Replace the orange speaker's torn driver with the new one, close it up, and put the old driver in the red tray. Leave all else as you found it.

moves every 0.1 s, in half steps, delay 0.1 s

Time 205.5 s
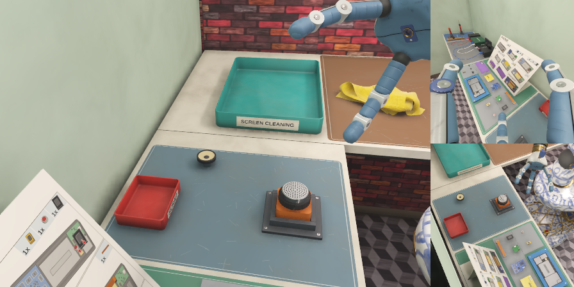C535 R535542335430535438450537578142t500418647i571541647m429541647e657508355

hold
Rt500506500i495497500m505497500
R500502500t500512500i490494500m510494500
R500502503t500511500i490494500m510494500
Rt500509499i491495499m509495499
R500500500t500506500i491495500m509495500
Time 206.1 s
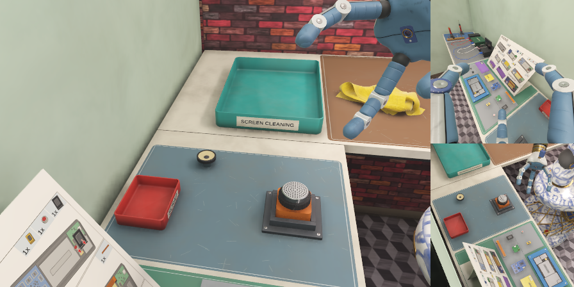C535 R535542335430535438450537578120t500431647i559534647m441534647e657508355

Rt500505500i490495500m510495500
Rt500506500i490494500m510494500
Rt500507500i490494500m510494500
Rt500508500i490494500m510494500
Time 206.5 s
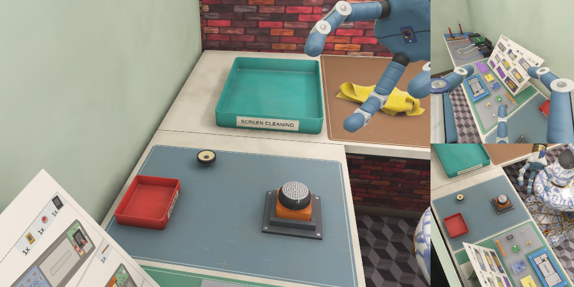C535 R535542335430536438450537578097t500439647i547527647m453527647e657508355

Rt500508500i496498500m504498500 B506506508
Rt500508500i496498500m504498500 B515517523
Rt500508500i497498500m503498500 B525529539
Rt500504500i500499500m500499500 B531537549
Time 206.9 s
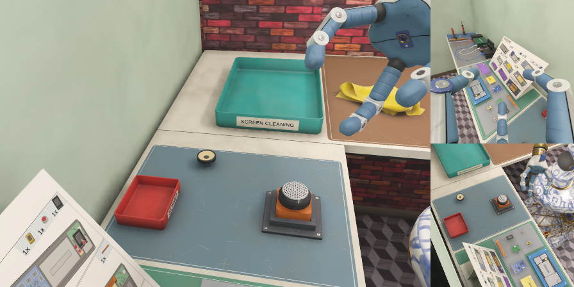C535 R528542324434535434446537575081t500450647i541524647m459524647e649508352

Rt500505499i489494498m511494498 B533538551
Rt500501500i498499500m502499500 B529534545
Rt500504500i495498500m505498500 B520524532
Rt500502500i504502500m496502500 B509511516
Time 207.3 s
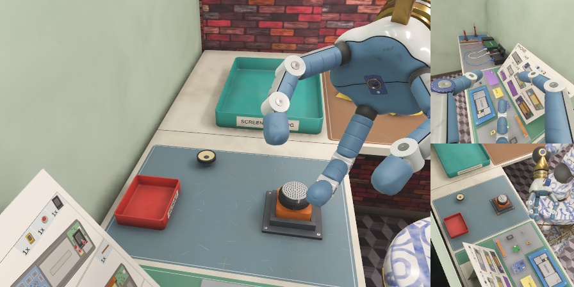C535 R517543300443536426436537567071t500453647i536521646m464521646e633508343

Ri503502500m497502500
hold
hold
hold
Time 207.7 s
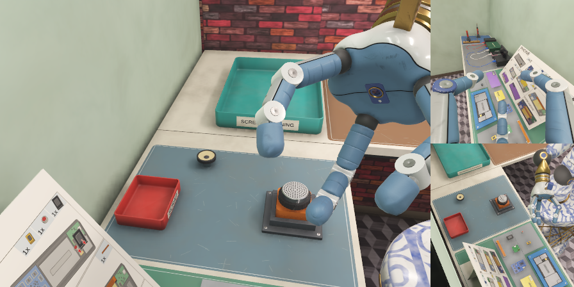C535 R517542299443536426436537567074t500455646i539523646m461523646e633508343

hold
hold
R497502503498500499500
R494506511496502492500
R489516522491506482500e483496512
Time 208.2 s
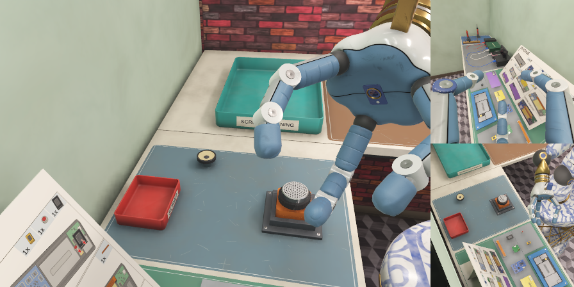C535 R516543300444536426437540567074t500455646i539523646m461523646e632507343

R483526533485510472500e473494520
R477538543479514462500e462492523
R472554552480518452500e451490522
R473570561478522442500e441490521
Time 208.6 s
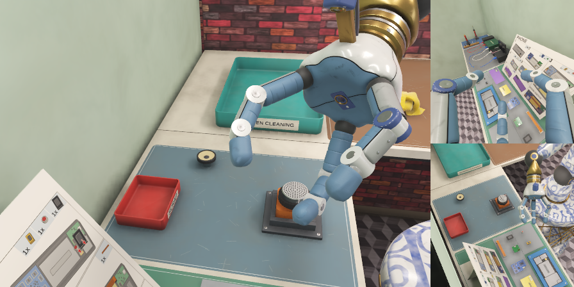C535 R512551309447541426458563565074t500455646i539523646m461523646e624506348

R473584566478528435500e433494518
R480600571480532427500e426496511
R487612575484538422500e421500502
R496616580490544419500
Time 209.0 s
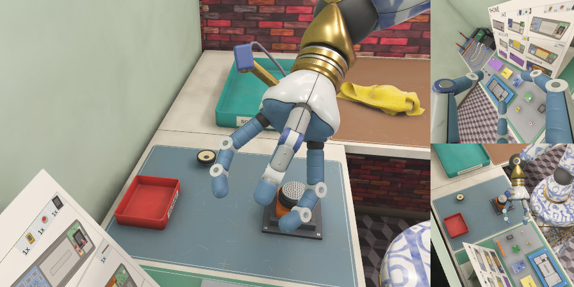C535 R508572324456556430512581558074t500455646i539523646m461523646e608505350

R508614582494548417500
R519608586501554418500e423510467
R531596591510558420500e429514451
R541578591517564423500e439516439
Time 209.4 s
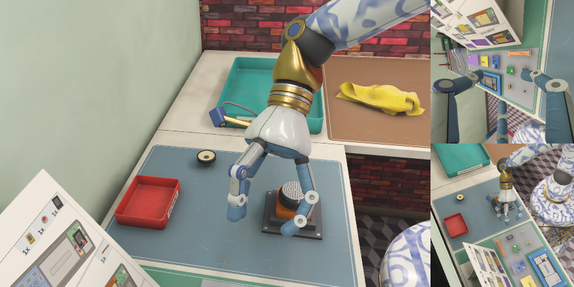C535 R512596342472578443573555540074t500455646i539523646m461523646e592507343

R545556592524566434500e451518436
R546530585529564443500e462520432
R544508578530562452500e471522429
R542488569532560462500e478522430
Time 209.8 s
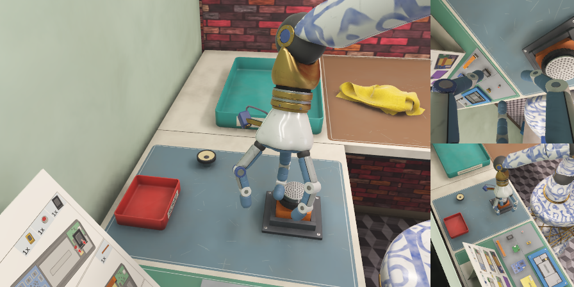C535 R522604362489594469599513502074t500455646i539523646m461523646e583511330

R540474559531554472500e488522433
R536466548531548479500e494522438
R529466537526542485500e498520449
R524468528522534489500e500516459
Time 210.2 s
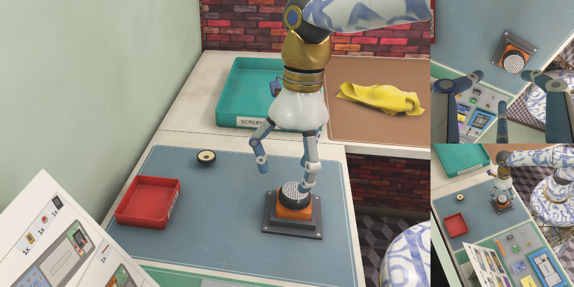C535 R530598373497600492594500467074t500455646i539523646m461523646e582515317

R519474518515524494500e501512470
R511482509508514496500e500508482
R503492503504506498500e499504492
hold
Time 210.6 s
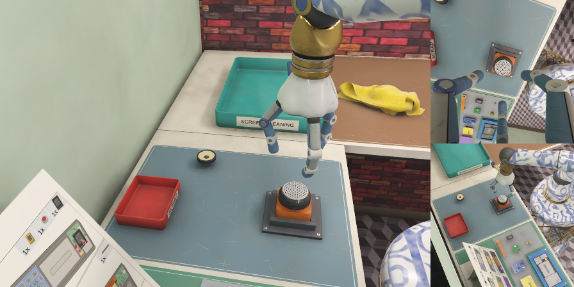C535 R533594376500600500590500456074t500455646i539523646m461523646e582517313

hold
R500516503t500501500i499499500m501499500
R502534504t500503500i496497500m504497500
R502552504t500500501i500499500m500499500
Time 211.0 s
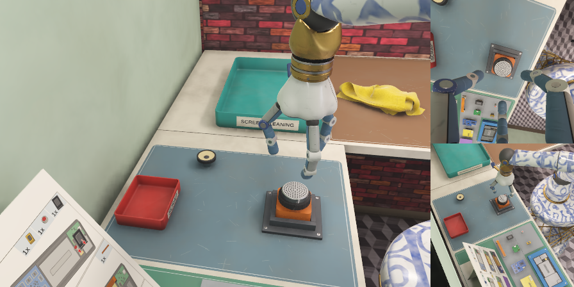C535 R533597376500600500590500456072t500456646i538522646m462522646e581517313

R503562505t500500501
R503552505t500499500i501501500m499501500
R502532504
R499516502
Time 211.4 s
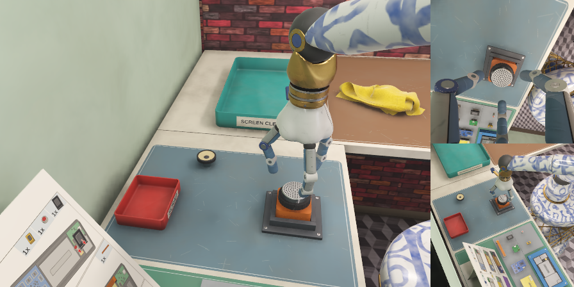C535 R534608377500600500590500456072t500456647i538522646m462522646e578518314

R500508500
hold
hold
hold
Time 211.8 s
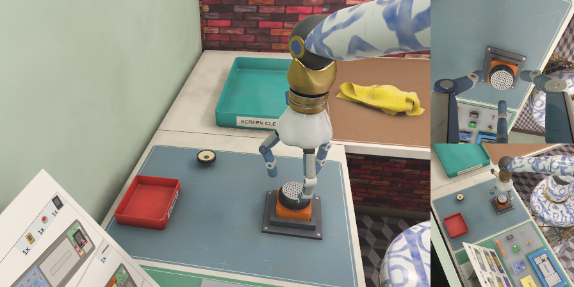C535 R534609377500600500590500456072t500456647i538522646m462522646e577518314

R500508500
R500520500
R498532499
R498538499
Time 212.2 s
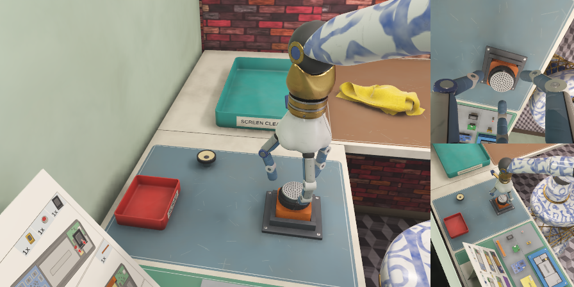C535 R533613377500600500590500456072t500456647i538522646m462522646e576519315

R500532497
R500522497t500503500i498499500m502499500
R498514499i497498500m504498500
R500508500t500512498i485491497m515491497
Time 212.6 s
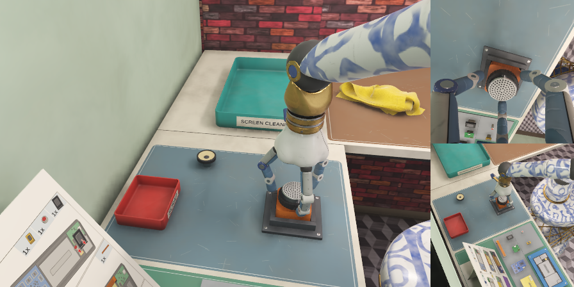C535 R533618377500600500590500456068t500458647i537521646m464521646e573520315

Rt500501500i499499500m501499500
Rt500510498i488493497m511493497
Rt500497501i503502501m497503501
Rt500499501i501501501m499501501
Rt500509498i488494497m512494497
Rt500521494i474486490m526485490
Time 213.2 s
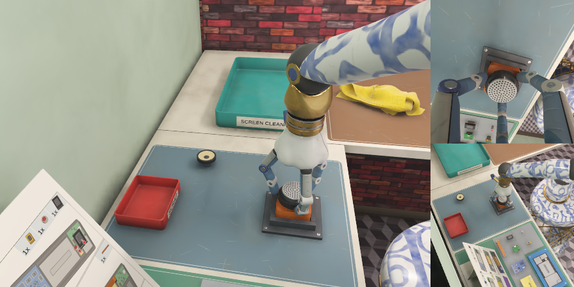C535 R533619377500600500590500456059t500462647i533518647m468518646e573520315

Rt500527489i466481482m533481482
Rm532482483
hold
hold
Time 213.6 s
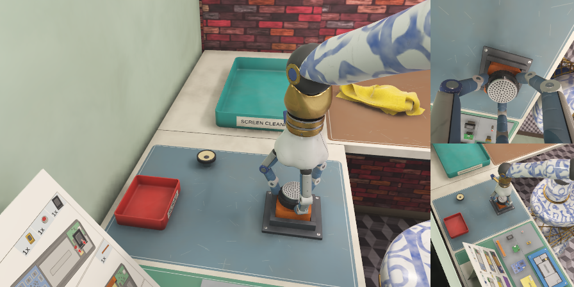C535 R533619377500600500590500456053t500466646i530517646m470517646e573520315

R500498500500454500500
R500498500500408500500
R500498500500388500500
R498498499501386498500i471479484m535485483
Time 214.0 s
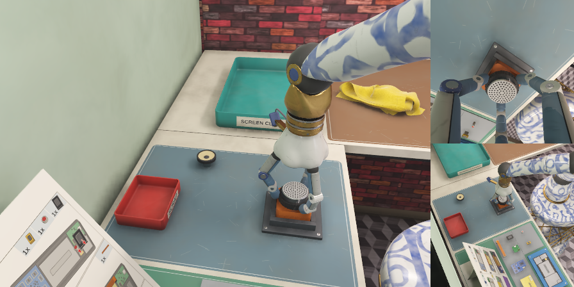C535 R533619377500600500600500506053t500466646i529518646m469515646e578515323

R498498499500384500500
R500500500500386500500
R500500500500388500500
R500498500500388500500
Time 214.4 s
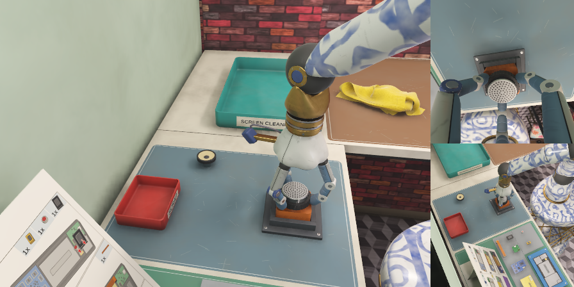C535 R533619377500600500561500579053t500466645i530517646m470517646e585510334

R499498502500390500500t500524491i468481483
R499498502500388500500
R500498500500388500500
R500498500500388500500
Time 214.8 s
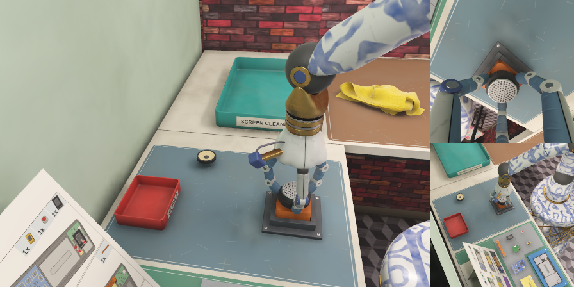C535 R533619377500600500484500599053t500466646i530517646m470517646e588508341

R500500500500388500500
R500500500500388500500
R500498500502388501500
R499498502502388501500
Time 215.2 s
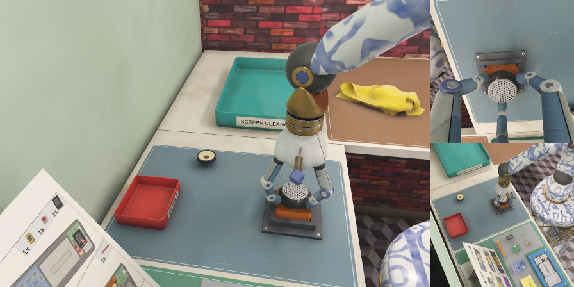C535 R533618377500600500416500555053t500466646i530517646m470517646e590507344

R499498502500388500500
R499498502501388498500
R500498500500386500500
R498500499500388500500
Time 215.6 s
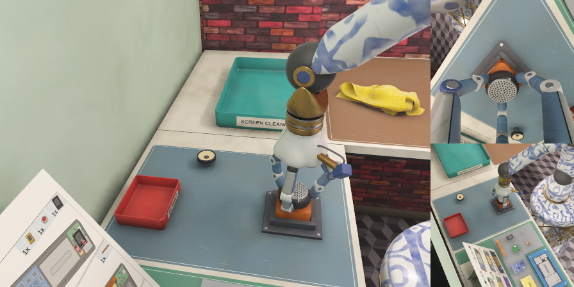C535 R533618377500600500403500475053t500466646i530517646m470517646e591507346

R498500499500388500500
R500498500502388501500
R500498500502388501500
R500498500501386498500
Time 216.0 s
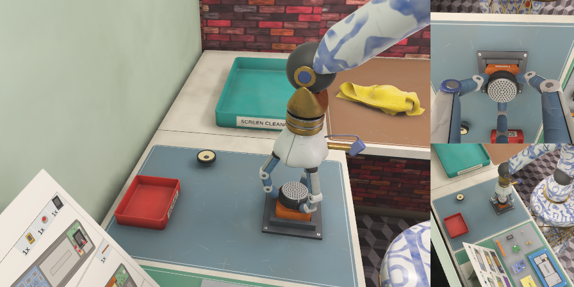C535 R533618377500600500453500412053t500466646i530517646m470517646e592507348

R499498502501388498500
R499500502500388500500
R500500500500388500500
R500498500502394501500e501500498
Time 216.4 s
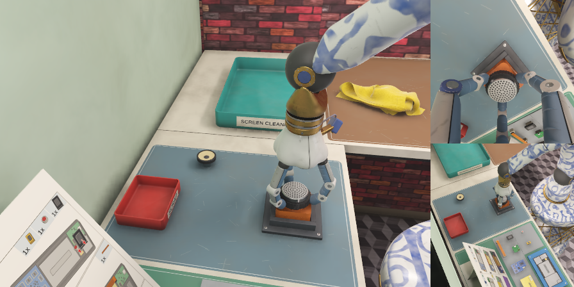C535 R533618377501600500533500405053t500466646i530517646m470517646e592507349

R500498500502424501500
R500500500500460500500i467482483m534484482
R500500500500478500500
R500498500500482500500
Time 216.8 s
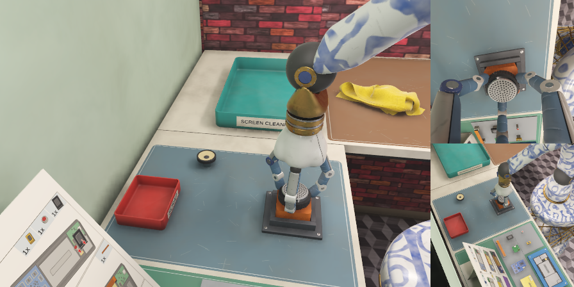C535 R533618377500600500566500425053t500466646i530517646m470517646e592507348

R500498500500482500500
R500500500500482500500
R500500500500482500500
R500498500500482500500
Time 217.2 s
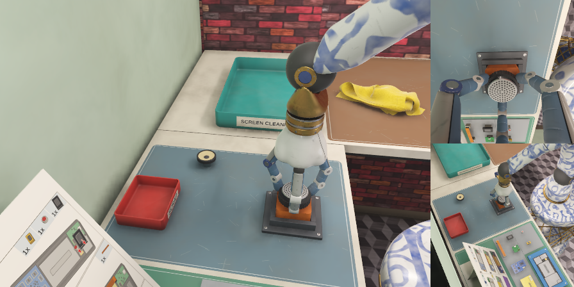C535 R533618377500600500576500435053t500466646i530517646m470517646e592507348

R500498500500482500500
R500500500500482500500
R500500500500482500500e504500514
R500500500500482500500e511500527
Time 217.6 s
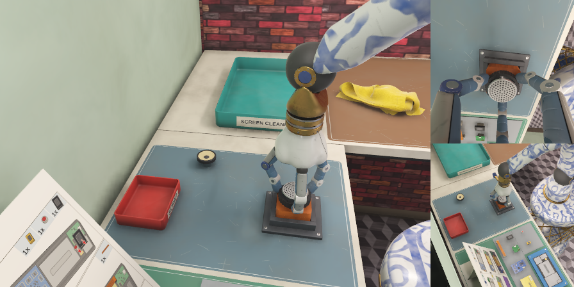C535 R533618377501600500584500446053t500466646i530517646m470517646e592507349

R500500500500482500500e513500531
R500500500500482500500e513500531
R500502500500482500500e513502534
R500500500499482502500e513502537
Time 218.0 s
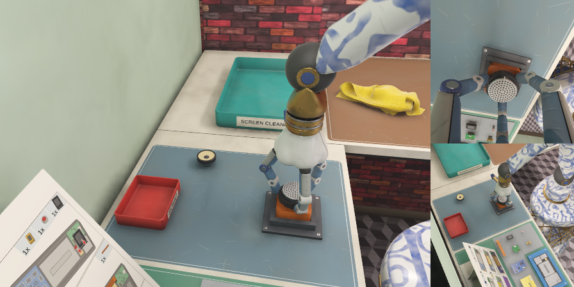C535 R533618377501600501590500457053t500466646i530517646m470517646e595507356

R500500500499482502500e513502537
R500500500500482500500e512504536
R500500500500482500500e510506535
R500500500497482500500e510508535
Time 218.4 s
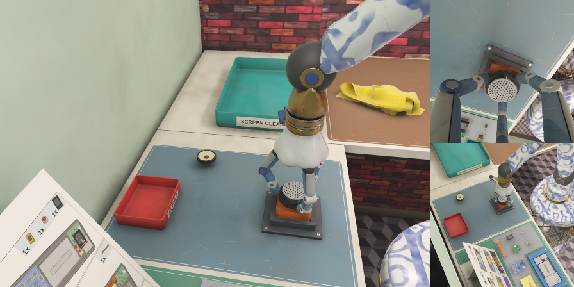C535 R533618377500600501595500470053t500466646i530517646m470517646e598508364

R500500500497482500500e510508535
R500500500500482500500e510508535
R500500500500482500500e510508535
R500500500500482500500e509510536
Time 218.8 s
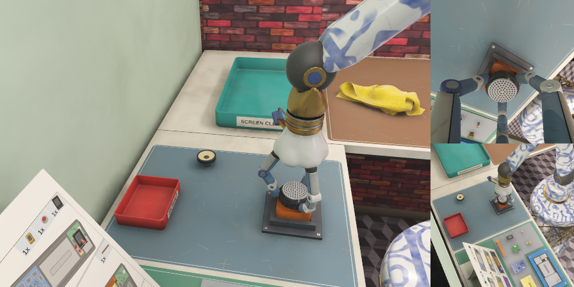C535 R533618377500600500598500483053t500466646i530517646m470517646e600509371

R500500500500486500500t500515496i479489492m522490492e509510530
R500500500500492500500t500503499i496498499m504498499
Rt500499500i501500500m499500500
Rt500499500i501500500m499501500
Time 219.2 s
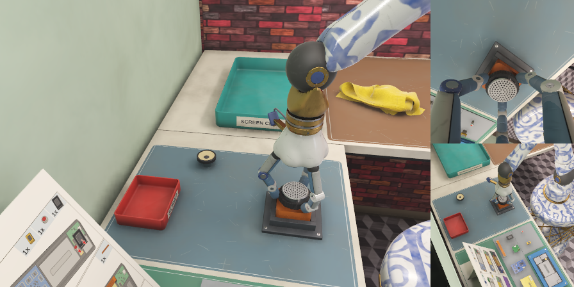C535 R533618377500600500599500489057t500464646i532518646m468518646e601510375

Rt500498500i501500500m499501500
Rt500498500i502501500m499501500
Rt500495500i504502500m497503500
Ri504502500m496502500
Rm497502500
hold
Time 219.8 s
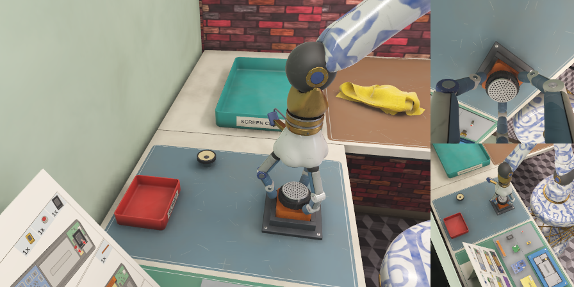C535 R533618377500600500599500489066t500459646i535520646m465520646e601511375

hold
Rt500499501
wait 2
R500498500500546500500e504504511
R500498500500592500500e500500500
R500500500500612500500
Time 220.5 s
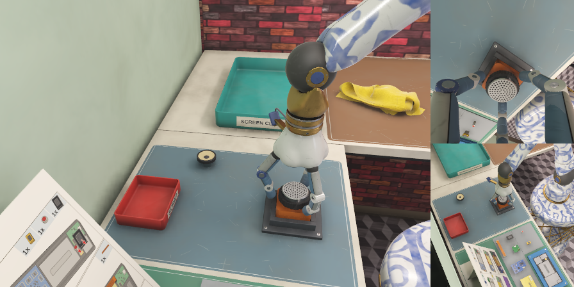C535 R533618377500600500595500468068t500458647i536521646m464521646e601511375

R498500499500612500500
R500498500500612500500
R500496503499612502500
R500498500499612502500
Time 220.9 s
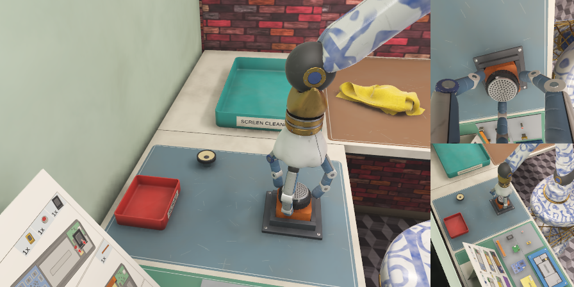C535 R533618377500600500540500408068t500458647i536521646m464521646e599508366

R500498500500610500500
R500498500500610500500
R500498500500614500500
R500500500498614499500
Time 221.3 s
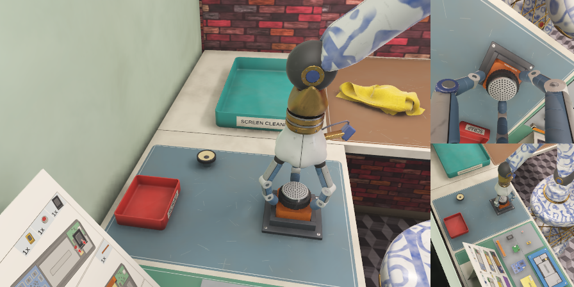C535 R533618377500600500459500409068t500458647i536521646m464521646e598507362

R500500500498612499500
R500498500500612500500
R500498500500610500500
R500500500499612502500
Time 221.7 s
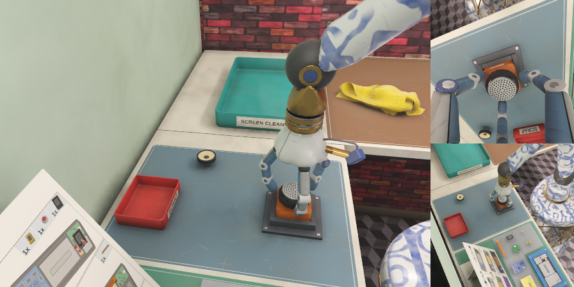C535 R533617377500600500405500469068t500458647i536521646m464521646e597507360

R500500500499612502500
R500498500500612500500
R500500500500610500500
R500500500500612500500
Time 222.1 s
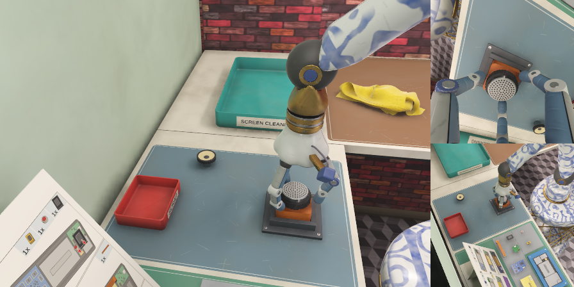C535 R533617377500600500413500548068t500458647i536521646m464521646e596507358

R502500501499612502500
R500500500499612502500
R500500500500612500500
R500498500500612500500
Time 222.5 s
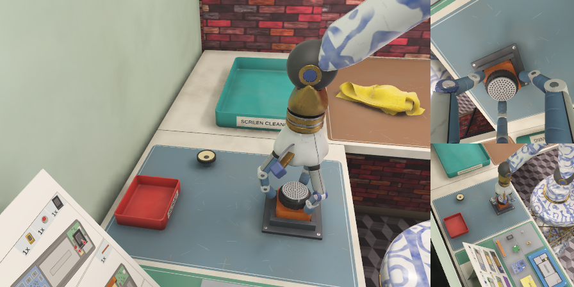C535 R533618377500600500476500597068t500458647i536521646m464521646e596507357

R500498500499614502500
R500500500499614502500
R500500500500612500500
R500500500500612500500e501500506
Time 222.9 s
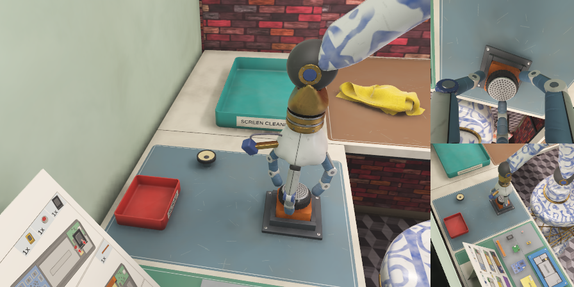C535 R533617377500600500556500583068t500458647i536521646m464521646e596507356

R500500500500612500500
R500500503499612502500
R498500499499606502500t500503500i498499501m502499501
R500500500500574500500t500506499i494497499m506497499
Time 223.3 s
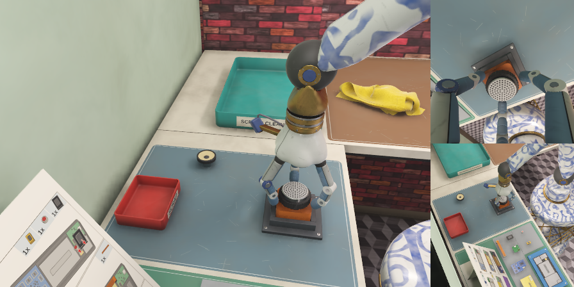C535 R533617377500600500599500515068t500458647i536521646m464521646e596507356

R500500500500538500500t500502500i498499500m501499500
R500498500500520500500
R500498500500516500500
R500502500498516499500e494500492
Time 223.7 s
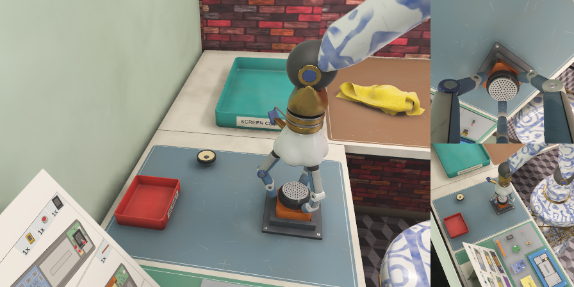C535 R533617377500600500599500486062t500461647i533519646m466520646e596507356

R500502500498516499500e491500480
R501500498500516500500e489500473
R500498500500518500500e489500470
R500500500500518500500e486502467
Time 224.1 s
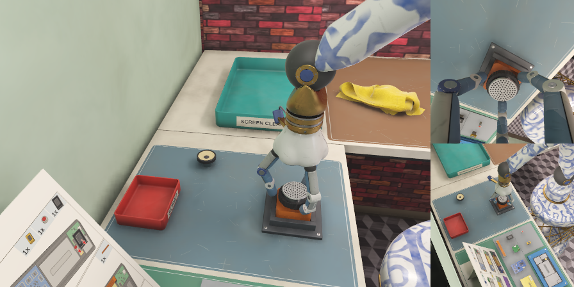C535 R533618377500600499596500473063t500461647i534519646m465520646e593507351

R500500500501516498500e484502466
R500498500503516500500e485502464
R500498503502518501500e485504464
R500500500500516500500e487506469
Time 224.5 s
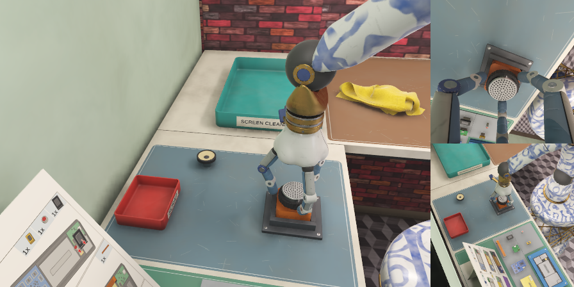C535 R533618377500600500592500461063t500461647i534519646m465520646e590507343

R500498500500510500500
hold
hold
Rt500504499i497499500m503499500
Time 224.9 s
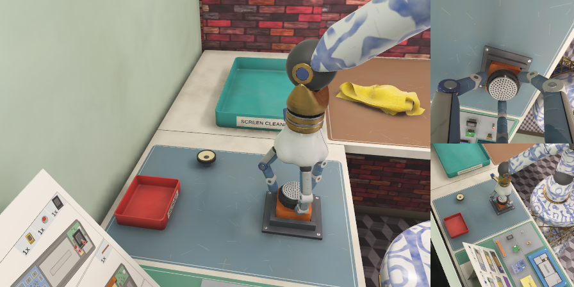C535 R533617377500600500590500456063t500461647i534519646m465520646e590508342

Rt500506499i496498500m504498500
Rt500505500
Rt500501500i501500500m504498500
R500500500t500505499i493496498m506496498
Rt500515495i480488493m519489493
Rt500525491i468482485m530483486
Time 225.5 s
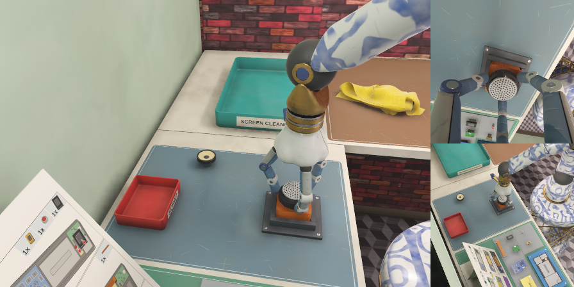C535 R533617377500600500590500456054t500466646i531518646m470517646e590508342

Rt500527489i466481483m532482484
R500500500500490500500t500526489
R500500500501450498500
R500500500501408498500m532483484
R500500500500390500500
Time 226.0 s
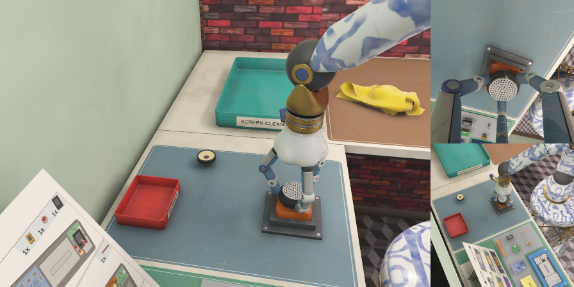C535 R533618377500600500598500479052t500467646i530518646m470517646e590508343

R502500501500388500500
R502500501500388500500
R500500500500388500500
R500500500500388500500i468480483m534484484
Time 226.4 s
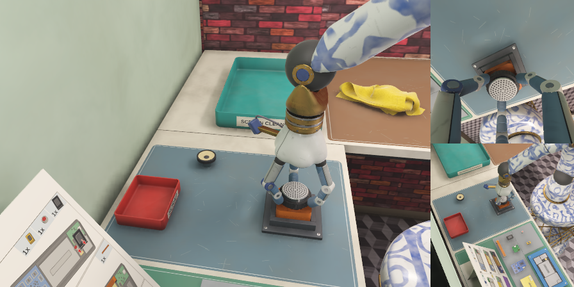C535 R533617377500600500581500558052t500467646i530518646m469517646e591507345

R502500501502388501500
R502500501502388501500
R499500502500388500500
R499500502501386498500
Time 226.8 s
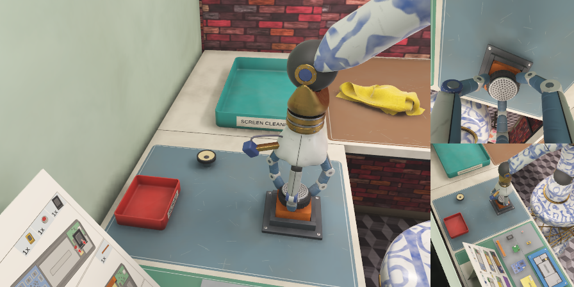C535 R533617376500600500513500599052t500467646i531517646m470517646e592507347

R499500502500388500500
R499500502500388500500
R499500502500388500500
R497500500502388501500
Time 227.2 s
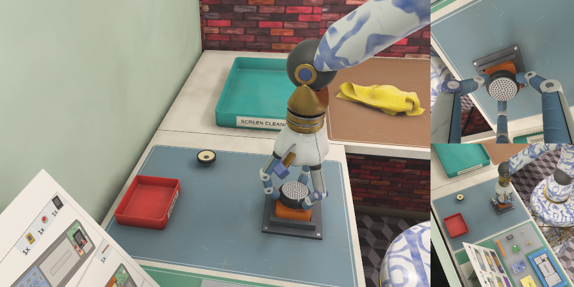C535 R534617377500600500436501577052t500467646i531517646m470517646e593507348

R497500500502386501500
R497500500500386500500
R497500500500386500500
R498500499500388500500
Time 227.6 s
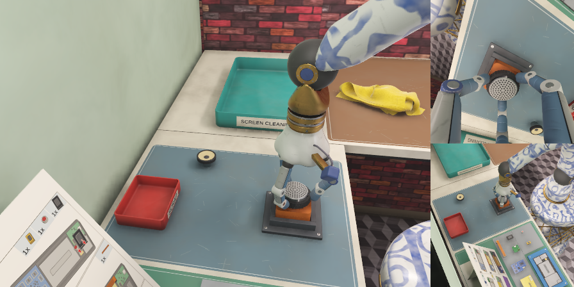C535 R534617377500600500400500505052t500467646i531517646m470517646e593507349

R498500499502386501500
R498500499502388501500
R498500499500388500500i467482483
R498500499501388498500
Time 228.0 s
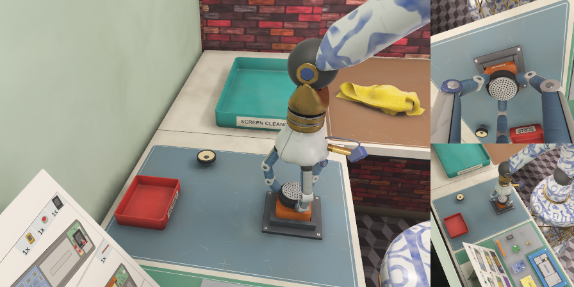C535 R534617377500600500429500429052t500467646i531517646m470517646e594507349

R498500499501386498500
R500500497500386500500
R500500497500386500500
R501500498500386500500
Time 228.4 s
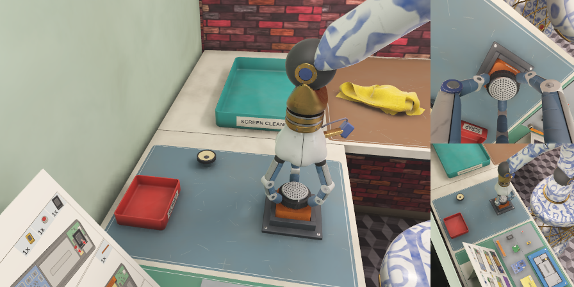C535 R533617377500600500504500400052t500467646i530517646m470517646e594507350

R501500498500394500500
R501500498500424500500
R501500498500454500500
R501500498500466500500
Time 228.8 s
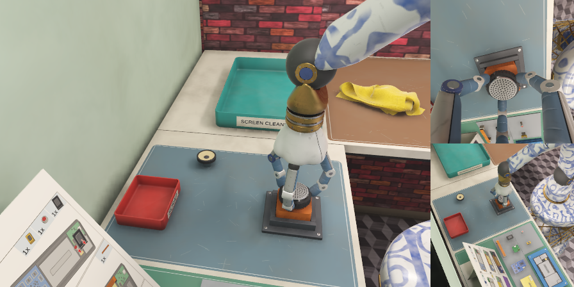C535 R533617377500600500564500423052t500467646i530517646m470517646e594507350

R501500498500470500500
R501500498500472500500
R500500500500472500500
R501500498500470500500
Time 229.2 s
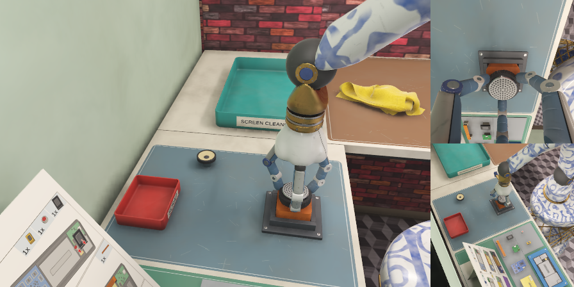C535 R533617377500600500580500440052t500467646i531517646m470517646e594507351

R501502498500474500500e506498518
R501502498500480500500e511498530
R502500501500484500500i466483483m533484484e514500533
R503502500500484500500e513502531
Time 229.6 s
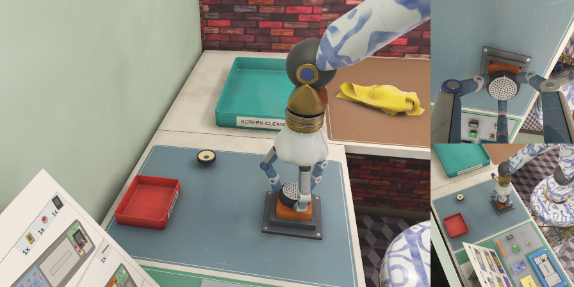C535 R533617377500600500589500455052t500467646i531517646m470517646e596507355

R502500501500484500500e513502534
R502500501500484500500e513504534
R501500498500486500500e512504533
R501500498500486500500e510504532
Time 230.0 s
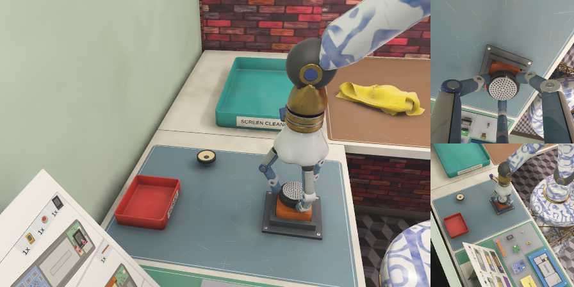C535 R533617377500600500594500466052t500467646i531517646m470517646e598507362

R502500501500486500500e510506532
R502500501500484500500e511508530
R501500498500484500500e509508530
R500500500500486500500e509508530
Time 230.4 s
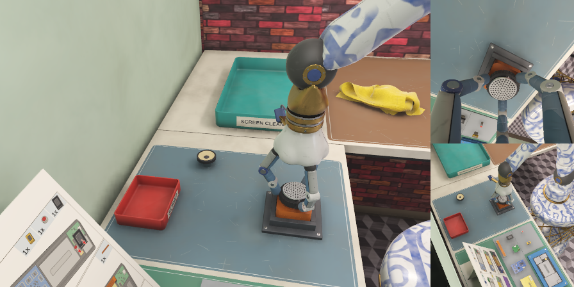C535 R533617377500600500597500477052t500467646i531517646m470518646e600509368

R502502501498486499500e509508533
R502500501498484499500e509510533
R502498501500488500500e510506526
R501494498
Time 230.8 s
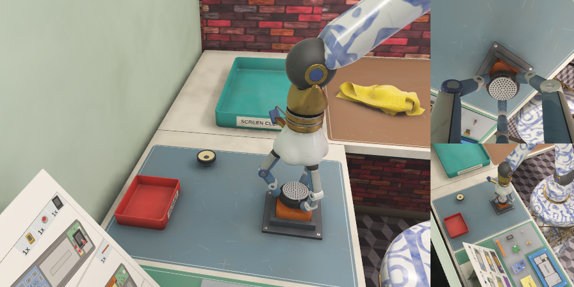C535 R533617377501600500599499488052t500467646i531517646m470518646e602510375

R501490498e509502510
R500490500e510504513
R500492500e508506515
R500496500t500524490i466484483m533484483e507506514
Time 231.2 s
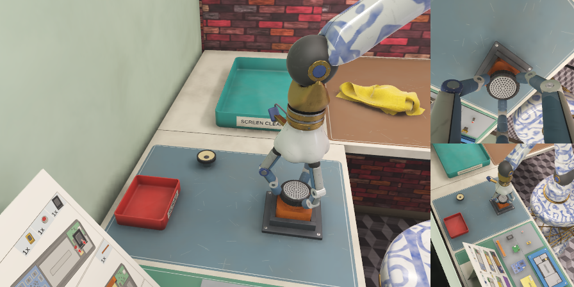C535 R533615377500600500599500489052t500468645i531518646m470518646e604511377

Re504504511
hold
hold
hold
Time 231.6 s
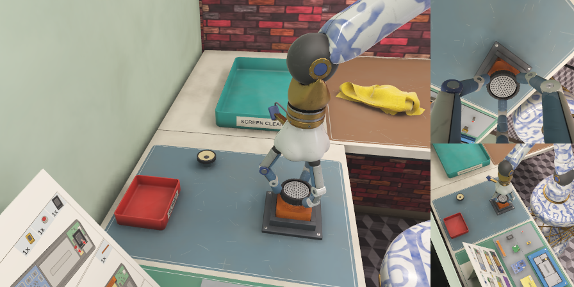C535 R534615377500600500599500489052t500468645i530518646m470518646e604512378

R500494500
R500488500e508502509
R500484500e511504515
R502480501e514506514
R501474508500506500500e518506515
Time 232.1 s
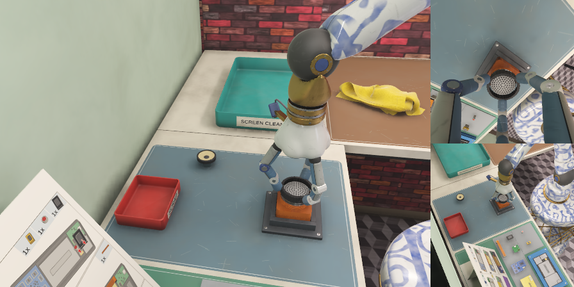C535 R534612377500600500599500489052t500468645i531518646m470518646e606512380

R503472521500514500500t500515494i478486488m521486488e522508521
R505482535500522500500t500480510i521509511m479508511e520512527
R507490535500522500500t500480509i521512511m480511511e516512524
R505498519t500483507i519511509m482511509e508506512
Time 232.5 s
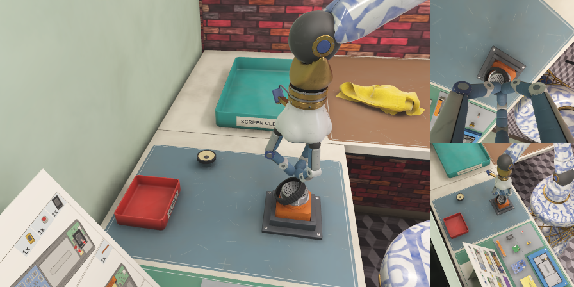C535 R535608382500600500597500478019t500480644i514508642m486508642e610515385

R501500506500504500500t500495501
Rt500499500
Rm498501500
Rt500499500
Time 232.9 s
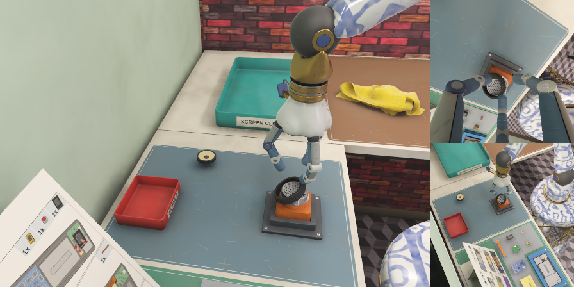C535 R535607383500600500597500474044t500471646i526515647m474515647e611515385

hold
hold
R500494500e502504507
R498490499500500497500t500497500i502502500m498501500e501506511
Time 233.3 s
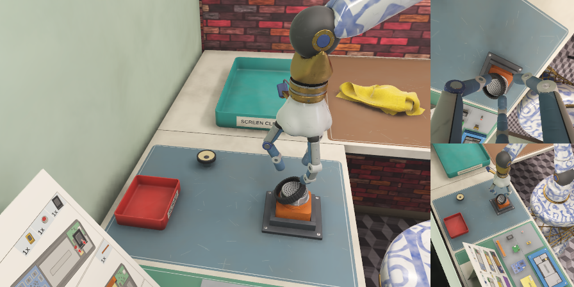C535 R535607383500600500597500474045t500470646i526515647m474515646e611515386

R493494496498502490500t500491500i507505500m493504500e477508512
R485500493498502480500t500486500i512507500m488506500
R479500491496504473500t500488500i511506500m489506500
R478500489494504466500
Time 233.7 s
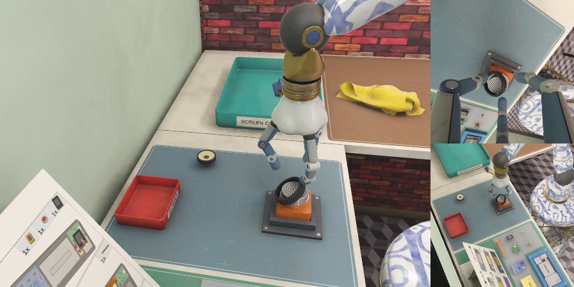C535 R533606382510600499596490473065t500459647i535520647m465520647e602517389

R476502491494506464500
R475504490495506465500
R476504488495504465500
R476504488497504466500
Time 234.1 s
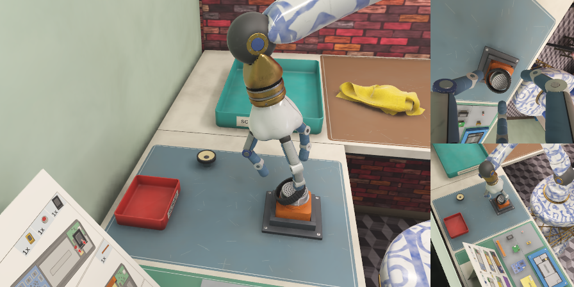C535 R529606380535594494589465470075t500455646i539523647m461523646e582526394

R482502490496504473500
R489500494498502483500
R497500497499500492500
R498502499
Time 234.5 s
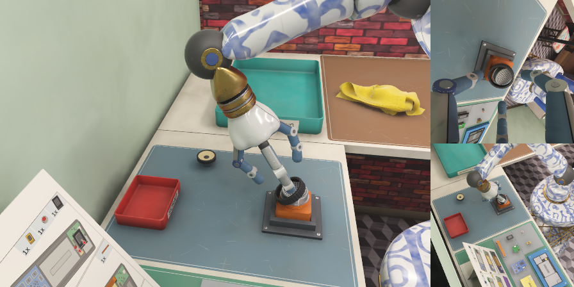C535 R526606378550586491581450469075t500454646i539523647m461523646e572533395

R498500499498500499500
hold
hold
hold
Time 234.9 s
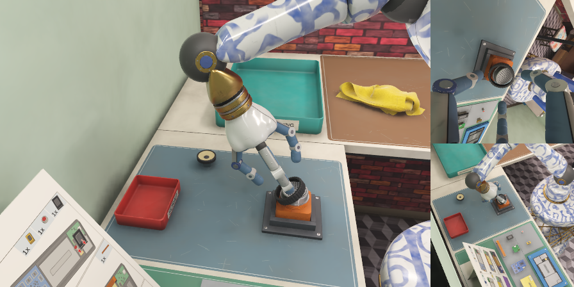C535 R526607378551585490580449470075t500454646i539523647m461523646e572533395

R503508500501500496500
R503518500499500492500
R507528498498500490500
R514530499498500490500
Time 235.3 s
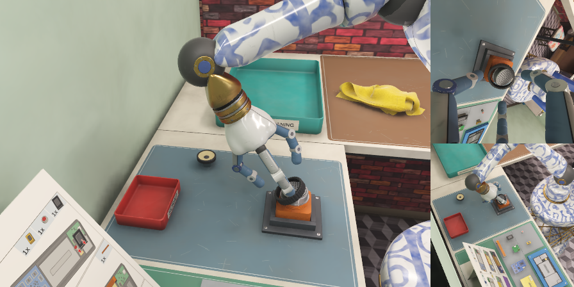C535 R526609378554583490578445470075t500454646i539523647m461523646e569536396

R515526497
R511518496t500503500i497499500m502499500
R508510499t500505500i495497500m504498500
R504506501t500505500m504498500
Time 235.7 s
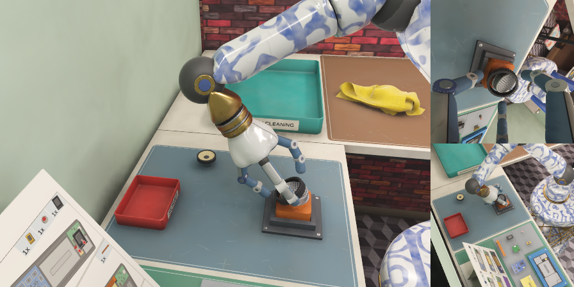C535 R529614377557581490576442471073t500456647i538522647m461522646e569537397

Ri496498499m504498500
Rt500507499i491495498m510494498
Rt500503500i497499500m503498500
Rt500504500i497498500m504498500
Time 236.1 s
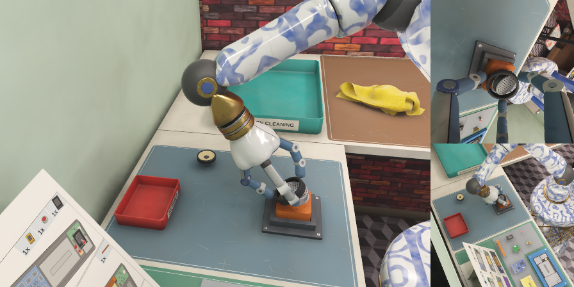C535 R529615377557581490576443471058t500463646i531518646m468518646e569537397

Rt500502500i497498500
R501500498t500507498i490494497m510495497
Rt500512497i484491495m516491495
Rt500513496i484491494m516491494
Rm515491495
hold
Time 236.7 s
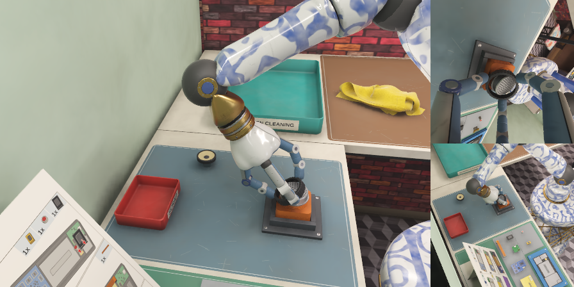C535 R529615377557581490576443470054t500464646i530518646m470517646e569537397

hold
R499492502i485490495
R499484502
R498478499503502505500
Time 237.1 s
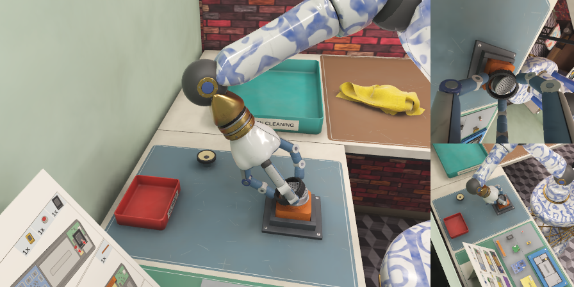C535 R529614377557581490576443471054t500464646i530518646m470517646e570536397

R498474499505506512500
R500476500506508518500
R503482500508510522500
R503486500511510525500
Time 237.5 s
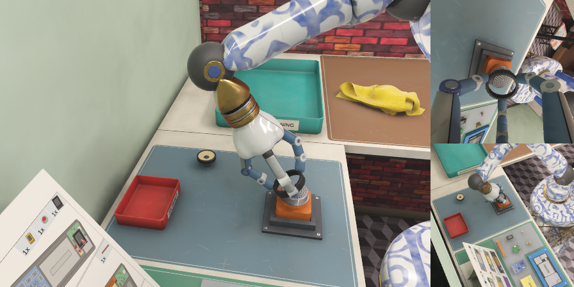C535 R529609377548587490580452465054t500464646i530518646m470517646e577529394

R503486500511510525500
R501488498507508519500
R500492500506506515500
R500496500502504510500
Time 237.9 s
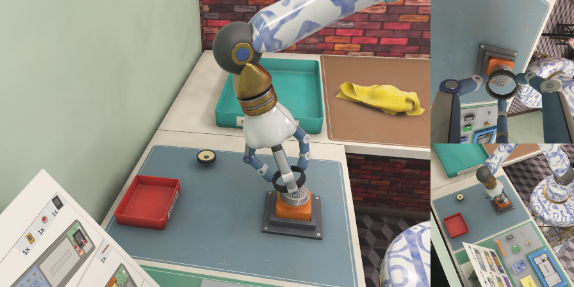C535 R529607377533594494584467457054t500464646i530518646m470517646e585522390

R502498501
R500498500502502501500m516493495
hold
R500500500500500500500
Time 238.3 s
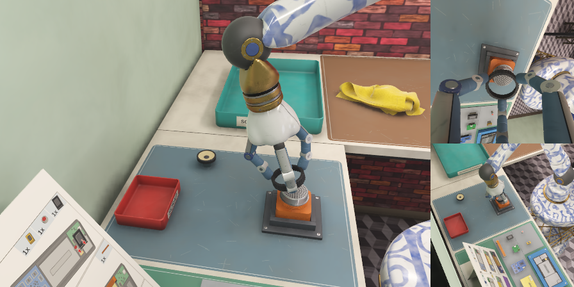C535 R529606377530595495584471455054t500465646i530518646m470518646e587521389

hold
hold
Rm514490495
R502500501
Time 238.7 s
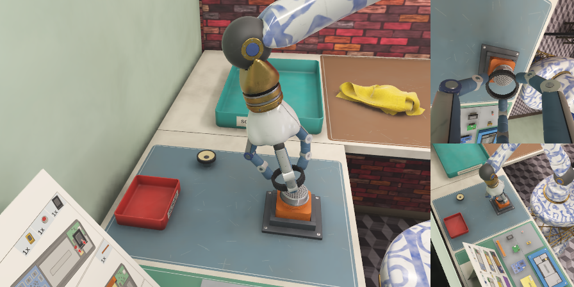C535 R529607377530595495584471455054t500465646i531517646m471518646e587521389

R505500512502506504500
R511500525504512508500
R518500538504518511500
R520500548505522512500
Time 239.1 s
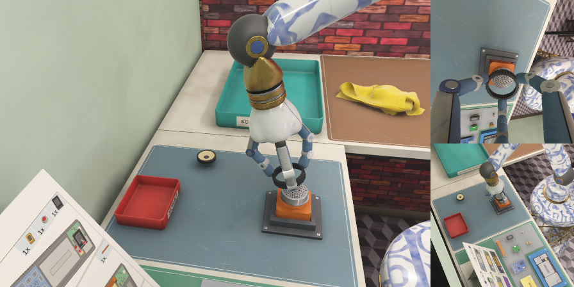C535 R530607381526596494583475450054t500465646i530518646m470517646e592519388

R522500558508526515500
R526500563509530518500e552480484
R526502563509530518500
R524506562509530518500
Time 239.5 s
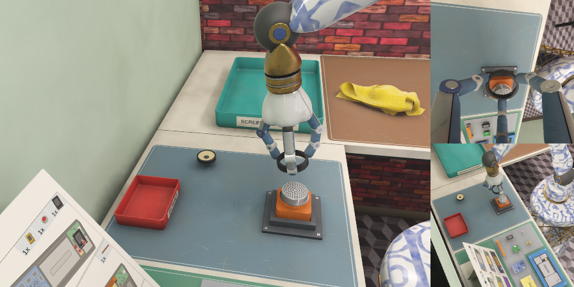C535 R535607393514599495573487433054t500465646i530518646m470517646e602515385

R522512555510530519500
R520522545509528518500
R516552534505518509500
R510580526502508504500
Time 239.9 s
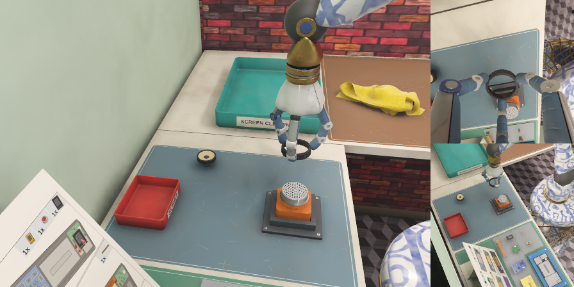C535 R539611404501600500558499419054t500465646i530518646m470517646e608513383

R503578515t500511497m516492495
R502560504
R501540498
R498526499
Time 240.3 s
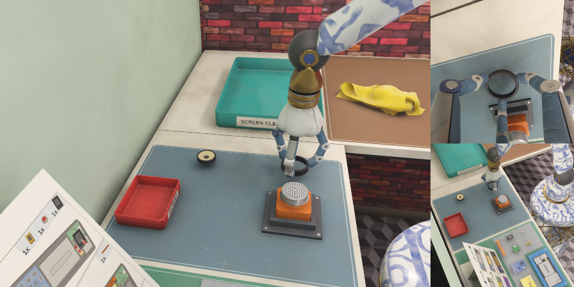C535 R540626407500600499557500418054t500464646i530517646m470517646e605518391

R500512500
R500506500
hold
hold
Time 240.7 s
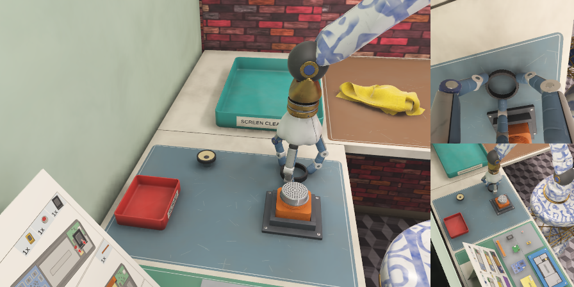C535 R540629407500600500557500418056t500464646i531518646m470518646e604518391

Rt500509498i488493496m511494497
Rt500503499i496498499m504498499
Rt500499500i501500500m499500500
Rt500499500i501500500m499501500
Rt500498500i501501500m499501500
Rt500498500i502501500m498501500
Rt500495500i505503500m495503500
Ri506504500
Ri506504500m496502500
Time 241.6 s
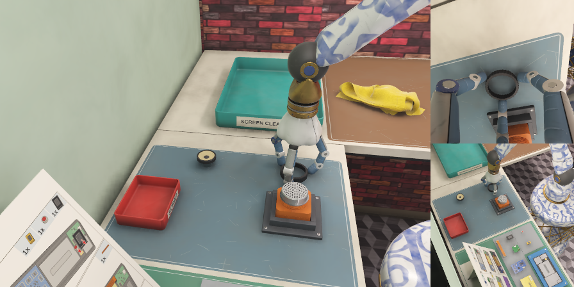C535 R540629407500600500557500418066t500458646i535520646m465521646e604518391

Ri504503501
R500498500i503502501
R500490500
R500480500i501500500
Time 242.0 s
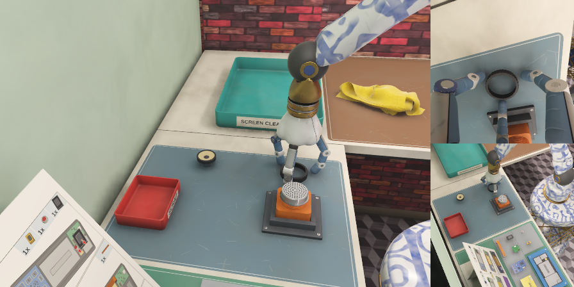C535 R540628407500600500557500418071t500458646i539523647m463522646e604518391

R500462500500506500500i498499500
R498446499500512500500
R499426494500520500500i498499500
R497416485500524500500t500502501i498499500m502499501
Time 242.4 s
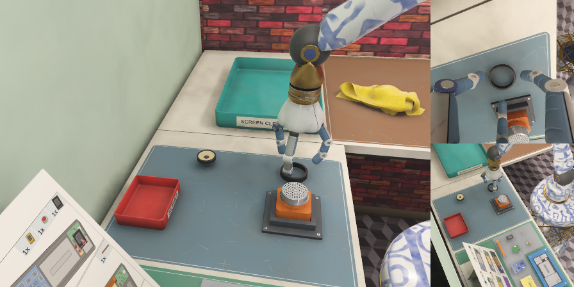C535 R540617407500600500550500413070t500457646i538522647m463522646e607514384

R492426460500528500500t500501500m501499500
R487448432498530499500t500505499i493496498m506496499
R481474414498528499500t500501500i499499500m500499500
R479494407498526499500t500504500i496497500m504497500
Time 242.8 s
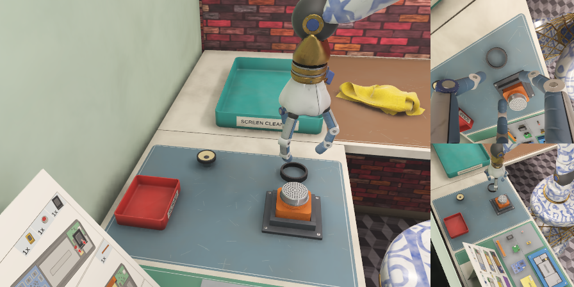C535 R537606394500600501530501405062t500461646i534520646m467519646e605508367

R480512408497528500500t500500501i500500501m500500501
R484524419499528502500t500503500i496498500m504498500
R490534450499522502500t500499500i501500500m499501500
R495538478497514500500
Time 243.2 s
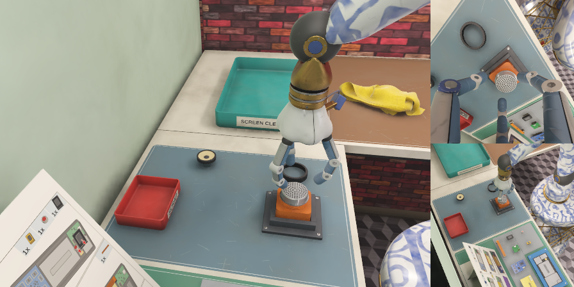C535 R534610378500600501512501401058t500463646i532519647m468518646e602507361

R498532496497508500500
R498524499500506500500t500503500i497499500m502499500
R500514500t500502500
R500506500500502500500t500505499i493496498m507496498
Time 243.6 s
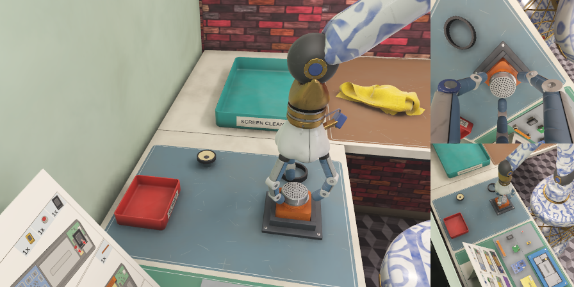C535 R534616377500600500507500400057t500463646i532518647m468518646e601508366

R502502501t500500501i499500500m500500501
Rt500503499i496498499m503498499
Rt500501501i501501501m499500501
Rt500503500i497498500m503498500
Rt500501501i500499501m501500501
Rt500505500i497498500m504498500
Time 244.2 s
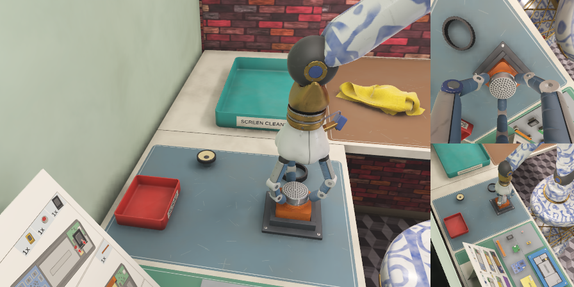C535 R534616377500600500507500400050t500467647i528516646m471516646e600508366

Rt500505500i496498500m504498500
Rt500502500i498499500m501500500
Rt500503499i495498499m505497499
Rt500506498i491495497m509495497
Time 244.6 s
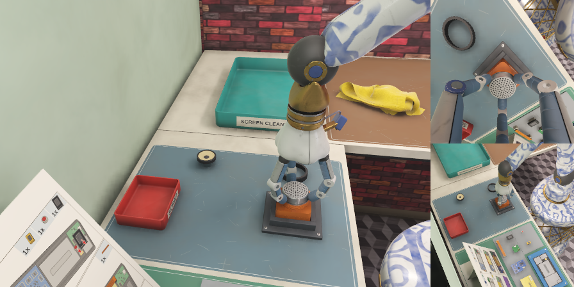C535 R534616377500600500507500400046t500470647i527515647m473516647e600508366

Rt500508497i488494496m512493496
Rt500508497i489494496
Rm511494496
hold
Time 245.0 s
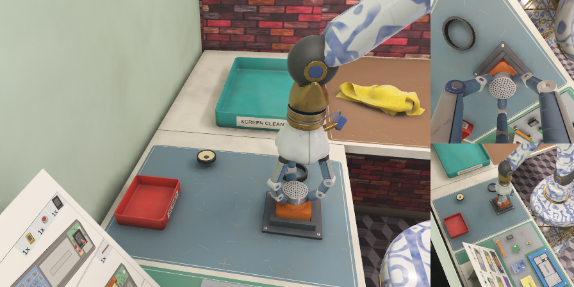C535 R534616377500600500507500400044t500471646i526515646m473515647e600508366

hold
R500496500
R500494500
R500490500
R500486500
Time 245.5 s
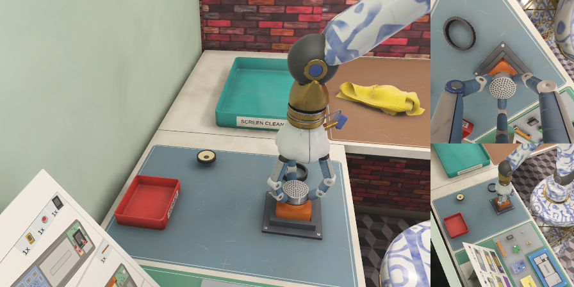C535 R534615377500600500507500400044t500471646i526515646m473515647e601508365

R500482500
R497478500e509498489
R490474502
R478472505
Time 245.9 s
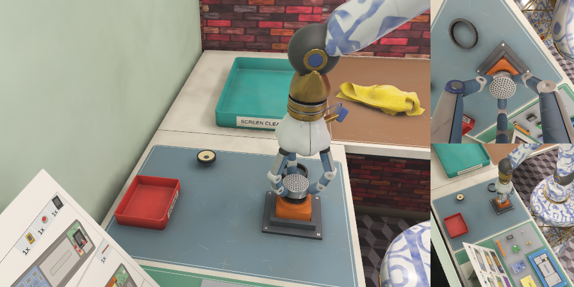C535 R533610377500600500507500400044t500471646i526515646m473515647e602507363

R455480510
R436490514
R422498519
R415504518
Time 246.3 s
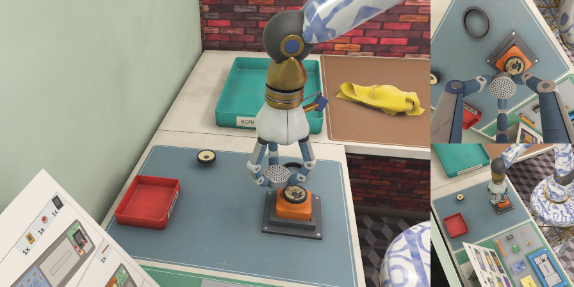C535 R521607380501600500507500400044t500471646i526515646m473515647e595512376

R415520518
R423538517
R449562512
R476576506
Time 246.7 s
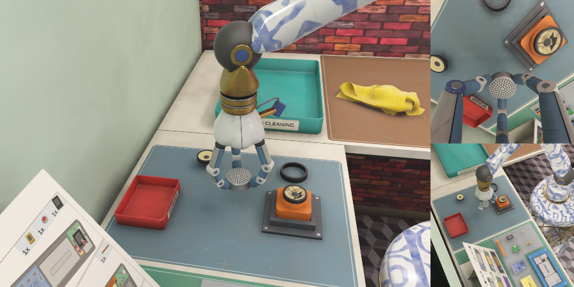C535 R505615383501600500507500400044t500471646i526515646m473515647e580522386

R493570502
R500552500
R501536498t500507498i489495496m512495496
R501522498
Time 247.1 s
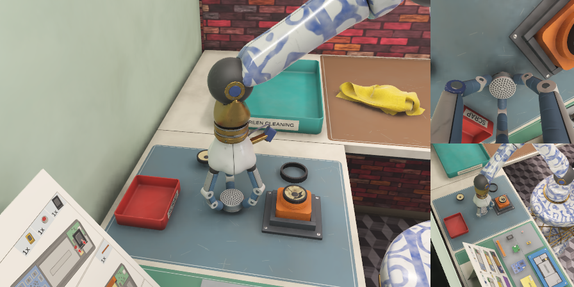C535 R504627383500600500507500400044t500471646i526515646m474515647e576526389

R500512500
hold
R500502500
hold
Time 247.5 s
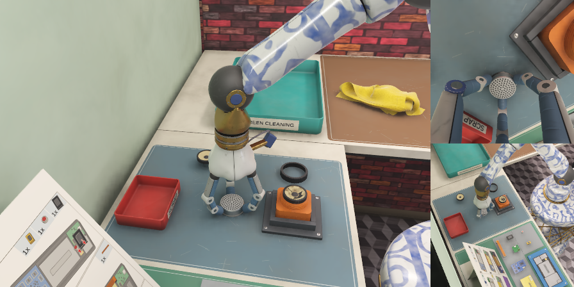C535 R504629383500600500507500400044t500471646i526515646m474515647e575526389

hold
Rt500505498i491496497m509496497
Rt500502499i497499499m503498499
Rt500499500i501500500m499500500
Rt500499500i501501500m499501500
Rt500498500i502501500m498501500
Rt500498500m498501500
Rt500494500i505503500m495503500
Ri507504500m494504500
R500500500t500496500i507505500m494504500
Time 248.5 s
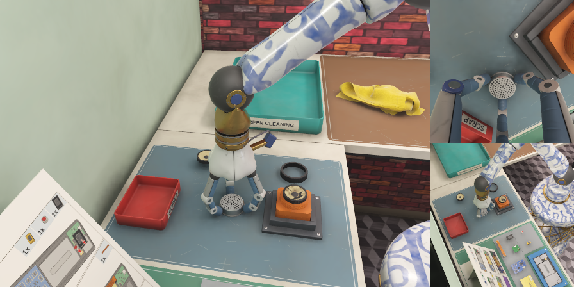C535 R504629383500600500507500400053t500465646i529516646m470517646e575527389

Ri506504501m495503500
R500498500t500499500
R500490500m499500500
R500478500i501501500m502499500
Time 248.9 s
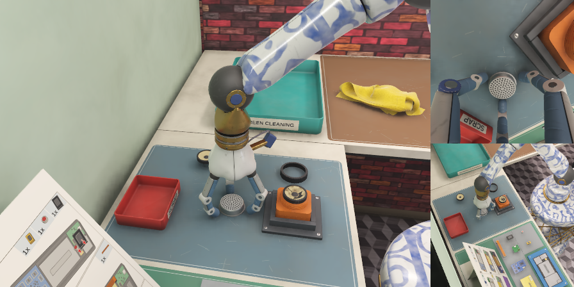C535 R504629383500600500507500400064t500462646i535520647m465521646e575526389

R500462500i498499500
R502446501i497498500
R506426499m501499500e530476486
R517414496t500501500i498499500m502499500e539470481
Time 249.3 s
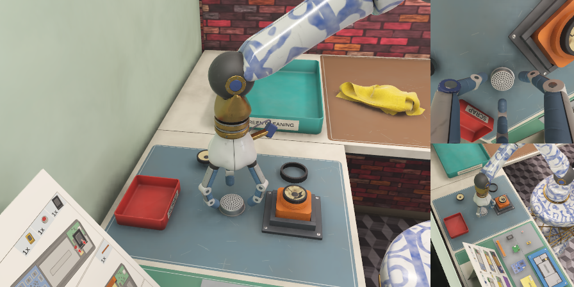C535 R504619383500600500507501400061t500462646i534520647m467520646e580522386

R542426490t500502500i497498499m502498500
R568450484t500506499i493496498m507496499
R586474481t500501500i498499500m501499500
R593494479i501501501
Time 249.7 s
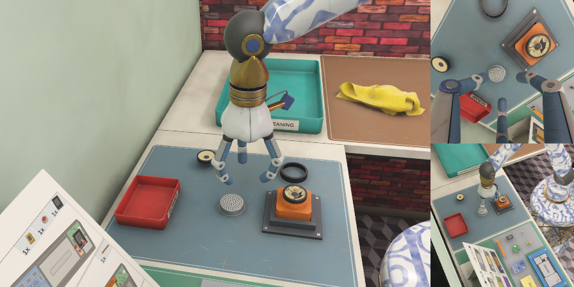C535 R515606381499600501507501400052t500466646i529517646m471517646e593513377

R593516479t500497501
R582534482
R550542490t500499500
R519542495
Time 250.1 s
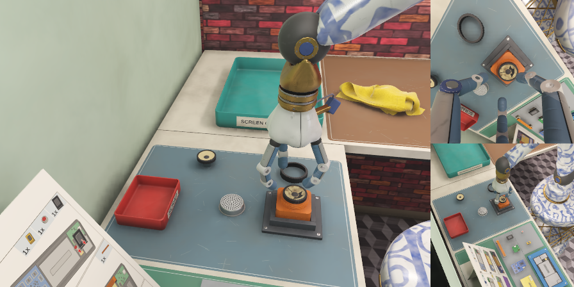C535 R533610377500600501507501400056t500463647i531518647m469518646e602507362

R503534500
R500524500t500503500i497498500m502499500
R500514500t500502500i497498499
R500506500t500505499i493496498m507496499
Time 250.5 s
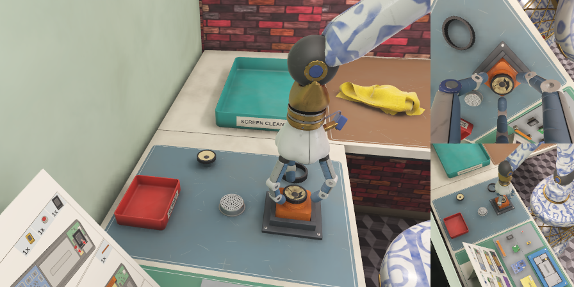C535 R534617377500600500507500400054t500465647i530517647m470517646e600508368

R500502500t500501500i499499500m500500501
Rt500504499i496498499m503498499
Rt500504499i495497499m505497498
Rt500504499
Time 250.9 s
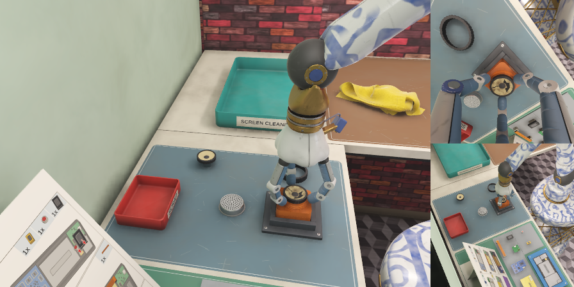C535 R534617377500600500507500400045t500469646i526515646m473515646e600508368

Rt500504500i494497499m506497499
Rt500504499i494497498m506497499
Rt500505499i493496498m507496499
Rt500506499i492495498m508495498
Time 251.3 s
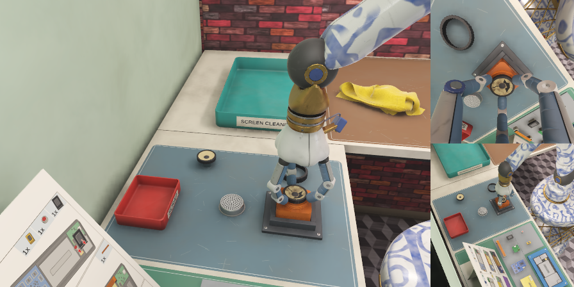C535 R534617377500600500507500400041t500471646i524514645m475514645e600508368

Rt500507498i490494497m509494497
hold
Rm510494497
R502502501
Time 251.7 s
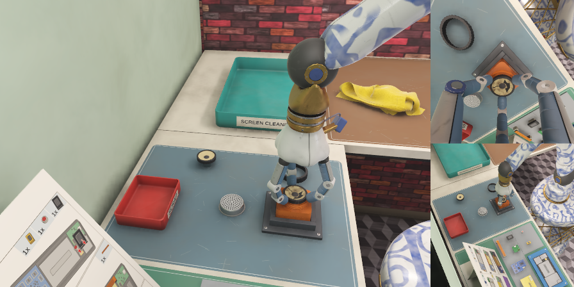C535 R534617377500600500507500400040t500472646i524514646m475514646e600508368

R502498501m510495497
R502494501
R500492500
R500492500
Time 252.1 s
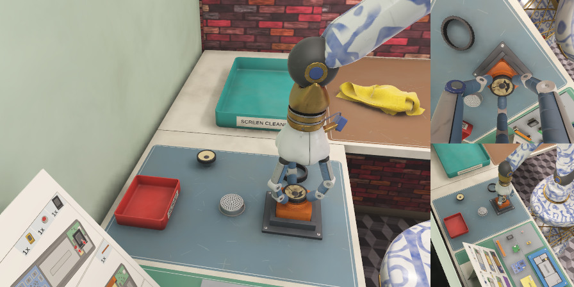C535 R534616377500600500507500400040t500472646i524514646m475514646e601508366

R500492500
hold
R500496500
hold
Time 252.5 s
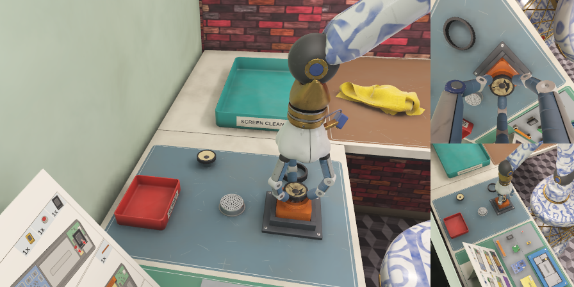C535 R534615377500600500507500400040t500472646i524514646m475514646e601508365

hold
hold
R500496500
R500490500
R500484500
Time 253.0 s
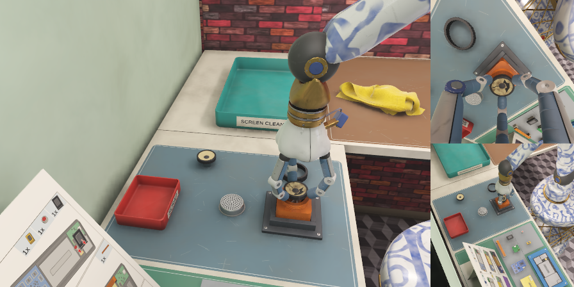C535 R534614377500600500507500400040t500472646i524514646m475514646e601507364

R497478500
R487474503
R473472504
R448480509
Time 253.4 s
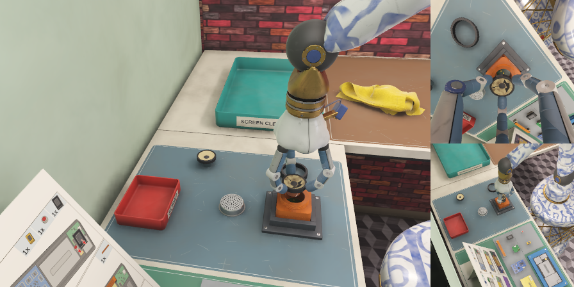C535 R531609377500600500507500400040t500472646i524514646m475514646e601507364

R426490511
R406498516
R398500517
R396502515
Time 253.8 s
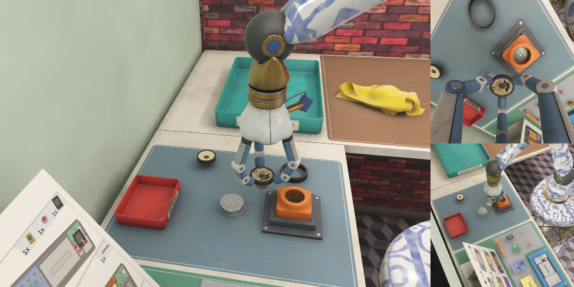C535 R513607380501600500507500400040t500472646i524514646m475514646e588515380

R394502516
R394500516
R396498515i490496496m510495496
R394498516500500503500e413568511
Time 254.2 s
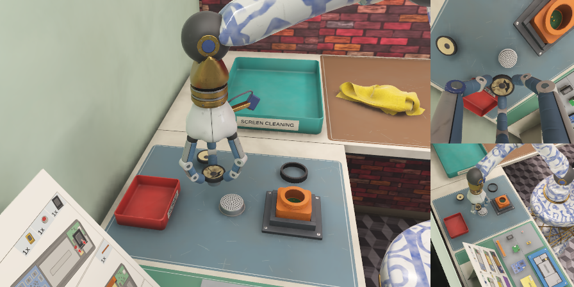C535 R490608383501600500507500400040t500472646i524514646m475514646e569528386

R394498516
R395502517
R401504516
R423514511
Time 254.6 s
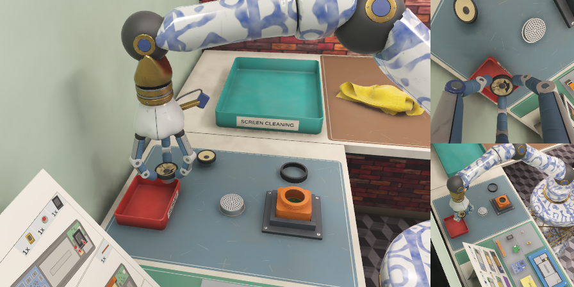C535 R468608387501600500507500400040t500472646i524514646m475514646e549546383

R450524508
R475524505
R492518501
R500512500
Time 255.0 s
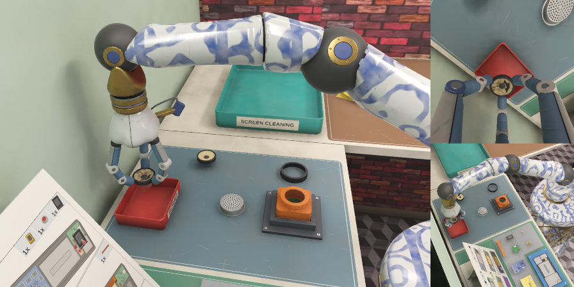C535 R461613387500600500507500400040t500472646i524514646m475514646e542554380

hold
hold
R500500500i491494497
hold
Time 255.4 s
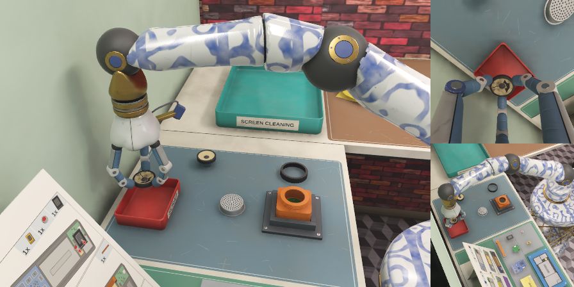C535 R461614387500600500507500400040t500472646i524514646m475514646e542553380

hold
R501508496
R501518493
R501532493
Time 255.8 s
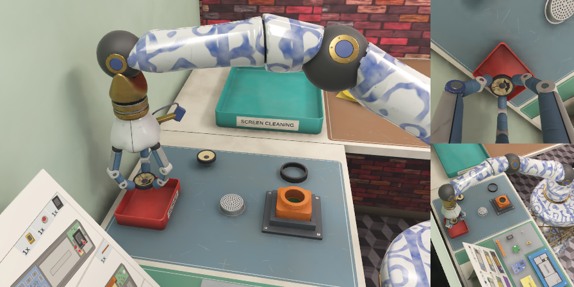C535 R461616387500600500507500400040t500472646i524514646m476514646e543553380

R501542496
R498538499
R500524500
R500514500
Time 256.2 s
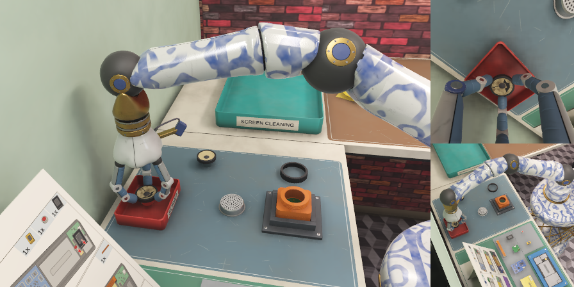C535 R461624386500600500507500400040t500472646i524514646m476514646e543555382

hold
R500502500
hold
hold
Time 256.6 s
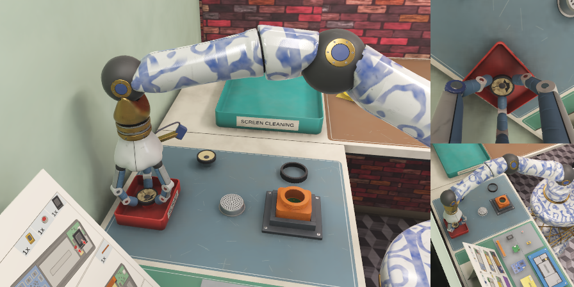C535 R461624386500600500507500400042t500471646i525514646m475514646e543555382

hold
Rt500503499i495498498m505498498
Rt500499500i499500500m501500500
Ri501500500m499500500
Rt500499500i501501500m499501500
Rt500498500i502501500m498501500
Rt500498500i502501500
hold
Rt500499500i502501500m499501500
R500494500t500498500i502501500m498501500
R500486500
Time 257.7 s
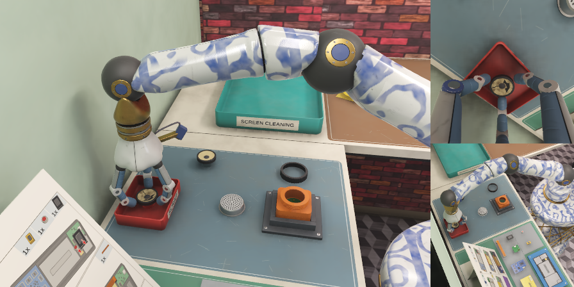C535 R461624386500600500507500400049t500467646i528516646m472516646e543555382

R502472501i501501500
R506458505t500499501m499501501
R519456521t500497501i503502501m497502501
R543470546i502502500
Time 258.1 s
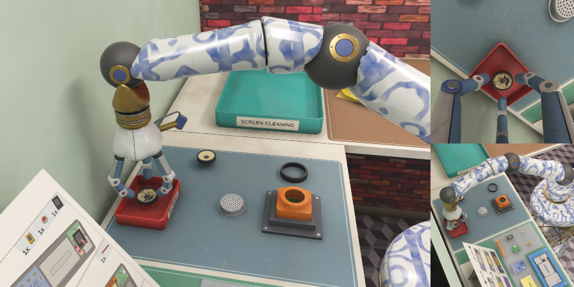C535 R463617388500600500507500400053t500465647i530517646m470517647e544552382

R559484564i502501500e554464550
R565494569
R563498568
R565498569
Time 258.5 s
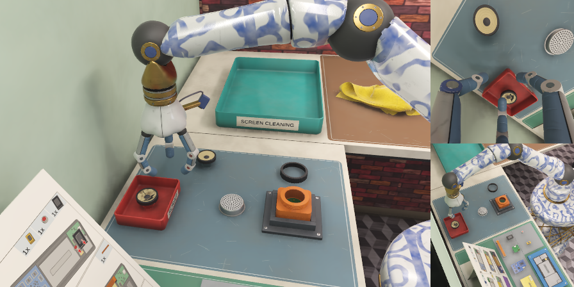C535 R476615402499600500507500400057t500464647i531518647m468518647e557544392

R565500569
R563502568
R555502559
R538504539
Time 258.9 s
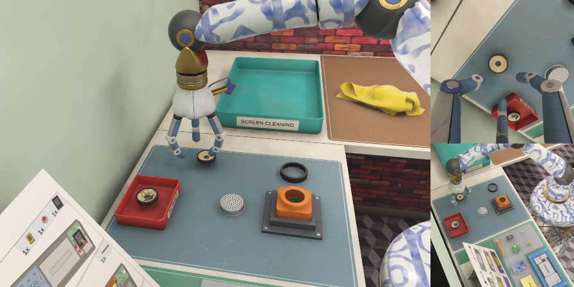C535 R489615416499600500507500400057t500464647i532518647m468518647e568540399

R519506521
R506506508
hold
R500502500
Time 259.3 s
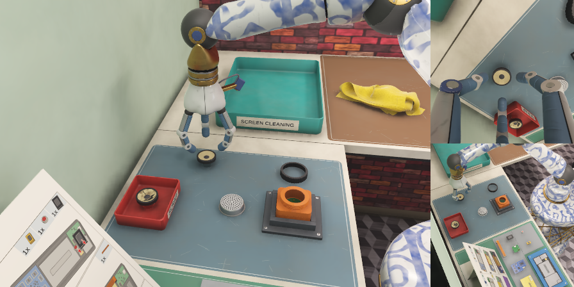C535 R491616419500600500507500400057t500464647i532518647m468518647e569539400

hold
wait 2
R500508500
R500518500
R497530500
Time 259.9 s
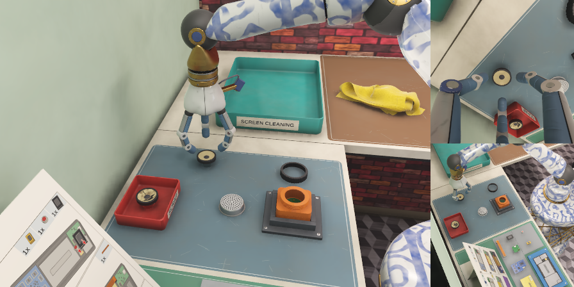C535 R491618419500600500507500400057t500464647i532518647m468518647e569540400

R497534500
R497530500
R500522500t500504500i498499500m503498500
R500512500t500503499i497498499m504498499e501508508
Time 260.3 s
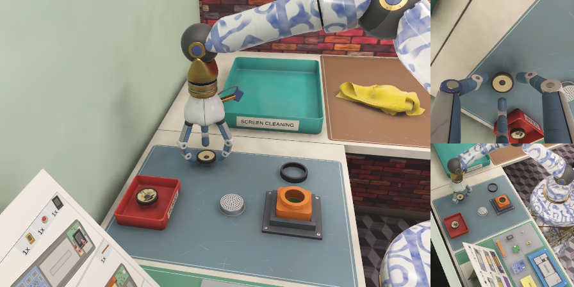C535 R491624419500600500507500400057t500464647i532518647m468518647e568542401

R500506500t500507498i492496498m508495498
Rt500501500i499500500m501499500
Rt500503499i497498499m504498499
Rt500500501i500500501m501500501
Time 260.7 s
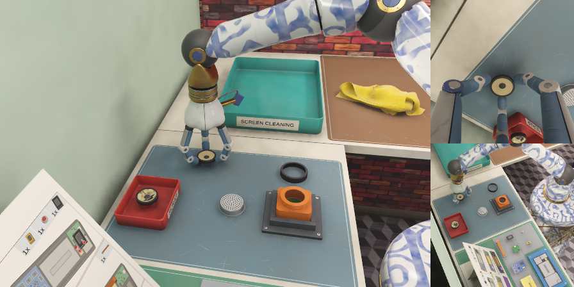C535 R491625419500600500507500400045t500469646i527515645m474515646e568543402

Rt500503501i498498501m503498501
Rt500503501i498499501m503498501
Rt500504500i497498500
Rt500502499m503498499
Rt500505498i493496498m508496497
Rt500509497i489494496m512493495
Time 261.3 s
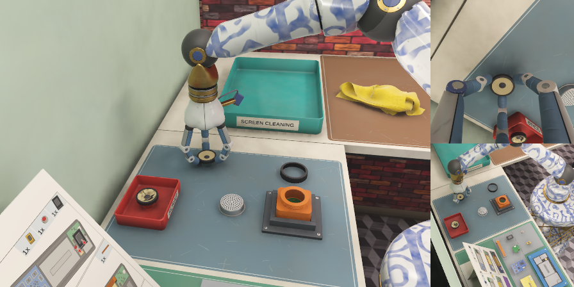C535 R491625419500600500507500400042t500471647i526515647m476514647e568543402

Rt500509497
hold
hold
R500494500
R500484500
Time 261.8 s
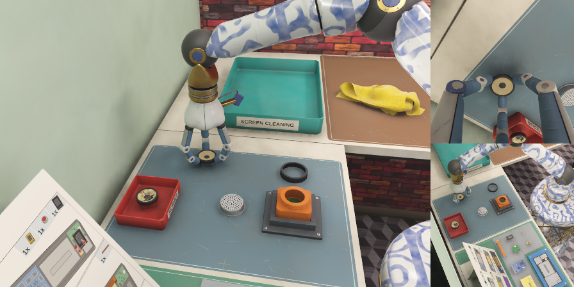C535 R491625419500600500507500400040t500472646i525514646m477514647e568543402

R500470500
R501458498
R504440498
R509428492
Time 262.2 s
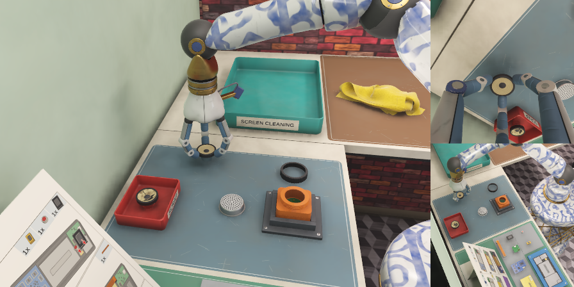C535 R491618419500600500507500400040t500472646i525514646m477514647e569540400

R530434470
R552452447
R565474434
R572492429
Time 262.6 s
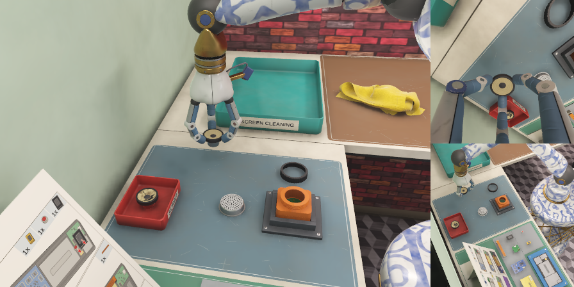C535 R499606411499600500507501400040t500472646i525514646m477514647e579528394

R573500428e563446461
R574500426e561450455
R574500426e557452444
R574500426e553454433
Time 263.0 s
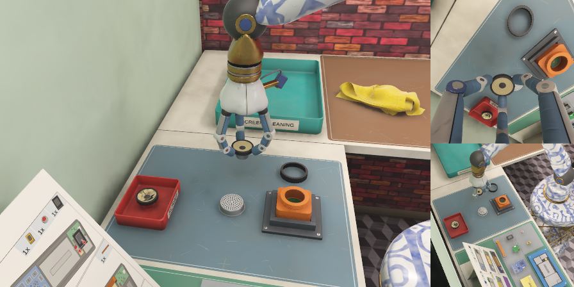C535 R514606396499600501507501400040t500472646i525514646m477514647e593516384

R574500426e552456421
R571500427
R560504440
R543508458
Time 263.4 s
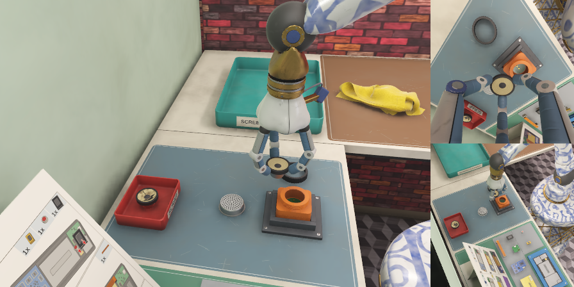C535 R529606381499600501507501400040t500472646i525514646m477514647e602507365

R525512476
R510514491
R503512497
R500506500
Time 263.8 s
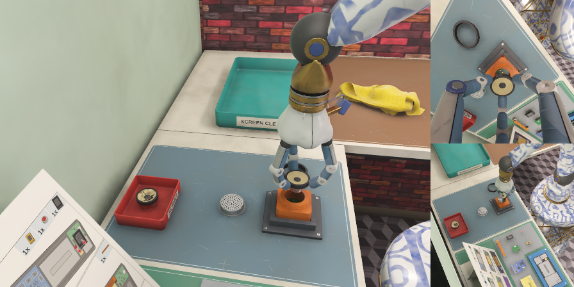C535 R534609377500600500506500400040t500472646i525514646m477514647e603506360

hold
hold
hold
R500514500
R500528500
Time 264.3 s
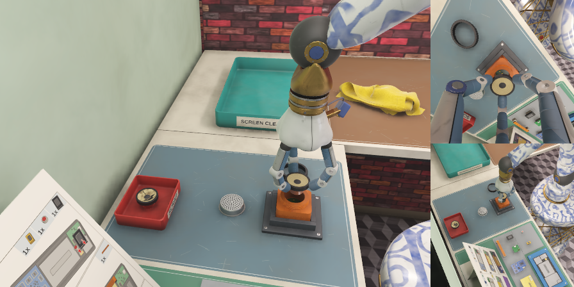C535 R534609377500600500507500400040t500472646i525514646m477514647e603507362

R500532500
R500528500
R500520500
R499510502
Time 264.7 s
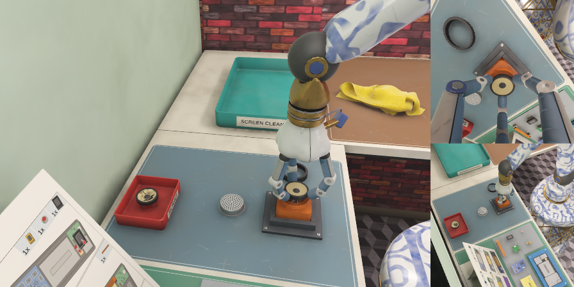C535 R534616377500600500507500400040t500472646i525514646m477514647e601508368

R500504500
hold
hold
R500500500500500500500
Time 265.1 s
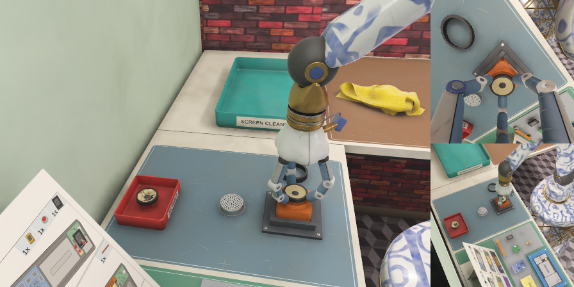C535 R533616377499600500507500400040t500472646i525514646m477514646e601508368

hold
Ri489494495m509493496
hold
hold
hold
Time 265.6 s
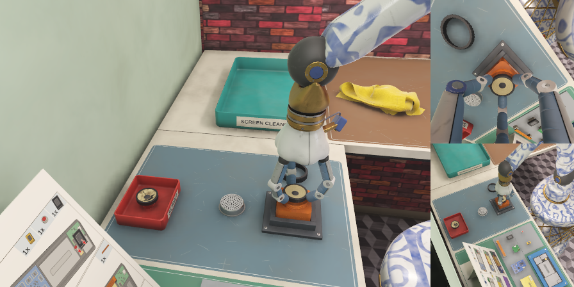C535 R533616377499600500507500400040t500472646i525514646m477514646e601508368

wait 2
Rt500508497i490495496
Rt500504499i495498499m504497499
Rt500499500i500500501m500500501
Ri501500500m499501500
Rt500499500i501501500m498501500
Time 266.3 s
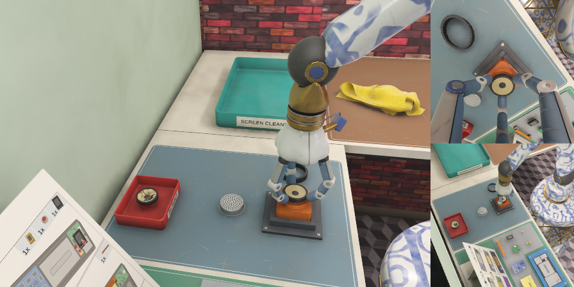C535 R533616377499600500507500400042t500470647i526514647m476514646e601508368

Rt500498499i501501499m498501499
Rt500497500i502502500m497501500
Rt500496500i503502500m496502500
Rm496502500
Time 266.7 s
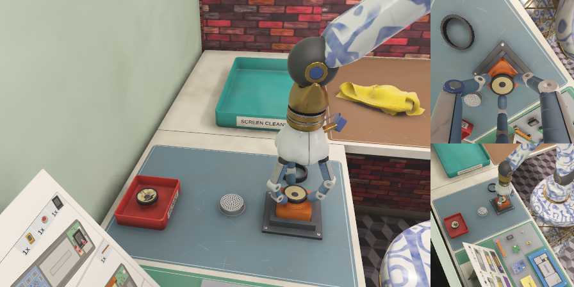C535 R533616377500600500507500400047t500468646i528516646m473515646e601508368

Rt500498500m497502500
hold
R500494500
R501486498t500499500i501501500
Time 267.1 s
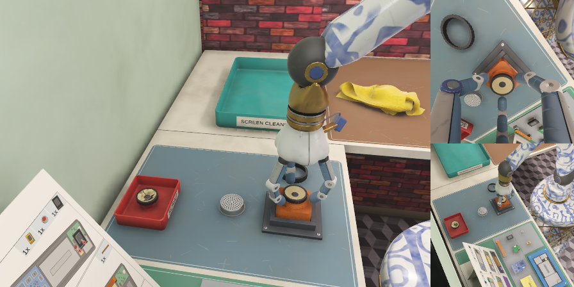C535 R533616377500600500507500400053t500465646i530517646m470517646e601508368

R494476501t500496500i504503500m496502500
R483466504
R457468511
R426480517
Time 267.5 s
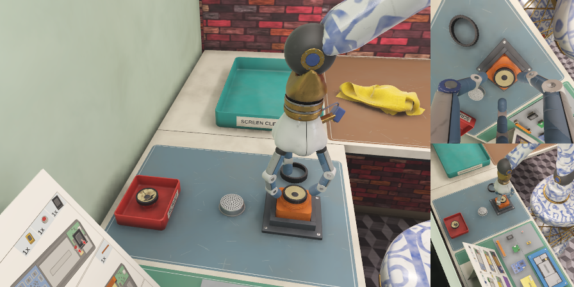C535 R529610377499600500507500400061t500462646i533520646m467519646e600509368

R407496521
R404504522
R414520519
R429546517
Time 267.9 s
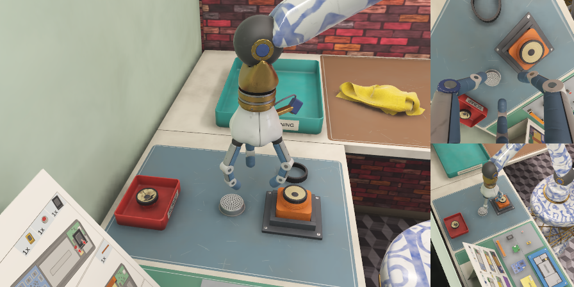C535 R510611382500600499507499400062t500461646i534520646m466519646e585518383

R455554510502500501500
R482546503
R497528500
R502514501
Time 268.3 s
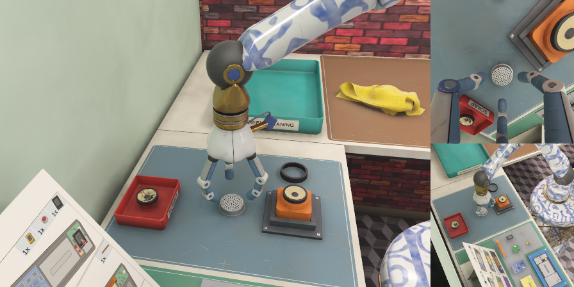C535 R504620383500600500507500400062t500461646i534520646m466519646e578524387

R500506500
hold
hold
hold
R500506500
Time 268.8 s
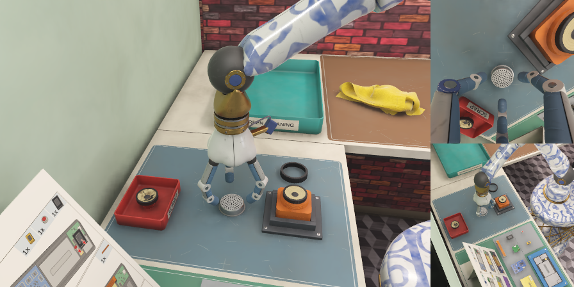C535 R504621383500600500507500400062t500461646i534520646m466519646e578524388

R500516500
R500526500
R502530501
R502528501
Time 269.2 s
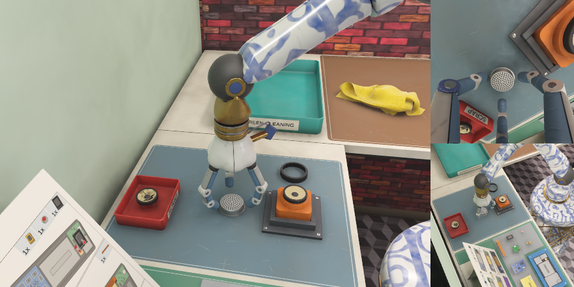C535 R504626383500600500507500400062t500461646i534520646m466519646e576525389

R500520500t500503500i498499500m502499500
R499512502t500502500
Rt500505499i494496499m507496499
Rt500502500i497498500m503498500
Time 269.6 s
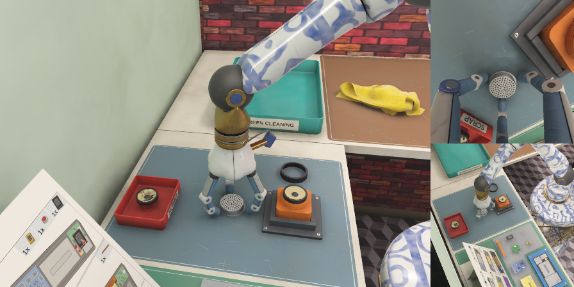C535 R504629383500600500507500400056t500464646i531518646m469518646e575527389

Rt500503500i497498500m503498500
R501500498t500506499i493496498m506497498
Rt500501500i499499500m501500500
R500500500t500504501i497498501m503499501
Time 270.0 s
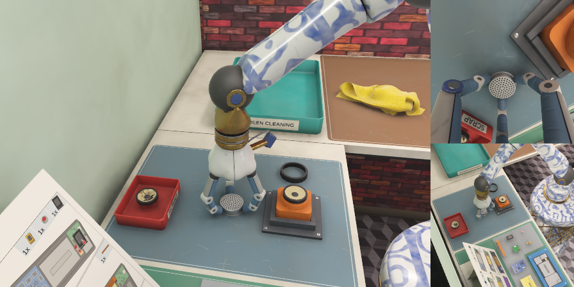C535 R504629383500600500507500400047t500468646i527516646m473515645e575526389

Rt500501500i499499500m501499500
Rt500505498i494497498m506496498
Rt500507497i490494496m510494496
hold
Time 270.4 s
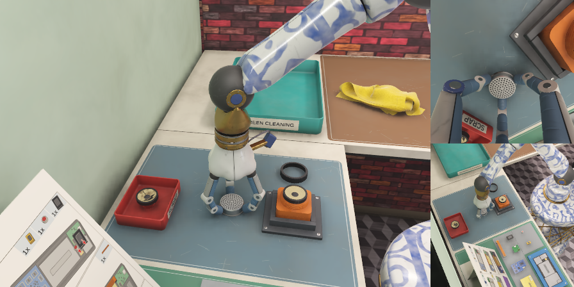C535 R504629383500600500507500400044t500470646i526515646m474515646e575526389

hold
hold
R500494500
R500486500
R500472500
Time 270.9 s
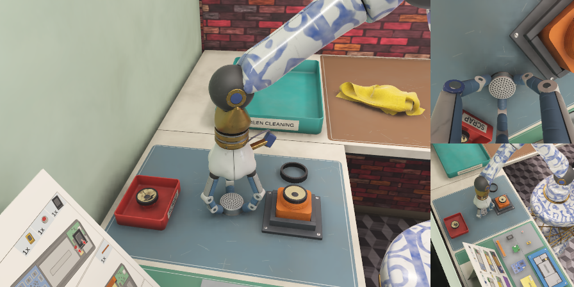C535 R504628383500600500507500400044t500470646i526515646m474515646e576526389

R500458500e514490496
R500442500
R504430498
R518420494
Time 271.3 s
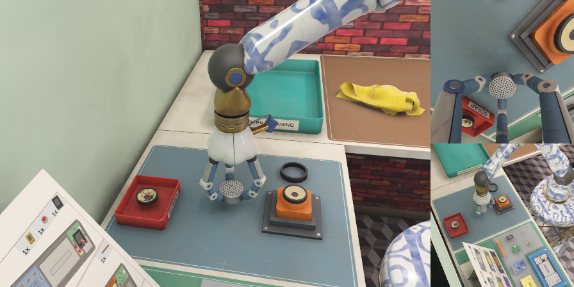C535 R504616383500600500507500400044t500470646i526515646m474515646e580522387

R536422491
R563446487
R582472482
R592490480
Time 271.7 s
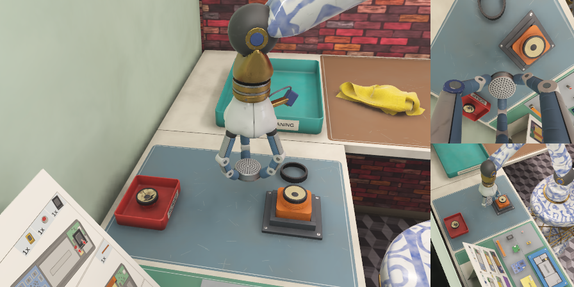C535 R516604381499600500507501400044t500470646i526515646m474515646e593513376

R592498480e565462416
R577506483
R556510486
R531514494
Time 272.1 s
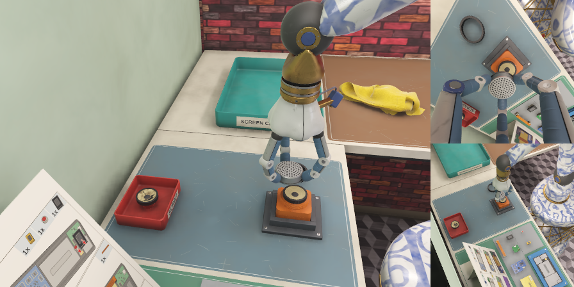C535 R532605377499600500506500400044t500470646i526515646m474515646e603506358

R514514499
R504510501
R503506500
hold
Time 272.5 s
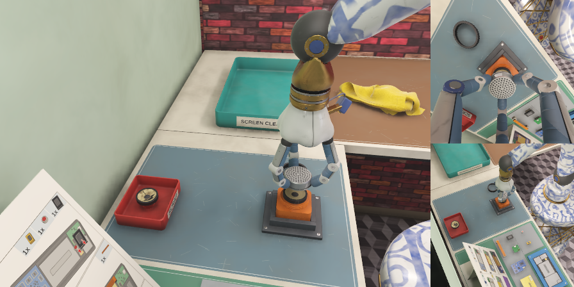C535 R534607377500600500507500400044t500470646i526515646m474515646e603506357

hold
hold
R501510496502500507500
R504520498506500515500
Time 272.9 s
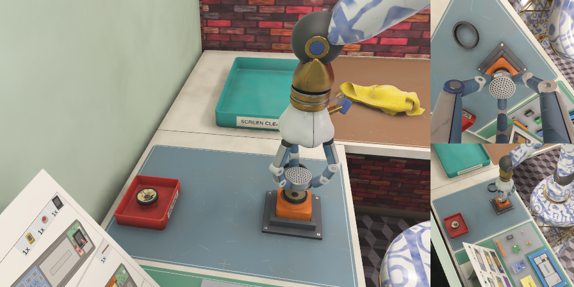C535 R534608377498600500507500400044t500470646i526515646m474515646e603506355

R507524498509500520500e486498379
R507522498511498522500e493504396
R504516501508492515500
R503512500506484505500
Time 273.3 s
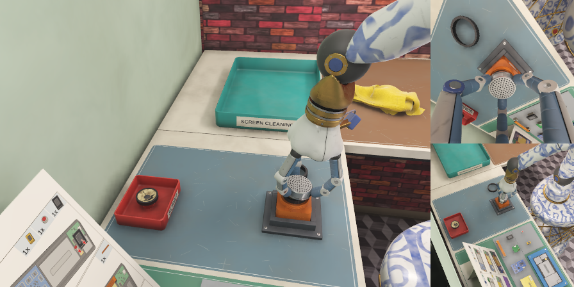C535 R535613376484599507508508401044t500470646i526515646m474515646e602506336

R502510501504474498500
R499506502504468498500
R495502503507464498500
R493502502505464497500
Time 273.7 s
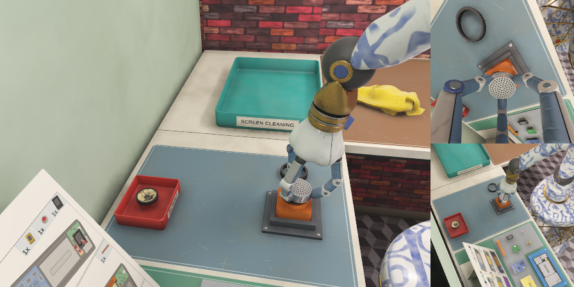C535 R535614377484598507530511405044t500470646i526515646m474515645e602505340

R493502502502466491500
R495502503500466484500
R496504502497468482500
R496504502495468481500i491496497m509496497e499514608
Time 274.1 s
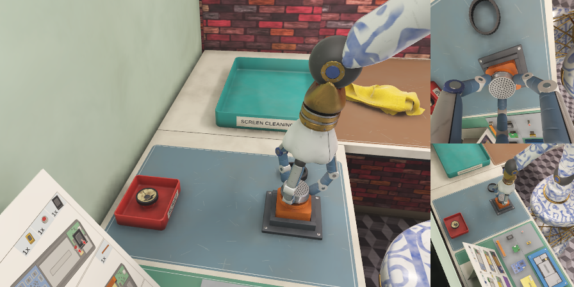C535 R534615377492600503554507416044t500470646i526515646m474515645e602506355

R499506502496474486500
R502506501498480490500
R504504498499488494500
R503504500500492497500
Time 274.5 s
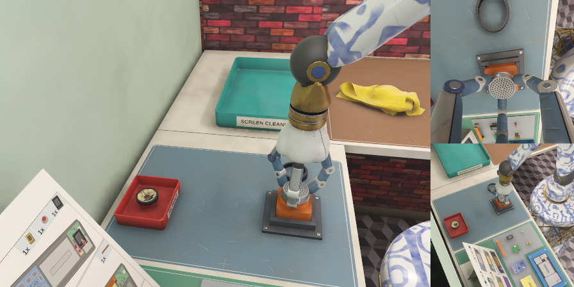C535 R534616377500600501567501425044t500470646i526515646m474515645e601508367

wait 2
Rt500504499i494496498m507497498
Rt500501500i498499500m503499500
R500500500t500499500i501500500m499500500
Rt500499500i501501500m499501500
Rt500498500i502501500m499501500
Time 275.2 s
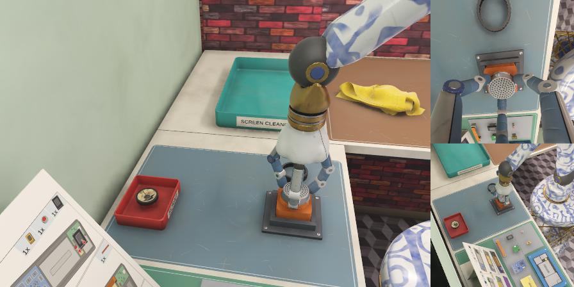C535 R534616377500600500568500426047t500468646i527515646m472515646e601508367

Rt500498500i502501500m498501500
Rt500497500i502502500m498502500
Ri502501500
Rt500498500i503501500m498501500
Rt500498500i502501500m498501500
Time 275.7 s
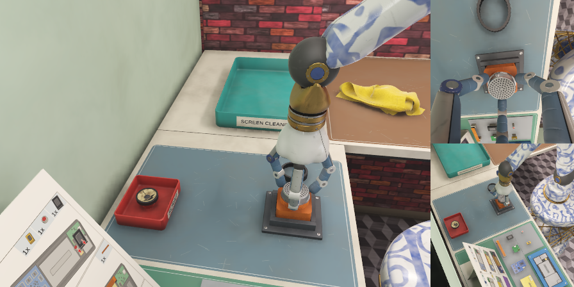C535 R534616377500600500568500426055t500464646i531517646m469518646e601508367

R500498500i502501501
R500490500m499501501
R502480501t500496501i503502501m497502501
R504470511500502500500t500493500i506504500m494504500
R505464528500504500500
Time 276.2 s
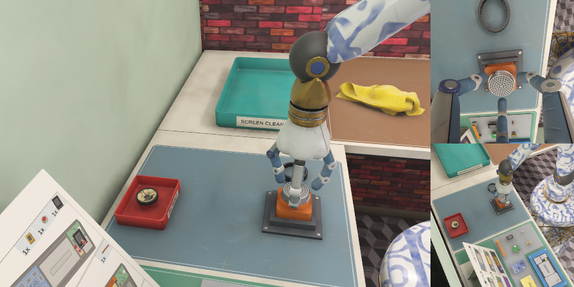C535 R534613378500600501567500426063t500460647i534520647m466520647e602507364

R511472559500506500500t500496500m496502500
R515488585500510500500
R518498598500510500500
R519506596500510500500
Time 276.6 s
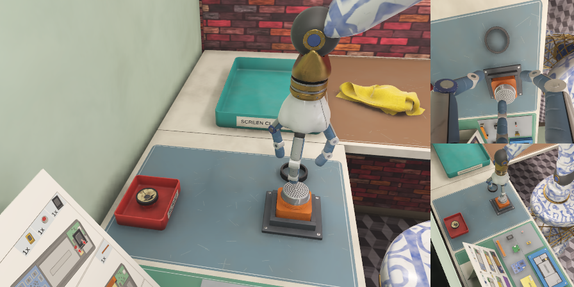C535 R537609393500600500563500422071t500456647i538522647m462522647e605508369

R518530582500510500500
R511554561501510498500
R504554532
R502540510503504500500
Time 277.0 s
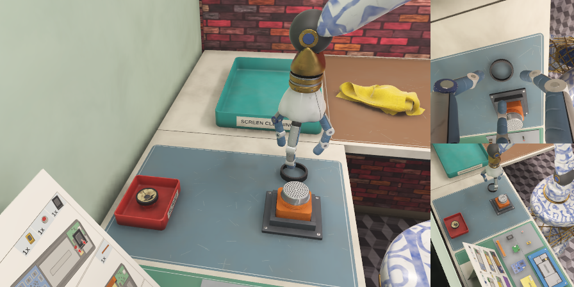C535 R539618407500600499558499419072t500456647i538522647m462522647e604513381

R501522498
R498510499
R500504500
hold
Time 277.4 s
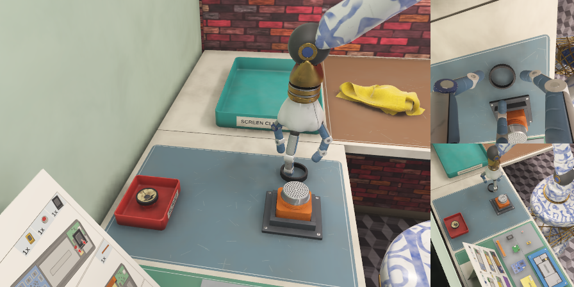C535 R540621407500600500557500418072t500456647i538522647m462522647e603514383

hold
hold
R500506500
R500516500
R500526500
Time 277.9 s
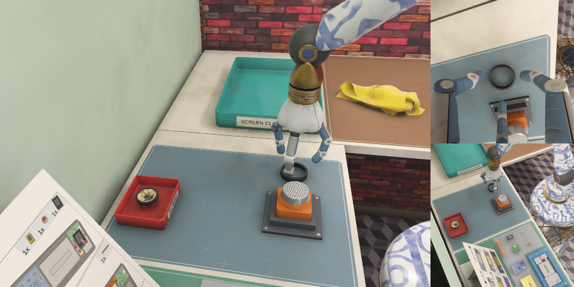C535 R540623407500600500557500418072t500456647i538522647m462522647e603514384

R500530500
R500528500499500502500
R500520500t500503500i498498500m503499500
R500510500t500502500i497498500
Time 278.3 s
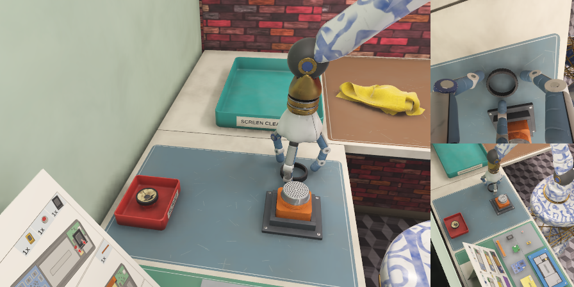C535 R540628407500600500557500418071t500457647i537522647m463522647e602516387

R500506500t500507499i491495498m509495498
Rt500501500i499499500m501499500
Rt500506499i493496499m507496499
Rt500502501i499499501m501499501
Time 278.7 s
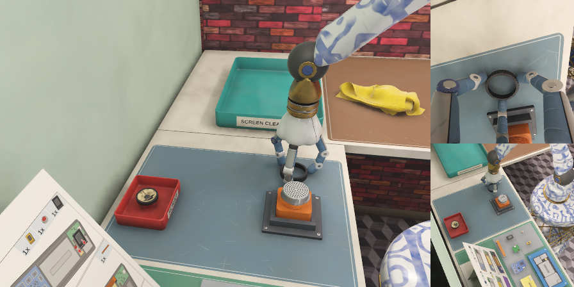C535 R540629407500600500557500418057t500463647i531518646m469518647e601517387

Rt500504500i496498500m504498500
Rt500502500
Rt500507498i490495497m510494497
Rt500512496i484491494m516491494
Rt500513496i484491494m516490494
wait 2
R500494500m516491495
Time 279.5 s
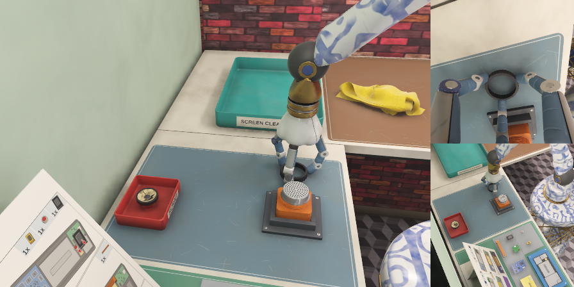C535 R540629407500600500557500418054t500464646i530517646m470517646e601517387

R500486500
R500472500e510494491
R500460500e514490483
R500444500e516484472
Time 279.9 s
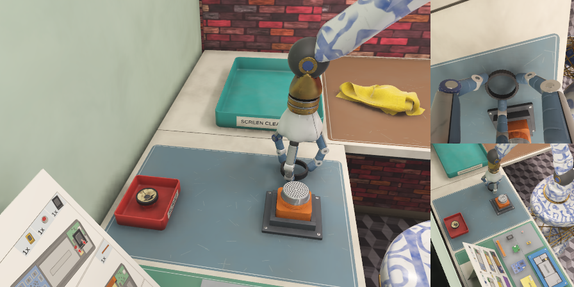C535 R540625407500600500557500418054t500464646i530517646m470517646e603515385

R498434496
R496430476
R491434454
R487454432
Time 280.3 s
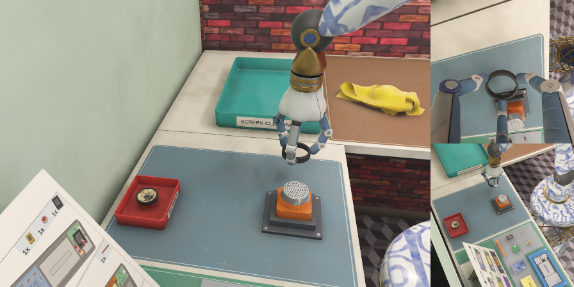C535 R539611404499600500557501418054t500464646i530517646m470517646e606510373

R484480419
R482496412
R482502412
R486504429
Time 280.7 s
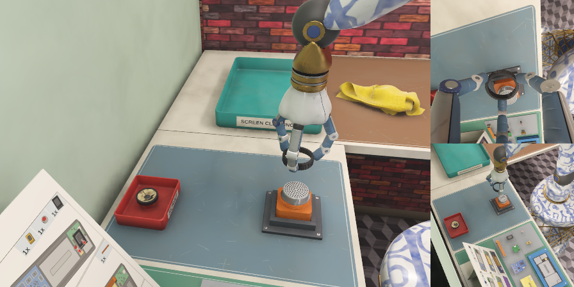C535 R536607386500600501557501418054t500464646i530517646m470517646e604507360

R491508448
R495512472
R496514489i485490495
R498510499
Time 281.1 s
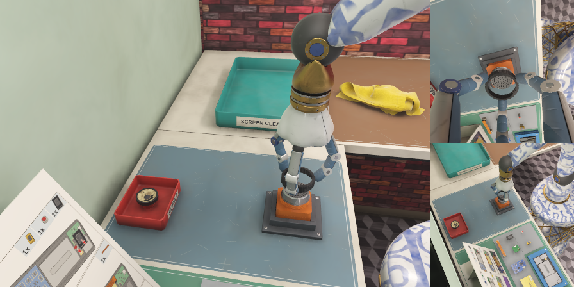C535 R534609377500600500557500418054t500464646i530517646m470517646e603506359

hold
R502502501
hold
hold
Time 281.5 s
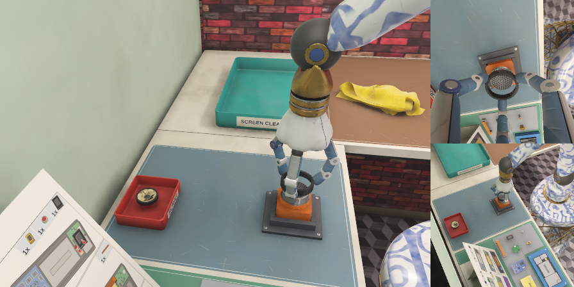C535 R534610377500600500557500418054t500464646i530517646m471517646e603507360

hold
R500506497502500507500
R503514497506500515500
R505518497507500516500
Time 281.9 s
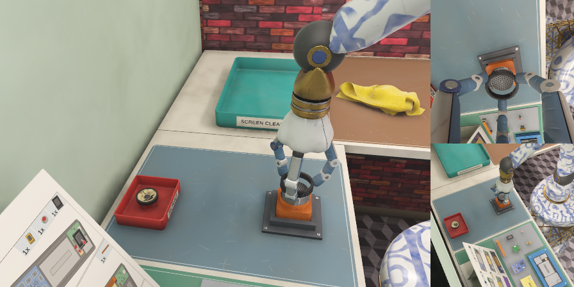C535 R534612376495600502557504418054t500464646i530517646m471517646e603506353

R503516500505500512500
R502512501504494508500
R502508501503486503500
R500506500503476500500
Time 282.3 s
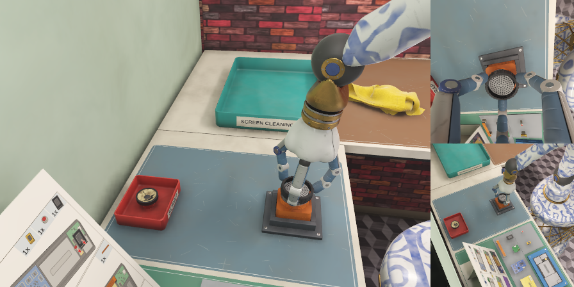C535 R535614376488599504560511421054t500464646i530517646m471517646e602505345

R499504502504468498500
R499502502504464498500
R497500500504464498500
R496500502504464498500
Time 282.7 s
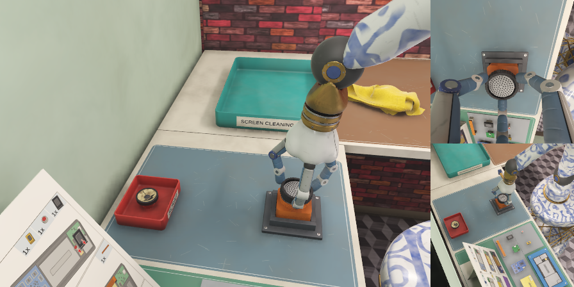C535 R534615377489599504578512439054t500464646i530517646m471517646e602505348

R496500502504464495500
R497502503502464491500e506506568
R497504500497466487500
R497502503496468486500e498516590
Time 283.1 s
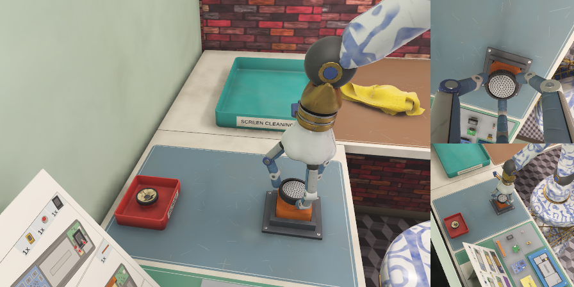C535 R534615377493600502592507461054t500464646i530517646m471517646e603507361

R497504500496468486500e494522586
R499504502498470490500e498520571
R500504500500472497500e503518552
R502504501500482500500
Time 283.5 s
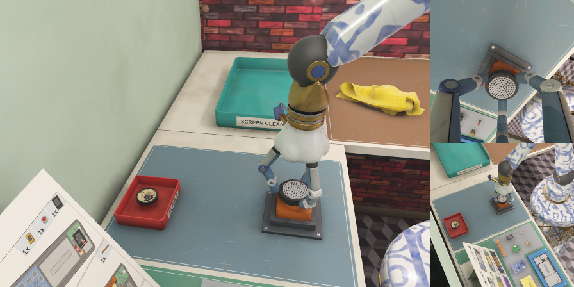C535 R534616377500600500599500483054t500464646i530517646m471517646e603511376

Re505510522
R503502500500506500500e507508519
R506502499500518500500e507506516
R503504497500526500500e503506513
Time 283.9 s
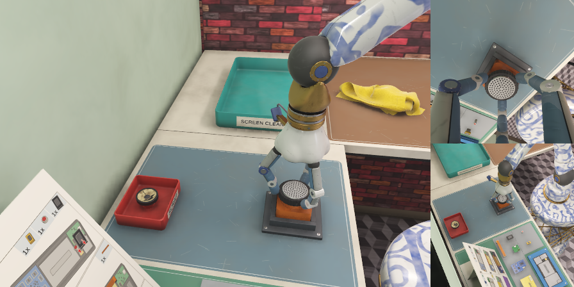C535 R534616377500600500598500481054t500464646i530517646m470517646e604512380

R500504497500528500500e500506510
R500502497500528500500
R498500499501528498500
R497500500501526498500
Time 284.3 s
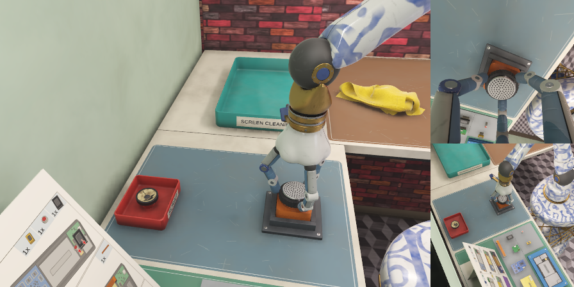C535 R534617377500600500592500461054t500464646i530516646m471517646e604512380

R499500502500520500500i485492495m515491495
R502502501499512502500
R502502501500508500500
R502502501
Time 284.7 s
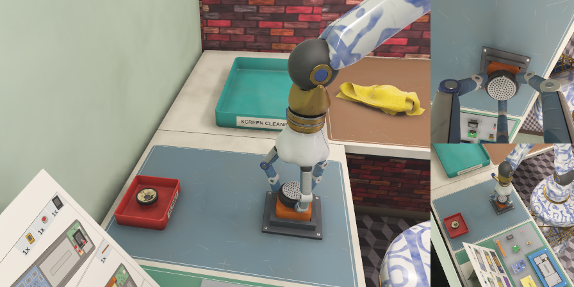C535 R534617377500600500587500451054t500464646i530516646m471518646e603512378

hold
hold
R502496501500504500500i485493495m515490495
R502492501500512500500
R500492500500516500500
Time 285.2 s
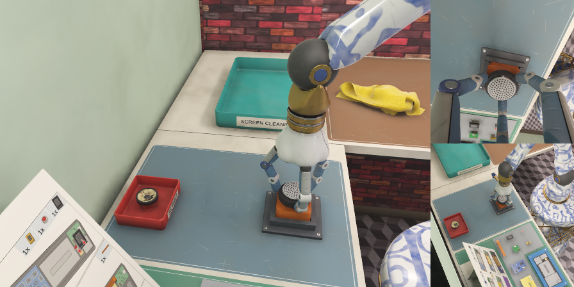C535 R534617377500600500586500449054t500464646i530517646m470517646e603511377

R500494500500516500500
R500498500500512500500
hold
R500502500500496500500
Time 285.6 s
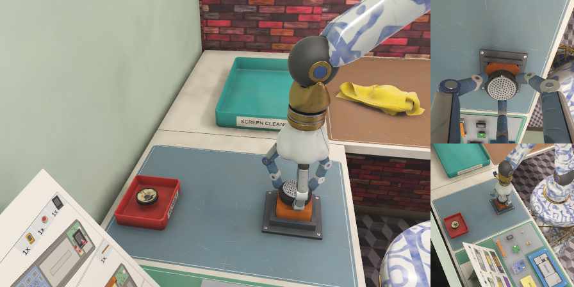C535 R534616377500600500580500441054t500464646i530517646m470517646e603511376

R502504501500488500500
R502504501500484500500
R500504500500486500500
R500502500500490500500
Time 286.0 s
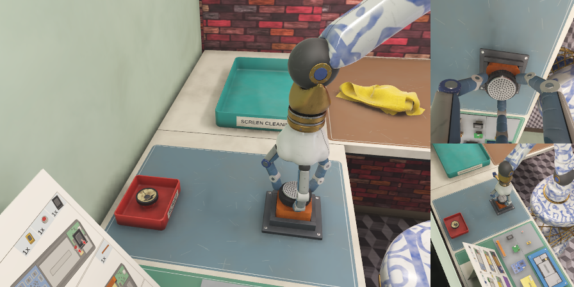C535 R534617377500600500585500447054t500464646i529518646m470516646e603512378

R500502500500494500500
Ri486490495m516491494
R500502500500498500500
hold
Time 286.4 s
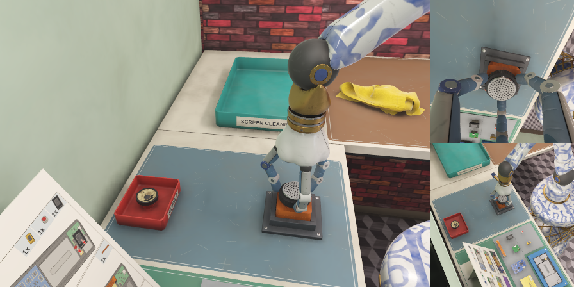C535 R534617377500600500587500451054t500464646i529518646m470516646e603512378

hold
R501496498500506500500
R501492498500512500500
R501492498500516500500
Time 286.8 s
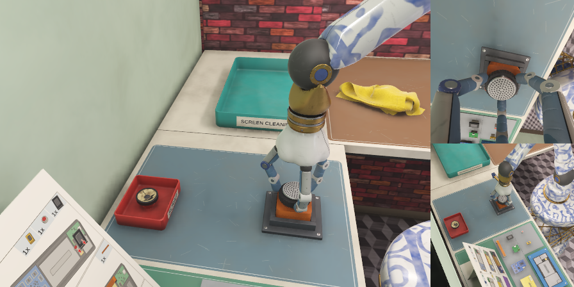C535 R534617377500600500586500449054t500464646i530517646m470517646e604511377

R502494501500518500500
R502498501500514500500
hold
R500502500501494498500
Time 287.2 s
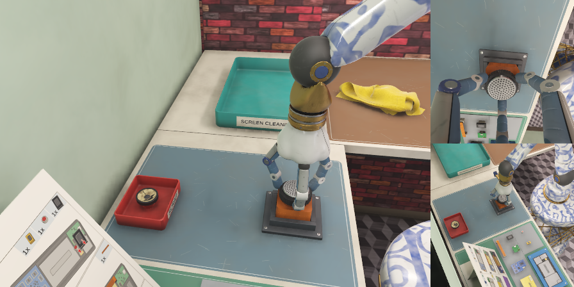C535 R534616377499600500580500440054t500464646i530517646m470517646e604511375

R500504500501486498500
R500504500500484500500
R501504498500486500500i486490495m516492494
R501502498500490500500
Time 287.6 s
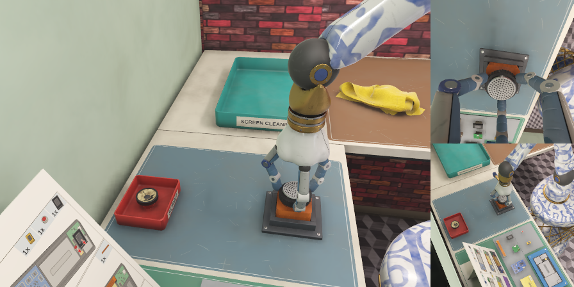C535 R534617377500600500585500447054t500464646i529517646m470516646e603511377

R502502501500494500500
R502502501500496500500
hold
hold
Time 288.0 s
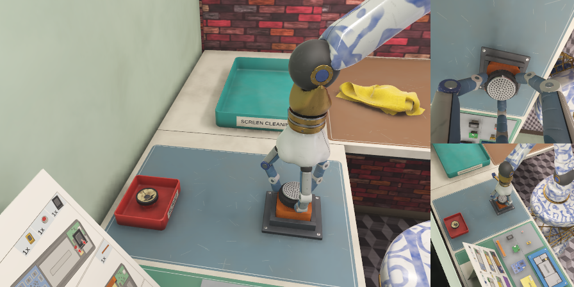C535 R534617377500600500587500451054t500463646i530517646m470516646e603512378

R502502501500544500500t500520494i477486490m524488490
R500502500500588500500t500526490i470482484m531484484
R500502500500608500500t500527490m531482484
R500502503499612502500
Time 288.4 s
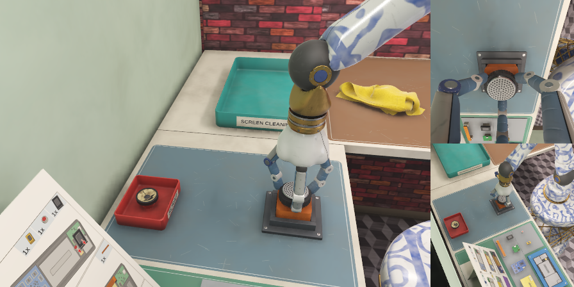C535 R534617376500600501561500421053t500464646i530515646m471518645e601509371

R500500503499608502500i469483485m530481484
R500500503497610500500
R500502503498608499500
R500502503500610500500
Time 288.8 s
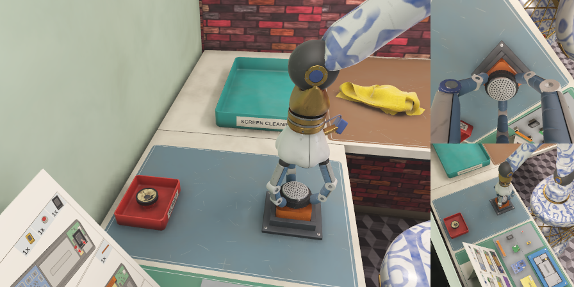C535 R534617377500600500486500401053t500465646i529516646m471518646e599508364

R500502503500610500500
R500502503499610502500t500525490i469482484m530479483
R500502503499610502500
R500502503500610500500
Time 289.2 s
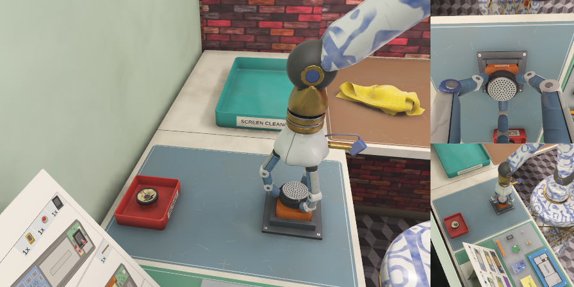C535 R534618377500600500420500441053t500465645i530516646m472519646e598507361

R500502503500610500500
R500502503500608500500
R502502501499610502500
R502502501499610502500i468483484m529478484
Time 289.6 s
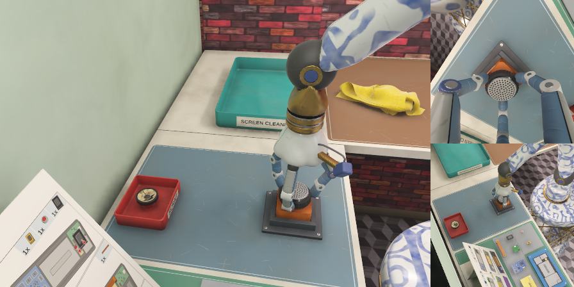C535 R533618377500600500401500516053t500465645i530516646m472518646e597507359

R502502501500610500500e500500500
R500502503500612500500
R500502503500608500500
R502502501500608500500
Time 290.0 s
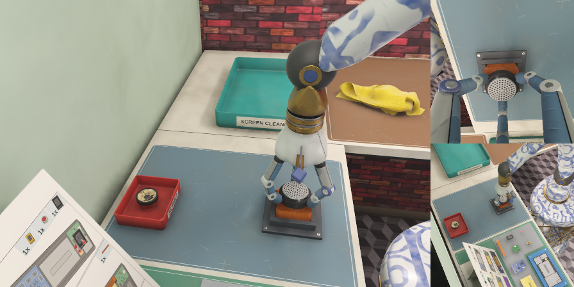C535 R534618377500600500443500582053t500465645i530516646m471518646e597507359

R502502501500608500500
R502502501500612503500
R500502500500610503500i468484484
R500502500500608500500
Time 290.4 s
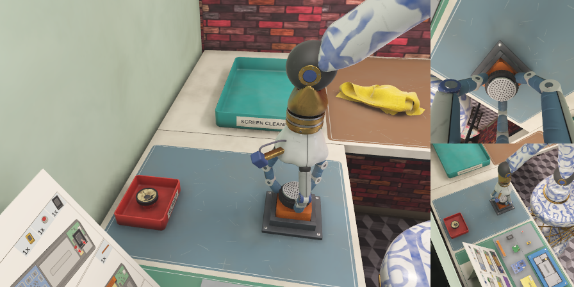C535 R534618377500600500518500598053t500465645i529516646m471517646e596507357

R499502502498610499500
R499502502500612500500
R500502500502610501500
R500502500500606503500
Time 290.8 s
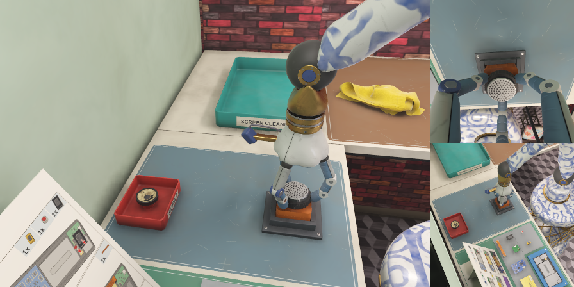C535 R534618377500600500583500555053t500465645i528517646m470517646e596507356

R499502502499592502500
R499502502500578500500
R499502502500570500500
R499502502500552500500e492498488
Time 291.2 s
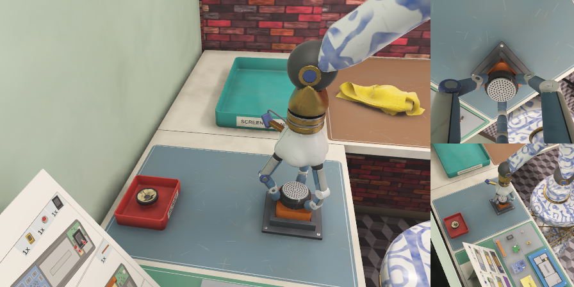C535 R534618377500600500600500495053t500465645i528517646m470517646e596507356

R499502502500532500500e488498477
R497502500500520500500e487500471
R499502502502518501500
R499502502502516501500e486502470
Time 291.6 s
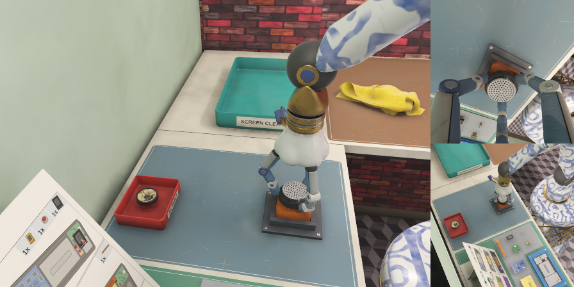C535 R534618377500600499596499472053t500465645i528517646m470517646e593507351

R499502502500516500500e483502465
R499502502500516500500e483504465
R499502502503518500500i471482485m531480483e484504466
R499502502503518500500e483504468
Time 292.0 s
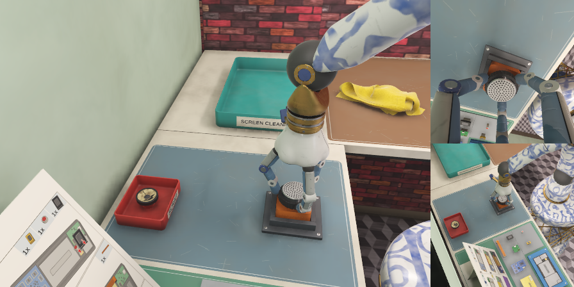C535 R534618377500600499592500461053t500465645i528517646m470517646e590507344

R499502502500516500500e483506468
R499502502500516500500e484506469
R499502502502518501500e484508469
R499502502502518501500t500523492i473484487m529481485e483508468
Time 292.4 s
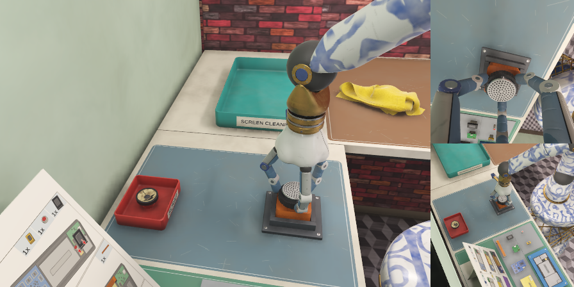C535 R534618377500600500586500450053t500465645i528517646m470517646e587509337

R499500502500512500500t500511497i487492495m514491495
Rt500499500i500500501m500500501
Ri501500500m499500500
Rt500498500i501500500m499500500
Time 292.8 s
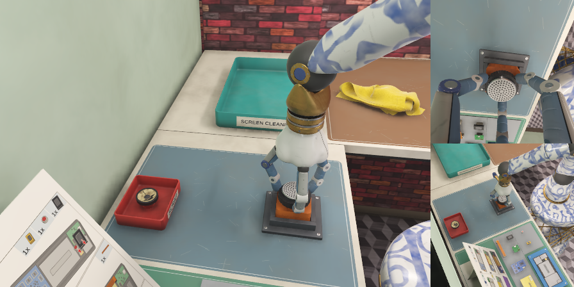C535 R534618377500600499583500444056t500463646i529518646m468518647e586509335

Rt500498500i501501500m499500500
Rt500496500i503501500m498501500
Rt500498500i503501500m497501500
hold
Ri503502500m498501500
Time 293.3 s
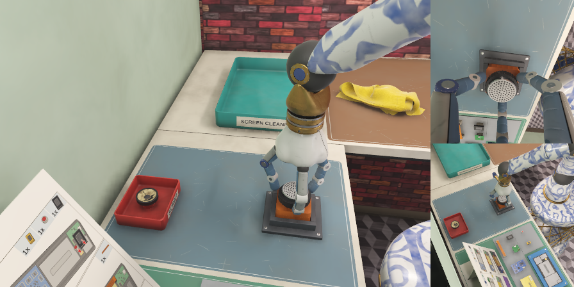C535 R534618377500600500583500444063t500460646i533519646m465520646e586509335

R500500500500498500500t500499501i503502500
R500500500500468500500e498502493
R500500500502426501500
R500498500503400500500t500499500
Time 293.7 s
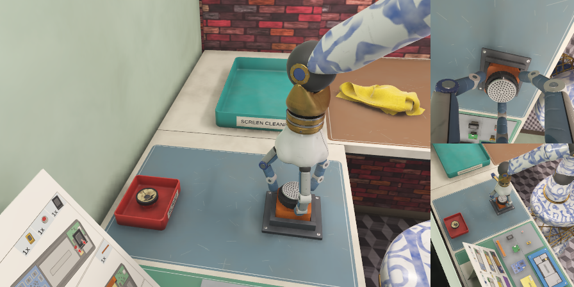C535 R534618377500600500594500467067t500459647i535521646m464520646e586509335

R502498501501394498500
R500498500500392500500
R500498500500394500500
R500498500500392500500
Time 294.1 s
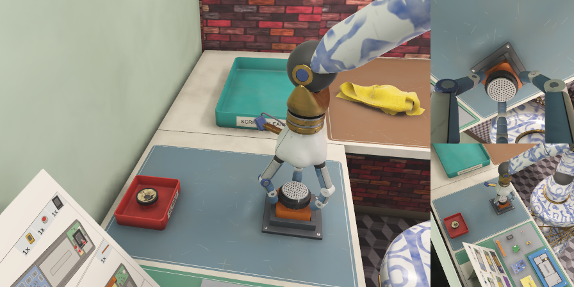C535 R534618377500600500590500544067t500458646i536521646m464520646e590508341

R498500499501392498500
R500500500501394498500
R500498500500394500500
R502498501500392500500
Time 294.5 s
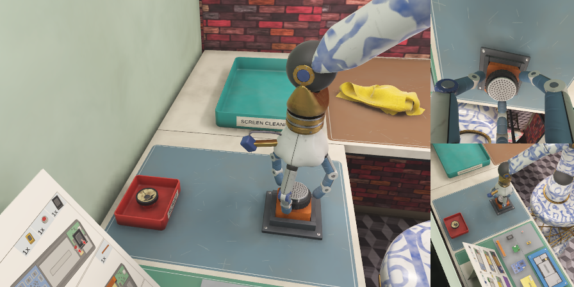C535 R534618377500600500532500595067t500458646i536521646m464520646e591507344

R502498501500392500500
R500500500500392500500
R500500500500392500500
R500500500501392498500
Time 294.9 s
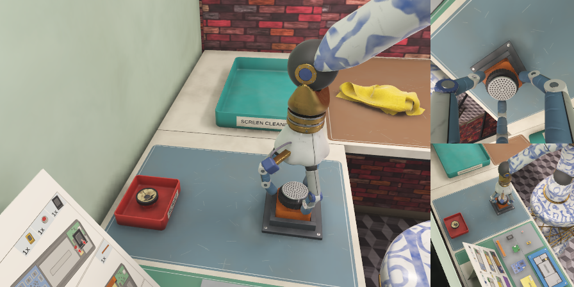C535 R534618377500600500454500589067t500458646i536521646m464520646e592507346

R500500500501394498500
R500500500500392500500
R500500500500390500500
R500500500500392500500
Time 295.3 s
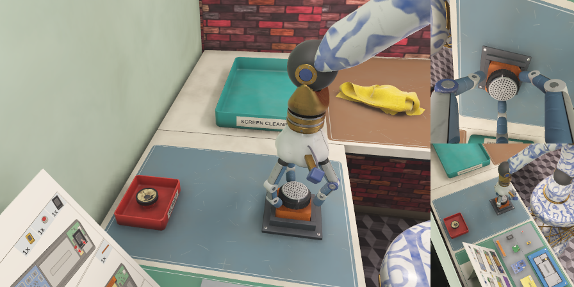C535 R534618377500600500405500530067t500458646i536521646m464520646e593507347

R500500500501392498500
R500498500503392500500
R500498500500392500500
R500500500500392500500
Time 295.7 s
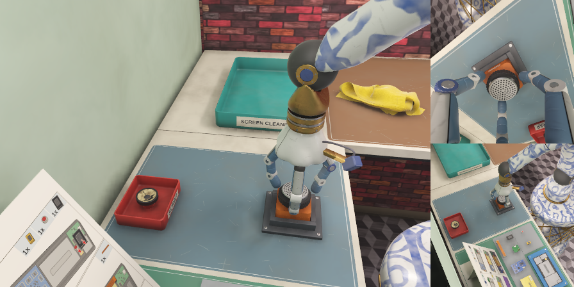C535 R534617377500600500412500452067t500458646i536521646m464520646e593507348

R499500502501392498500
R500500500503392500500
R500500500500392500500
R500500500500392500500
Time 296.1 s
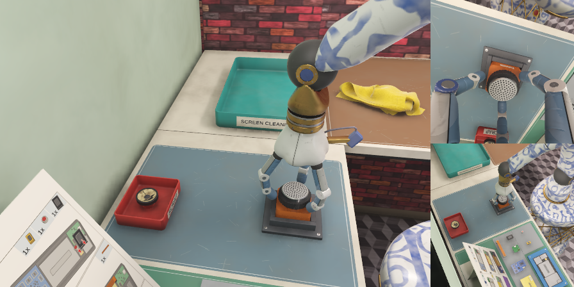C535 R534617377500600500473500404067t500458646i536521646m464520646e593507349

R500500500501394498500
R500500500503394500500
R500500500500392500500
R500500500500418500500
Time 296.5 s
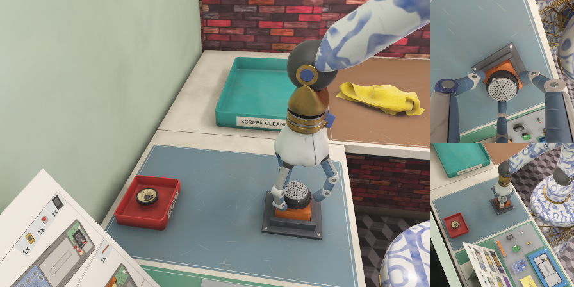C535 R534618377500600500550500413067t500458646i536521646m464520646e593507350

R500500500500456500500
R501500498500478500500
R502498501500484500500
R502498501500486500500
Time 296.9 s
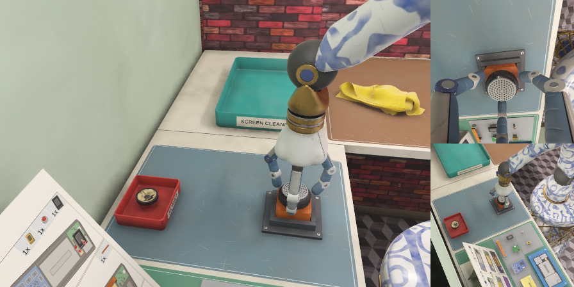C535 R534618377500600500569500428067t500458646i536521646m464520646e594507350

R500500500500486500500
R500500500500484500500
R500500500500484500500
R500500500500484500500
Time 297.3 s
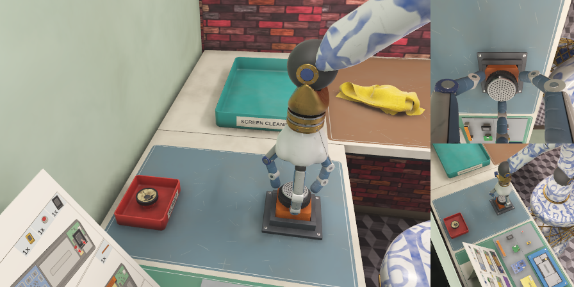C535 R534617377500600500577500436067t500458646i536521646m464520646e594507350

R500500500500484500500
R500500500500484500500
R500500500500484500500
R500500500500484500500e504500514
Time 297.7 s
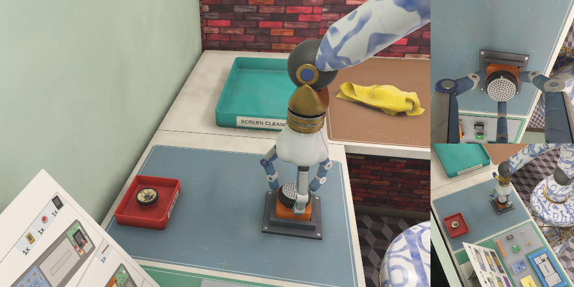C535 R534618377500600500584500446067t500458646i536521646m464520646e594507350

R500500500500484500500t500501500i500499500m501500500e510500526
R502500501500484500500t500507499i492495499m509495499e513500531
R500500500500484500500t500501500i500499500m501500500e513500531
R500500500500484500500t500501500i500500501e512502533
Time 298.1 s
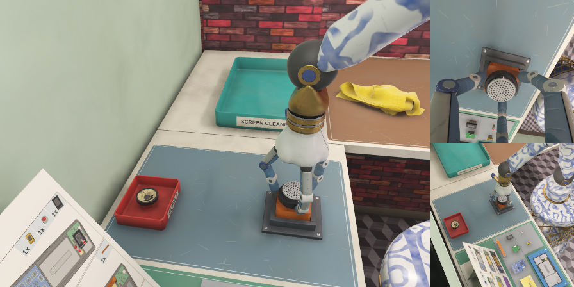C535 R534618377500600500590500457059t500462646i532518646m468518646e596507356

R500500500500484500500e515502536
R500500500500482500500e515504536
R498498499499482502500e513504534
R498498499499482502500e513504531
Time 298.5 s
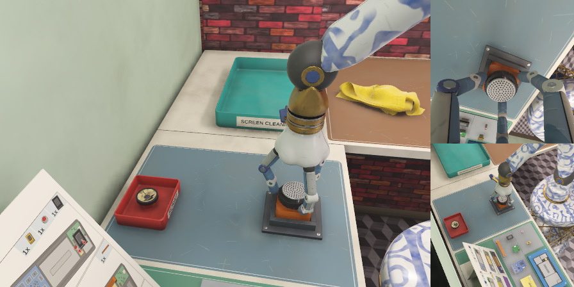C535 R534618377500600500595500469063t500461646i534520647m466520646e599508363

R500500500500484500500e510506532
R500500500500484500500e510508532
R500500500500484500500e510508532
R500500500500484500500e510510535
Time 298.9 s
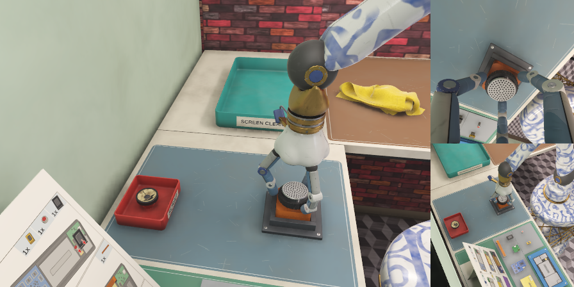C535 R534618377500600500598500480063t500461646i534519647m466520646e601509370

R500500500500484500500e510510535
R500500500500488500500
hold
hold
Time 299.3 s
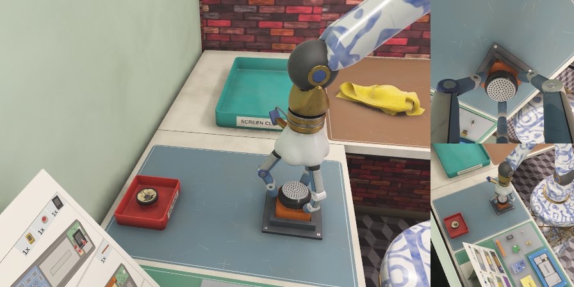C535 R534618377500600500599500489063t500461646i534519647m466520646e602510374

Ri498499499m501499500
Rt500504500i495497499m504498500
R500498500i495498500
Rt500504500i496498500m504498500
Rt500501500i499499500m501499500
Rt500512497i485491495m515491495
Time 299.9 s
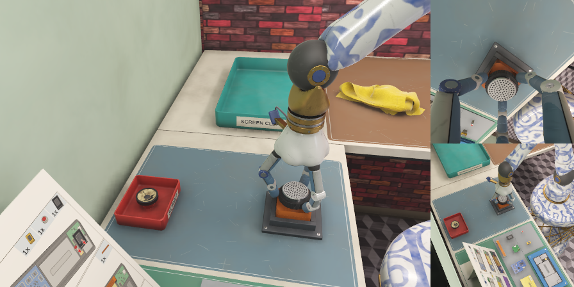C535 R534618377500600500599500489054t500464646i530517646m469518646e602510374

Rt500522492i473484487m527484488
Rt500528489i467481482m533481483
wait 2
R500500500500544500500e504504514
R500500500500590500500e500500503
R502500501499608502500
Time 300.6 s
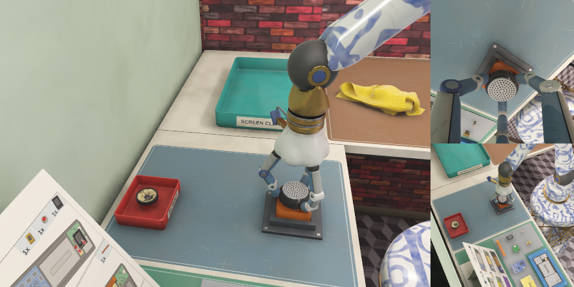C535 R534618377500600500595500468053t500465646i529517646m470518646e602511375

R500500500499610502500
R500500503498610499500
R499500502498610499500
R500500500500608500500
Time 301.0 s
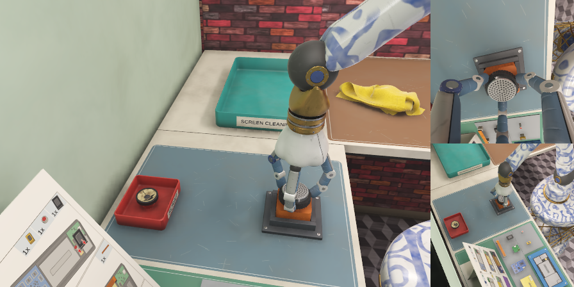C535 R534618377500600500542500409053t500466646i529518646m470518646e599508367

R500500500500608500500
R500500503499610502500t500525490i469480483
R500500503499610502500
R500500503500610500500
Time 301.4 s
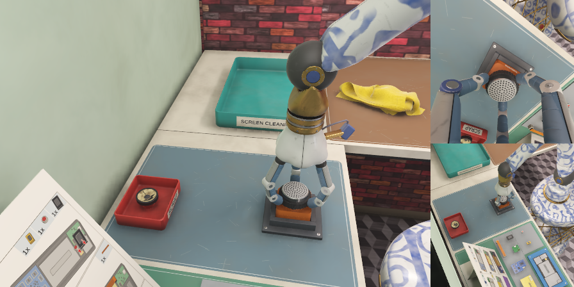C535 R534618377500600500463500407053t500466646i529517646m471518646e598507362

R499500502500610500500
R499500502500612500500
R502500501500610500500
R500500503500608500500
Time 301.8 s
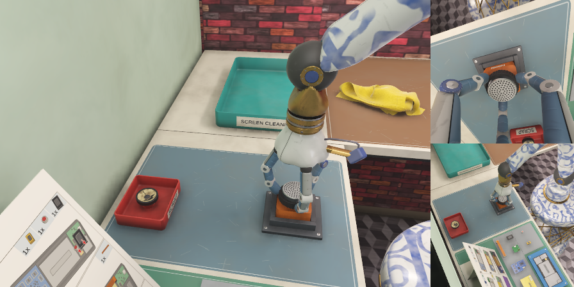C535 R534618377500600500407500463053t500466646i530517646m471518646e597507360

R500500503500610500500
R500500503499610502500m530480484
R502500501500610503500
R502500501500608500500
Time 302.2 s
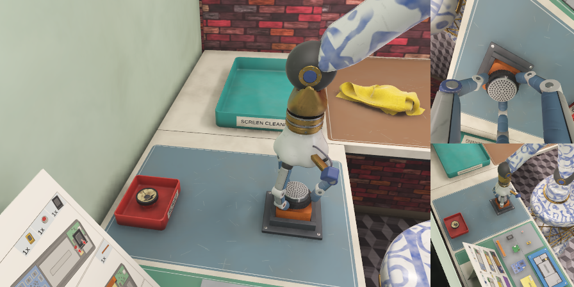C535 R534618377500600499409500541053t500465646i530516646m471518646e597507358

R500500503500610500500
R499500502500610500500
R500500500500608500500
R500500500500610500500
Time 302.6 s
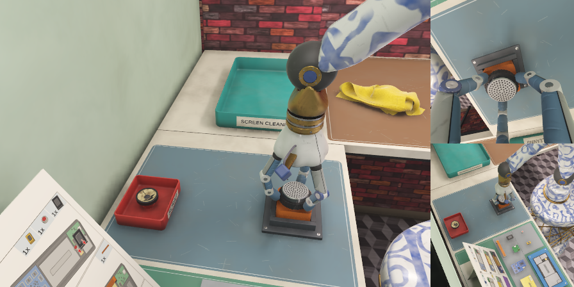C535 R534618377500600500467500594053t500465646i530516646m471517646e596507357

R502498501500610500500
R502500501500610500500
R500500500502610501500e503500503
R500500500502610501500
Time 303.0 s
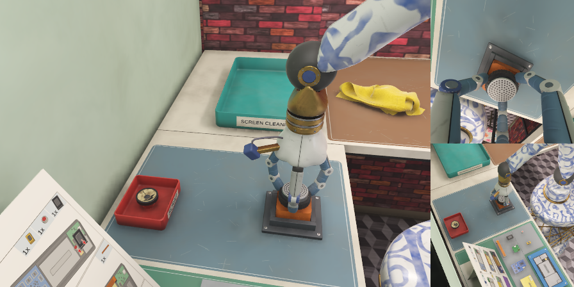C535 R534618377500600500546500589053t500465646i530516646m471517646e596507357

R500500503499604502500
R499498502499582502500
R499498502500556500500
R500500500500542500500
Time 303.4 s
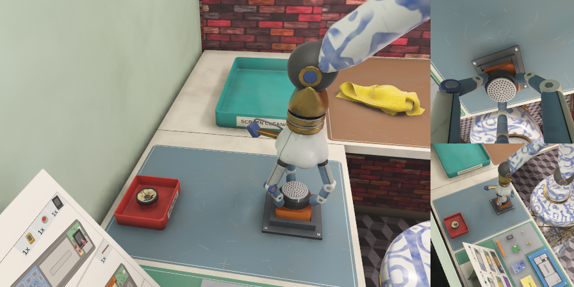C535 R534618377500600500591500541053t500465646i530516646m471517646e596507357

R499500502500538500500t500527490i467482483m529480484
R499500502500538500500
R500500503500538500500
R500500503500540500500
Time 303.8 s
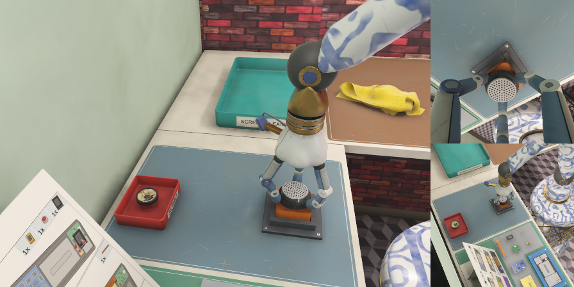C535 R534618377500600500599500514053t500465646i530516646m471518646e596507356

R500500503500540500500
R499500502500536500500
R500500503500532500500t500526490m528478484
R500500503500528500500i465485483m526475484e495500488
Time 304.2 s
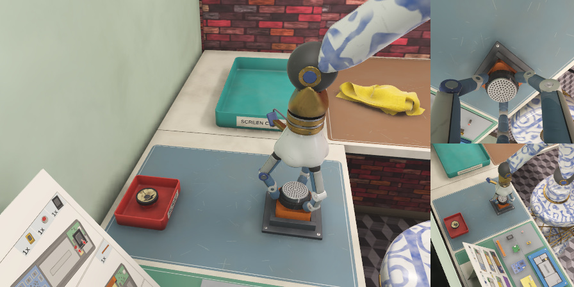C535 R534618377500600500599500488053t500465646i531513646m473521646e596507356

R500500503500518500500i465488483m525473484
R499500502501510498500i464491483m525471483
R499500502500508500500
R500500500500498500500i464493483m524469483
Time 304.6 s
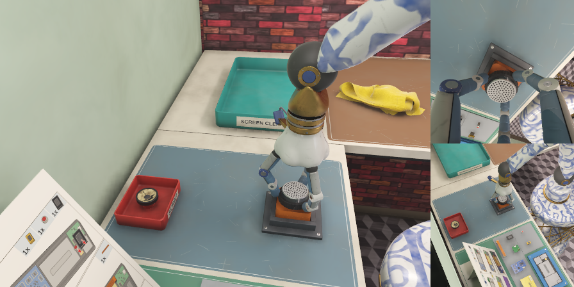C535 R534618377500600500597500477052t500465646i531511646m474522646e595507354

hold
R500500500500500500500i463494483m523468483
hold
Ri463494483m523467482
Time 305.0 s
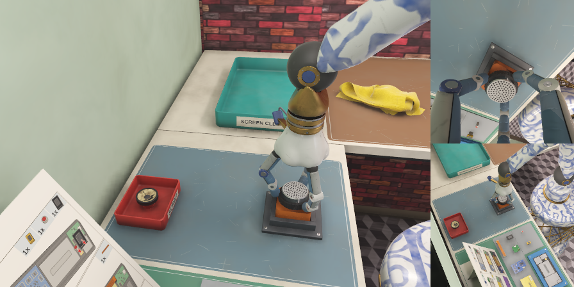C535 R534618377500600499598500480052t500465646i530512646m472521646e595507354

Rt500514496i481494493m514482493
Rt500501500i500499500m501500500
Rt500499500i501500500m500501500
Rt500499500i500501500m499500500
Rt500498500i500502500m498499500
Rt500498500i501502500m497500500
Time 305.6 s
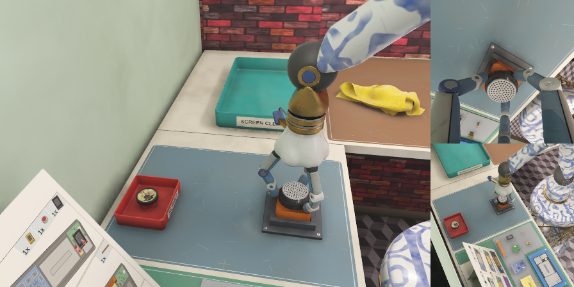C535 R534618377500600500598500479057t500463646i533512646m472524646e595507354

Rt500492500i507508500m491501500
Rt500493500i507509500m491501500
Rt500496500i504507500m493500500
Rm497499500
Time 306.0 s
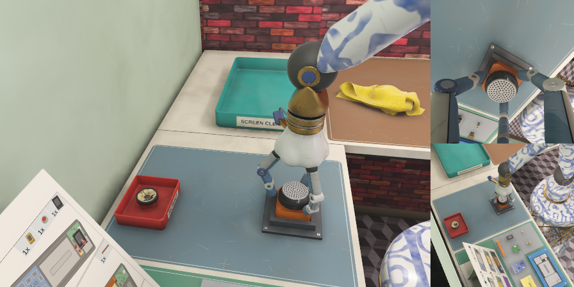C535 R534618377500600500598500478072t500456646i539520646m463524646e595507354

R500494500
R500484500
R500470500i500501500
R500456500
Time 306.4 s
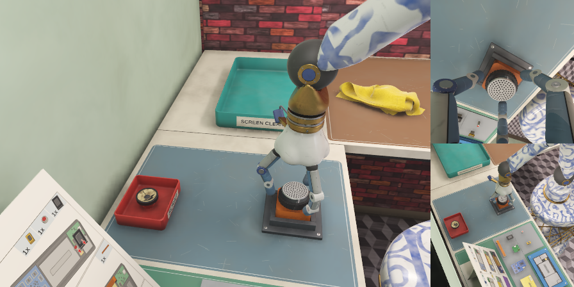C535 R534616377500600500598500478073t500455646i539521646m462523646e597506353

R500444500503500505500
R503440500506500515500
R504438498508500522500
R503436500511500527500e573498446
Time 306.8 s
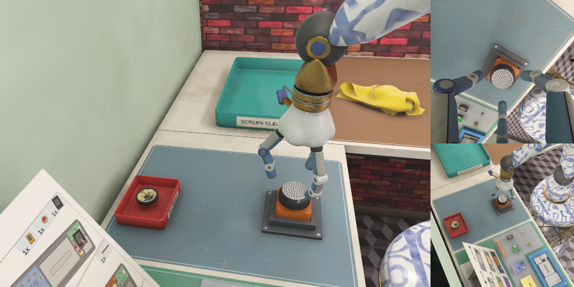C535 R534604377492600502597508479073t500455646i538522646m462523646e607505346

R503434500513500529500
R504432498513500531500
R504438498511500527500
R503448500509500523500
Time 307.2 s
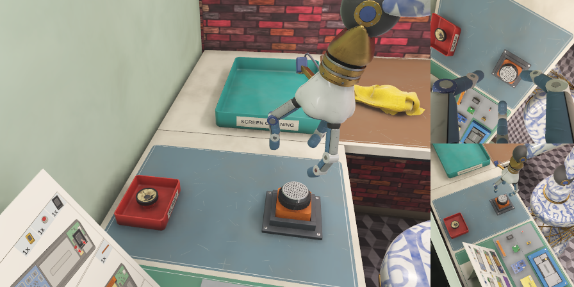C535 R534590377471595511593531480073t500455646i538522646m462523646e623507335

R500462500507500516500
R500474500504500511500
R500486500502500507500
R500494500
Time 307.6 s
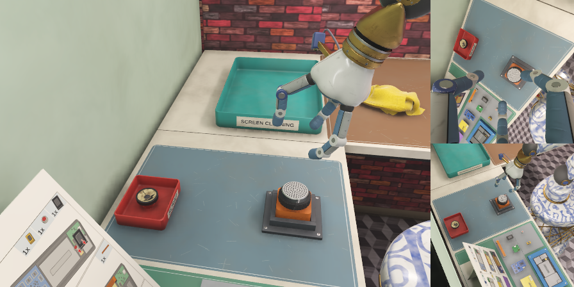C535 R534583377460591515589542482073t500455646i538522646m462523646e629508331

hold
hold
hold
hold
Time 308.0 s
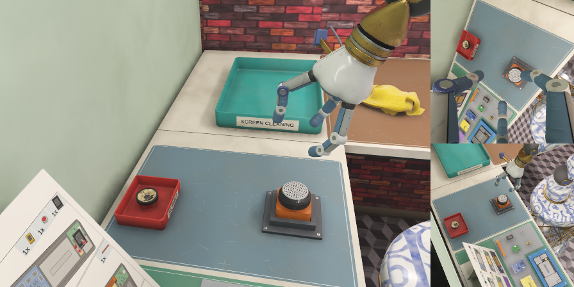C535 R534582377460590516589543482073t500455646i538522646m462523646e629508331

hold
hold
hold
hold
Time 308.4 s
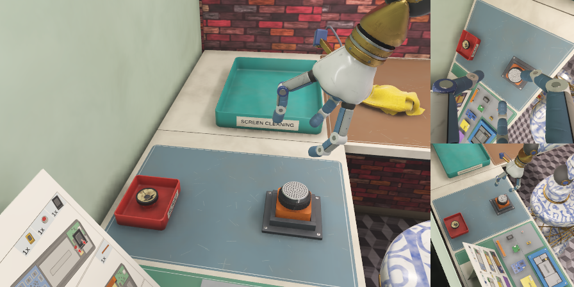C535 R534582377460590516589542482073t500455646i538522646m462523646e629508331

hold
hold
hold
hold
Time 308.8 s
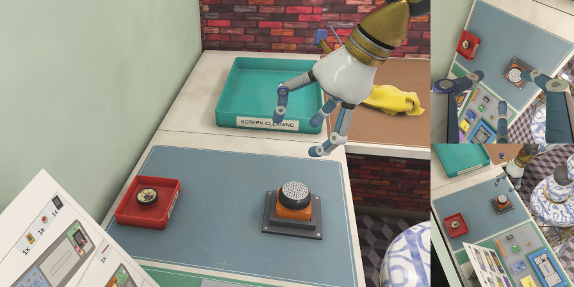C535 R534583377460590516589542482073t500455646i538522646m462523646e629508331

done
